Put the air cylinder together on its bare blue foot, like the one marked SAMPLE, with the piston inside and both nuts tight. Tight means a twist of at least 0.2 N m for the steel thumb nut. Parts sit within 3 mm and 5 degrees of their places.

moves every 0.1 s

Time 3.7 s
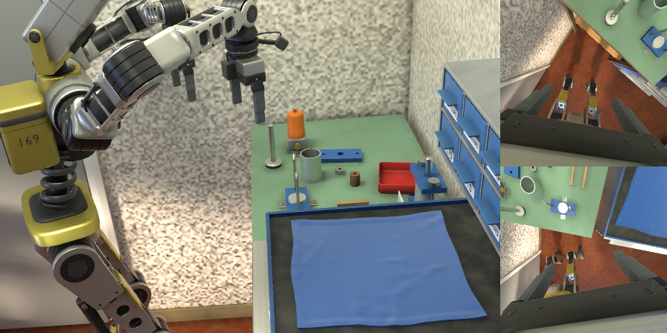C529 R480639557500600500542500409110e436589500 L436655630500600500542500409110e404617692

hold
B495500500
B483500500
B468500501
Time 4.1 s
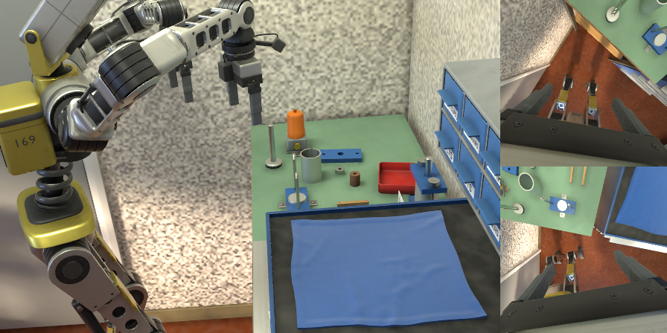C529 R477639555500600500542500409110e433589499 L433655628500600500542500409110e402617691

B454500501
B446500501
B445500501
B450500501
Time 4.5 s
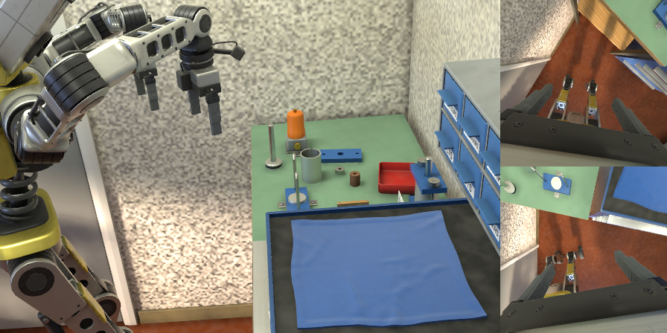C529 R455638546500600500542500409110e414589490 L411655619500600500542500409110e382617682

B459500501
B473500501
B489500500
B500500493
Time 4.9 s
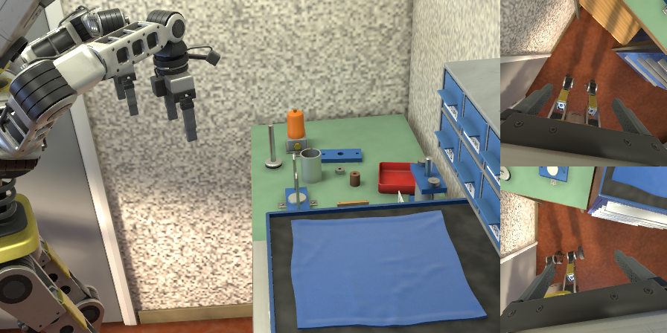C529 R446638542500600500542500409110e402589485 L402655614500600500542500409110e370617677

B503500482
B501500469
R498499498 B499500458
B499500447
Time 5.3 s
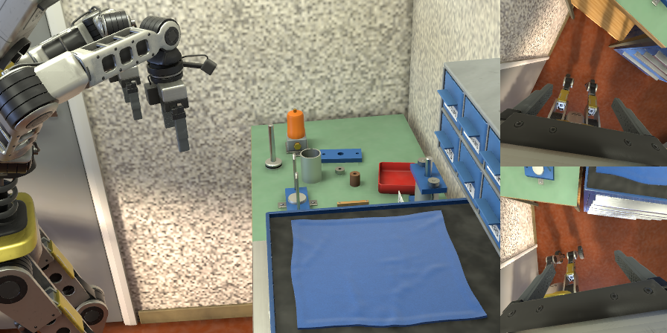C529 R443638530500600500532500405110e395589479 L406655607500600500533500405110e379617673

L501500499 B500500439
R501501499 B500500432
L500500499 B500500427
R499500499 B499500424
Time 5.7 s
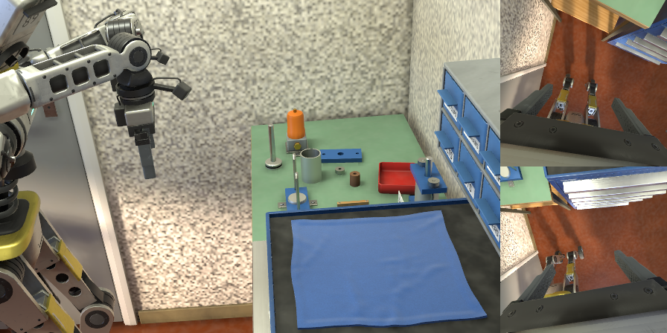C529 R431639506500600500512500401110e374589468 L412655589500600500512500401110e398617661

B499500424
B500500426
B501500430
B500500437
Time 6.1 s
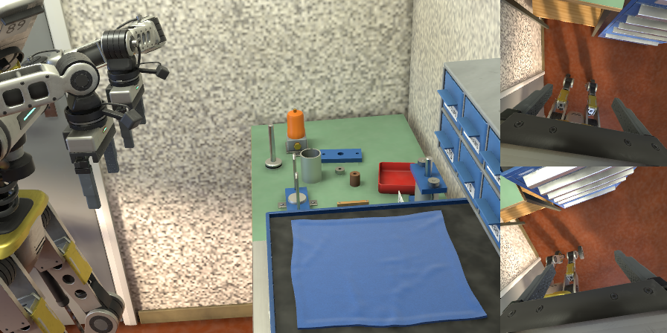C529 R414639485500600500490500401110e349590460 L413655570500600500490500401110e416617643

B500500445
R500499501 B500500454
L500500501 B500500465
B500500478
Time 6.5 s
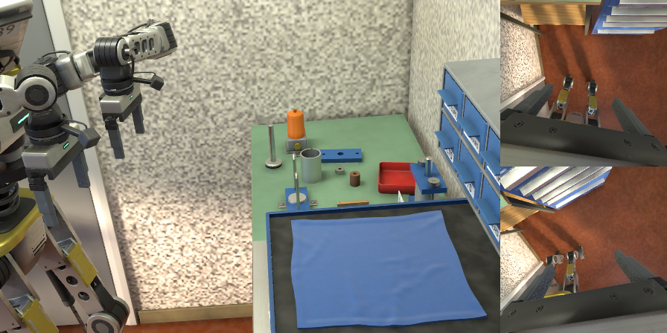C529 R402639475500600500477500403110e333589458 L412655560500600500477500403110e425617629

R501500501 B500500491
L500500501 B505500499
L501500501 B515500503
B527500504
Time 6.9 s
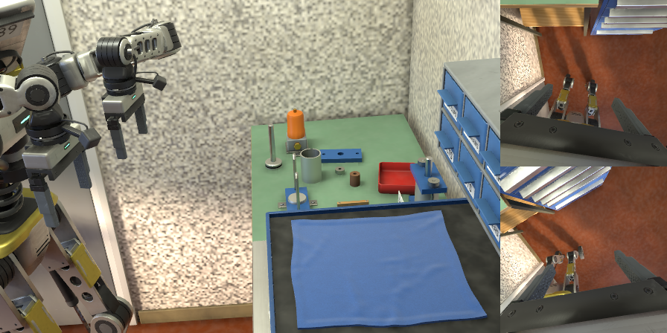C529 R405638474500600500477500403110e334589457 L415654559500600500477500403110e428617628

B538500504
B548500505
B555500506
B561500507
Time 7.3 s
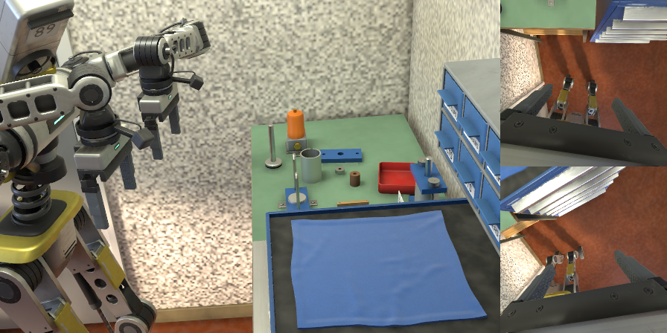C529 R428639470500600500478500402110e355589453 L437655555500600500479500402110e446617625

B564501508
B565501508
B564500508
B561500508
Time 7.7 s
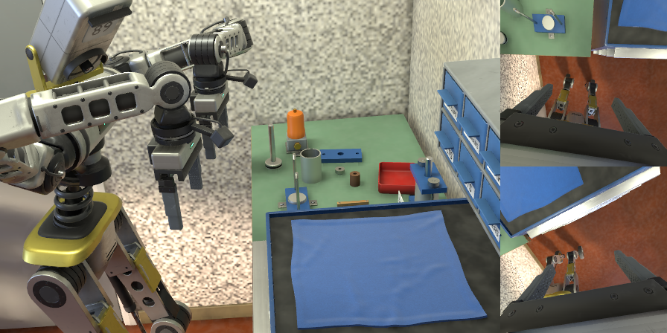C529 R458639467500600500481500402110e385589447 L465655551500600500481500402110e472617621

B556501507
B549501506
B540500505
B530500503
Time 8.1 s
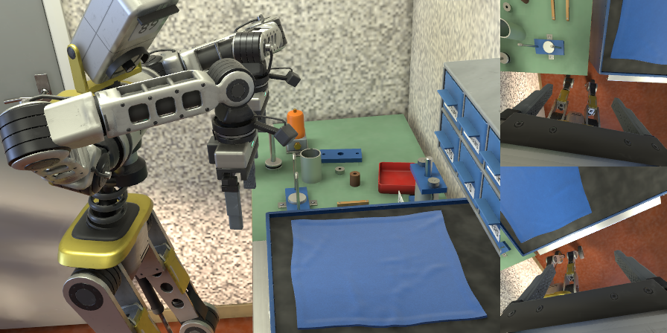C529 R480639464500600500483500402110e409589444 L486655549500600500483500402110e493617619

B518500502
B507500501
hold
hold
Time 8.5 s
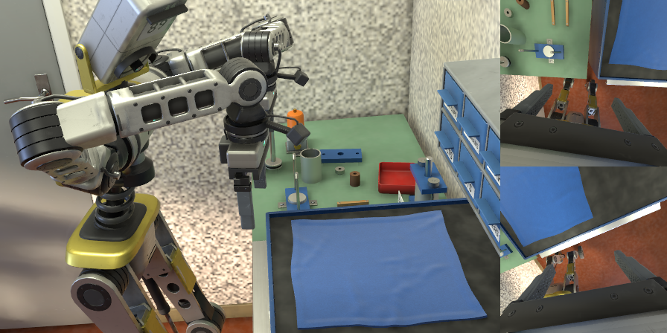C529 R483638464500600500483500401110e414589443 L488655549500600500483500401110e497617619

hold
hold
hold
hold
L505507513500501500470e497497516
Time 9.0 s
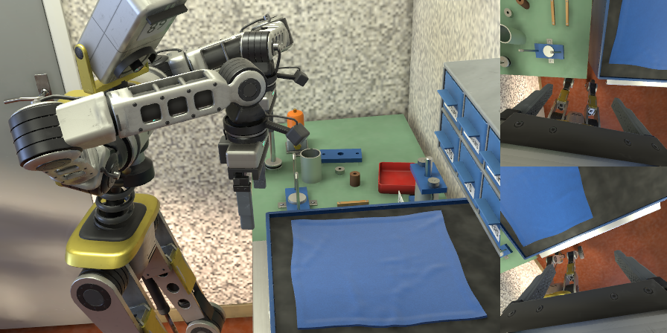C529 R483639464500600500483500401110e414589443 L488655549500600500483500401110e497617619

L511514527500502500500e494498532
L516518538500503500500
L518521544500504500500
L520524547500504500500
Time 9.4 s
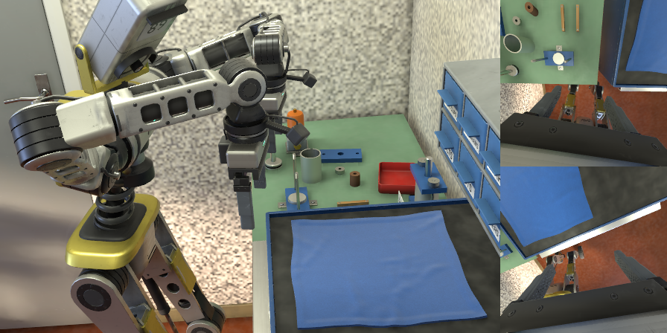C529 R483639464500600500483500401110e414589443 L495662564500600500479500402080e494621635

L520525548500505500500
L519525548501506500500
L519524548501505500500
L520524547500505500500
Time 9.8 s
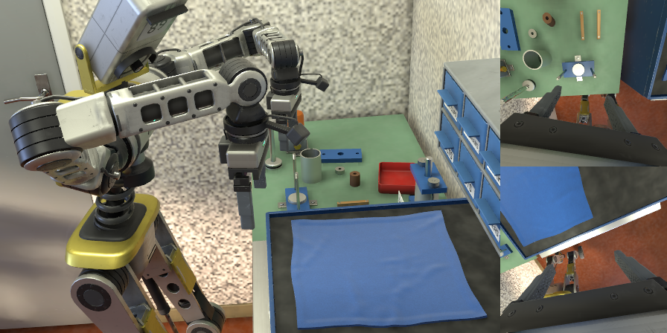C529 R483639464500600500483500401110e414589443 L503673585500600500471500404080e485629654

L520524548500505500500e473510533
L520525548501505500500
L520524547501505500500
L518523543500504500500
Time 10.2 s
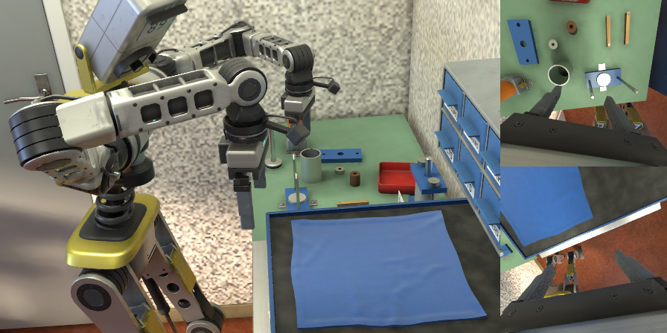C529 R483639464500600500483500401110e414589443 L512684606499600500464500407080e474634667

L515521537500503499500
L511519526500503499500
L507517516
L503513508
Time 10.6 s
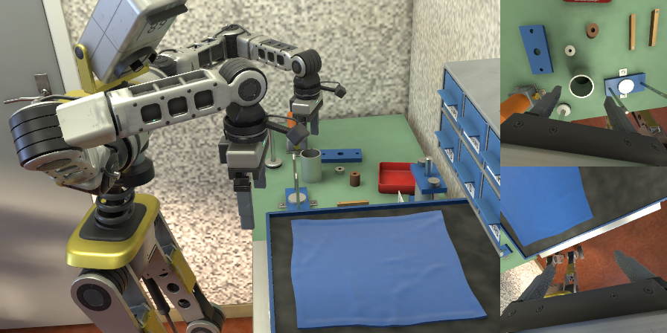C529 R483639464500600500483500401110e414589443 L517692618500600499460499408080e468637672

L501509502
L500505499
L500503499
L500502500
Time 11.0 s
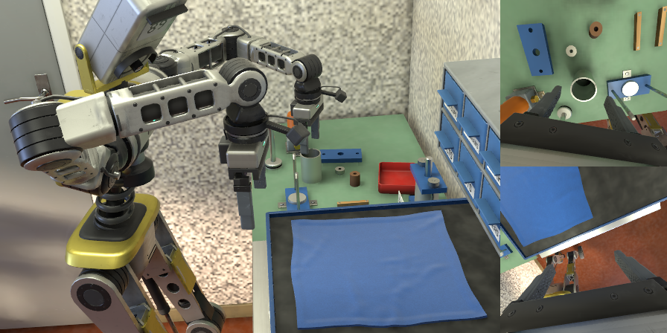C529 R483639464500600500483500401110e414589443 L517695618500600499460499408080e468638672

L500502500
hold
hold
hold
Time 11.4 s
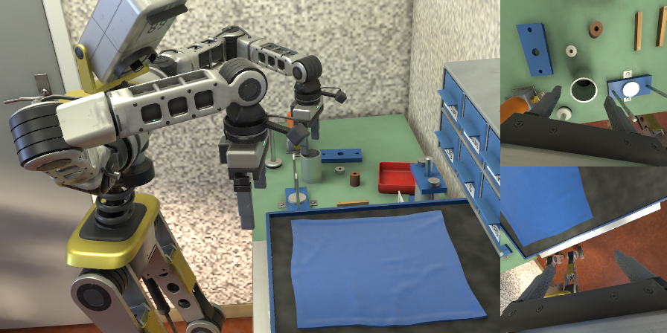C529 R483639464500600500483500401110e414589443 L517696619500600499460500408080e468638672

L500508500
L500517500
L500523500
L500524500501500500500
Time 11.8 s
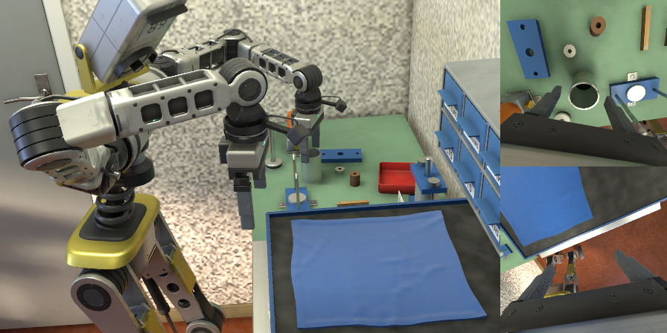C529 R483639464500600500483500401110e414589443 L517703619500600500460500408080e468640671

L500520500
L500515500500500500500
L499508500
hold
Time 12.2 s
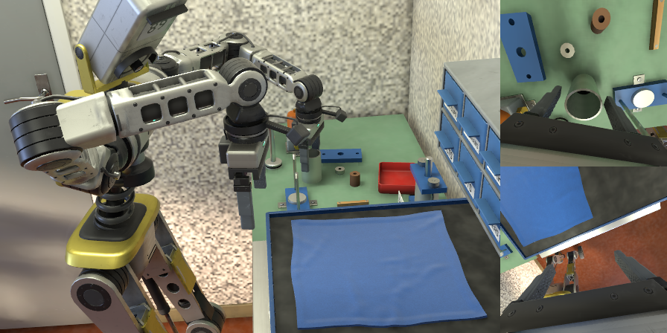C529 R483639464500600500483500401110e414589443 L517709618500600500460500408080e469642671

L500500500
hold
L500500500500500500460
L500500500500500500460
L500500500500500500460
hold
L500500500500500500460
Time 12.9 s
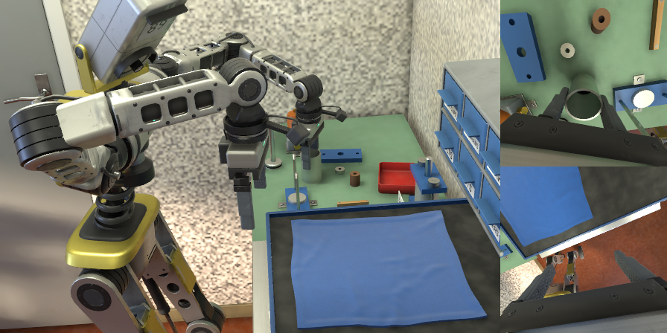C529 R483639464500600500483500401110e414589443 L517709618500600500460500408055e469642671

L500500500500500500460
L500497500500500500490
L500483500500500500490
L501466500500500500490
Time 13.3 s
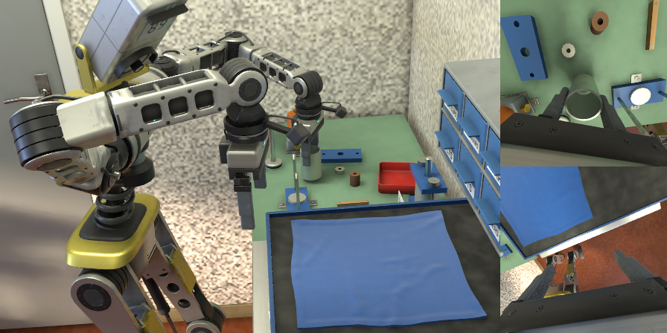C529 R483639464500600500483500401110e414589443 L517704618500600500460500408056e469641671

L501451500
L500443499
L497441493500502500500
L494446483500504500500e510483492
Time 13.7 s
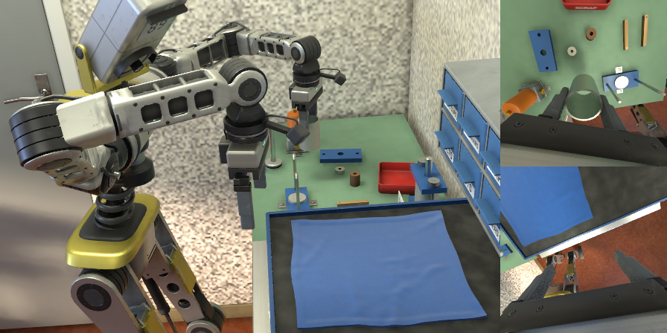C529 R483639464500600500483500401110e414589443 L516680616500600500458500409056e469635671

L488460466500506500500e519484484
L482475451500509501500
L479485445500511501500
L480492446500510500500
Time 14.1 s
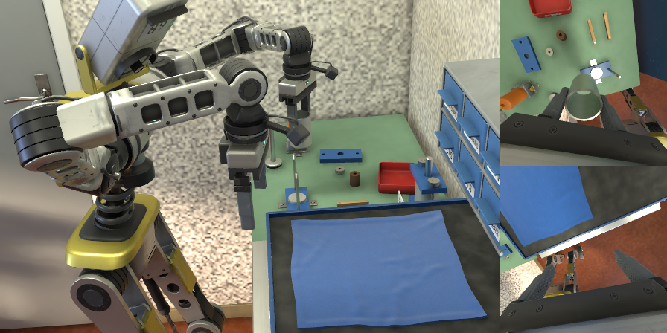C529 R483639464500600500483500401110e414589443 L509669596500600500446500416056e479630662

L485516461500507500500
L491541478499504500500
L496552491
L499550498e499519500
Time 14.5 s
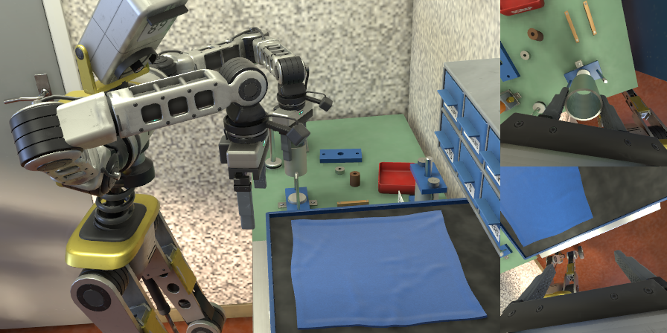C529 R483639464500600500483500401110e414589443 L505686587500600500442500418056e485636656

L500540500500500500500e499513500
L500529500
L500518500
L500509501
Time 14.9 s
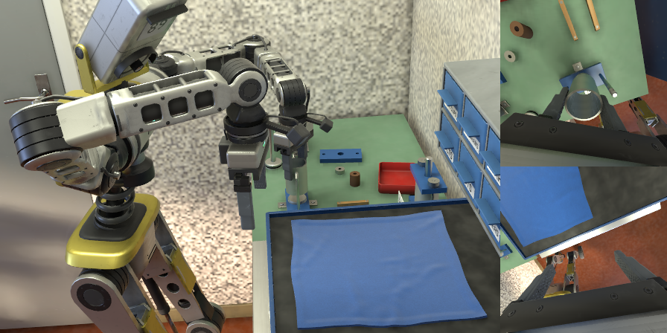C529 R483639464500600500483500401110e414589443 L505697587500600500442500418056e484640656

L500505501
L500504500
hold
hold
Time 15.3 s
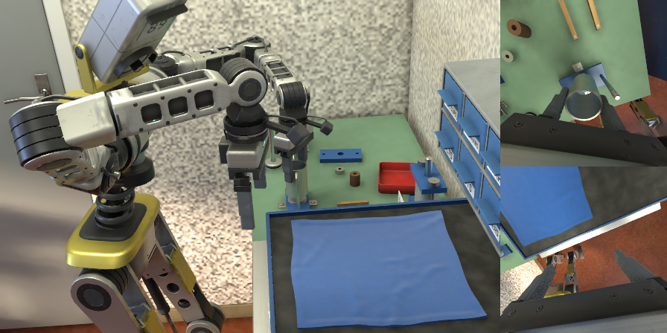C529 R483639464500600500483500401110e414589443 L505699587500600500442500418056e484641656

L500500500
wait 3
L500505500
L500510500
L499510500
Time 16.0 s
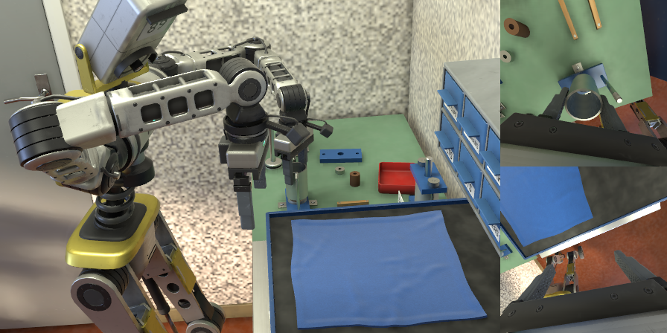C529 R483639464500600500483500401110e414589443 L505701587500600500442500418056e484642656

L499508500
L500506500
L500505500
L500504500
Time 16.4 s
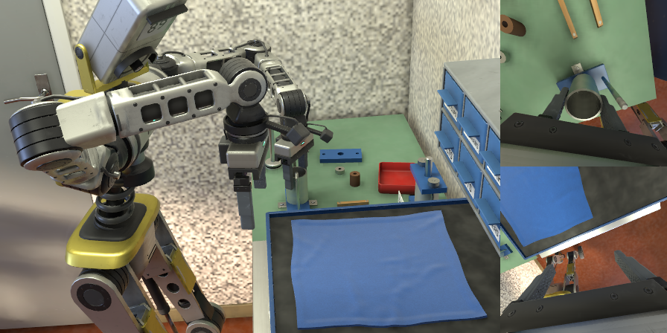C529 R483639464500600500483500401110e414589443 L505704587500600500442500418056e484644656

hold
L500501500
hold
hold
L500500500
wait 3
L500500500500500500524
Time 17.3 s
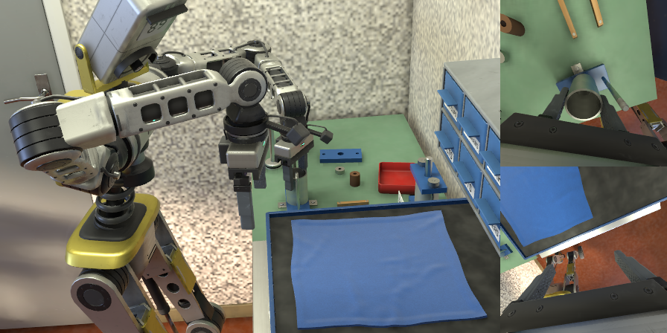C529 R483639464500600500483500401110e414589443 L505705587500600500442500418056e484644656

hold
hold
hold
L500494500
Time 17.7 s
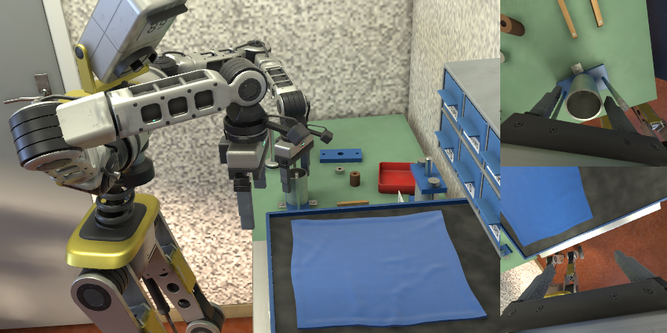C529 R483639464500600500483500401110e414589443 L505704587500600500442500418080e484644656

L500480500
L499465501
L499453504
L497452514
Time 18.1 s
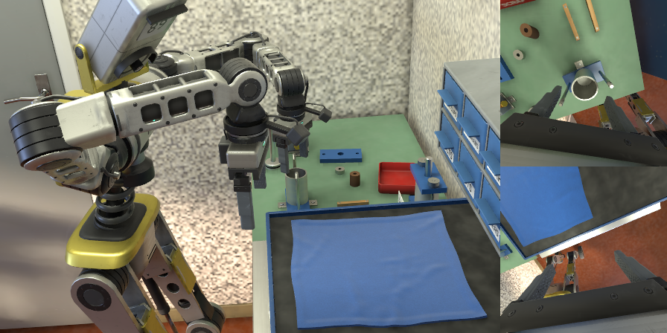C529 R483639464500600500483500401110e414589443 L505688588500600500442500418080e484639657

L492466533
L487481549
L485489557
L485492558
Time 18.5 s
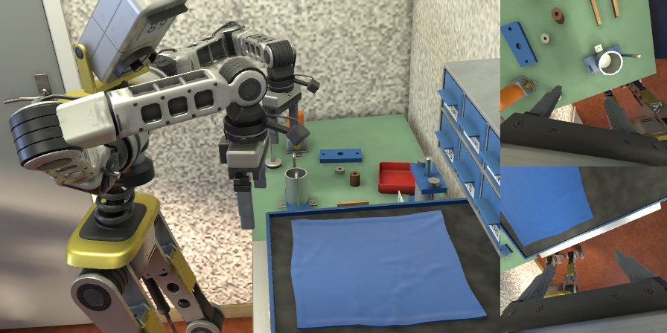C529 R483639464500600500483500401110e414589443 L499680610500600500442500418080e469635671

L485494557
L486495555
L487495551
L489498543
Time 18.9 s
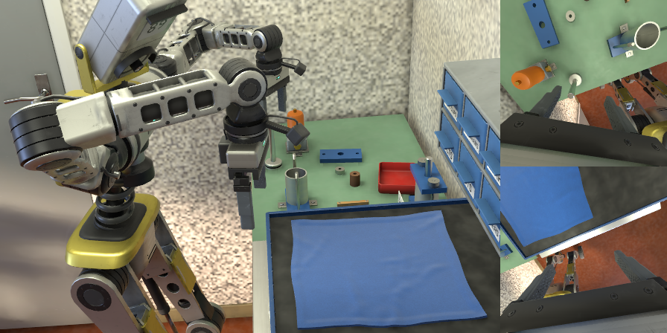C529 R483639464500600500483500401110e414589443 L493677632500600500442500418080e445634682

L492504531
L495508519
L498509508
L500508501
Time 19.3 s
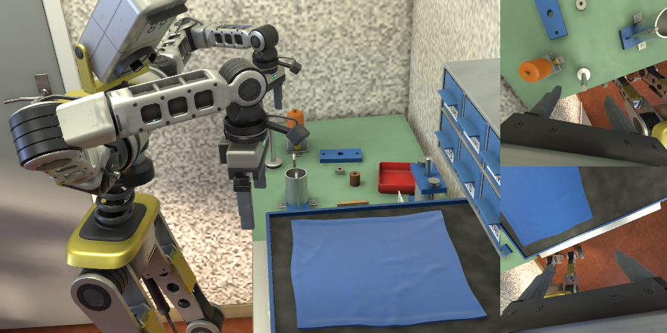C529 R483639464500600500483500401110e414589443 L491680639500600500442500418080e436633684

L500505499
L500503500
L500502500
hold
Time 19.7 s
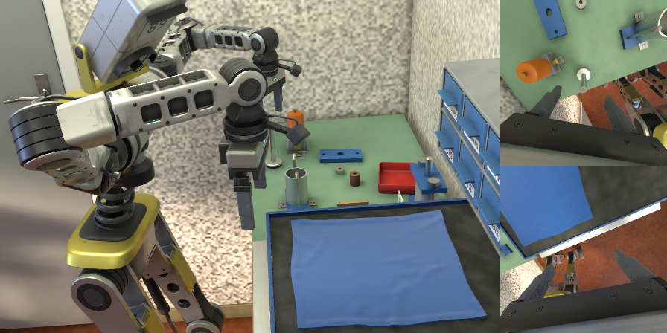C529 R483639464500600500483500401110e414589443 L491682639500600500442500418080e436633684

hold
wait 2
L500510500500500500460
L500519500
L500524500
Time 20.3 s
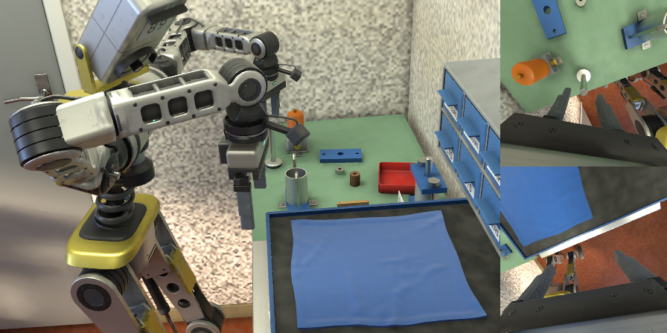C529 R483639464500600500483500401110e414589443 L491686639500600500442500418039e435634684

L500525500
L500522500
L500516500
L500509500
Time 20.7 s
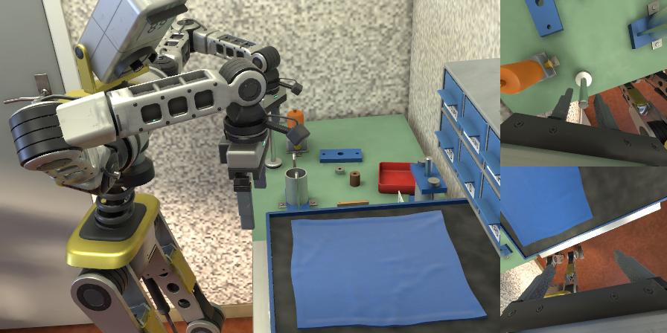C529 R483639464500600500483500401110e414589443 L491695639500600500442500418040e436634684

hold
hold
hold
L500500500500500500460
hold
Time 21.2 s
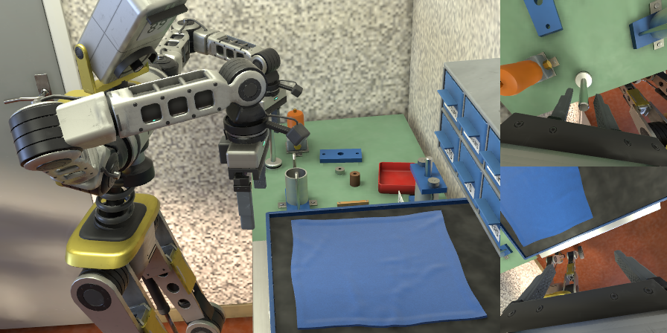C529 R483639464500600500483500401110e414589443 L491696639500600500442500418038e436634684

hold
hold
hold
hold
L500490500
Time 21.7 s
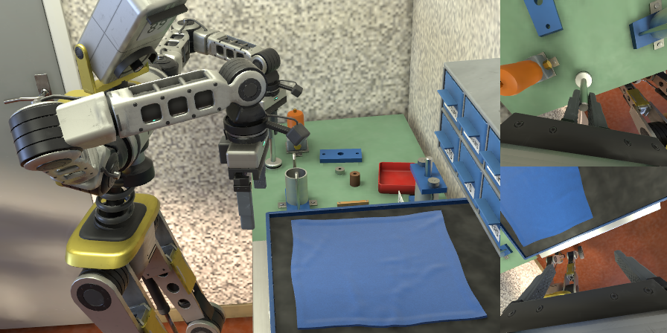C529 R483639464500600500483500401110e414589443 L491696639500600500442500418016e436634684

L500474500
L501457498
L502445494
L505445482
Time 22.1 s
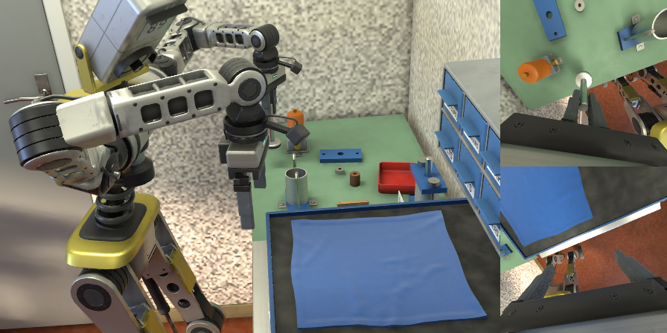C529 R483639464500600500483500401110e414589443 L492676637500600500442500418016e437633684

L510454465
Re500500500 L514467451e557493481
L515478443
L515484440
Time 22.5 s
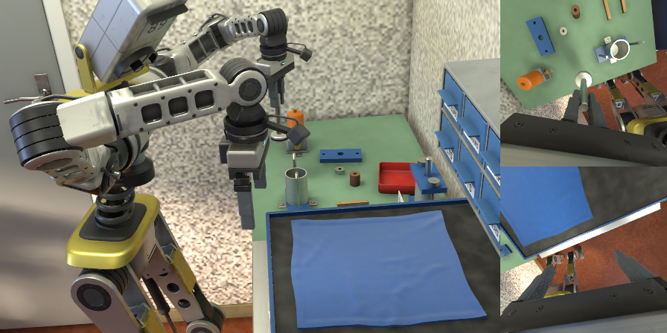C529 R483639464500600500483500401110e414589443 L498663616499600501442500418016e460631677

L515487439
L515491441
L514498445e539490460
L511507458
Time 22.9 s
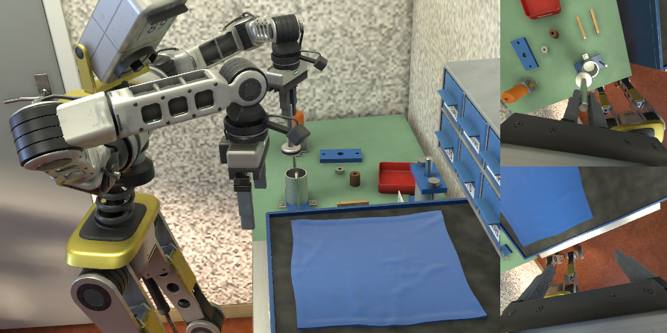C529 R483639464500600500483500401110e414589443 L504661591499600501442500418016e482627659

L506516476
L503518491
L501513498
L500507500
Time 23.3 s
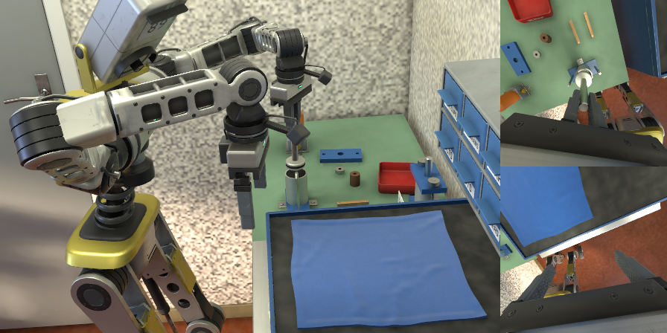C529 R483639464500600500483500401110e414589443 L505667587500600500442500418016e485628654

L500504500
L500503500
hold
hold
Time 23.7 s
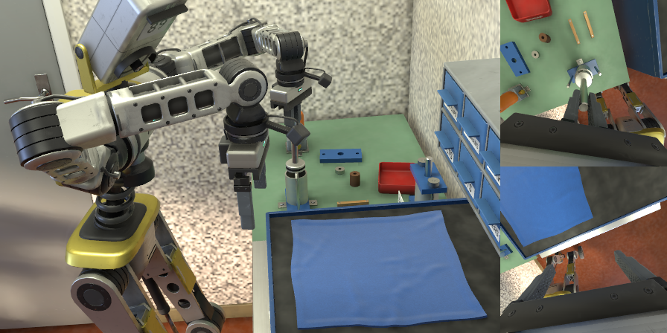C529 R483639464500600500483500401110e414589443 L505669587500600500442500418016e485629654

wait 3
L500503500
L499507500
L499509501
L499510500
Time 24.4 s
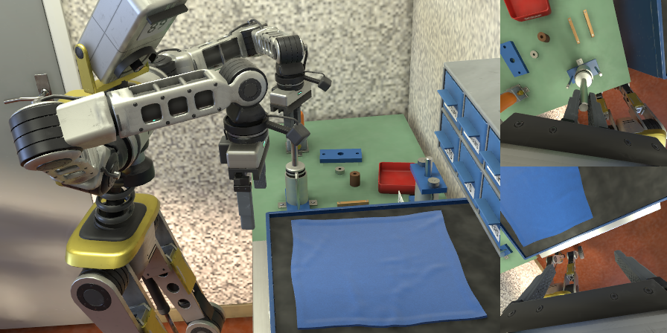C529 R483639464500600500483500401110e414589443 L505671587500600500442500418016e485630655

L500512500
L500513500
L500516500
L500519500
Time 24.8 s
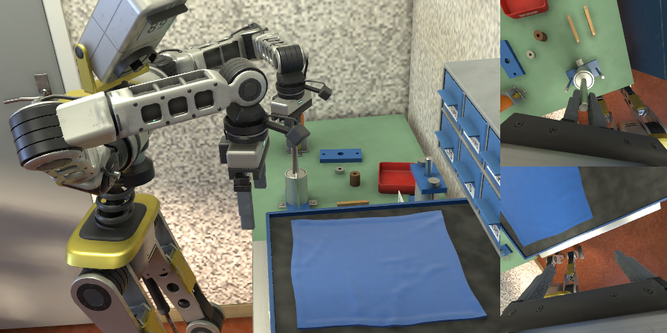C529 R483639464500600500483500401110e414589443 L505678587500600500442500418016e485633655

L499519500
L499519500
L500517500
L500514500
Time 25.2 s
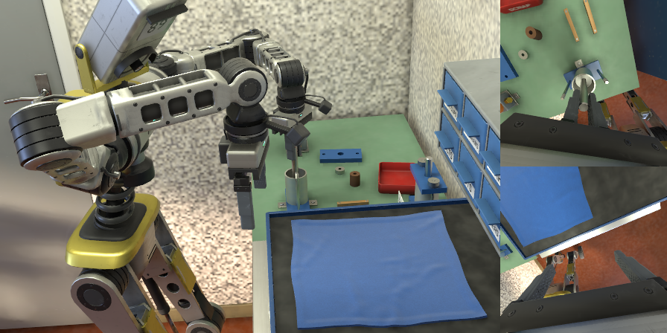C529 R483639464500600500483500401110e414589443 L505686587500600500442500418016e484637656

L500510500
L500507500
L500505500
L500503500
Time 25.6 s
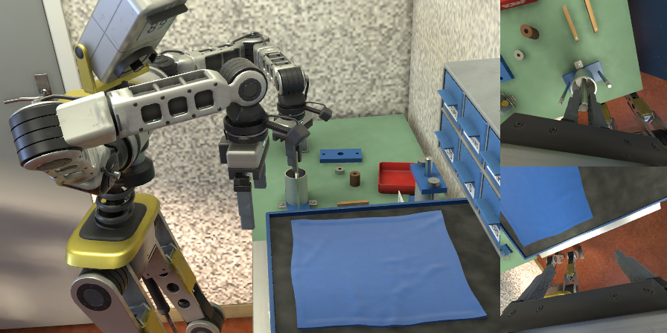C529 R483639464500600500483500401110e414589443 L505690587500600500442500418016e484639656

hold
hold
L500501500500500500540
L500501500500500500540
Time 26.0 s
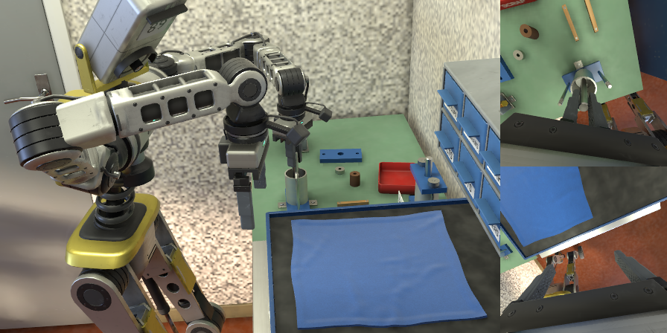C529 R483639464500600500483500401110e414589443 L505690587500600500442500418033e484639656

L500501500500500500540
L500500500500500500532
hold
hold
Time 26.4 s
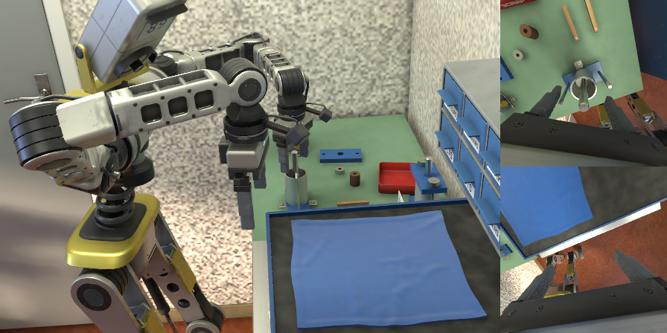C529 R483639464500600500483500401110e414589443 L505690587500600500442500418080e484639656

L500491500
L500475500
Re499500500 L504463506500499500500e498482503
L511460518500497500500
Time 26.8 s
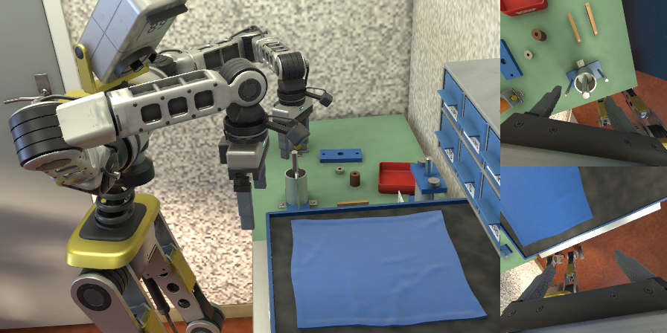C529 R483639464500600500483500401110e414589443 L506679589500600500443500418080e484635656

L519475531500494500500
L525503540500491500500
L528524545500489500500
L529531547500488500500
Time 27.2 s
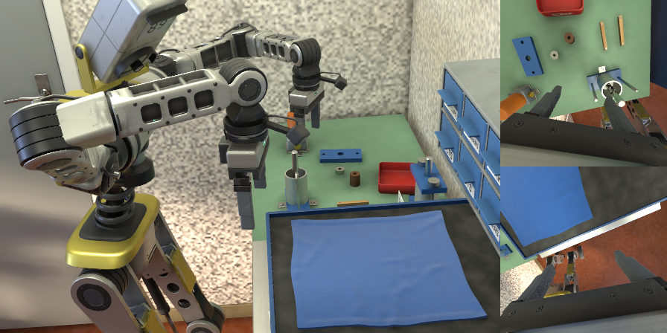C529 R483639464500600500483500401110e414589443 L517681607500600500455499411080e477635664

L529531547501487500500
L528531546501486500500
L528531545500487500500e490505508
L529531546500487499500
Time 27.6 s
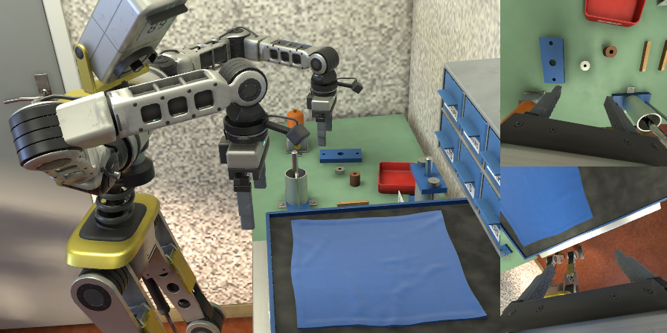C529 R483639464500600500483500401110e414589443 L529695627499600499474499403080e471638669

L528530544501488499500
L525530540501490500500
L520527531500493499500
L514523521500495499500
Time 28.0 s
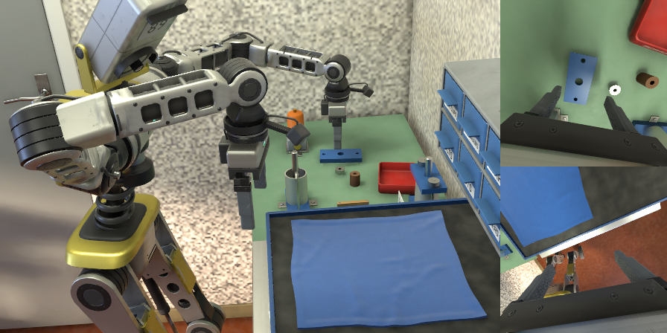C529 R483639464500600500483500401110e414589443 L539707643499600500487500401080e472642668

L508517511
L503511503
L501507500
L500505500
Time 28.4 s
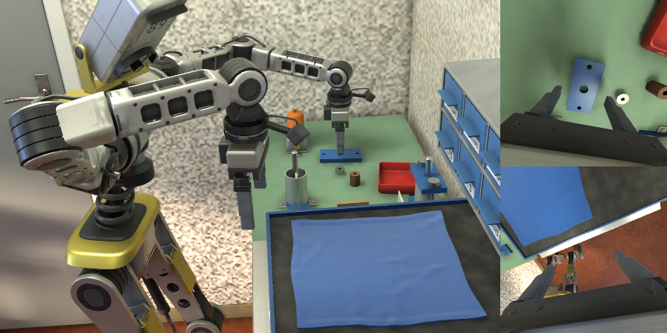C529 R483639464500600500483500401110e414589443 L540711644500600500489500401080e473644667

L500503500
hold
L500501499
hold
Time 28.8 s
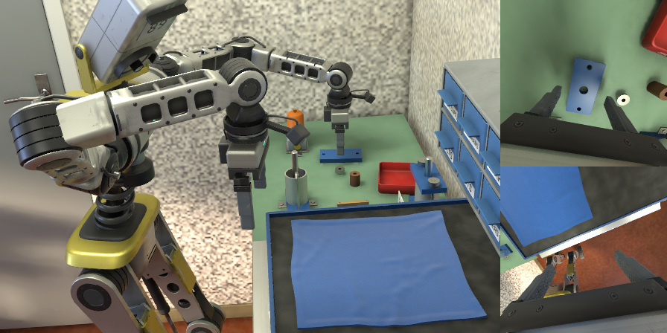C529 R483639464500600500483500401110e414589443 L540712644500600500489500401080e473644667

L500500500
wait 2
L500509500500499500500
L500518500
L500520500
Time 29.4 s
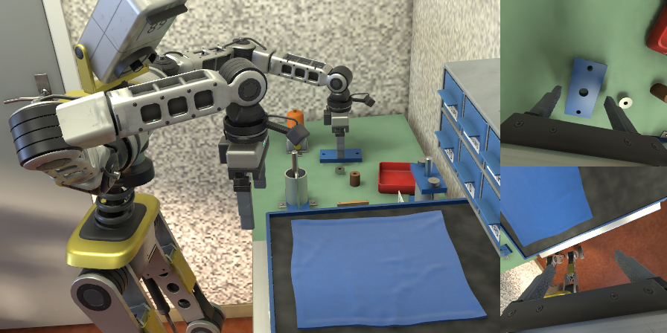C529 R483639464500600500483500401110e414589443 L540716644500600500489500401080e473645666

L500516500
L501509500
L500503500
hold
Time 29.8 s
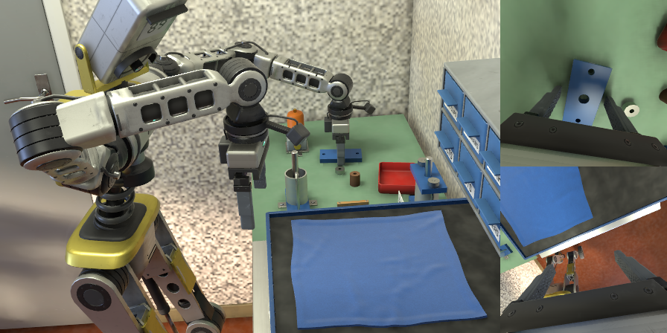C529 R483639464500600500483500401110e414589443 L540720644500600500489500401080e474647666

hold
L500500500500500500460
L500500500500500500460
L500500499500500500460
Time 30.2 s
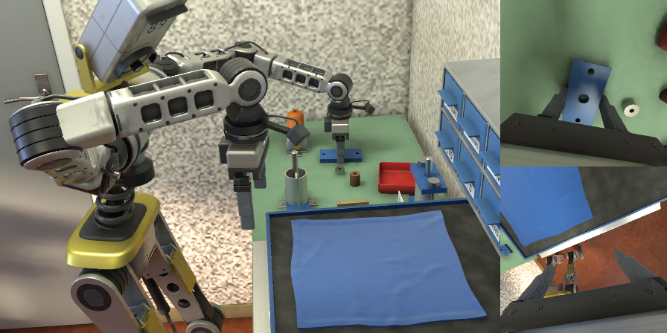C529 R483639464500600500483500401110e414589443 L540720644500600500489500401058e474647666

L500500499500500500490
L500497499500501500490
L497485495500506500490e499491503
L493470489500511500500
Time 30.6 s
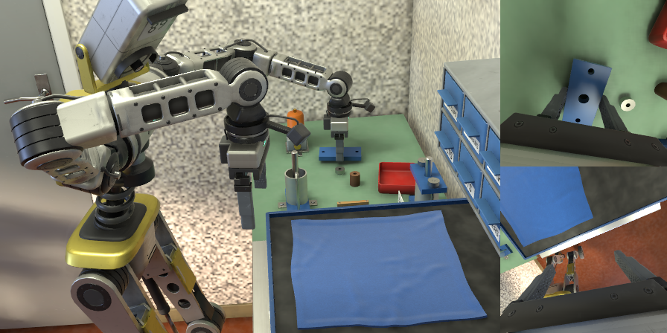C529 R483639464500600500483500401110e414589443 L539716643500600500483500401058e474646666

L486461478500518500500
L480460468500523500500
L477462461500527500500
L475465458500530500500
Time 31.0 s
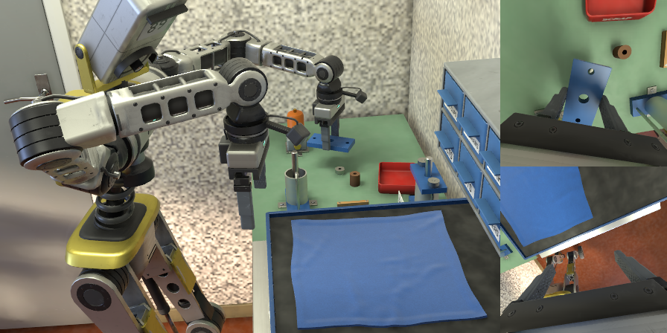C529 R483639464500600500483500401110e414589443 L531700628500600500450500414058e471640669

L474465457500533500500
L474465457500534501500
L474465457500534501500e511488492
L474465457499533500500
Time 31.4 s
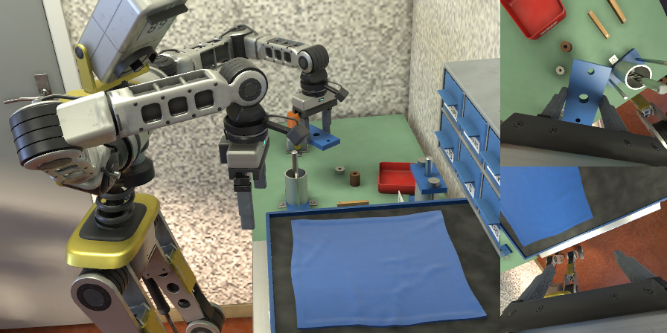C529 R483639464500600500483500401110e414589443 L520685610501600500414501449058e474636667

L473465457499532500500
L473466457500530501500
L475472459500526501500
L478482463500521500500
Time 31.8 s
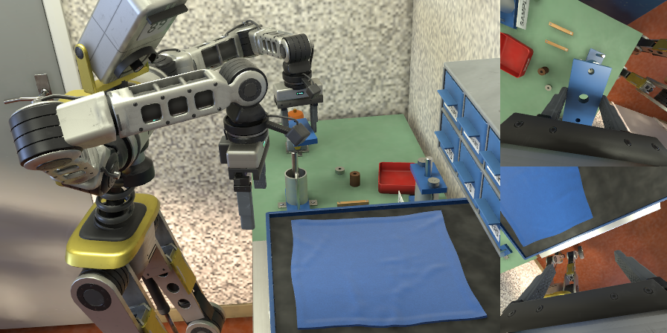C529 R483639464500600500483500401110e414589443 L508672592500600500401500488058e482632659

L484498475500514500500
L491511486500509500500
L497514495
L500510499e499502502
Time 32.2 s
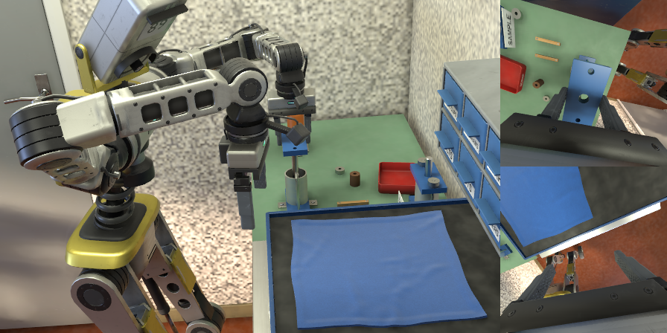C529 R483639464500600500483500401110e414589443 L505676587500600500400500500058e485633655

L500505500e499498501
L500502499
L500501500
hold
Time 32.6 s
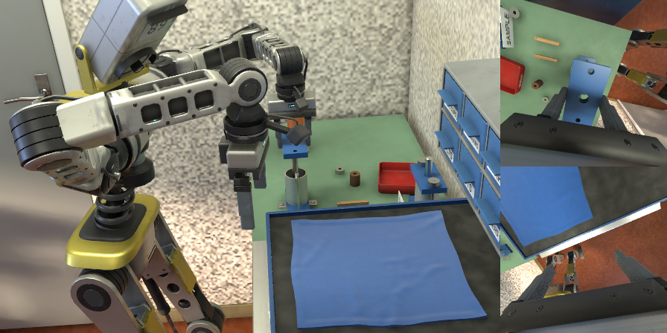C529 R483639464500600500483500401110e414589443 L505677587500600500400500499058e485633655

hold
L500500500500501500500
hold
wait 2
L500503500
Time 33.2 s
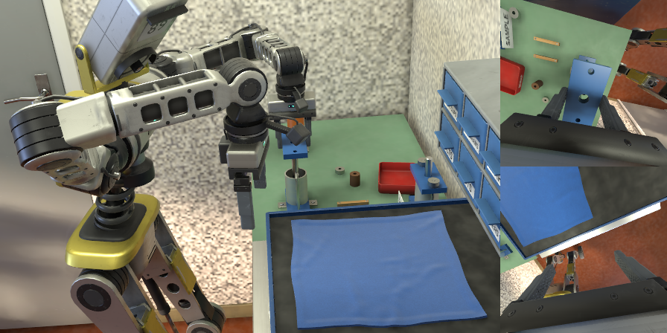C529 R483639464500600500483500401110e414589443 L505677587500600500400500500058e485633655

L500507500500500501500
L500509501
L500508500
L499510500
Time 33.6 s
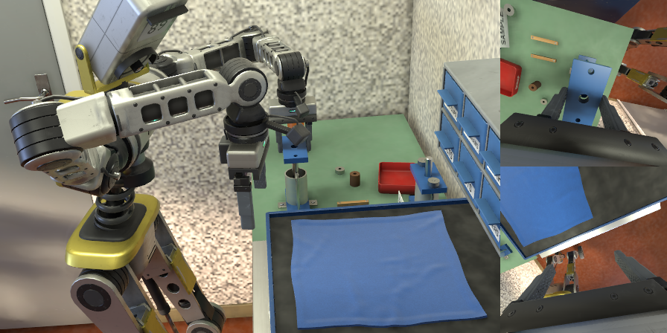C529 R483639464500600500483500401110e414589443 L505681587500600500400500500058e485635656

L500513500
L500513500
L500512500
L500511500
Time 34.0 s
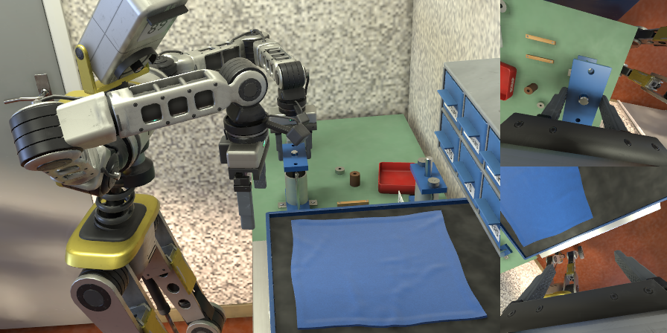C529 R483639464500600500483500401110e414589443 L505687587500600500400500500058e485637656

L500510500
L500511500
L500512500
L500512500
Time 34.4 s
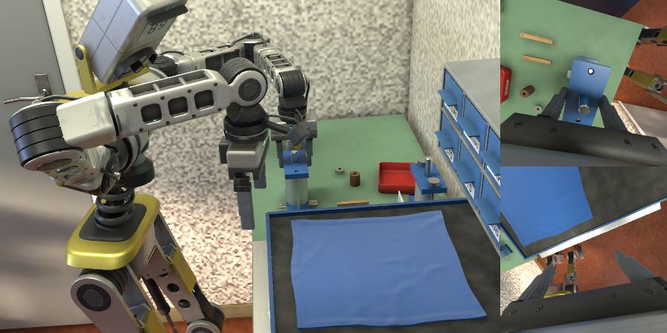C529 R483639464500600500483500401110e414589443 L505692587499600500400499500058e484639656

L500510500
L500508500
L500506500
hold
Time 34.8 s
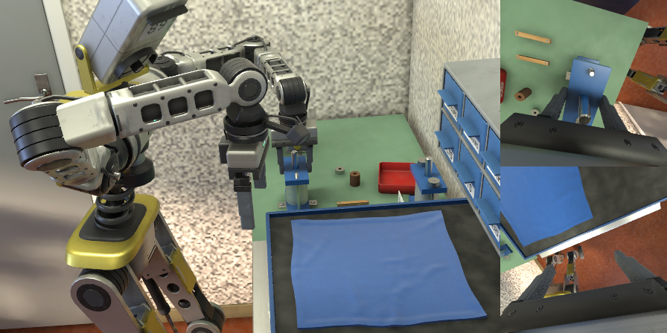C529 R483639464500600500483500401110e414589443 L505696587500600500400500500058e484641656

hold
L499501500500500500522
hold
hold
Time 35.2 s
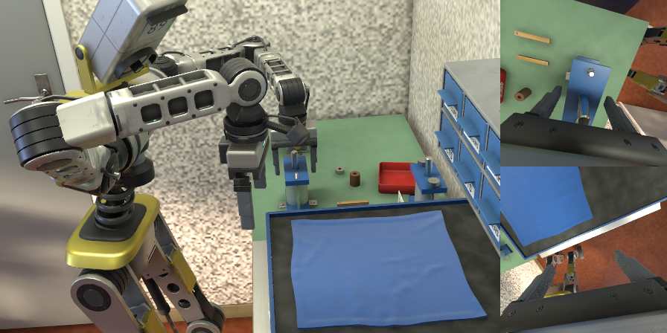C529 R483639464500600500483500401110e414589443 L505696587500600500400500500080e484641656

hold
L500497500
L500483500
L502466501500499500500
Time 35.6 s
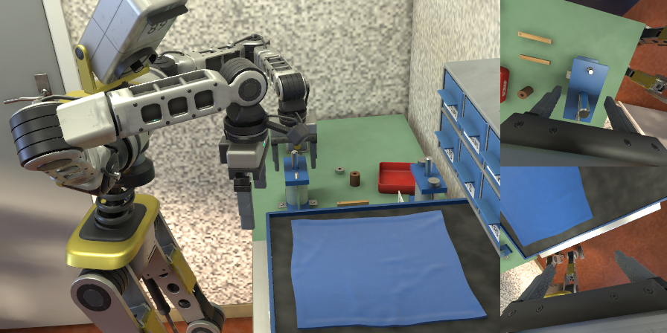C529 R483639464500600500483500401110e414589443 L505691587500600500400500500080e484640656

L507455507500495500500
L514456516500489500500e494479506
L525479528500479500500
L534506538500470500500
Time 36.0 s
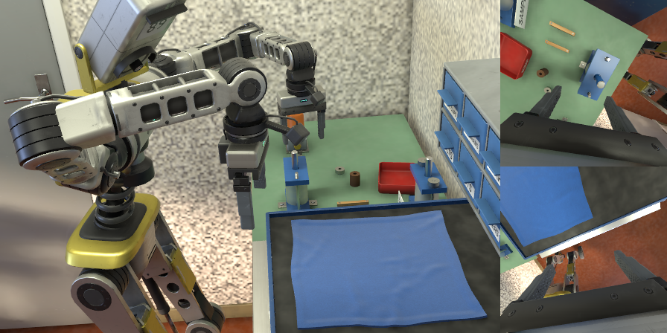C529 R483639464500600500483500401110e414589443 L513678596500600500403500477080e482633659

L538524543500463500500
L538528542500460500500
L537530540500460500500
L535533538501462500500
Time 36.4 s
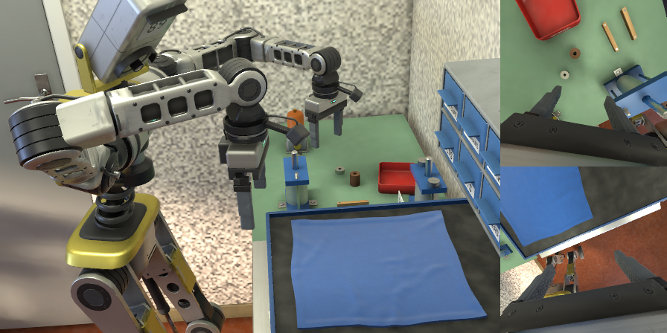C529 R483639464500600500483500401110e414589443 L530691614499600499432499426080e478638664

L528539532501467499500
L520542523500474499500e500510499
L512537512500484499500
L506528504
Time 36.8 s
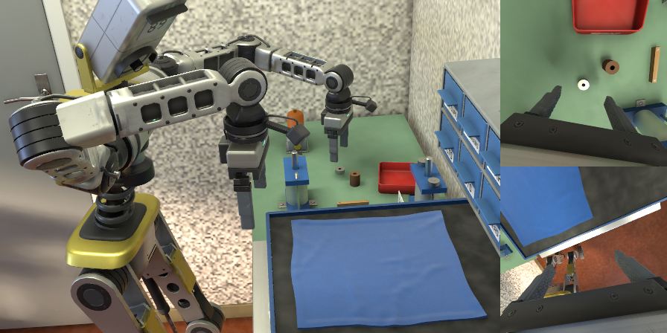C529 R483639464500600500483500401110e414589443 L537707623499600500460499408080e478642663

L501519501500499499500
L500510500
L500506500
L500504499500500500500
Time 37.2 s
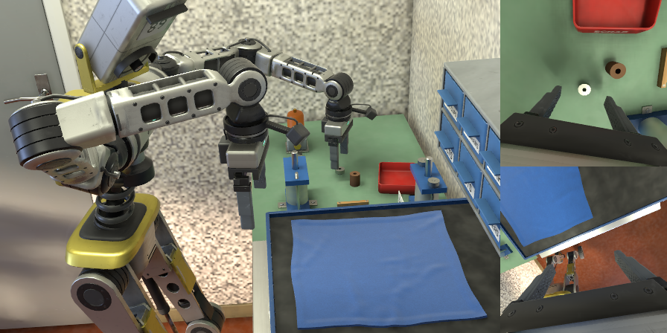C529 R483639464500600500483500401110e414589443 L537711623500600500460500408080e478644663

L500502499
hold
hold
L500500500
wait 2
L500509500500500500460
L500518500
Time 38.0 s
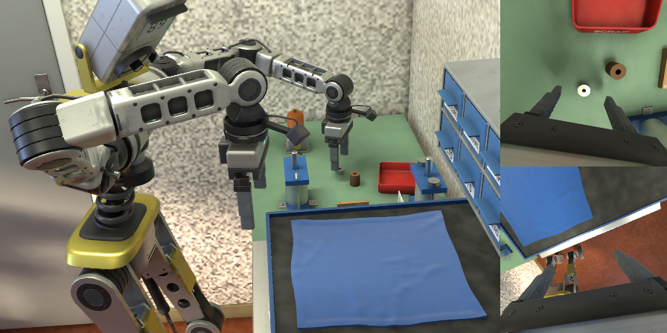C529 R483639464500600500483500401110e414589443 L537713623500600500460500408078e478645662

L499520499
L500516500
L500509500
hold
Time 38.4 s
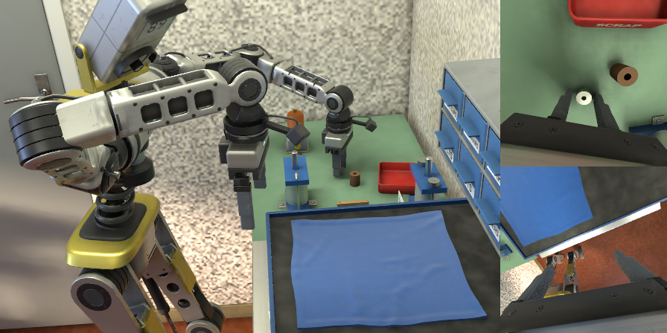C529 R483639464500600500483500401110e414589443 L537720623500600500460499408040e478648661

L500500500
hold
L500500500501500500460
hold
L500500500500500500500
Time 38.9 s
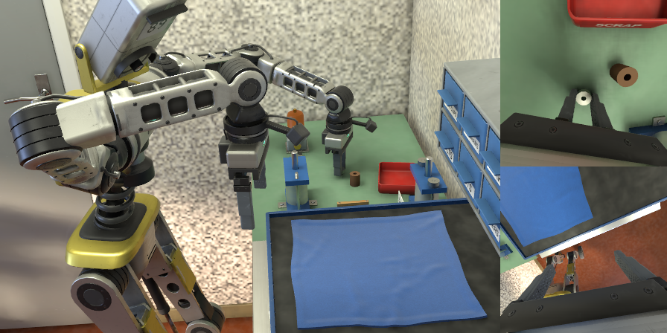C529 R483639464500600500483500401110e414589443 L537720623500600500460500408026e479648661

hold
L500497500
L498485499500497500500
L495471496500492500500
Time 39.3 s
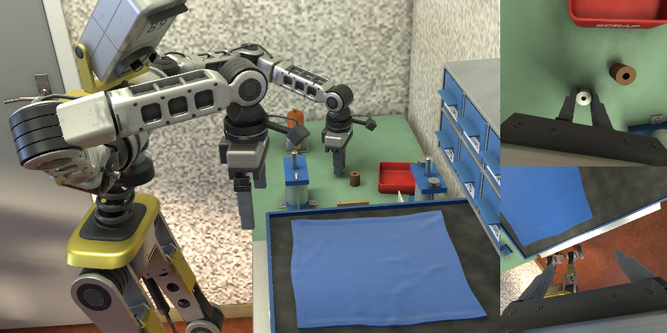C529 R483639464500600500483500401110e414589443 L537717622500600500462500408026e478647662

L487461491500484500500
L479457485500476500500e494482509
L471459479500469501500
L466464475500465501500
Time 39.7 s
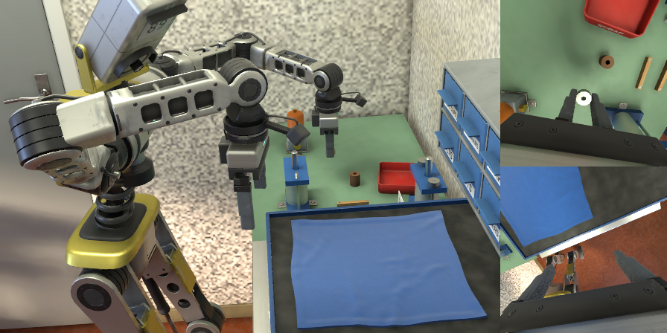C529 R483639464500600500483500401110e414589443 L528700616500600500494500400026e476640665

L463467473500464501500
L463467473500465501500
L465471475499469501500
L469477477499475500500
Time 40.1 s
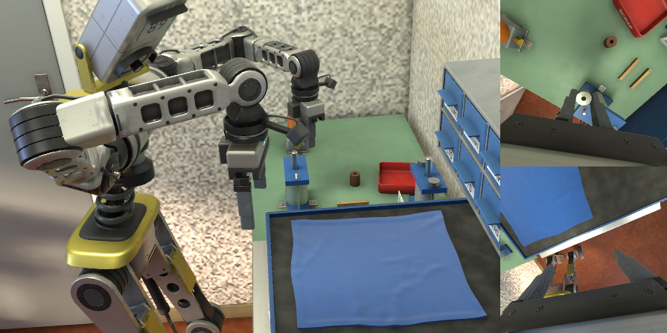C529 R483639464500600500483500401110e414589443 L513686605500600500544500410026e475637666

L476487482500483501500
L483497487500490501500
L491504493500495501500
L497506498
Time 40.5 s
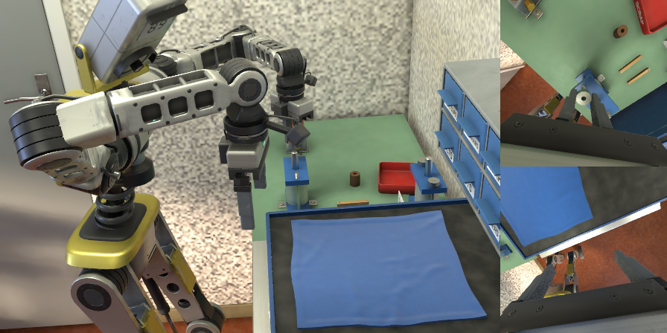C529 R483639464500600500483500401110e414589443 L505683599500600500559500420026e476636665

L499506500
L500504500
L500502500
hold
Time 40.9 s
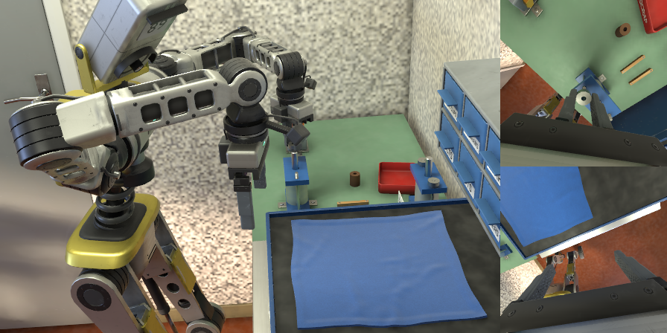C529 R483639464500600500483500401110e414589443 L505685599499600500559501420026e476637665

hold
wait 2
L500502500
L500504500500500499500
L500505499
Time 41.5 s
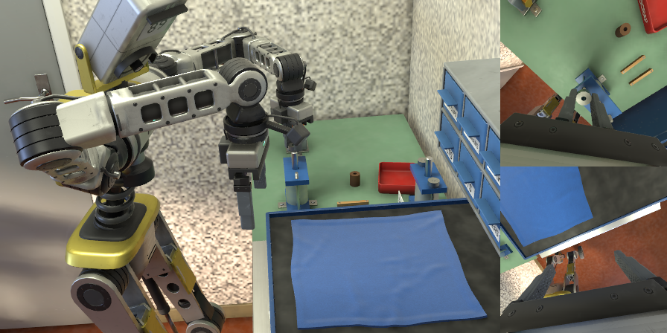C529 R483639464500600500483500401110e414589443 L505686599500600500559500420026e476637665

L500505499
L500506499
L500506500
L500505500
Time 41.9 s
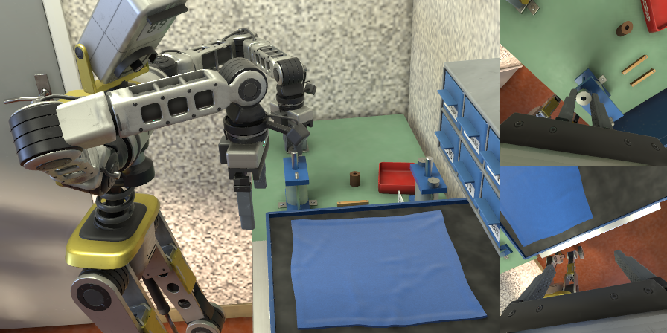C529 R483639464500600500483500401110e414589443 L505689599500600500559500420026e476638665

L500505500
L500506500
L500505500
L500504500
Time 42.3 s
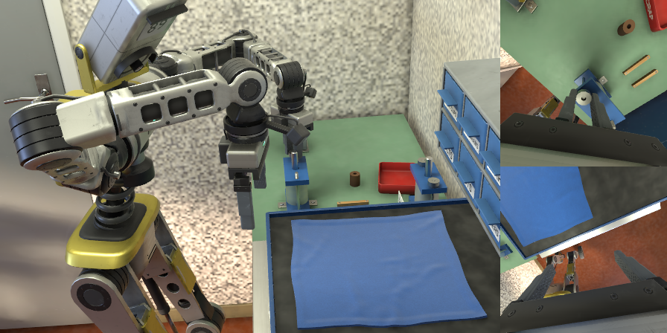C529 R483639464500600500483500401110e414589443 L505691599500600500559500420026e476639665

hold
hold
L500501500500504500500
L500501500500523500500e499497502
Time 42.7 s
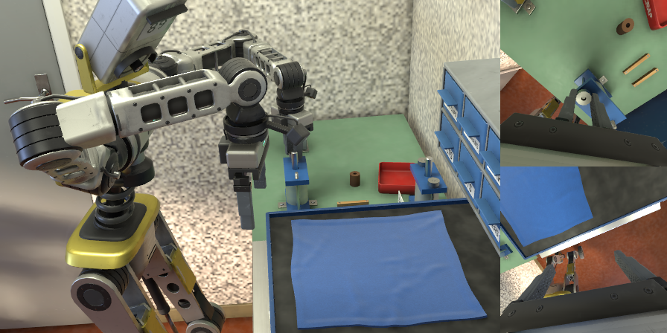C529 R483639464500600500483500401110e414589443 L505691599500600500554500416026e476639665

L500501500500544500500
L500501500500555500500
L501501500500556500500
L501501500500556500500
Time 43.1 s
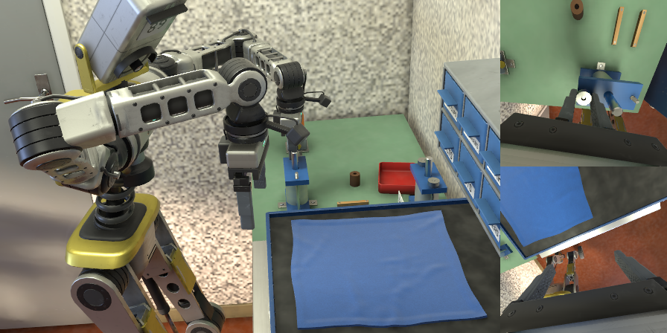C529 R483639464500600500483500401110e414589443 L505691599500600500477500403026e476639665

L501501500500557500500e501497499
L501501499500557500500
L501501499500556500500
L501502499500556500500
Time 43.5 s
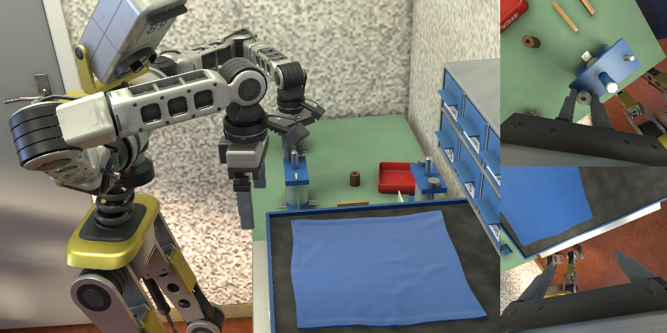C529 R483639464500600500483500401110e414589443 L505691599500600500412500453026e476638665

L500502499500556500500
L500502499501556500500e502498498
L500502499501557500500
L500502498500557500500
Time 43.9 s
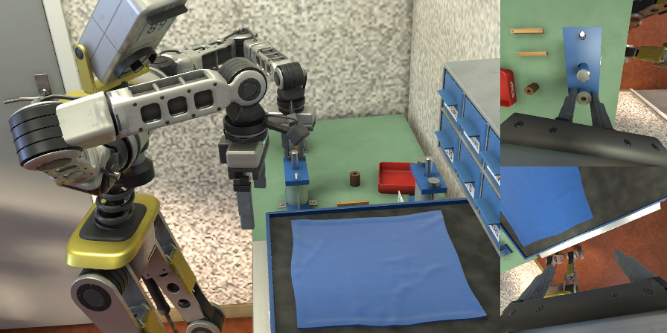C529 R483639464500600500483500401110e414589443 L505691599500600501406500534026e476638665

L500502498500556500500
L500502498500556500500
L499502498500557500500e500498500
L499502499500557501500
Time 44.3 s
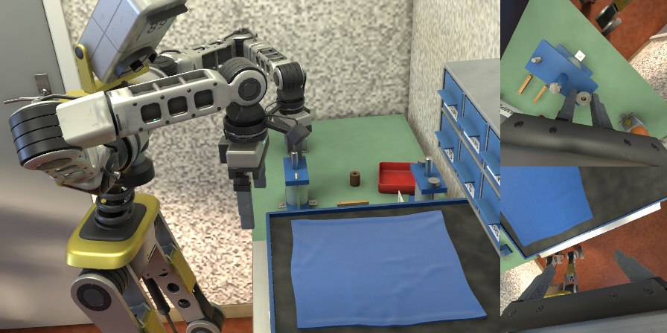C529 R483638464500600500483500401110e414589443 L505691599501600501463500593026e476638665

L499502499500557501500
L499502499500556501500
L499502499500556500500
L499502499500557500500e500497500
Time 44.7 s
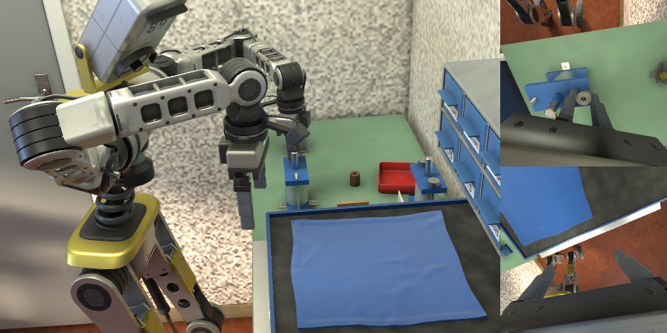C529 R483639464500600500483500401110e414589443 L505691599501600500545500589026e476638665

L499502499500553501500
L499502500500533501500
L499501500500512500500
hold
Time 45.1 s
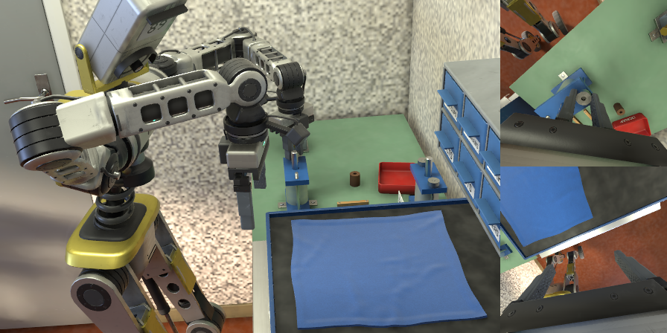C529 R483639464500600500483500401110e414589443 L505691599501600500577500564026e476637665

hold
L499502500500476500510
L499502500500451501500
L500500499500442500500
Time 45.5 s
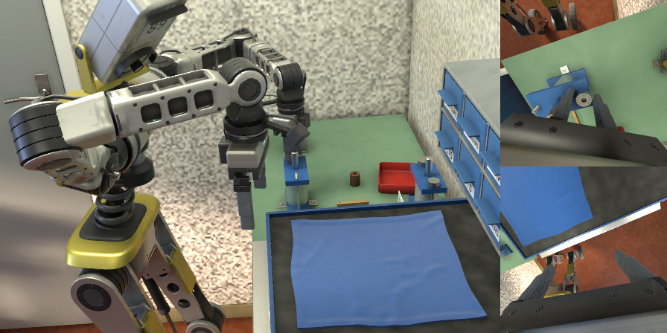C529 R483639464500600500483500401110e414589443 L505692599500600500540500592036e476638665

L500499499500442500500e501499499
L500500500500442500500
L500500500500441500500
L500500500500441500500
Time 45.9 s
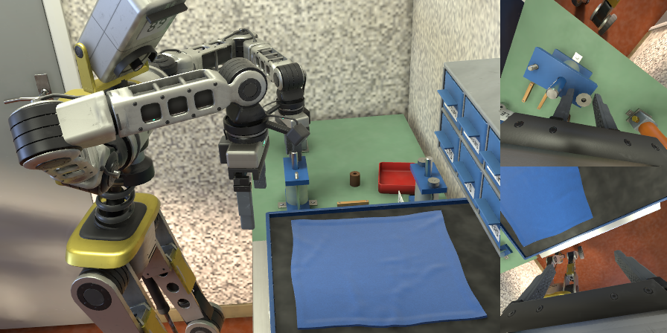C529 R483639464500600500483500402110e414589443 L505692599500600500455500589036e476638665

L500500500500442500500e501498499
L500500500500442500500
L501500500500442500500
L500500500500442500500
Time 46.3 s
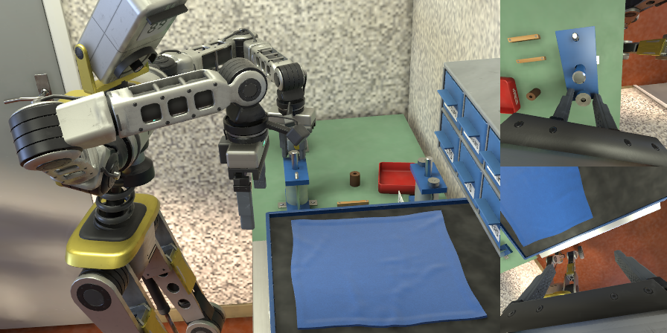C529 R483639464500600500483500401110e414589443 L505692599500600500403500523036e476638665

L500500500500441500500
L500500500500441500500e499498502
L501500500500442500500
L501500500500442500500
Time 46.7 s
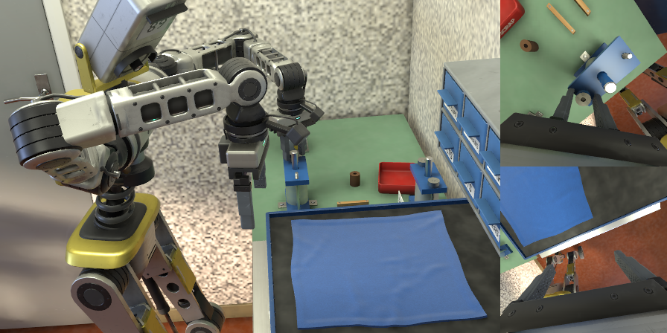C529 R483639464500600500483500401110e414589443 L505692599500600500420500440036e476638665

L500500500500442500500
L500500501499442500500
L500500501499442500500e498498502
L500500500500442500500
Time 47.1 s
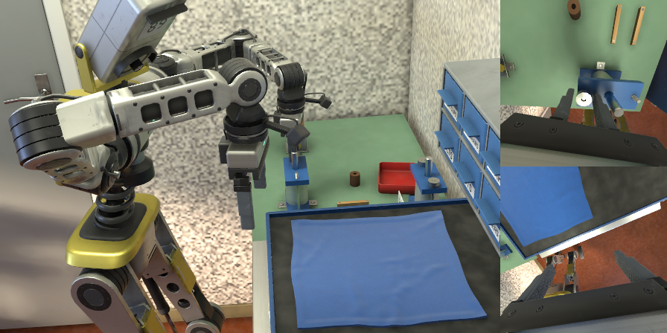C529 R483639464500600500483500401110e414589443 L505692599500600500495499400036e476639665

L500500500500442500500
L499500500500442500500
L499500500500441500500
L500500500500441500500e501498499
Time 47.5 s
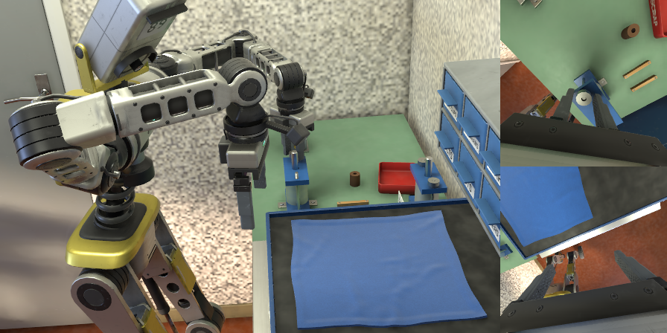C529 R483639464500600500483500401110e414589443 L505692599500600500573500432036e476640665

L500500500500442500500
L500500500500442500500
L500500500500446500500
L500500500500466500500
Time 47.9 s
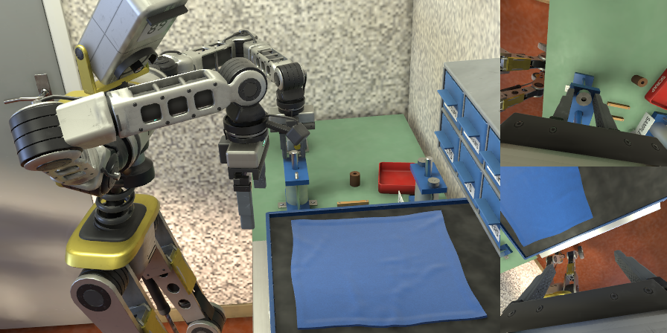C529 R483638464500600500483500401110e414589443 L505692599500600500600500506036e476639665

L500500500500488500500
L500500500500498500500
hold
L500500500500504500464
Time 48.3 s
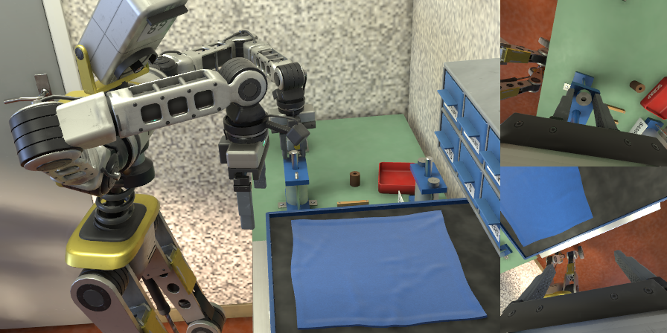C529 R483639464500600500483500401110e414589443 L505692599500600500599500510036e476640665

L500501500500525500500
L500501500500547500500e500497500
L500501500500556500500
L500501500500558500500
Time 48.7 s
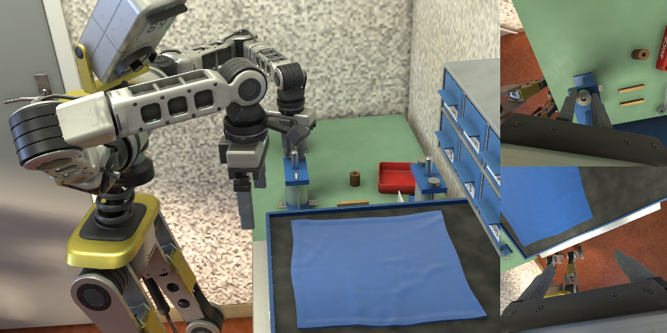C529 R483639464500600500483500401110e414589443 L505692599500600500584500446026e476639665

L500501500500559500500
L500501500500559500500
L500501500500558500500e500498500
L500501500500558500500
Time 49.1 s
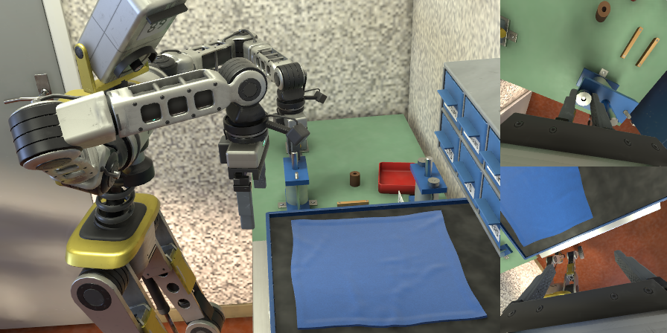C529 R483638464500600500483500401110e414589443 L505692599500600500512500401026e476639665

L501501500500558500500
L501501500500559500500
L501501500500559500500
L500501500500558500500e501496499
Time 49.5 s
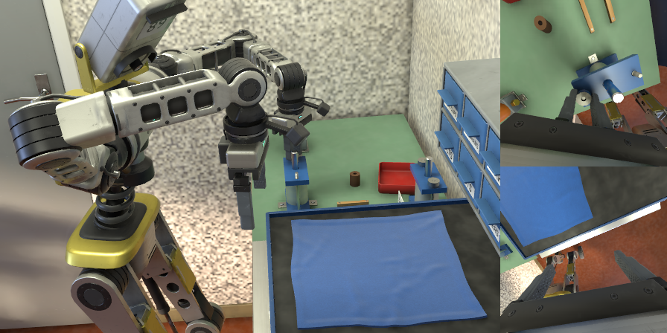C529 R483639464500600500483500402110e414589443 L505692599500600500431500428026e476639665

L500501499500558500500
L500501499500559500500
L500501499500559500500
L500501499500558500500
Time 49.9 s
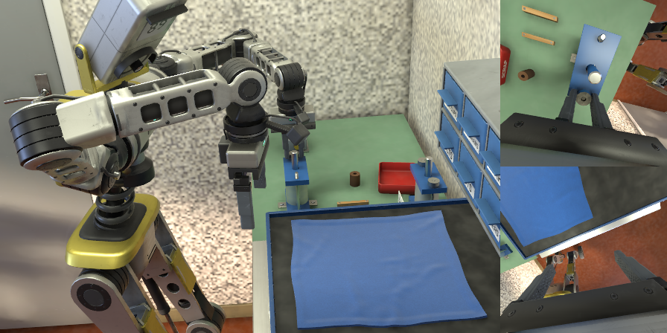C529 R483639464500600500483500401110e414589443 L505692599500600500400500507026e476639665

L500501499500558500500
L500501499500559500500e501497499
L500501499500559500500
L500501499500559500500
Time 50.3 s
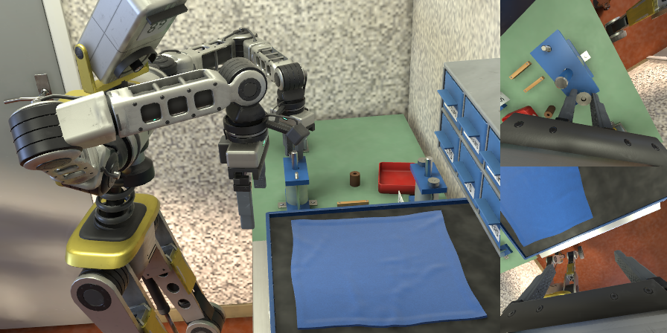C529 R483639464500600500483500401110e414589443 L505692599500600500441500581026e476638665

L499501499500559500500
L499501499500558500500
L499501500500558500500e500497500
L499501500500559500500
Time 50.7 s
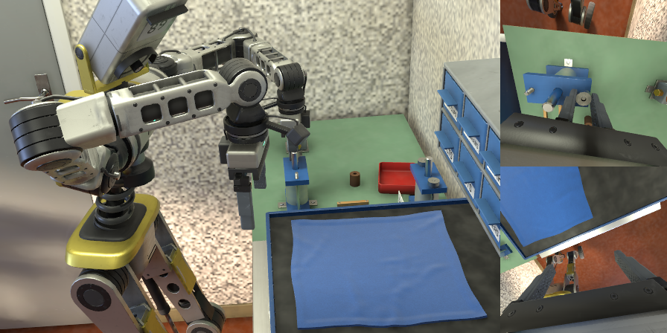C529 R483639464500600500483500401110e414589443 L505692599500600500524500597026e476638665

L499501500500559500500
L499501500500555500500
L499501500500534500500
L499501500500512500500
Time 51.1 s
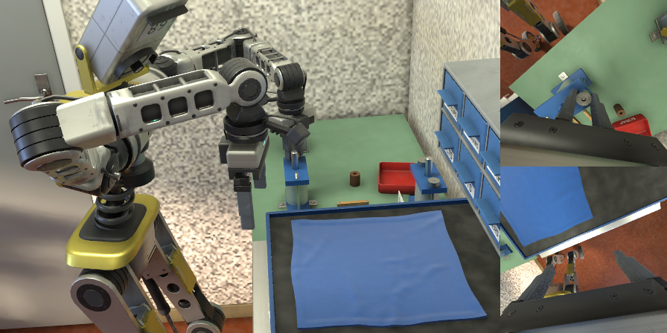C529 R483639464500600500483500401110e414589443 L505692599500600500577500564026e476638665

hold
hold
L499501500500475500510
L499501500500451500500e500499500
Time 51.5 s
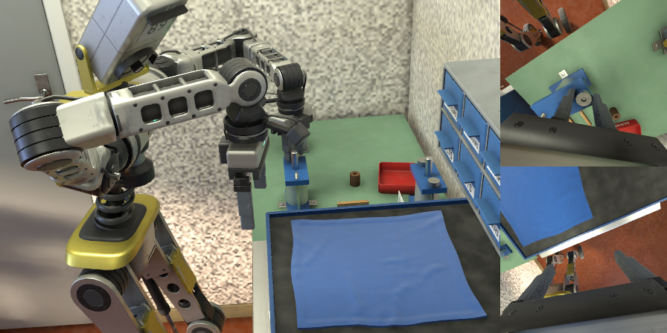C529 R483639464500600500483500401110e414589443 L505692599500600500560500580036e476638665

L500500500500442500500
L501499500500441500500
L500500500500441500500
L500500500500442500500e501497499
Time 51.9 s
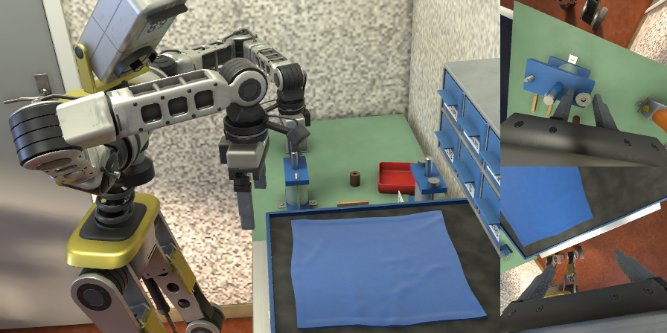C529 R483639464500600500483500402110e414589443 L505692599500600500476500597036e476639665

L500500500500442500500
L501500500500441500500
L500500500500441500500
L500500500500442500500
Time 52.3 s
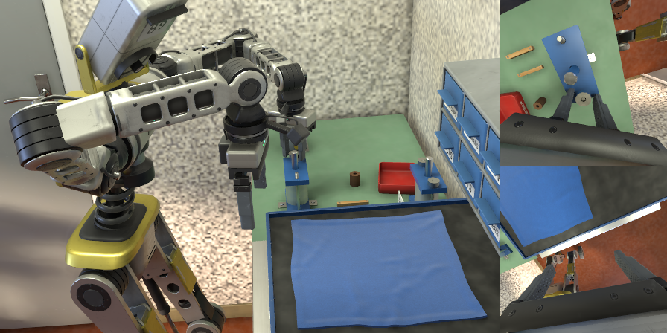C529 R483639464500600500483500401110e414589443 L505692599500600500410500544036e476638665

L500500499500442500500
L500500499500442500500e501499499
L501500500500442500500
L501500500500442500500
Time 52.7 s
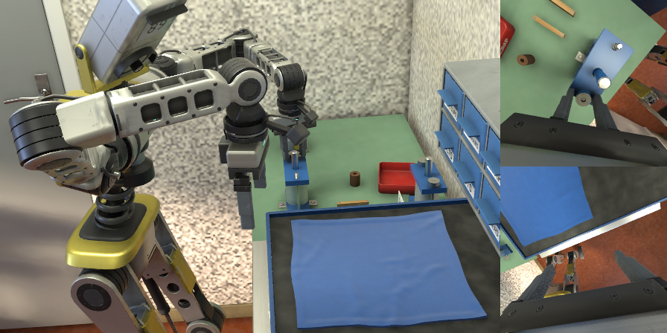C529 R483639464500600500483500401110e414589443 L505692599500600500409500459036e476638665

L500500500500441500500
L500500500500441500500e499499502
L500500501500442500500
L500500501500442500500
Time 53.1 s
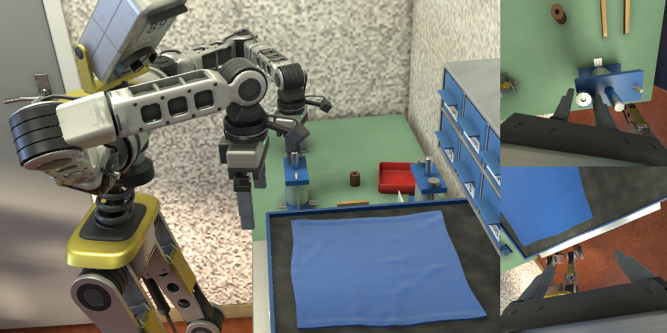C529 R483639464500600500483500401110e414589443 L505692599500600500473500404036e476639665

L500500500500441500500
L500500500500441500500e499499502
L500500500500442500500
L500500500500442500500
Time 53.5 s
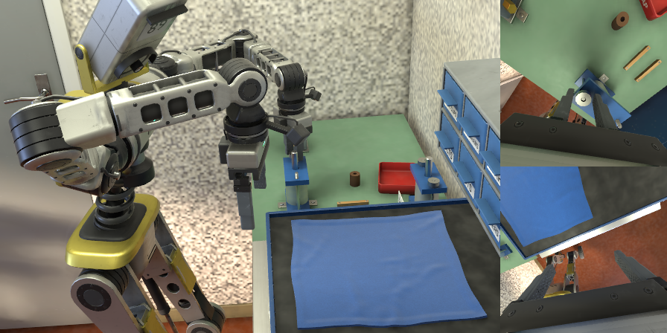C529 R483639464500600500483500401110e414589443 L505692599500600500557500418036e476639665

L500500500500442500500
L500500500500442499500
L499500500500441499500e499499501
L499500500500445500500
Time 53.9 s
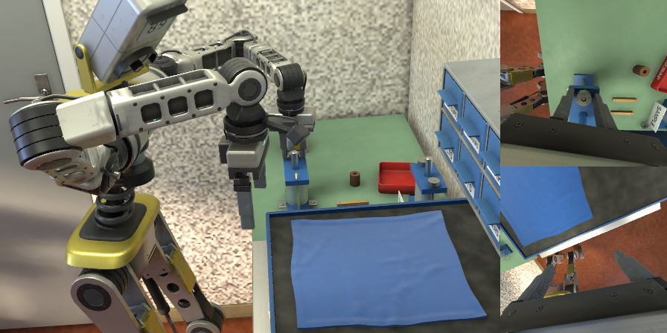C529 R483638464500600500483500401110e414589443 L505692599500600500600500491036e476640665

L500500500500466500500
L500500500500488500500
L500500500
hold
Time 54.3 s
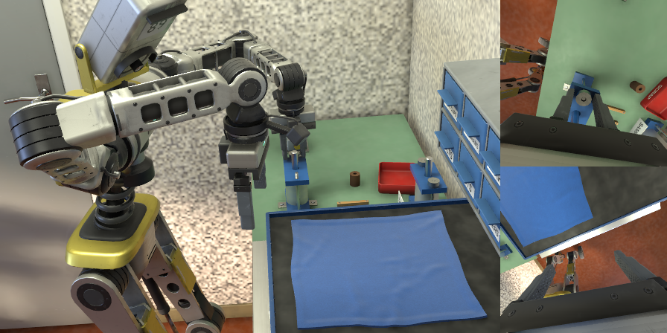C529 R483639464500600500483500401110e414589443 L505692599500600500599500511036e476640665

L500500500500504500464
L500500500500525500500
L500500500500547500500
L500500500500556500500e500498500
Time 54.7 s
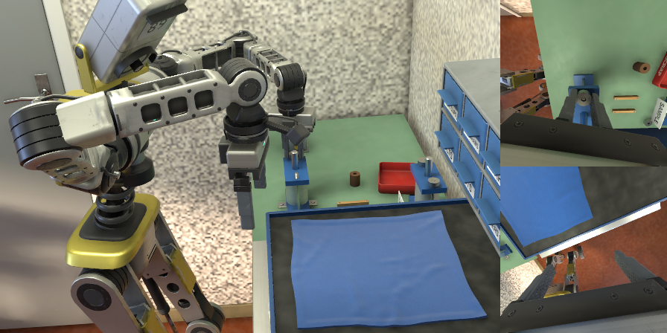C529 R483639464500600500483500401110e414589443 L505692599500600500594500465025e476640665

L500500500500558500500
L500500500500559501500
L500500500500559501500
L500500500500558500500e501496499
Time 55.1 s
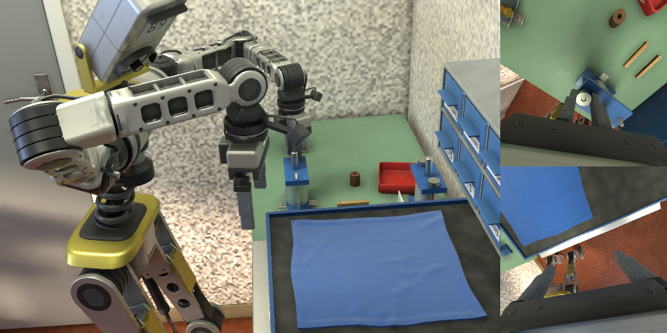C529 R483639464500600500483500401110e414589443 L505692599500600500533500406025e476640665

L501500500500558500500
L501500500500559500500
L501500500500559500500
L501500500500558500500
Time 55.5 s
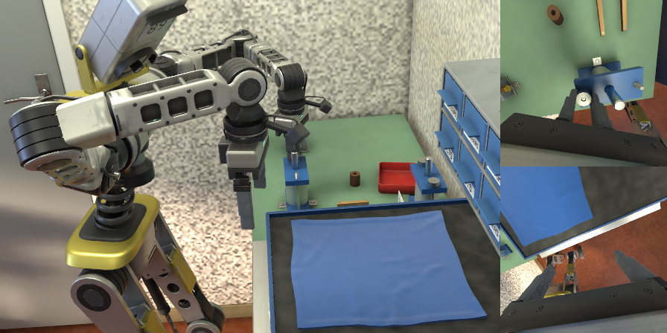C529 R483639464500600500483500401110e414589443 L505692599499600500448500414025e476639665

L501500500500558500500e501497499
L501500499500558500500
L501500499500559500500
L500500499500559500500
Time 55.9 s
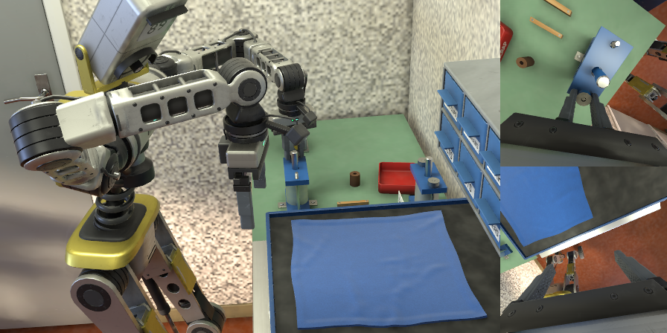C529 R483639464500600500483500401110e414589443 L505692599500600501401500485025e477639665

L500500499500558500500
L500500499499558500500e499498501
L500500499499559500500
L500500499500559500500
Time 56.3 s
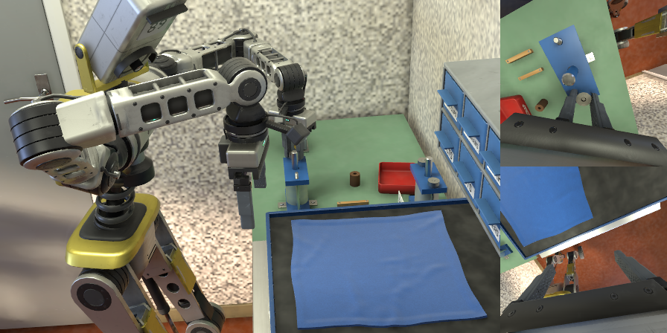C529 R483639464500600500483500401110e414589443 L505692599500600500425500566025e476638665

L500500499500559500500
L500500499500559500500e501497499
L500500499500558500500
L500500499500558500500
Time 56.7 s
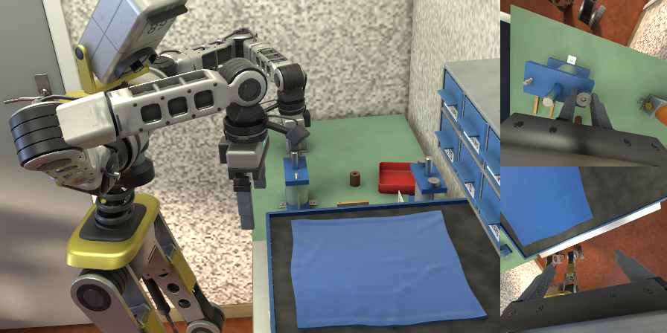C529 R483639464500600500483500401110e414589443 L505692599500600500503500600025e476638665

L500500500500559500500
L500501500500559500500
L500501500500555500500e500496500
L500500500500534500500
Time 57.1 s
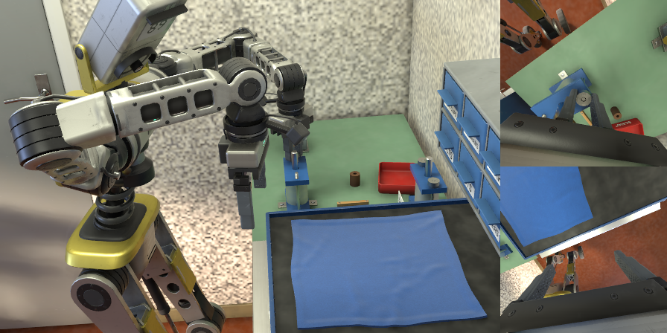C529 R483638464500600500483500401110e414589443 L505692599500600500575500566025e476638665

L500500500500512500500
hold
hold
L500500499500476500511
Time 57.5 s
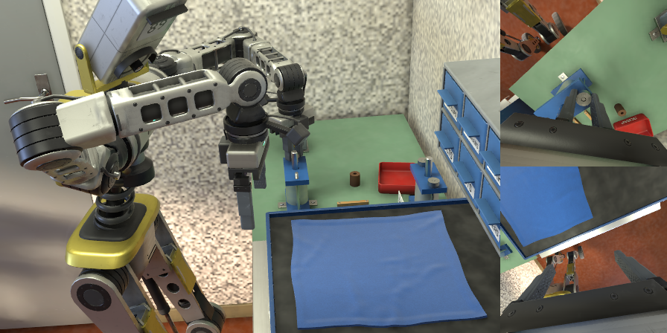C529 R483639464500600500483500401110e414589443 L505692599500600500575500566025e476637665

L500500499500451500500
L500500500500442500500
L500500500500442500500
L500501500500441500500
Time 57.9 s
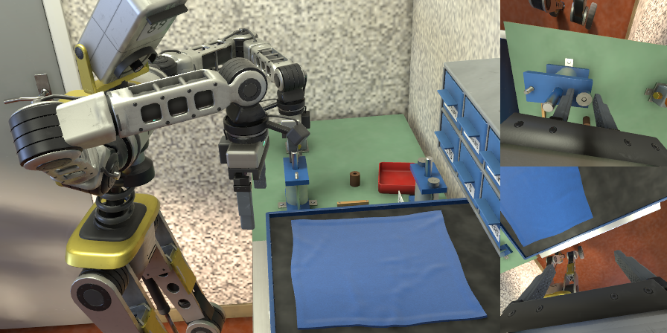C529 R483639464500600500483500401110e414589443 L505692599500600500499500600036e476638665

L500500500500441500500e500500500
L500500500500442500500
L500500500500442500500
L500500500500441500500e500500500
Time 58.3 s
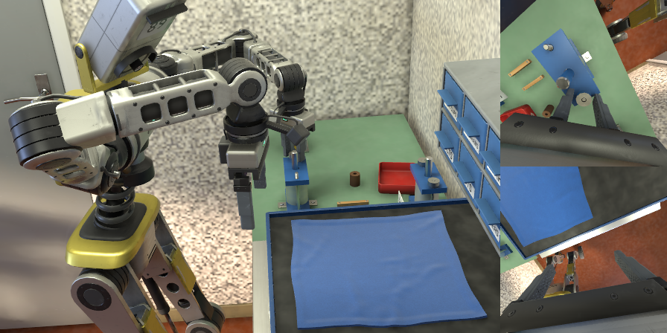C529 R483639464500600500483500401110e414589443 L505692599500600500422500563036e476639665

L500500500500441500500
L500500500500442500500
L500500500500442500500e501499499
L500500500500442500500
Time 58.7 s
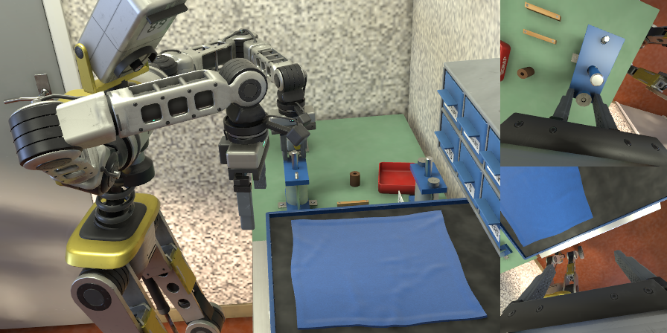C529 R483639464500600500483500401110e414589443 L505692599500600500402500480036e476639665

L500500500500442500500
L500500501500441500500
L500500500500441500500e499500502
L500500500499442500500
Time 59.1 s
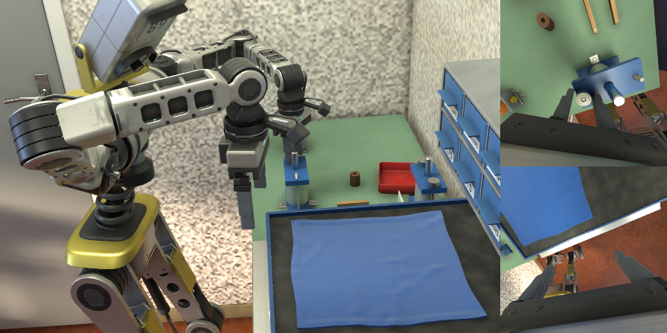C529 R483638464500600500483500401110e414589443 L505692599500600500453500412036e476639665

L500500500499442500500
L500500501500441500500e500498500
L500500500500441500500
L500500500500442500500
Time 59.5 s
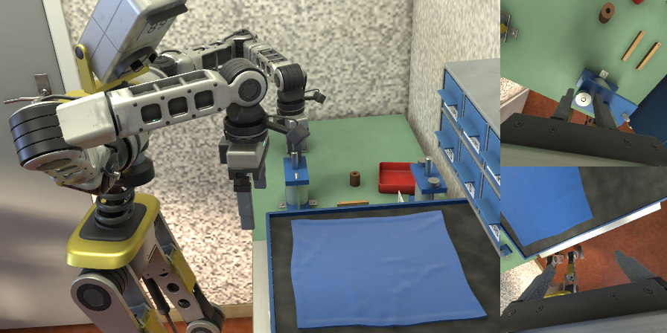C529 R483639464500600500483500401110e414589443 L505692599500600500538500407036e476639665

L500500500500442500500
L500500500500442500500
L500500500500442500500e500500500
L500500500500441500500
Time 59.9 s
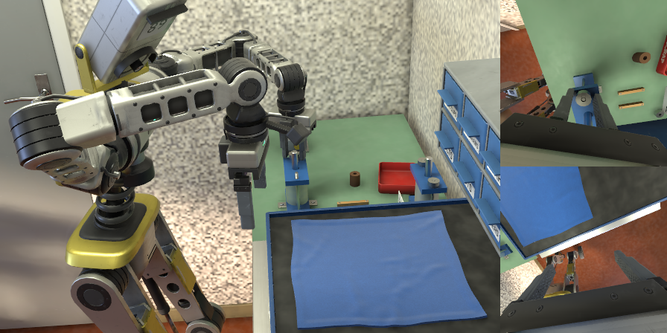C529 R483638464500600500483500401110e414589443 L505692599500600500595500469036e476640665

L500500500500445500500
L499500500500466500500
L500500500500488500500
L500500500
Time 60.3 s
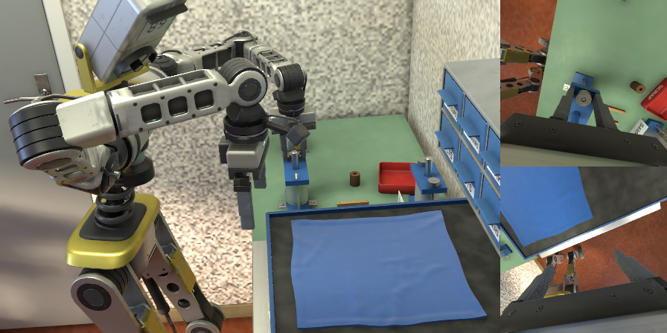C529 R483639464500600500483500401110e414589443 L505692599500600500599500511036e476640665

hold
L500500500500504500464
L500500500500525500500
L500500500500546500500e500495501
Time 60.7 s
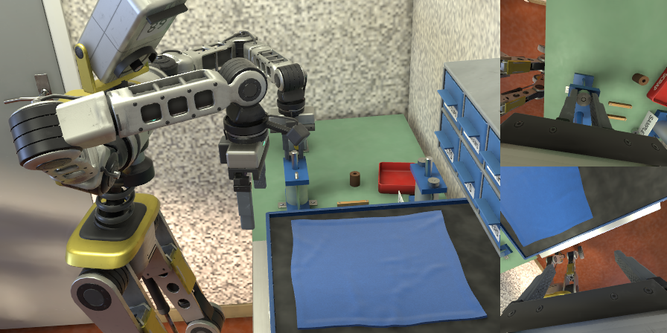C529 R483639464500600500483500401110e414589443 L505692599500600500599500486024e476640665

L500500500500556500500
L500500500500558500500
L500500500500559500500
L500500500500559500500
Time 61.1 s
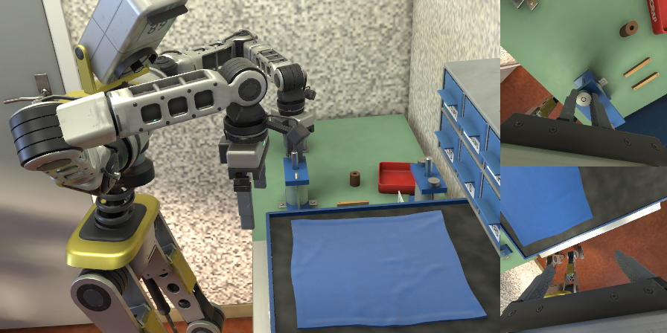C529 R483639464500600500483500401110e414589443 L505692599500600500553500415024e476639665

L500500500500559500500
L500500500500558500500e500497500
L500500500500558500500
L501500500500559500500
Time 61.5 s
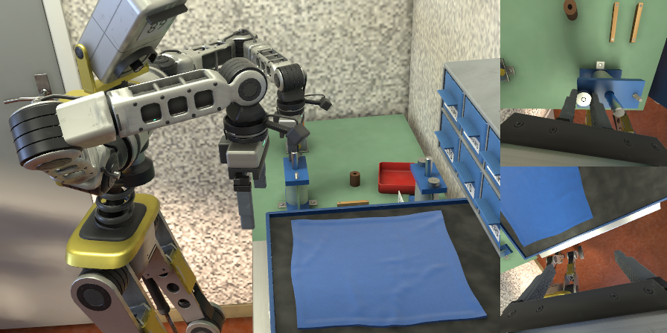C529 R483639464500600500483500401110e414589443 L505693599500600500469500405024e476639665

L501500500500559500500
L500500500500558500500
L500500500500558500500e500497500
L500500500500558500500
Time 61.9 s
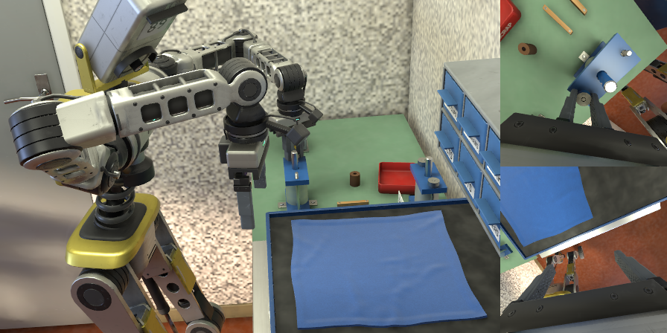C529 R483638464500600500483500401110e414589443 L505693599500600500407500463024e476639665

L500500500500559500500
L500500500501559500500
L500500500500558500500
L500500500500558500500e501496499
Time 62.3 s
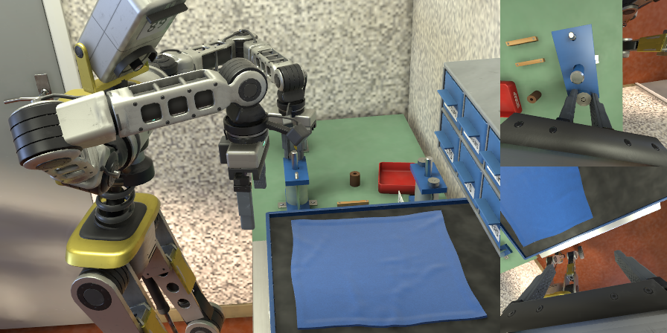C529 R483639464500600500483500402110e414589443 L505693599500600500412500548024e476639665

L500500500500559500500
L500500500500559500500
L500500500500558500500
L500500500500558500500
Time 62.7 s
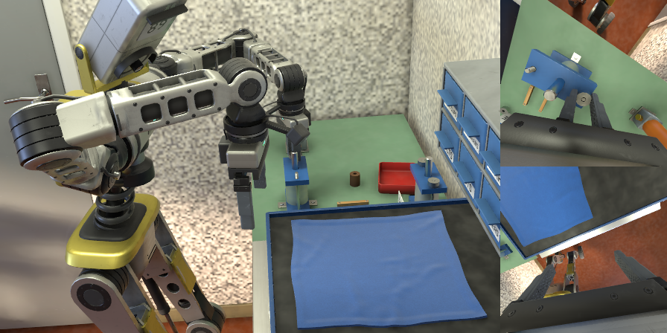C529 R483639464500600500483500401110e414589443 L505693599500600500481500598024e476638665

L500500500500559500500
L500500500500559500500e500498500
L500500500500558500500
L500500500500554500500
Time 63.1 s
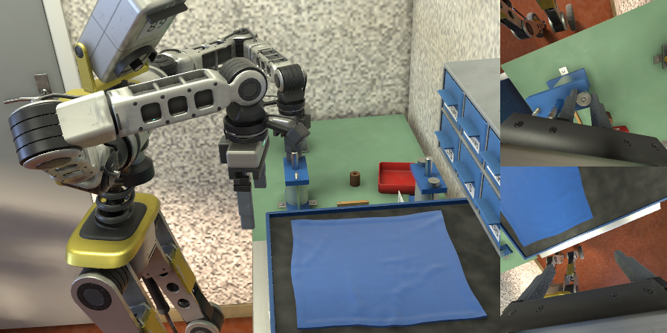C529 R483639464500600500483500401110e414589443 L505693599500600500563500578024e476638665

L500500500500534500500
L500500500500513500500
hold
hold
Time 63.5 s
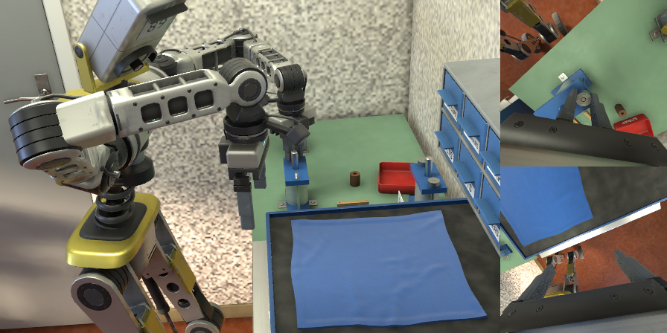C529 R483639464500600500483500401110e414589443 L505693599500600500578500563024e476638665

L500500500500477500512
L500500500500454500500e501497499
L500500500500445500500
L500500500500445500500
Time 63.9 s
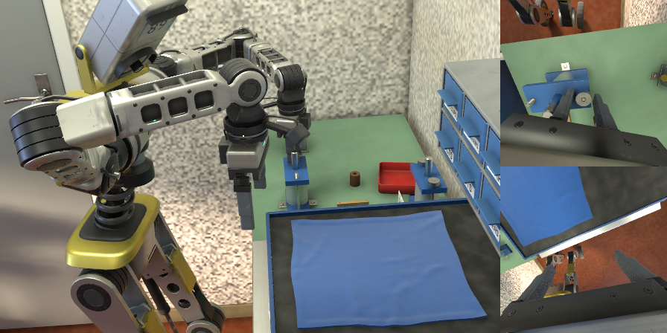C529 R483639464500600500483500401110e414589443 L505693599500600500524500597036e476638665

L500500500500445500500
L500500500500445500500
L500500500500445500500
L500500500500446500500e500498500
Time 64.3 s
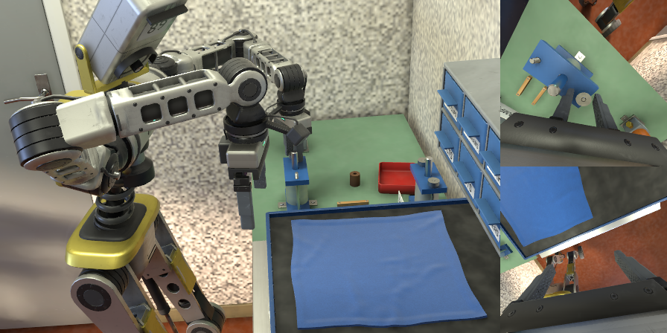C529 R483639464500600500483500401110e414589443 L505693599500600500445500584036e476639665

L500500500500446500500
L500500500500445500500
L500501500500445500500
L500500500500445500500
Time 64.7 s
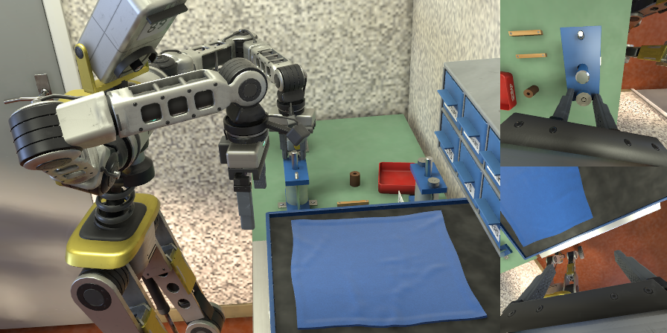C529 R483639464500600500483500401110e414589443 L505693599500600500401500517036e476639665

L500500500500445500500e501497499
L500500500500445500500
L500500500500445500500
L500500500500449500500
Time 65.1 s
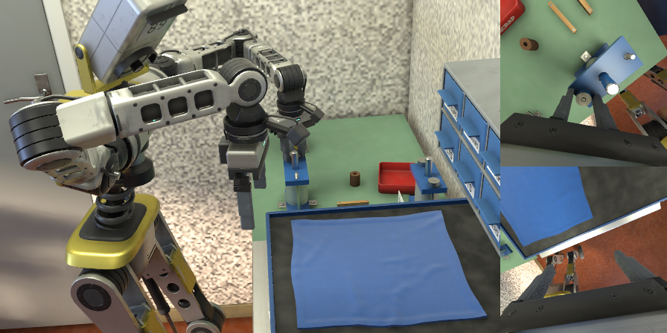C529 R483639464500600500483500401110e414589443 L505693599500600500421500439036e476639665

L500500500500468500500
L500500500
hold
hold
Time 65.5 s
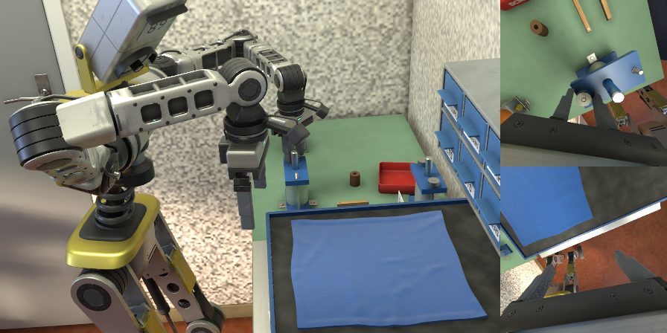C529 R483639464500600500483500401110e414589443 L505693599500600500433500426036e476639665

L500500500500524500464
L500500500500548500500
L500500500500557500500e500497500
L500500500500557500500
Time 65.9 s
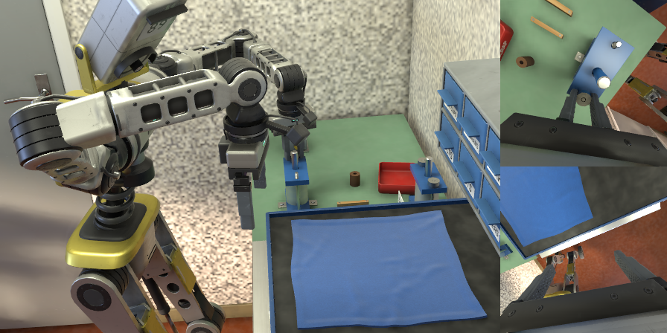C529 R483639464500600500483500401110e414589443 L505693599500600500401500483024e476639665

L500500500500557500500
L500500500500558500500
L500500500500558500500
L500500500500557500500e500497500
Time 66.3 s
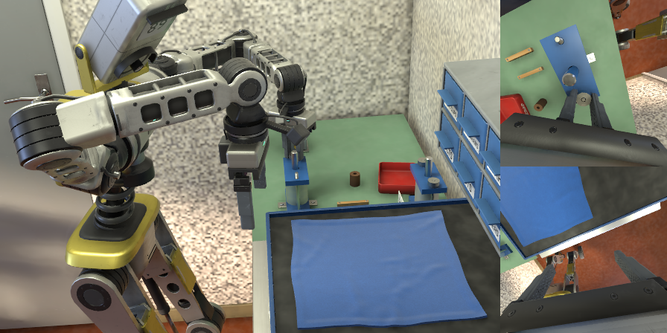C529 R483639464500600500483500401110e414589443 L505693599500600500423500564024e476639665

L500500500501557500500
L500500500501558500500
L500500500500558500500
L500500500500557500500
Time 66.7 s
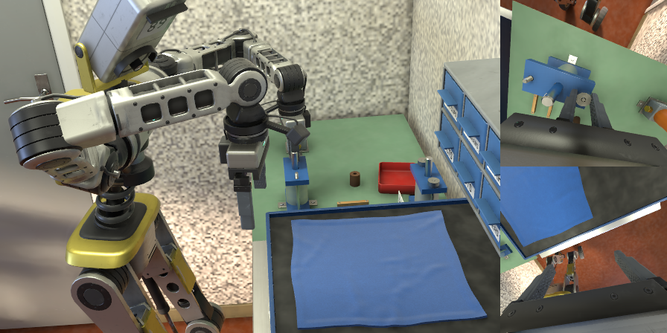C529 R483639464500600500483500401110e414589443 L505693599500600500498500600024e476638665

L500500500500557500500e501497499
L500500500500554500500
L500500500500534500500
L500500500500512500500
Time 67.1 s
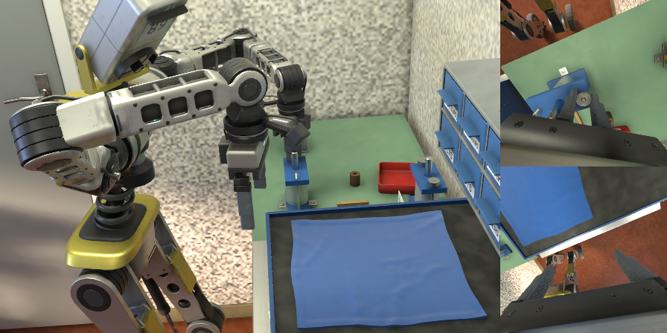C529 R483639464500600500483500401110e414589443 L505693599500600500557500582024e476638665

hold
hold
L500500500500500500516
hold
hold
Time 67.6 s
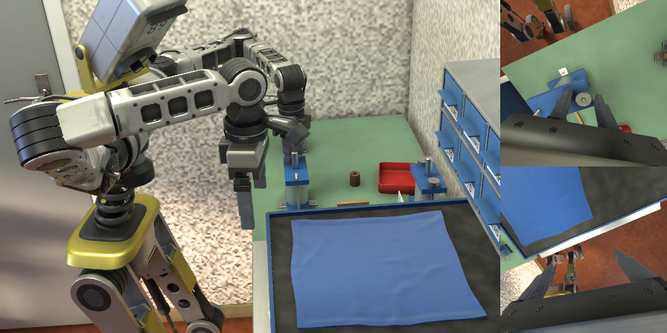C529 R483639464500600500483500401110e414589443 L505693599500600500557500582040e476638665

hold
L500492500
L500478500
L503465497500499499500
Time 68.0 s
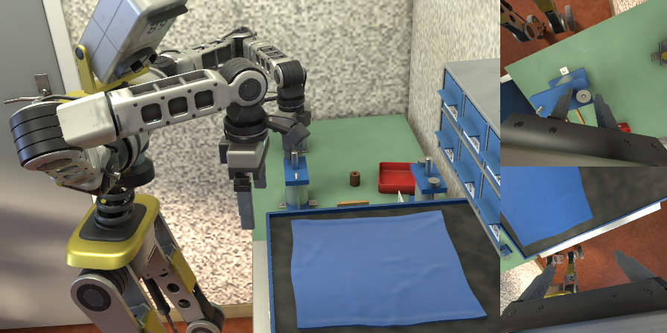C529 R483639464500600500483500401110e414589443 L505688599500600500557500582040e476637665

L508458493500498499500
L519471485499495498500
L532497475498492497500e521497477
L541517468497488495500e523504473
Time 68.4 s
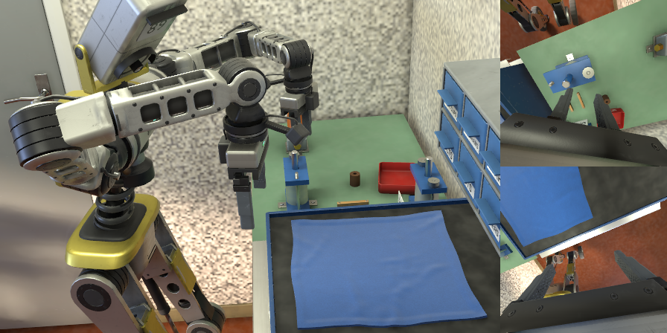C529 R483638464500600500483500401110e414589443 L513678592503600498551500586040e482633659

L544524467497486494500e522507471
L544525467497485493500
L544525467497485492500
L544525467497484491500
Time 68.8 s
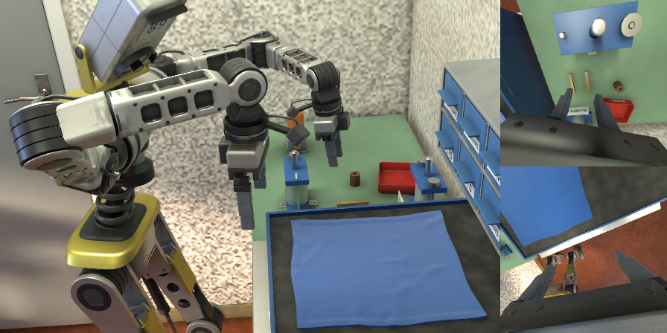C529 R483639464500600500483500401110e414589443 L532688578513599496531500595040e492637644

L544525467497484490500
L543524468498484491500
L543524468499485491500
L541524470499487492500
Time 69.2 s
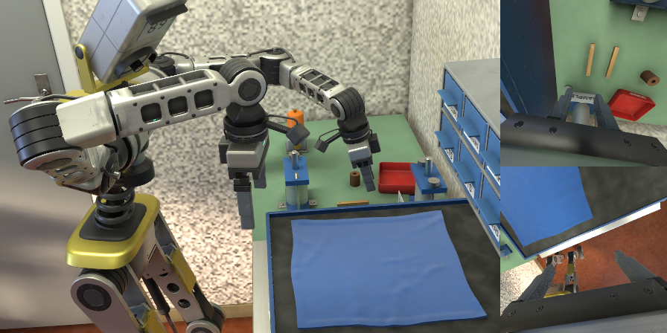C529 R483639464500600500483500401110e414589443 L551698564526597498508500600040e498642626

L537522473500489493500
L529521480500491495500
L519519487500494496500
L510516494500497497500
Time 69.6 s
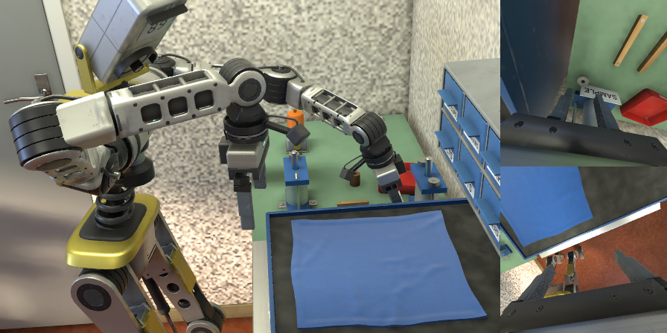C529 R483639464500600500483500401110e414589443 L563707555533595502494500600040e499647609

L504512498
L501508500
L500505500
L500503499
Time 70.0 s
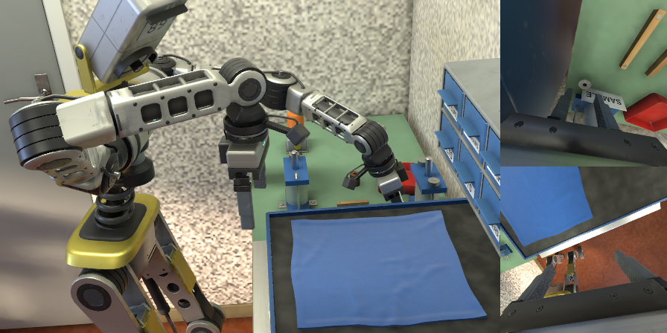C529 R483639464500600500483500401110e414589443 L564710555534594502494500600040e498649607

L500502499
hold
hold
hold
hold
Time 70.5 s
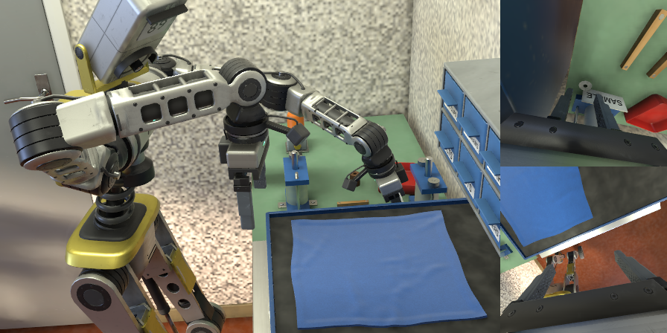C529 R483639464500600500483500401110e414589443 L564711554534594502494500600040e498649607

L500510501e500502498
L500519501e499506496
L500520501
L500516501
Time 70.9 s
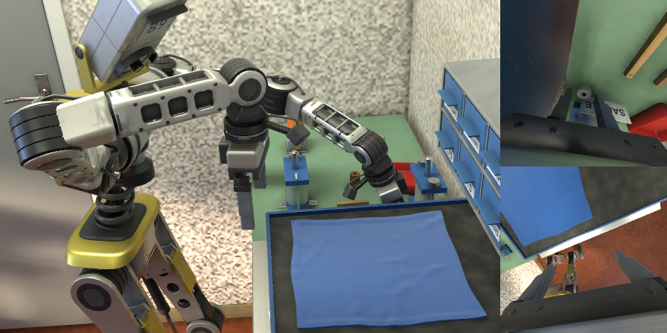C529 R483639464500600500483500401110e414589443 L564718555534594502494500600040e498651606

L500509500
L500503500
hold
hold
L500500500500500500460
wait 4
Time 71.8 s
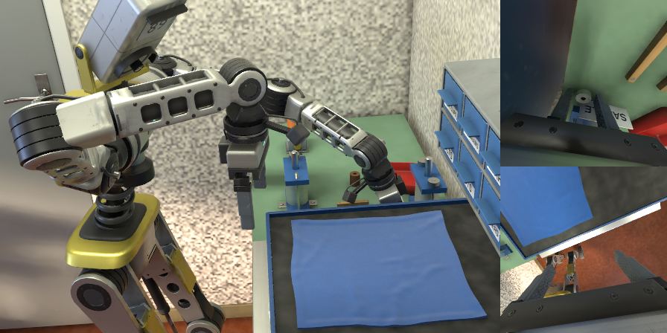C529 R483639464500600500483500401110e414589443 L564719555534594502494500600040e498652605

hold
hold
hold
L497492501500499500500
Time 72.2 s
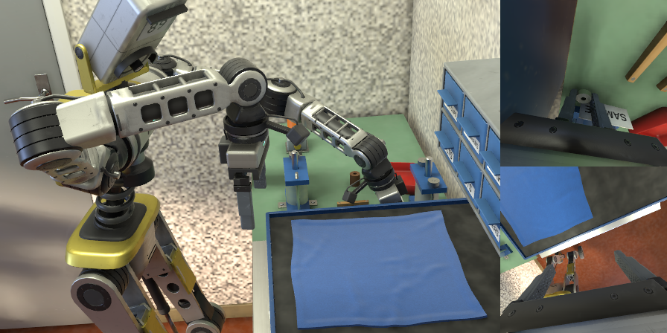C529 R483639464500600500483500401110e414589443 L564719555534594502494500600026e498652605

L491478503500497500500
L481468508500494500500
L467466512500492500500
L457467516500490500500
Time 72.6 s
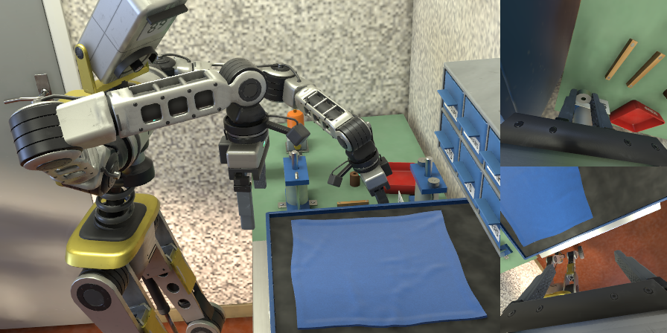C529 R483639464500600500483500401110e414589443 L554706558535594505484501599026e499647616

L452469518500488501500e498484534
L450471518500487501500e497485528
L449472518500487501500e496485525
L449472518501487501500
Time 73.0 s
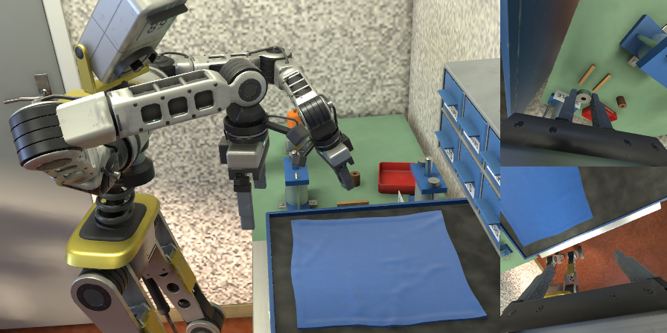C529 R483639464500600500483500401110e414589443 L532693566533594511466501594026e497640629

L449472518501487501500
L451473517500489501500
Re501500500 L455476516500491501500e496478513
L463484514501492501500e496469510
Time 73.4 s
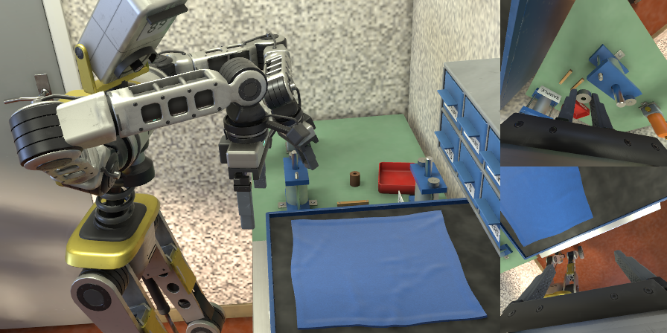C529 R483639464500600500483500401110e414589443 L512682573531594515453501588026e495634636

L473495510501494501500e497478506
L483503505
L493507502500499501500
L498507501
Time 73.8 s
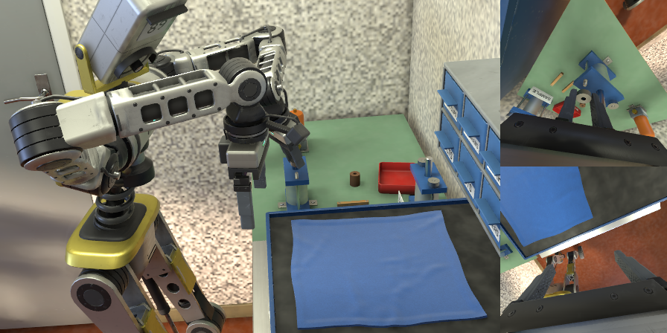C529 R483639464500600500483500401110e414589443 L506684575529594517449500586026e494629638

L500505500
hold
L500501500
L500501500
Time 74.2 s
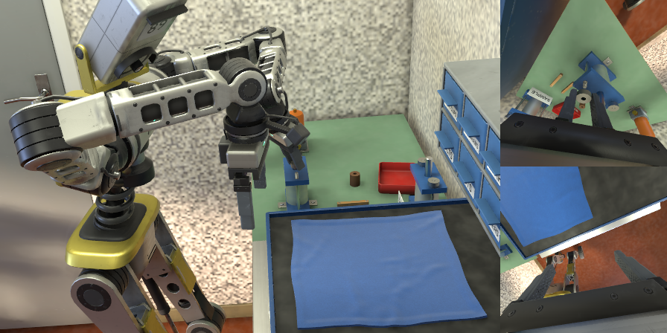C529 R483639464500600500483500401110e414589443 L506685575529594517449500586026e494630638

hold
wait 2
L500501500
L500503500
L500505500
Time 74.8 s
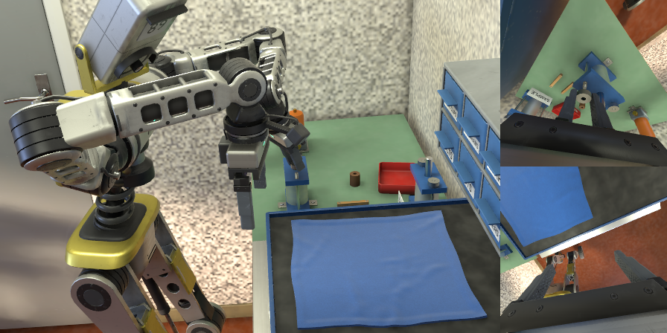C529 R483639464500600500483500401110e414589443 L506685575529594517449500586026e495630638

L500506499
L500506499
L500506500
L500505500
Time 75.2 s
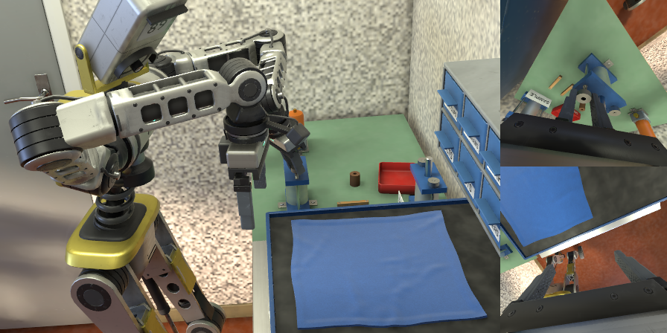C529 R483639464500600500483500401110e414589443 L506688575529594517449500586026e495632638

L500505500501500499500
L500505500
L499505500500500500500
L499504500
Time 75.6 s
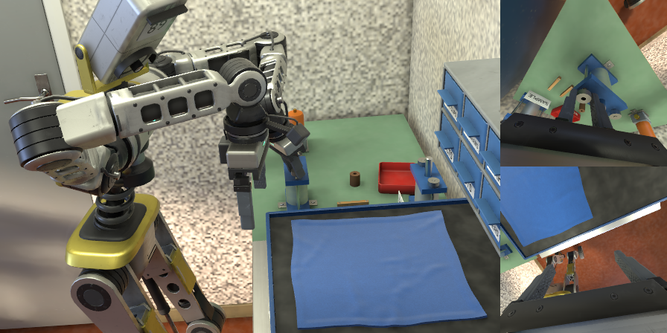C529 R483639464500600500483500401110e414589443 L506690575530594518449500586026e495633637

L500502500
hold
L500501500
hold
L500501500500500500514
hold
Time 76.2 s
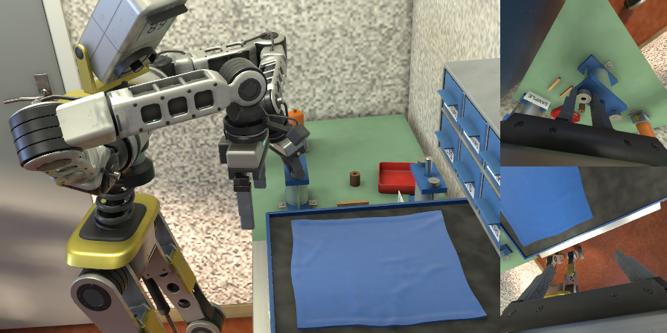C529 R483639464500600500483500401110e414589443 L506691575530594518449500586033e495633637

hold
hold
L500500500498500502500
L500500500494500510500
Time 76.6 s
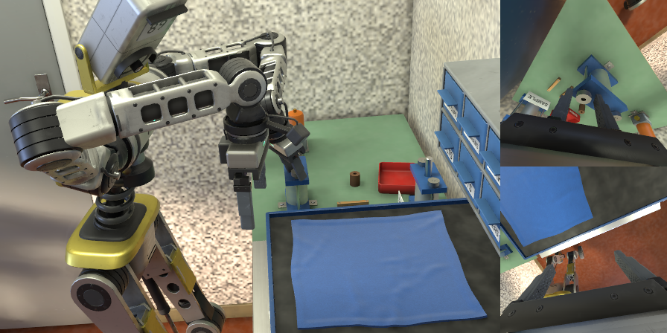C529 R483639464500600500483500401110e414589443 L506691575529594517449500586040e495633638

L499501500490500517500
L499500499488500520500
L499500499489493518500
L500500500493472509500
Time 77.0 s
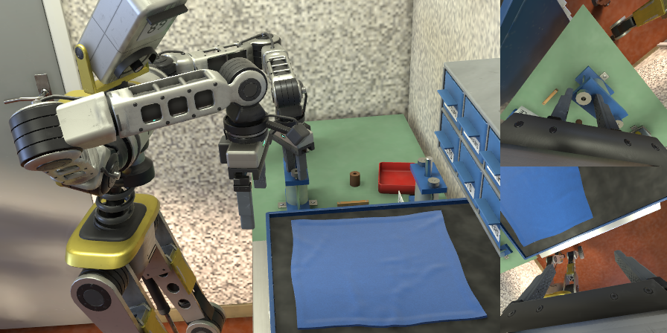C529 R483639464500600500483500401110e414589443 L505691575503600502446500584040e491636645

L500500500497452502500
L500500500499444500500e500498499
L500500500500443500500
L501500500500443500500
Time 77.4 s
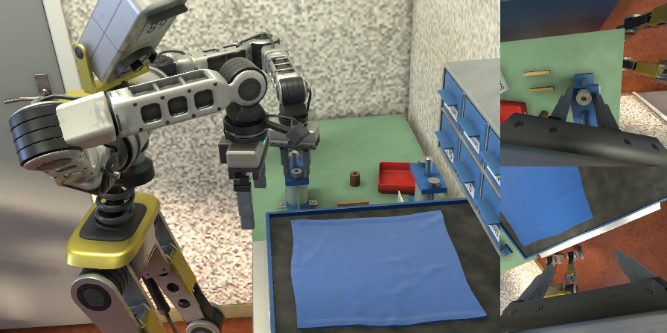C529 R483638464500600500483500401110e414589443 L505691575500600500402500522040e491636646

L500501500500443500500
L500500500500442500500e500498501
L500500500500442501500
L500500500500443501500
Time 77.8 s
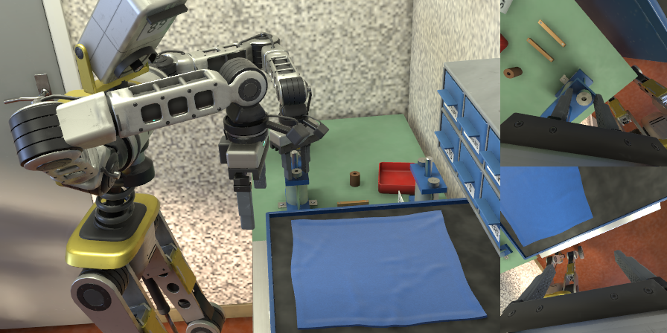C529 R483639464500600500483500401110e414589443 L505691575500600500420500440040e491636646

L500501500500443500500
L500500500500443500500
L500500500500443500500e500500500
L500500501500443500500
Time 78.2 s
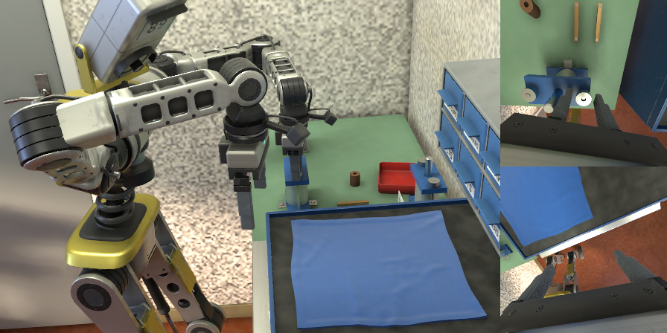C529 R483638464500600500483500401110e414589443 L505691575500600500493500400040e491637646

L500500500500443500500
L500501500500442500500e500498501
L500500500500442500500
L499500501500443500500
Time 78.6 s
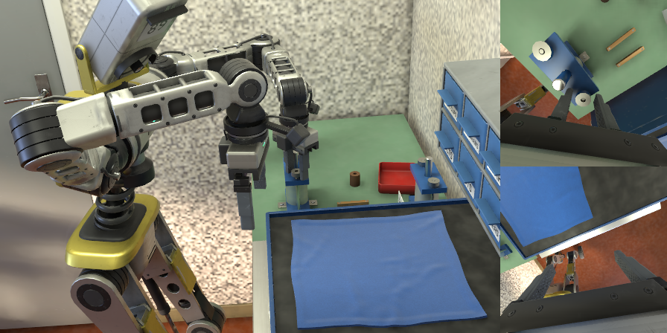C529 R483639464500600500483500401110e414590443 L505691575500600500572500430040e491637646

L500500500500450500500
L500500500500471500500
L500500500
hold
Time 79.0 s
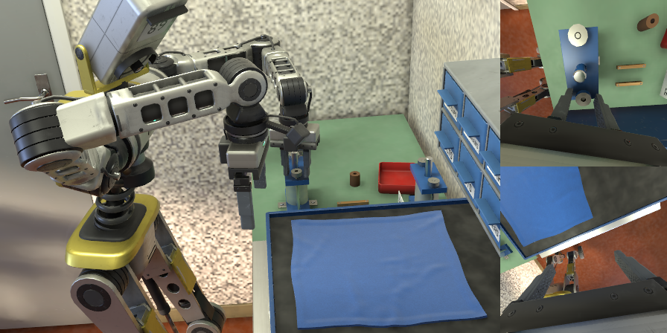C529 R483639464500600500483500401110e414589443 L505691575500600500595500470040e491638646

hold
L500500500500523500460
L500500500500547500500
L500500500500556500500e500497500
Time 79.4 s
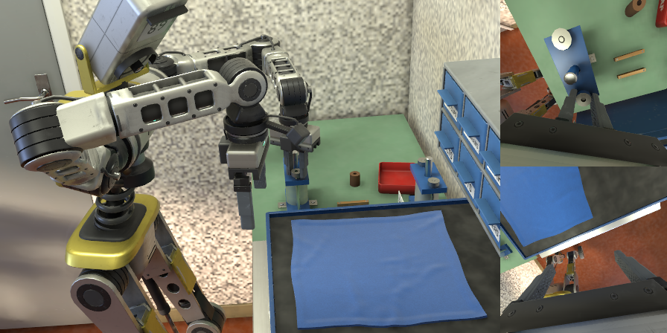C529 R483639464500600500483500401110e414589443 L505691575500600500580500440026e491638646

L500500500500556500500
L500500500500556500500
L500500500500557500500
L500500500500557500500
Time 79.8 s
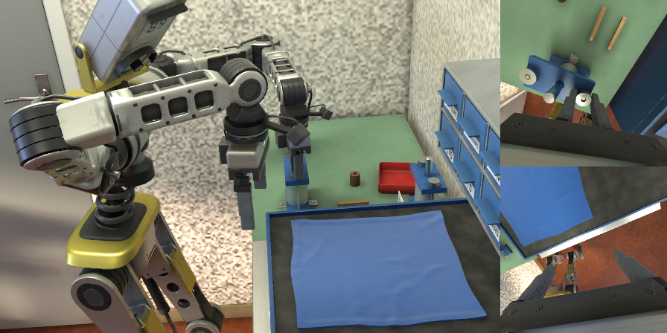C529 R483639464500600500483500402110e414589443 L505692575500600500508500400026e491638646

L500500500500556500500e500497501
L500500500500556500500
L500500501500557500500
L500500501500557500500
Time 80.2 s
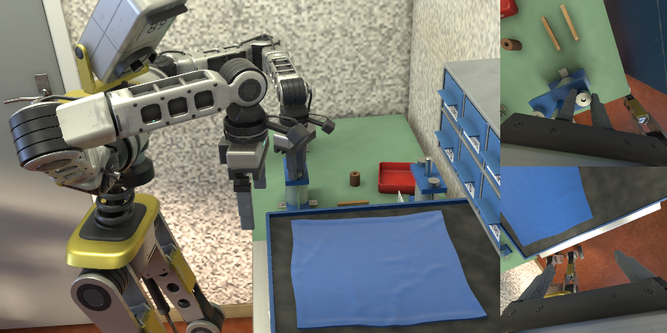C529 R483639464500600500483500401110e414589443 L505692575500600500431500428026e491637646

L500500501500556500500e500496500
L500500501500556500500
L500500501500556500500
L500500501500556500500
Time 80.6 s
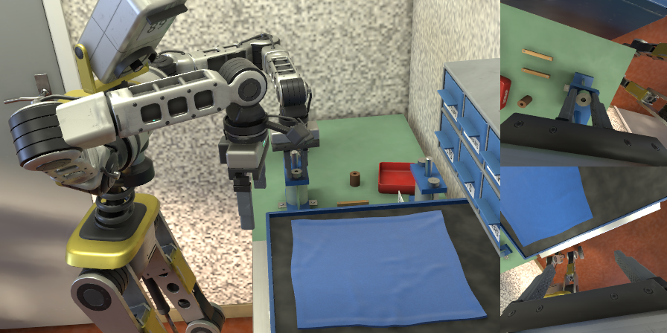C529 R483639464500600500483500401110e414589443 L505692575500600500400500504026e491637646

L500500501500556500500
L501500501500557500500e500498500
L501500501500557500500
L501500501500556500500
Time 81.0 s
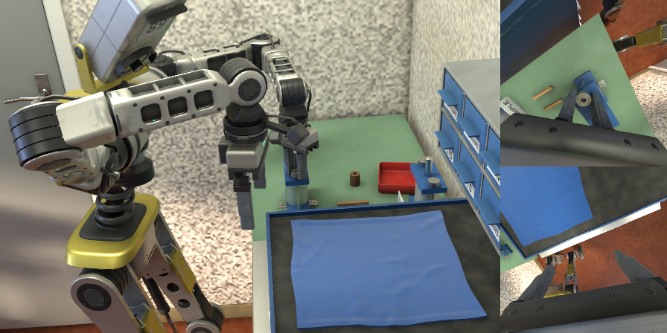C529 R483639464500600500483500401110e414589443 L505692575500600500437500578026e491637646

L501500501500556500500
L501500501500556499500e500496500
L501500501500556499500
L501500501500556500500
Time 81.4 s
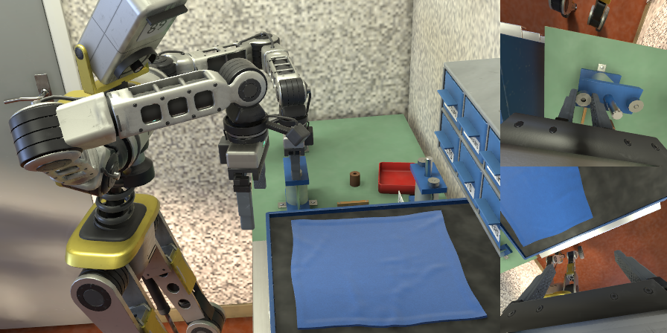C529 R483639464500600500483500401110e414589443 L505692575500600500516500599026e491636646

L501500500500556500500
L501500500500556500500
L501500500500553500500e500497501
L501500500500533500500
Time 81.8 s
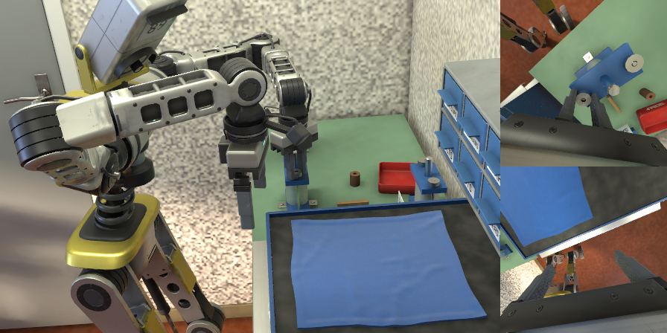C529 R483639464500600500483500401110e414589443 L505692575500600500583500555026e491636646

L501500500500512500500
hold
hold
L501500500500475500510
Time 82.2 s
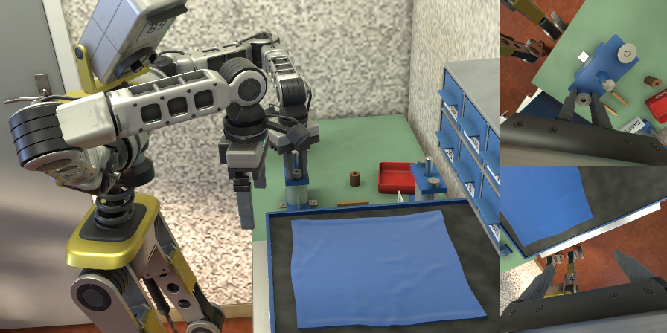C529 R483639464500600500483500401110e414589443 L505692575500600500589500546026e491636646

L501500500500451500500
L500501500500442500500
L499501499500441500500e500498501
L499500499500442500500
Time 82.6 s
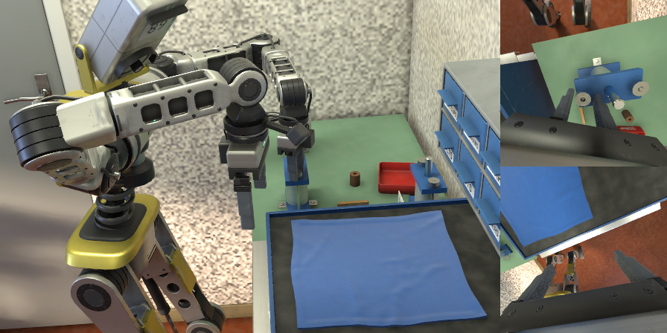C529 R483638464500600500483500401110e414589443 L505692575500600500529500596036e491636646

L500499499500442500500
L500500500500442500500
L500500500500441500500
L500500500500441500500e500498501
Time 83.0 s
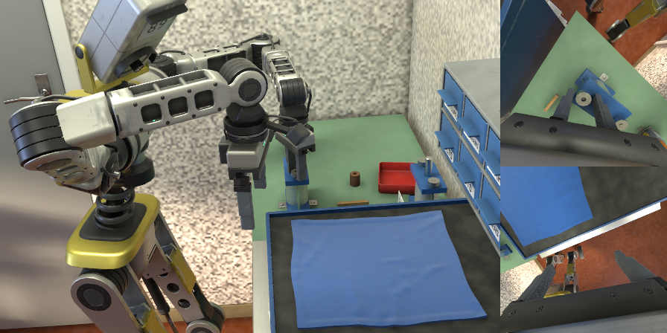C529 R483639464500600500483500401110e414589443 L505692575500600500445500584036e491637646

L500500500500442500500
L500500500500442500500
L500500500500442500500
L501500500500442500500
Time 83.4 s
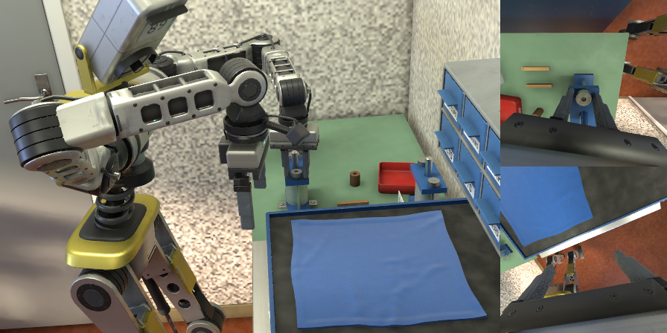C529 R483639464500600500483500401110e414589443 L505692575500600500401500512036e491637646

L501500500500441500500e500498501
L500500500500441500500
L500500500499442500500
L500500500499442500500
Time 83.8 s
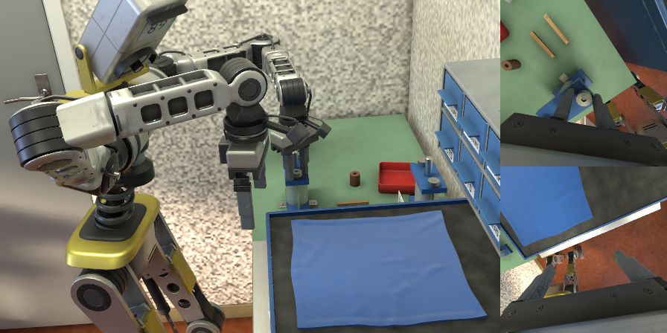C529 R483639464500600500483500401110e414589443 L505692575500600500427500431036e491637646

L500500500500442501500
L500500500500442501500e500500500
L500500500500441500500
L500500501500441500500
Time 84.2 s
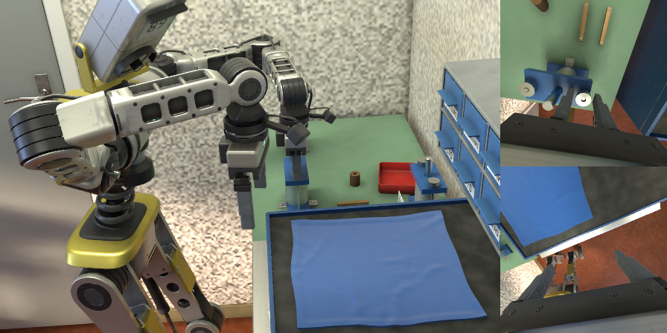C529 R483638464500600500483500401110e414589443 L506692575500600500507500400036e491638646

L499501501500442500500e500499500
L500500500500442500500
L500499500500442500500
L500500500500442500500
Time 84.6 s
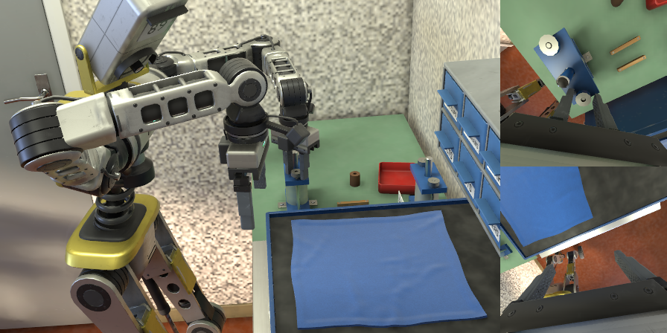C529 R483639464500600500483500401110e414590443 L505692575500600500581500441036e491638646

L500501500500445500500
L500500500500466500500
L500500500500488500500
hold
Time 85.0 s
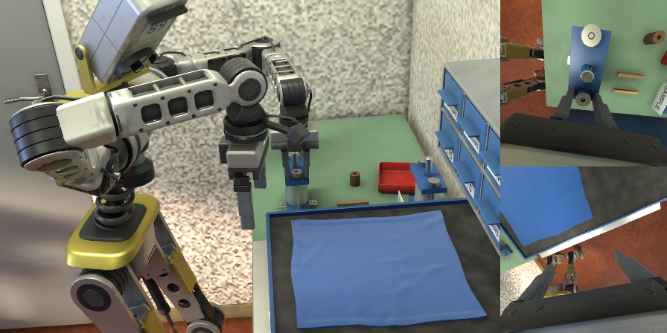C529 R483639464500600500483500401110e414589443 L505692575500600500599500489036e491639646

L500500500
L500500500500504500464e500497500
L500500500500524500500e500497500
L501500500500546500500
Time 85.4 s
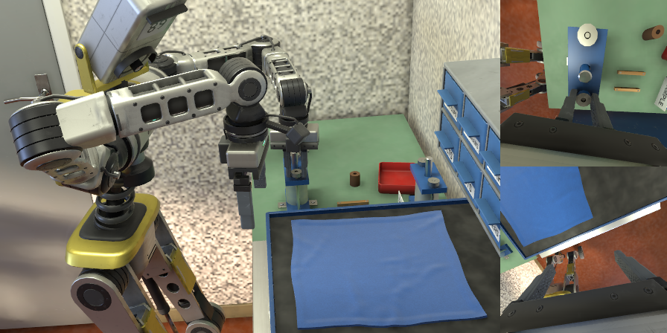C529 R483638464500600500483500401110e414589443 L505692575500600500597500475026e491638646

L500500500500557500500
L500500500500559500500e500496501
L500500500500559500500
L500500500500558500500
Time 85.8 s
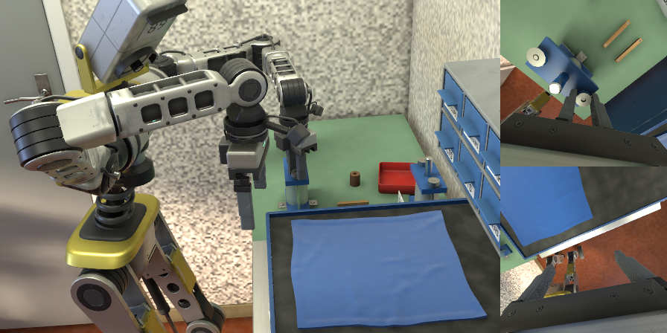C529 R483639464500600500483500402110e414589443 L505692575500600500544500410026e491637646

L500500500500558500500
L500500500500558500500
L500500500500559500500e500498500
L500500500500559500500
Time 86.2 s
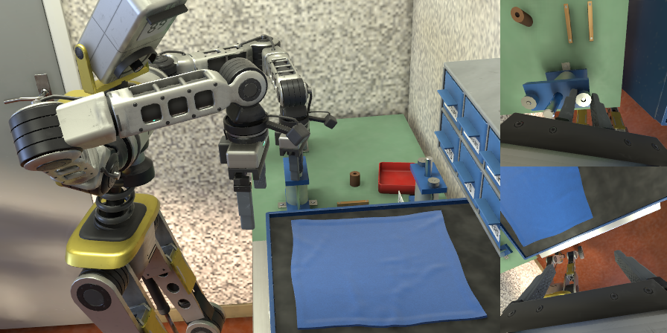C529 R483638464500600500483500401110e414589443 L505692575500600500459500409026e491638646

L500500501500558500500
L500500501500558500500
L500500501500559500500e500497500
L500500501500559500500
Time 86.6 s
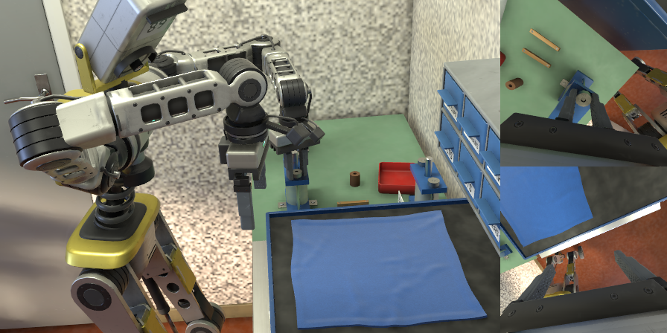C529 R483639464500600500483500402110e414589443 L505692575500600500404500474026e491637646

L500500501500558500500
L500500501500558500500
L500500501500558500500e500497500
L501500501500558500500
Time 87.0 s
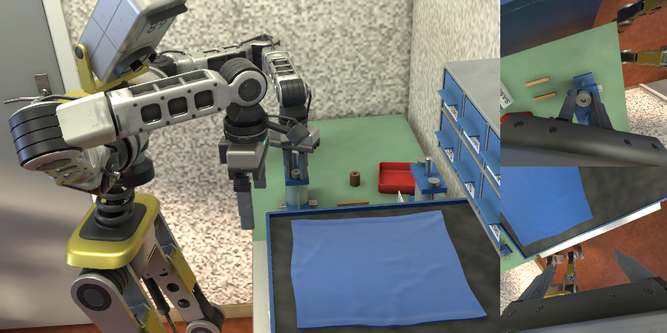C529 R483639464500600500483500401110e414589443 L505692575500600500418500557026e491637646

L501500501500559499500
L501500501500559499500
L501500501500558500500
L501500501500558500500e500498500
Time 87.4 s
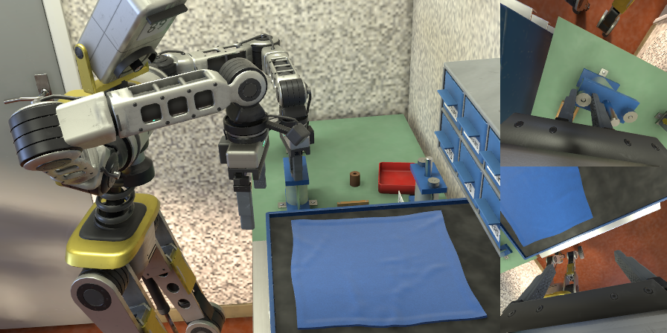C529 R483639464500600500483500401110e414589443 L505692575500600500492500600026e491637646

L501500501500558499500
L501500501500558499500
L501500500500559500500e500497501
L501500500500555500500
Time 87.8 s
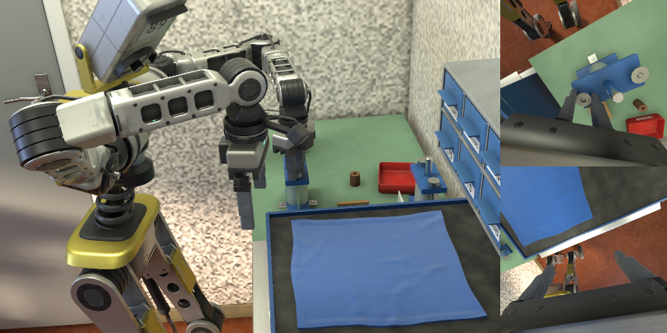C529 R483639464500600500483500401110e414589443 L505692575500600500571500570026e491636646

L501500500500534500500
L501500500500512500500
hold
hold
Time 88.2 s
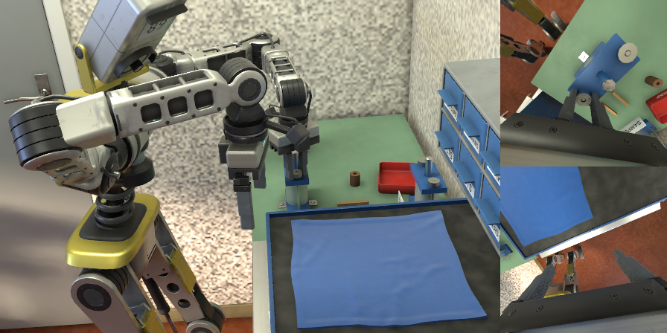C529 R483639464500600500483500401110e414589443 L505692575500600500589500545026e491636646

L501500500500475500510
L501500500500451500500
L500500500500442500500e500500500
L499500499500441500500
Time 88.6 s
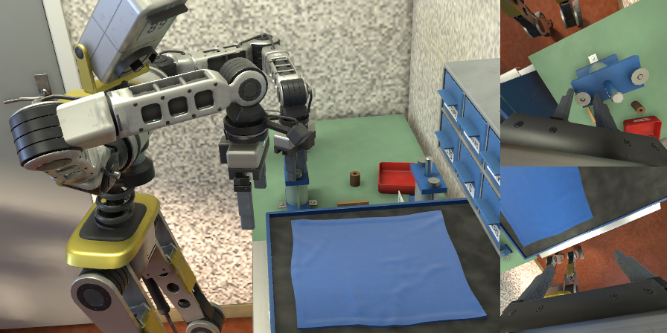C529 R483639464500600500483500401110e414589443 L505692575500600500550500586036e491637646

L499500499500441500500
L500500500500442500500e500498501
L500500500500442500500
L500500500500441500500
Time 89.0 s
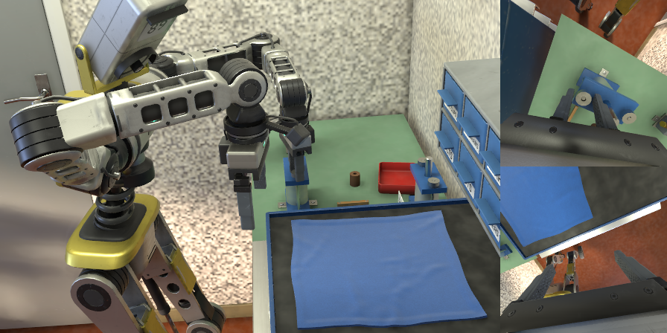C529 R483639464500600500483500401110e414590443 L505692575500600500465500594036e491636646

L500500500500441500500
L500500500500442500500
L500500499500442500500e501499498
L500500499500442500500
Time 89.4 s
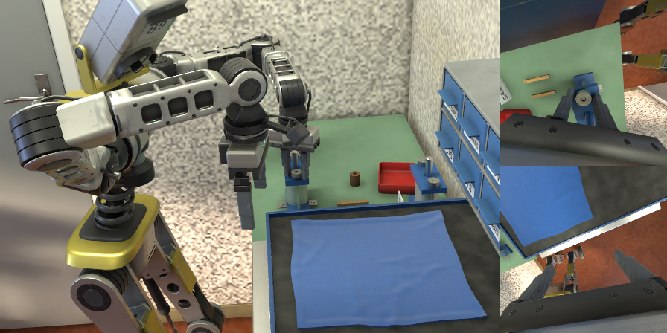C529 R483639464500600500483500401110e414590443 L505692575500600500406500533036e491637646

L501499500500442500500
L500500500499441501500
L500500500499441500500e499499502
L500500501500442500500
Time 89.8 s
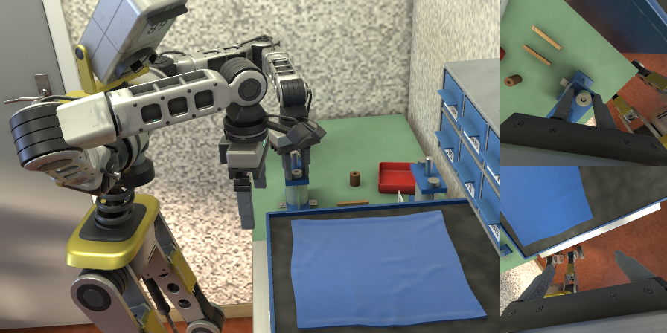C529 R483638464500600500483500401110e414589443 L505692575500600499414500449036e491637646

L500501501500442500500
L500501500500441501500e500501501
L500500500500441501500
L500499500500442500500
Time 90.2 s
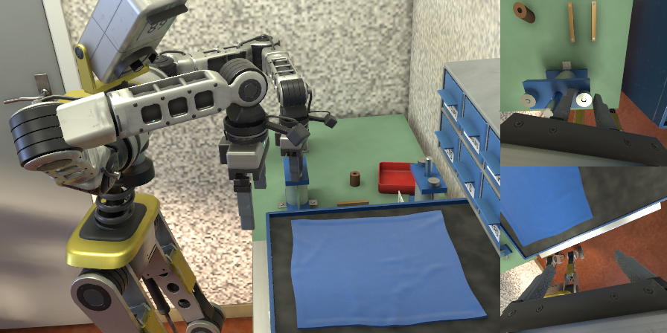C529 R483639464500600500483500401110e414589443 L505692575500600500485500401036e491638646

L500500500500442500500
L500500501500442500500e500498500
L500500500500442500500
L500500500500441500500
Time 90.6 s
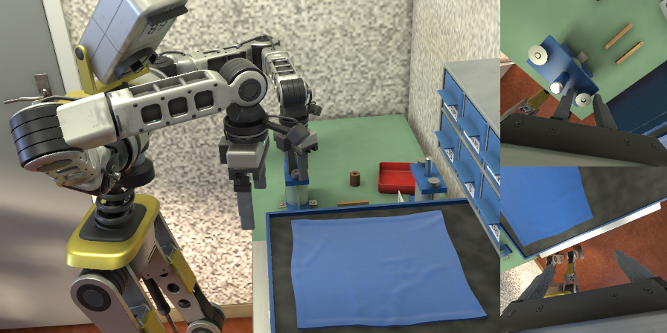C529 R483639464500600500483500401110e414590443 L505692575500600500566500425036e491638646

L500500500500441500500
L500500500500446500500
L500500500499466500500
hold
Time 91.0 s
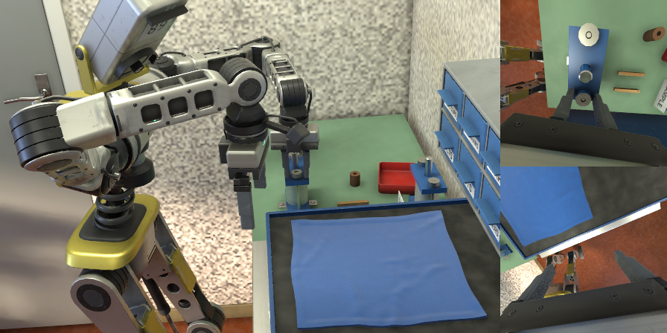C529 R483639464500600500483500401110e414590443 L505692575500600500599500488036e491639646

L500500500500498500500
hold
hold
L500500500500525500464e500496500
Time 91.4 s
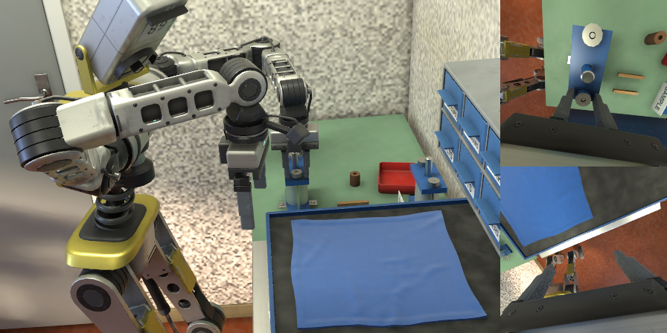C529 R483639464500600500483500401110e414590443 L505692575500600500599500490036e491639646

L500500500500549500500
L500500500500558499500
L500500500500558500500
L500500500500558500500e500496501
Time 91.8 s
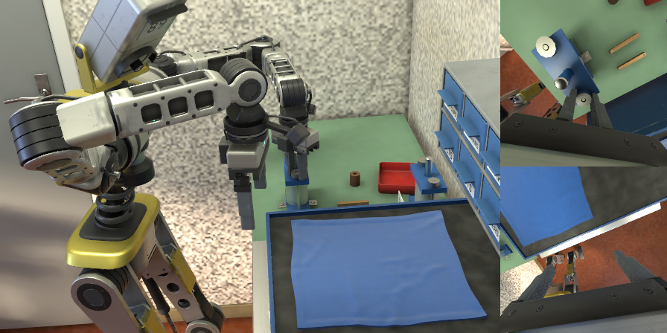C529 R483639464500600500483500402110e414589443 L505692575500600500563500422026e491639646

L500500500500559500500
L500500500500559500500
L500500500500558500500
L500500500500558499500
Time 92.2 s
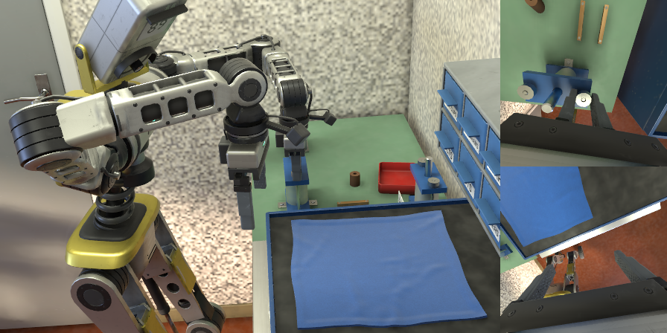C529 R483639464500600500483500401110e414589443 L505692575500600500480500402026e491638646

L500500500500559499500e500498500
L500500501500559500500
L500500501501558500500
L500500501501558499500
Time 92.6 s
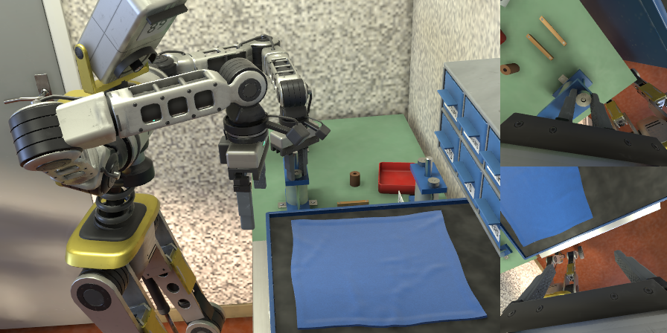C529 R483639464500600500483500401110e414589443 L505692575500600500412500453026e491638646

L500500501500559500500e500497500
L500500501500559500500
L500500501500558499500
L501500501500558499500
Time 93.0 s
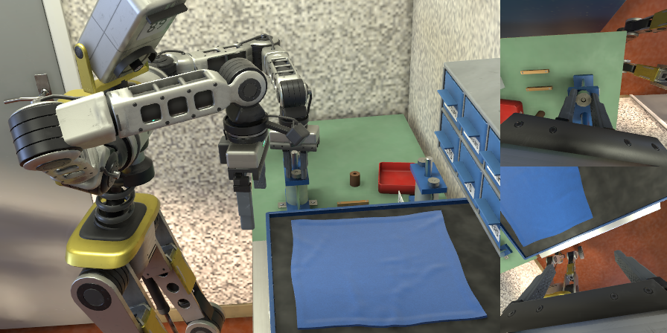C529 R483639464500600500483500401110e414589443 L505692575500600499407500538026e491637646

L501500501500559499500e500497500
L501500501500559499500
L501500501500558499500
L501500501500558499500
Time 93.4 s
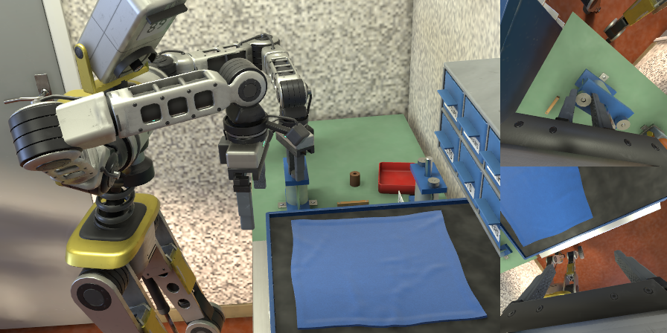C529 R483639464500600500483500401110e414589443 L505692575499600500470500595026e491637646

L501500501500558499500e500497500
L501500501500559499500
L501500501500559499500
L501500500500558500500
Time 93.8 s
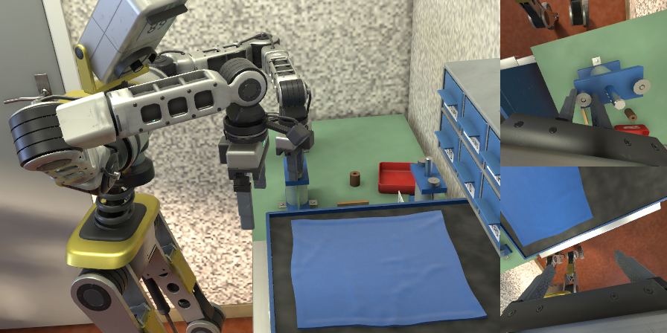C529 R483639464500600500483500401110e414589443 L505692575500600500554500584026e491637646

L501500500500554500500
L501500500500534500500e500496501
L501500500500513500500
hold
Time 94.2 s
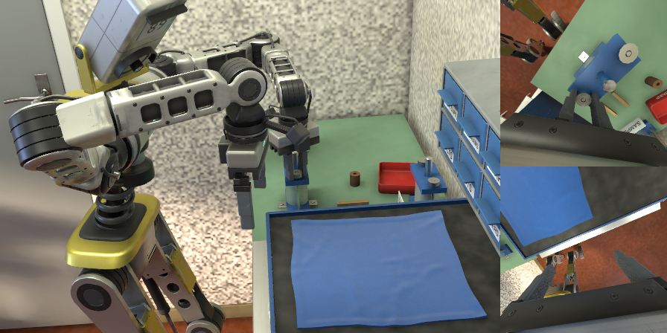C529 R483639464500600500483500401110e414589443 L505692575500600500589500545026e491636646

hold
L501500500500475500510
L501500500499451500500
L500500500499441500500
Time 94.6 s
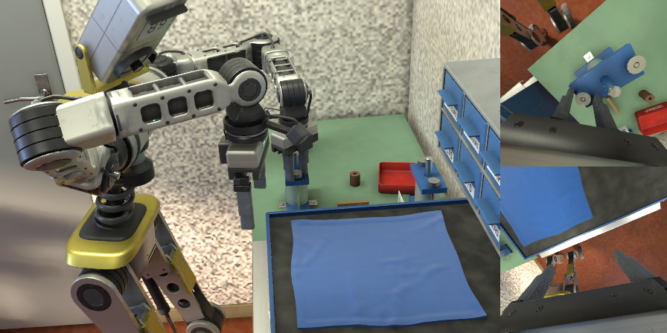C529 R483639464500600500483500401110e414589443 L505692575500600499568500573036e491636646

L499500500500441500500
L499500499500442500500e501497498
L500500499500442500500
L500500500500441501500
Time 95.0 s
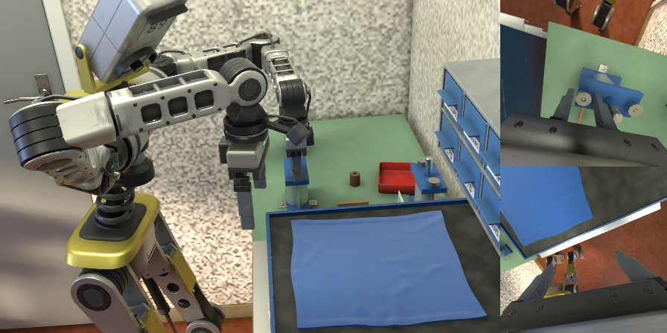C529 R483639464500600500483500401110e414589443 L505692575501600499487501599036e491636646

L500500500500441501500
L500500500500442500500
L500500500500442500500e500500500
L500500500500441500500
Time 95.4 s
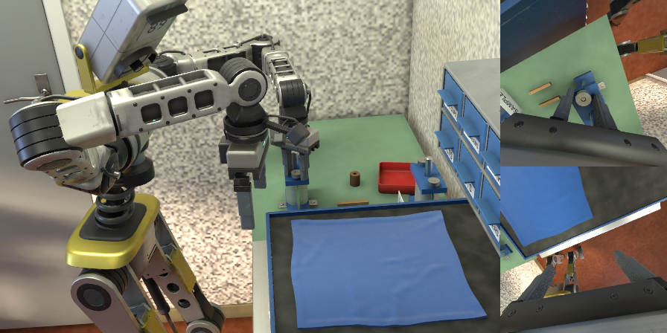C529 R483639464500600500483500401110e414589443 L505692575500600500415500553036e491637646

L501500500500441500500
L501500500500442500500e500500501
L500500500500442500500
L500500500499441500500
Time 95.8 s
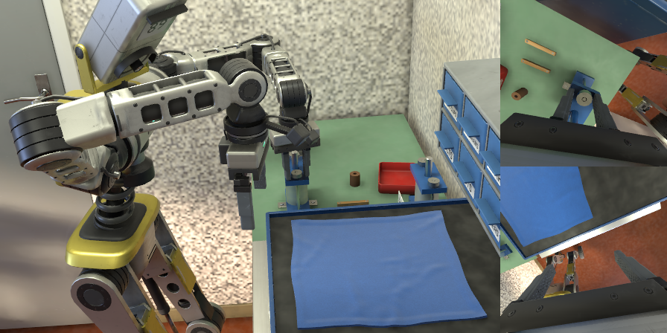C529 R483639464500600500483500401110e414589443 L505692575500600500405500469036e491637646

L500500500499441500500e500500499
L500500500500442501500
L500500500500442501500
L500500500500442500500
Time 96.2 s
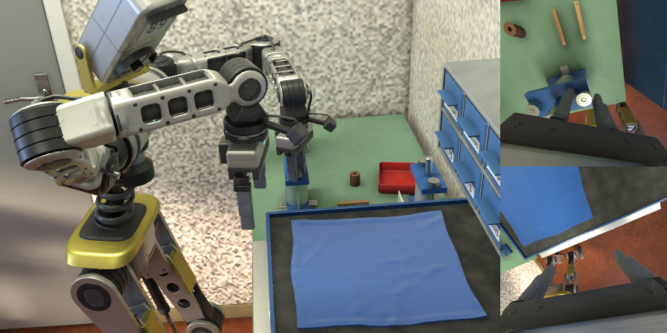C529 R483639464500600500483500401110e414589443 L505692575500600500464500407036e491638646

L500500501500442500500e500498500
L500500500500441500500
L500500500500441500500
L500500500499442500500
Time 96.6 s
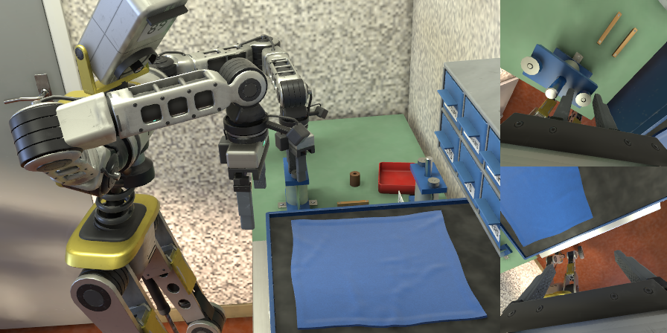C529 R483639464500600500483500401110e414589443 L505692575500600500549500413036e491638646

L500500500499442500500
L500500500500441500500e500499500
L500500500500445500500
L500500500500466500500
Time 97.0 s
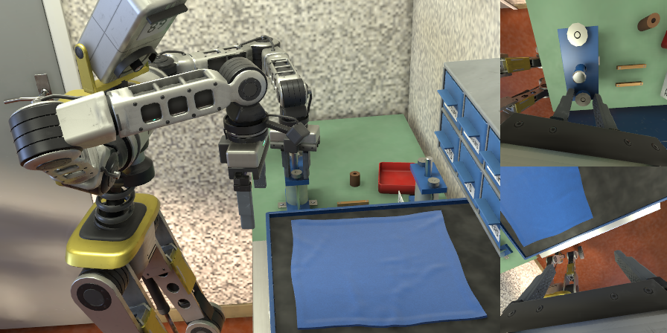C529 R483638464500600500483500401110e414589443 L505692575500600500598500479036e491638646

L499500500500488500500
L500500500
hold
L500500500500504500464
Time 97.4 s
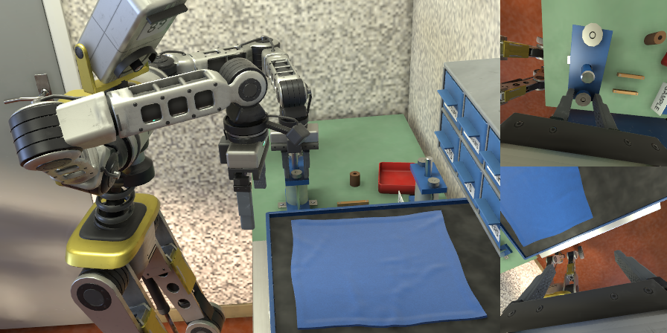C529 R483639464500600500483500401110e414589443 L505692575500600500600500490036e491639646

L500500500500525500500
L500500500500547500500
L501500500500556500500e500496501
L500500500500558500500
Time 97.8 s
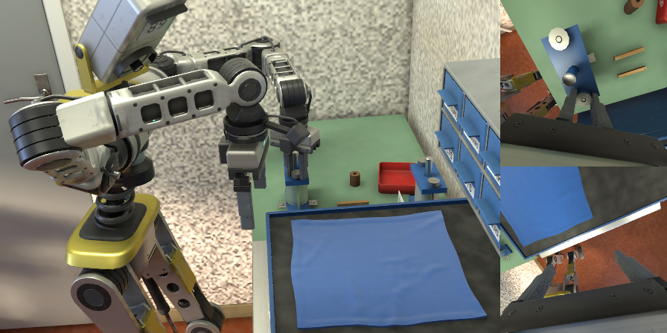C529 R483639464500600500483500401110e414589443 L505692575500600499578500438026e491638646

L500500500500559500500
L500500500500559500500
L500500500500558500500
L500500500500558500500e500496501
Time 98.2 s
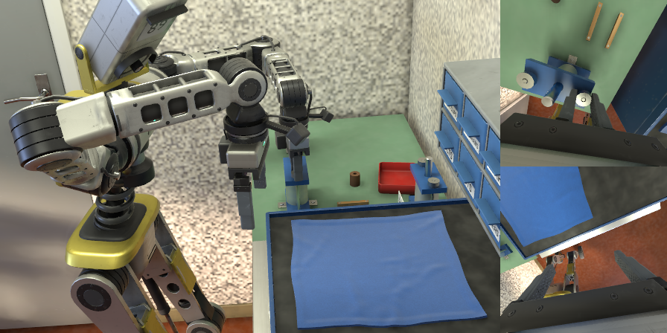C529 R483639464500600500483500401110e414589443 L505693575500600500502500400026e491639646

L500500500500559499500
L500500500500559499500
L500500501500559500500
L500500501501558500500
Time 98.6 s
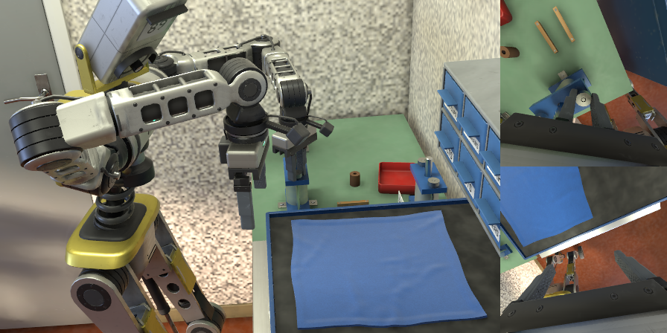C529 R483639464500600500483500401110e414589443 L505693575500600499424499435026e491638646

L500500501501558499500e500498500
L500500501500559499500
L500500501500559499500
L500500501501558499500e500498501
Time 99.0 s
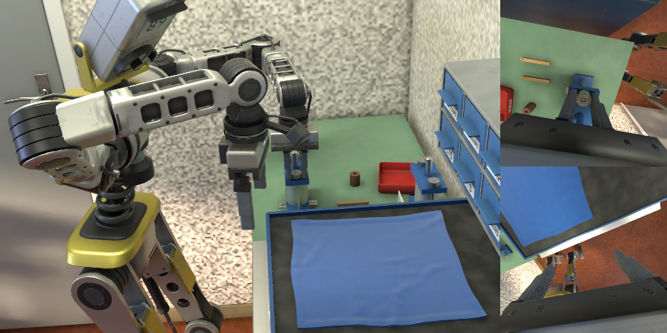C529 R483639464500600500483500402110e414589442 L505693575500600499401500517026e491638646

L501500501501558499500
L501500501500559499500
L501500501500559500500e500496501
L501500501500558499500
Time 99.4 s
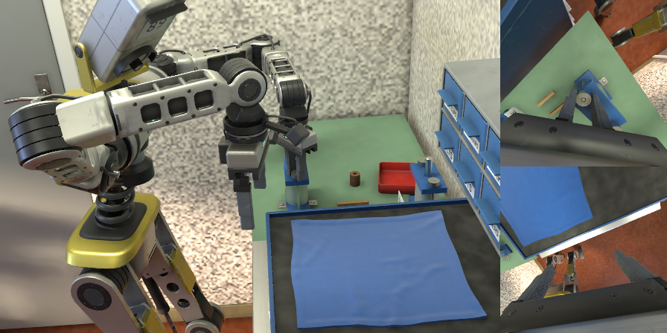C529 R483639464500600500483500401110e414589443 L505693575500600499450500587026e491637646

L501500501500558499500
L501500501500559499500
L501500501500559499500
L501500501500558500500e500497500
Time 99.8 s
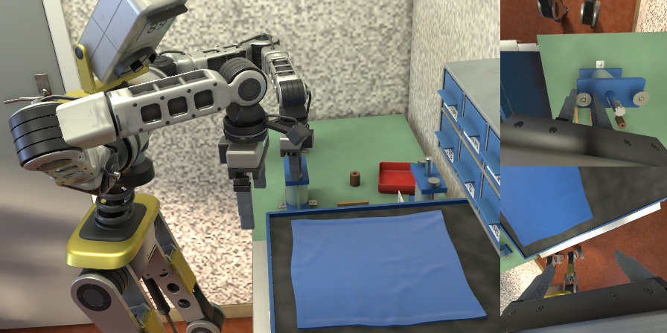C529 R483639464500600500483500401110e414589443 L505693575500600499535501594025e491637646

L501500501500558500500
L501500500500555499500
L501500500500534499500
L501500500500512500500
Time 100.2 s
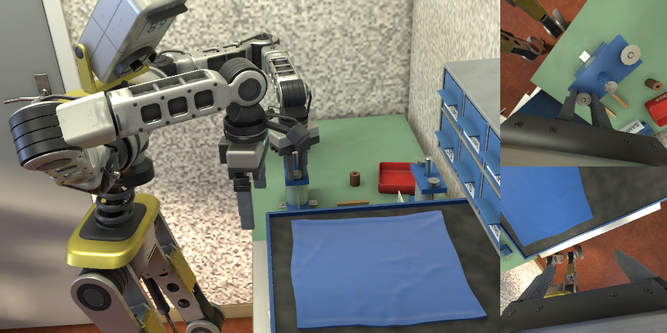C529 R483639464500600500483500401110e414589443 L505693575500600499588501547025e491637646

hold
hold
L500500500500476500511
L500500500500451500500e500499500
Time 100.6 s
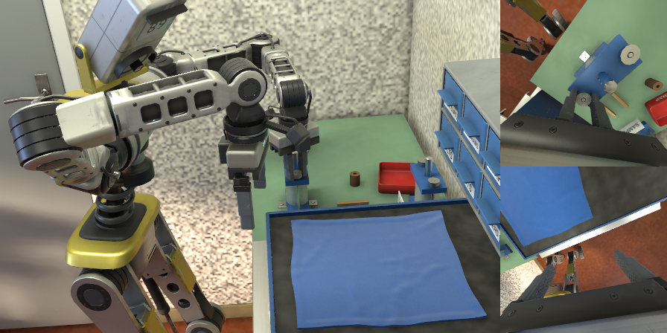C529 R483639464500600500483500401110e414589443 L505693575500600499582501557027e491637646

L500500500500442500500
L500500500500442500500
L500501500500442500500e501498498
L500500500500442500500
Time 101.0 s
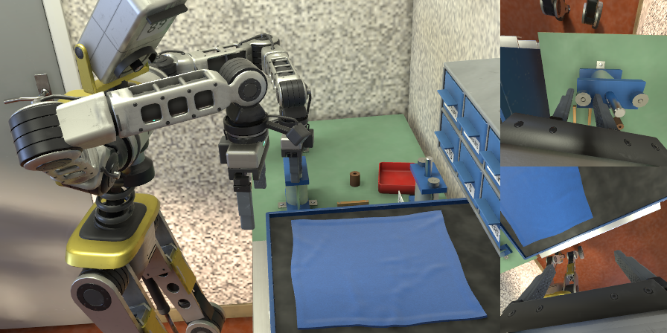C529 R483639464500600500483500402110e414589443 L505693575500600499509501600036e491636646

L500499499500443501500
L500500499500442501500
L500501500500442500500
L500500500500442500500
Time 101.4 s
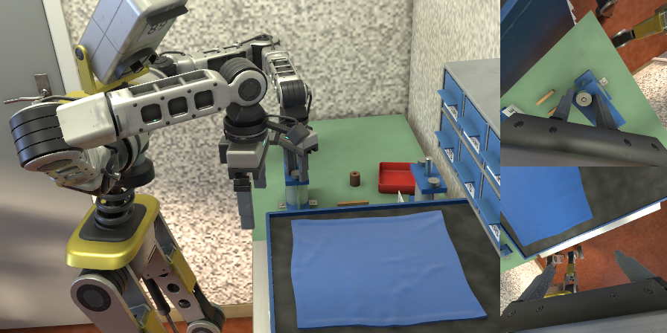C529 R483639464500600500483500401110e414590443 L505693575500600500430500572036e491637646

L500500500500442500500e500500500
L501500500500442500500
L500500500500442500500
L500500500500442501500e500498501
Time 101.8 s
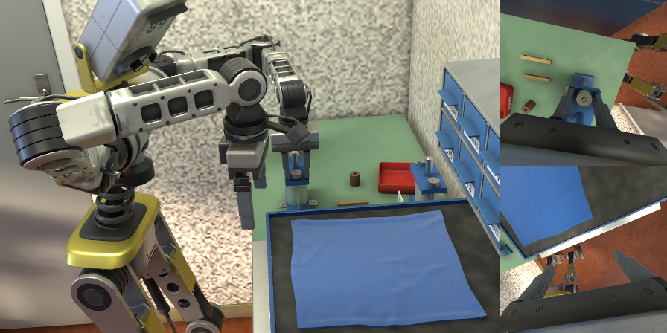C529 R483639464500600500483500402110e414589443 L505693575500600500400500493036e491638646

L500500500500443501500
L501500500500442500500
L500500500500442500500
L500500500500442500500
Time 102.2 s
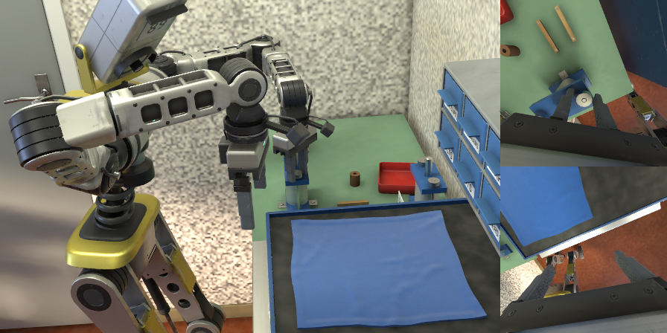C529 R483639464500600500483500401110e414589443 L506693575500600500441500419036e491638646

L500500500500442500500e500500500
L500500500500442500500
L500500500500442500500
L499501501500442500500e499501502
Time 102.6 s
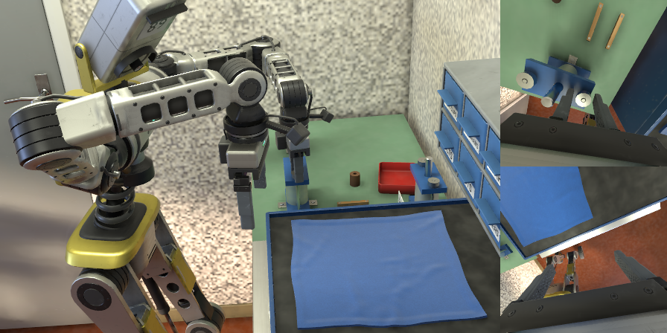C529 R483639464500600500483500401110e414589443 L505693575500600500524500403036e491639646

L500500501500443500500
L500500500500443500500
L500500500500442500500e500500501
L499500500500446500500
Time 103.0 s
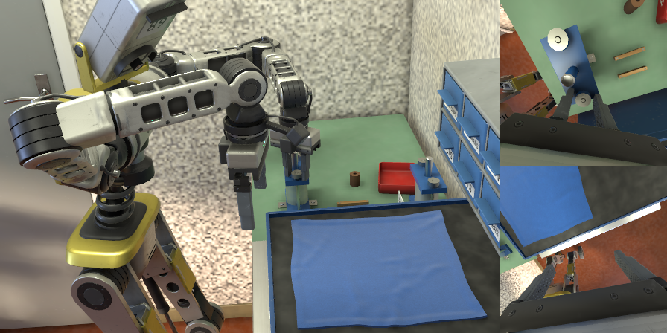C529 R483639464500600500483500402110e414589443 L505693575500600500589500455036e491639646

L499499500500466500500
hold
L501500500500498500500
hold
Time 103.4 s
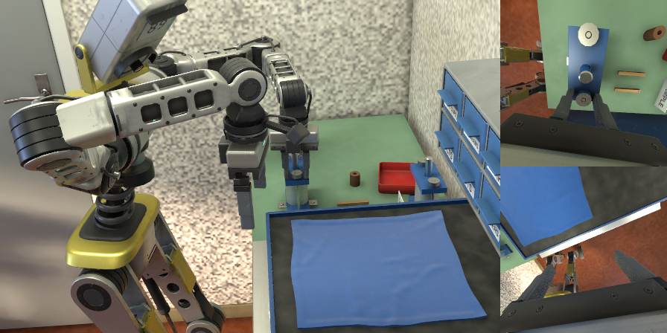C529 R483639464500600500483500401110e414589443 L505693575500600500599500484036e491639646

L500500500500504500464
L500500500500522500500
L500500500499542500500
L500500500499551500500e499497502
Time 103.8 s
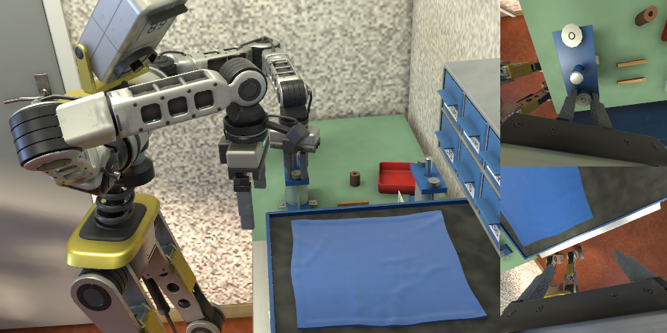C529 R483639464500600500483500401110e414589443 L505693575500600500589500454025e491639646

L500500500500552500500
L500500500500552499500
L500500500500553499500
L500500500500553500500
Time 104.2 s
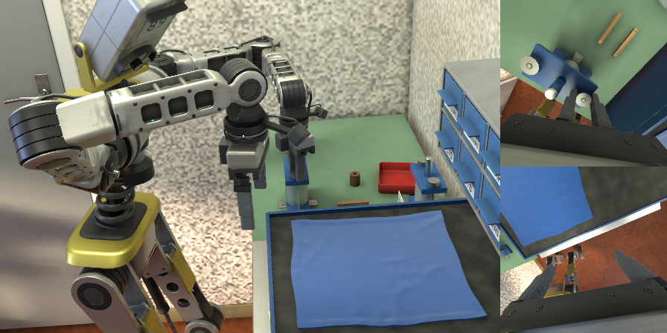C529 R483639464500600500483500402110e414589442 L505693575500600500530500405025e491638646

L500500500500553500500e500497501
L500500500500552500500
L500500500500552500500
L500500501500553500500
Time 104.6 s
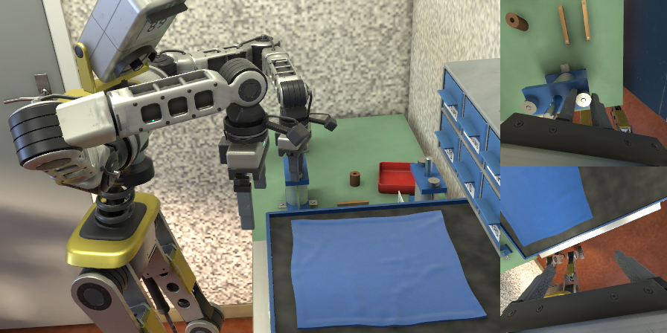C529 R483639464500600500483500401110e414589442 L505693575500600499454499411025e491638646

L500500501500553500500
L500500501500552500500e500496501
L500500501500552499500
L500500501500553499500
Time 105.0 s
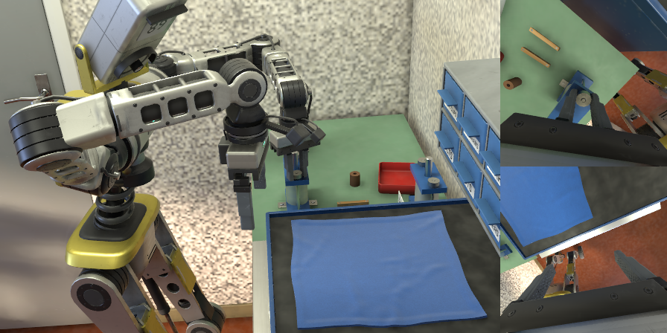C529 R483639464500600500483500401110e414589443 L505693575500600499404500471025e491637646

L500500501501549499500
L500500501501531499500
hold
L501500501
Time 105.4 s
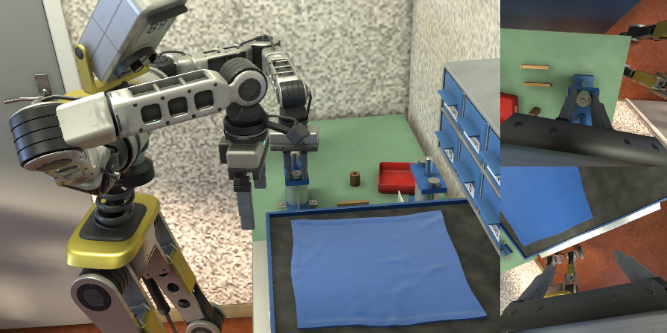C529 R483639464500600500483500401110e414589443 L505693575500600500402500518025e491638646

L501500501500500500500
hold
hold
L501500501500514500500
L501501501500529500500
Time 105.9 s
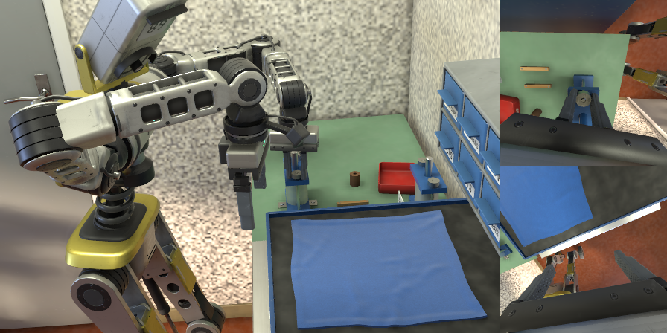C529 R483639464500600500483500401110e414589443 L505693575500600499404500526025e491638646

L501501501500535500500e500497500
L501501501500536499500
L501501501500536499500
L501501501500536499500
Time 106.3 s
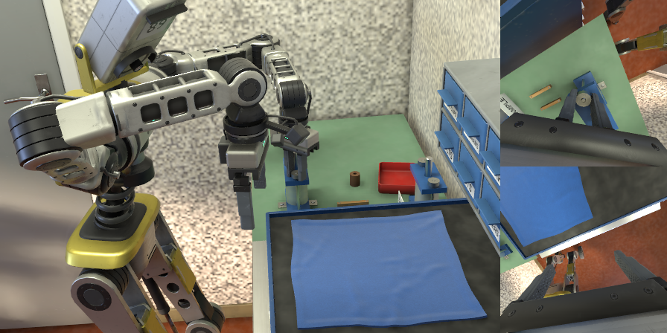C529 R483639464500600500483500401110e414589443 L505693575500600499430500571025e491637646

L501501501500536499500
L501501500500537500500
L500500500500537500500
L500500500500537500500e500495501
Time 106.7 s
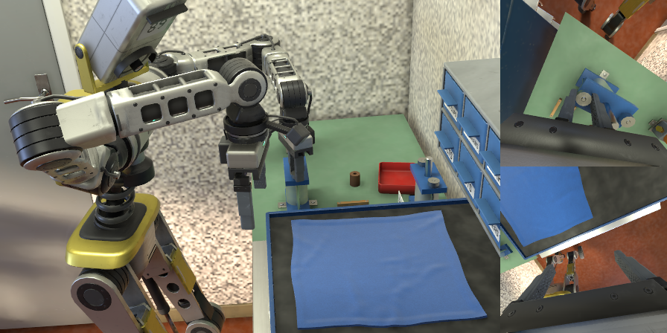C529 R483639464500600500483500401110e414589443 L505693575500600499477500597026e491637646

L500500500500536500500
L500500500500533500500
L500500500500522500500
hold
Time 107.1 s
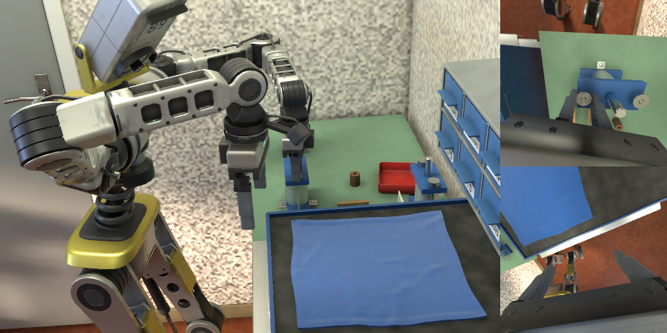C529 R483639464500600500483500401110e414589443 L505693575500600500520500598025e491636646

hold
hold
L499500501500513500500
L499500501500525500500
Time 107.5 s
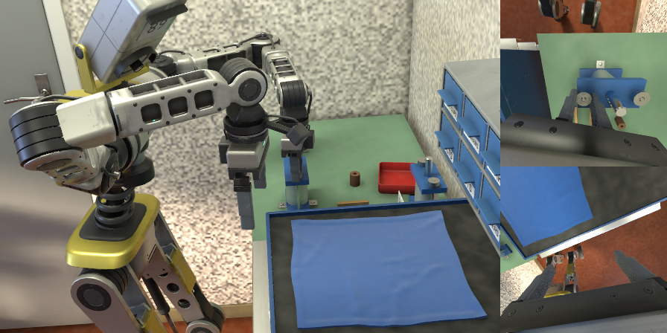C529 R483639464500600500483500401110e414589443 L505693575500600500528500596026e491636646

L500500501500530500500
L501500500500528500500
L501500500500517500500
L500500501500506500500
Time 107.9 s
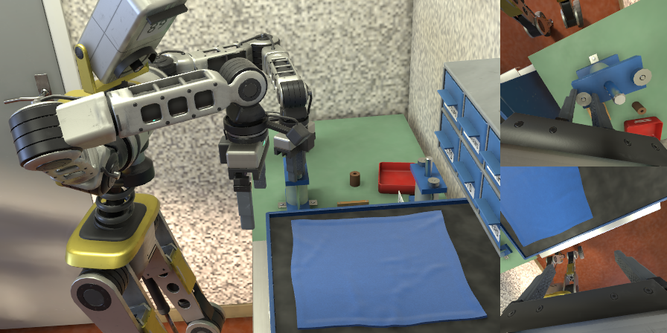C529 R483639464500600500483500401110e414589443 L505693575500600500560501580026e491637646

L500500501
hold
L500500501500500500515
hold
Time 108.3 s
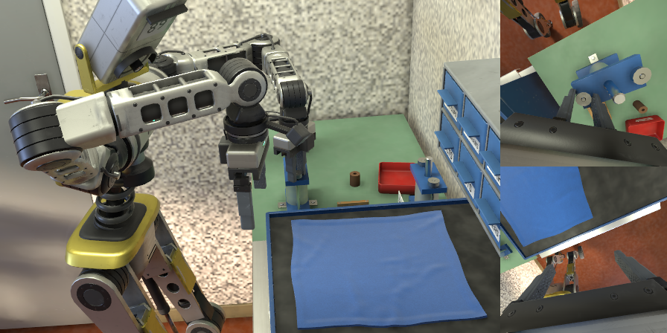C529 R483639464500600500483500401110e414589443 L505693575500600500561501579041e491637646

hold
hold
L500497500
L500483500
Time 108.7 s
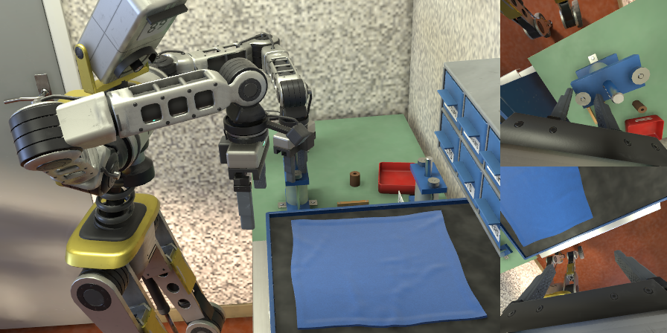C529 R483639464500600500483500401110e414589443 L505692575500600500561501579040e491637646

L500469501500498500500
L500469503500485500500e498482503
L500476507500472500500
L500484510500464500500
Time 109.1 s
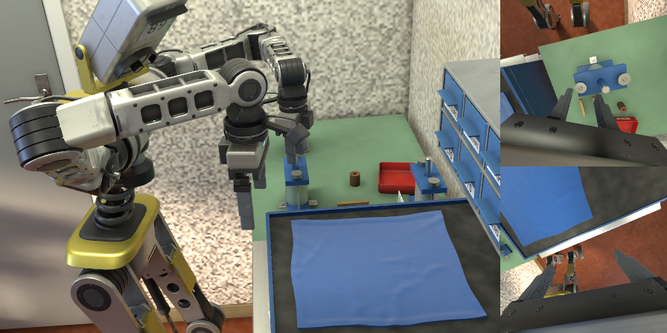C529 R483639464500600500483500401110e414589443 L505680577500600499536501593040e490630647

L500491511500460500500
L500495511500459500500
L500497512500460500500
L500498512500460501500e494497508
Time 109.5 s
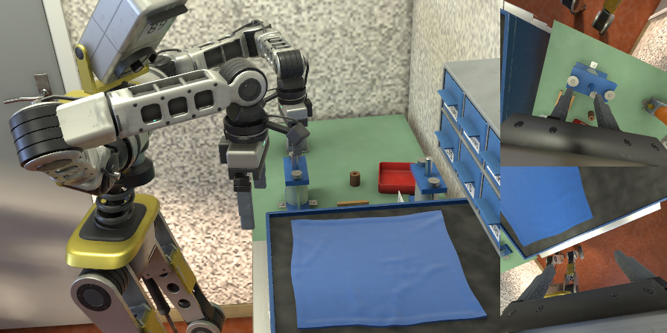C529 R483639464500600500483500401110e414589443 L505677582500600499477501597040e487629652

L501499511500459501500e494496508
L501500511500459500500e494497507
L500499511500459500500e493497509
L500499511500459500500
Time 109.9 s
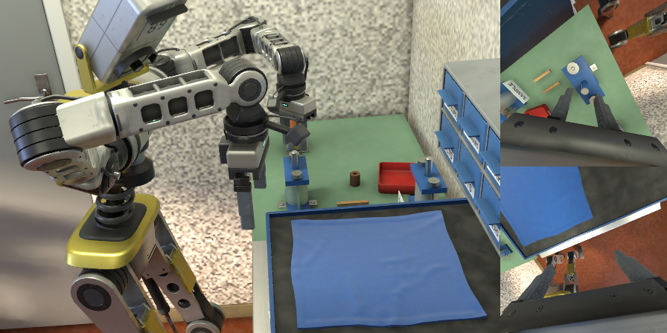C529 R483638464500600500483500401110e414589443 L505677587500600499424501565040e484628656

L500500511500460500500
L500500511500460501500
L500499511500459501500
L500500512500459500500
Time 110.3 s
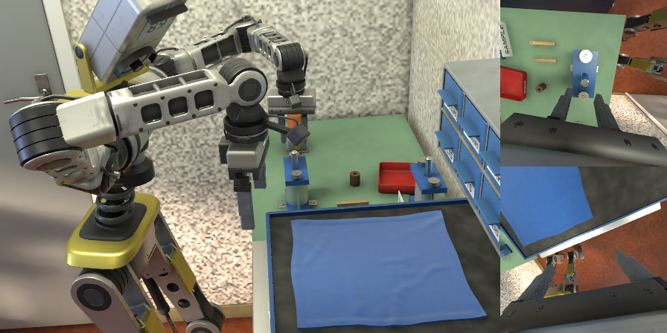C529 R483639464500600500483500401110e414589443 L505677592500600499400500510040e481628659

L500501512500460500500
L500503513500459500500e491498509
L500507512500460500500
L500515510500466500500
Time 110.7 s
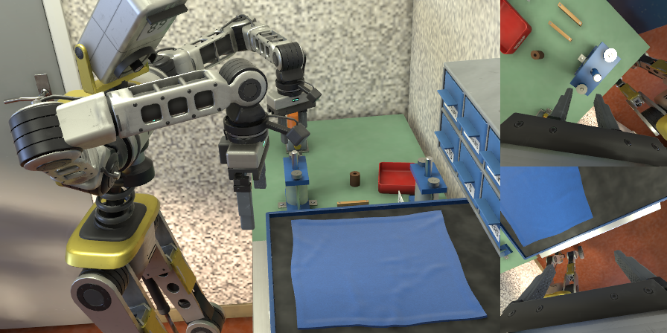C529 R483639464500600500483500401110e414589443 L505679597501600499412500452040e477628663

L500523508500473501500
L500526504500485500500
L500525502500495500500
L500518500
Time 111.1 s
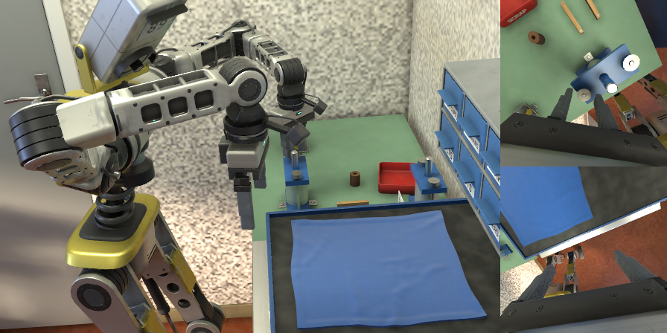C529 R483639464500600500483500401110e414589443 L505690599500600500423500436040e476632665

L500511500
L500505500
L500503500
L500502500
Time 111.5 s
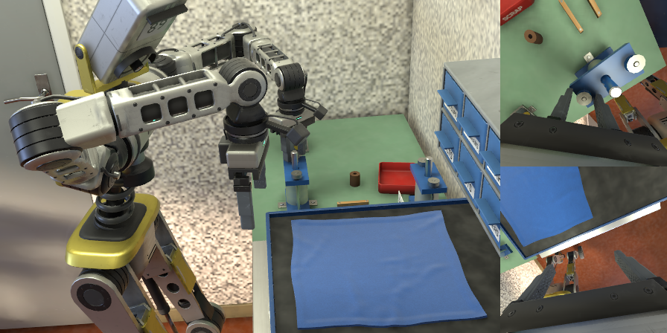C529 R483639464500600500483500401110e414589443 L505692599500600500423500436040e476634665

hold
hold
L500500500
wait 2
L500500500500500500460
L499500500500503500500
L499500500500521500500
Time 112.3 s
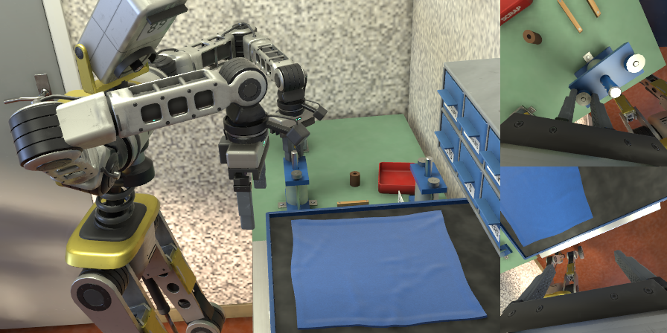C529 R483639464500600500483500401110e414589443 L505692599500600499422500438026e476634665

L500500501500537500500e500497499
L500500501501529500500
hold
hold
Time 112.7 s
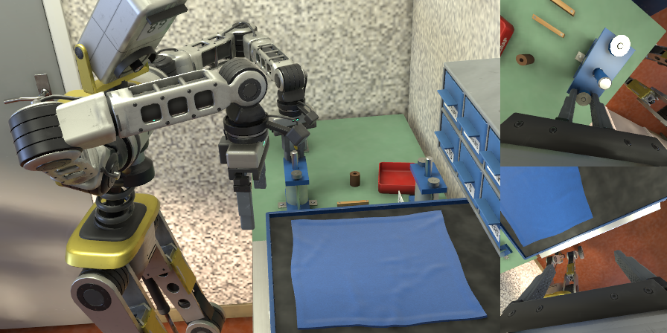C529 R483639464500600500483500401110e414589443 L505692599500600500405500469026e476633665

hold
L500500501500510500500
L500500501500520500500
L500500501500527499500
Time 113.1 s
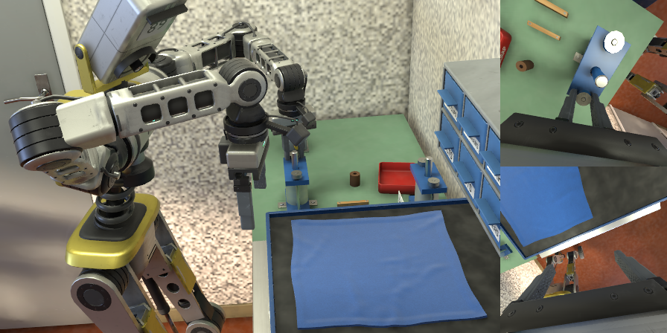C529 R483639464500600500483500401110e414589443 L505692599500600500401500483026e476633665

L500500501500532499500
L500500500500534500500
L500500499500535500500
L500500499500534500500
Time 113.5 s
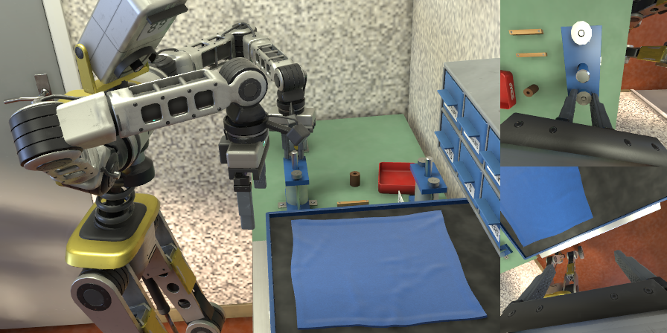C529 R483639464500600500483500401110e414589443 L505693599500600500405500532025e476634665

L500500500500534500500e499497501
L500500500500535500500
L500500500500533500500
L499500500500521500500
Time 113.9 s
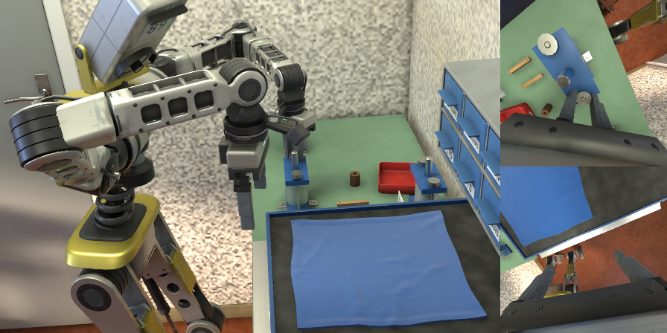C529 R483639464500600500483500401110e414589443 L505693599500600500431500572024e476633665

hold
L499500500500503500500
hold
hold
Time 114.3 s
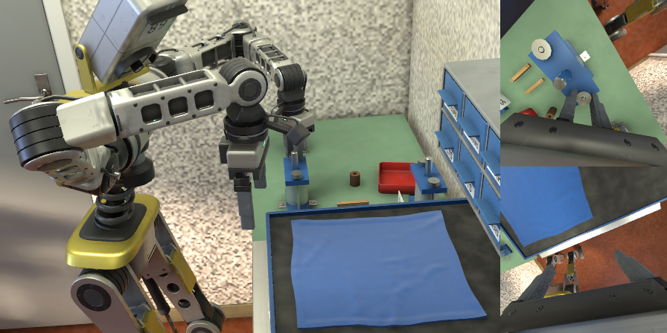C529 R483639464500600500483500401110e414589443 L505693599500600500436500577024e476633665

L499500500500502500516
hold
L500500500
hold
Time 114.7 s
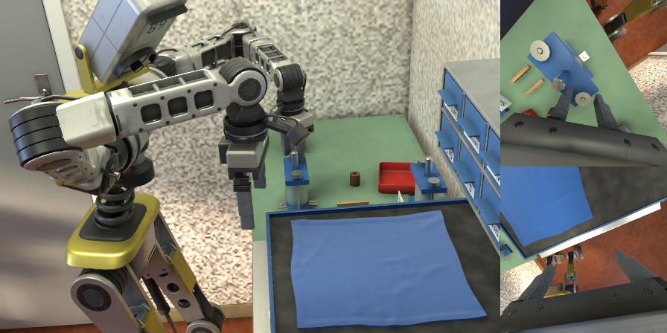C529 R483639464500600500483500401110e414589443 L505693599500600500437500578040e476633665

L501497500
L500483500
L498467501
L491454504
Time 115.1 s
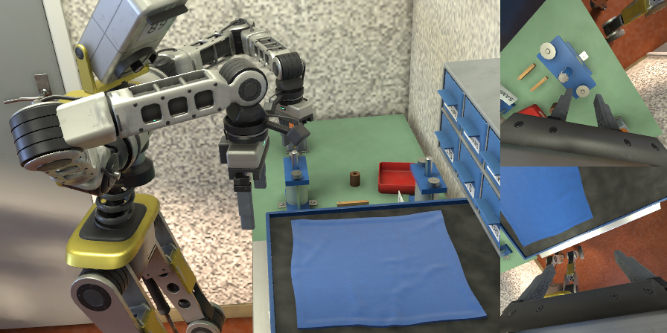C529 R483639464500600500483500401110e414589443 L504683599500600500437501578040e476631665

L482448508e489480507
L472453513
L466462516
L468472515
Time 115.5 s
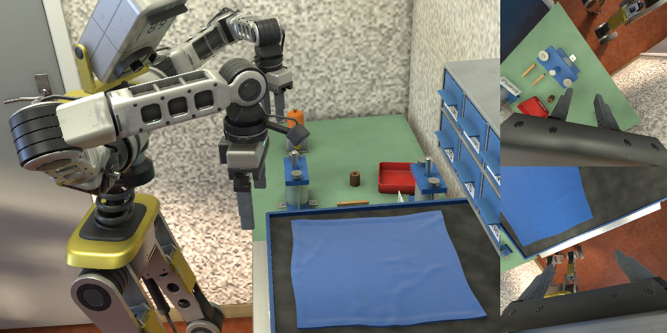C529 R483639464500600500483500401110e414589443 L492664605501600499437501578040e468625671

L474481512
L485491507
hold
hold
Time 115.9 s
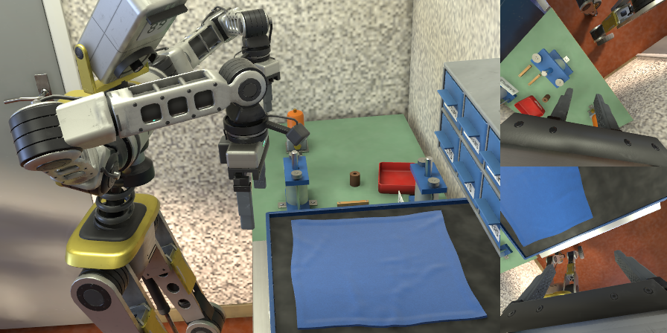C529 R483639464500600500483500401110e414589443 L487660607500600499437501578040e464624673

hold
hold
hold
hold
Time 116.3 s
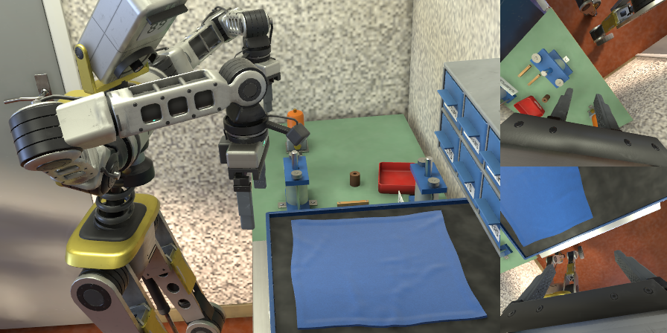C529 R483639464500600500483500401110e414589443 L487660607500600500437500578040e464624673

hold
hold
hold
hold
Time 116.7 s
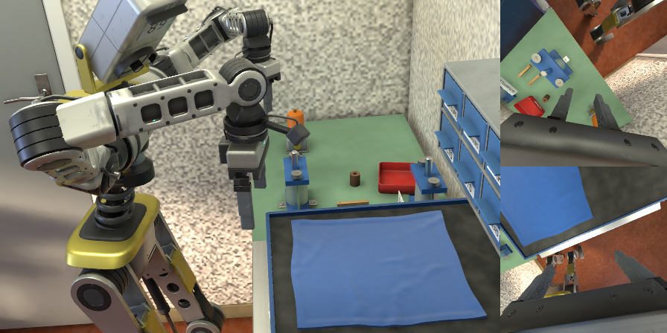C529 R483639464500600500483500401110e414589443 L487660607500600500437500578040e464624673

done
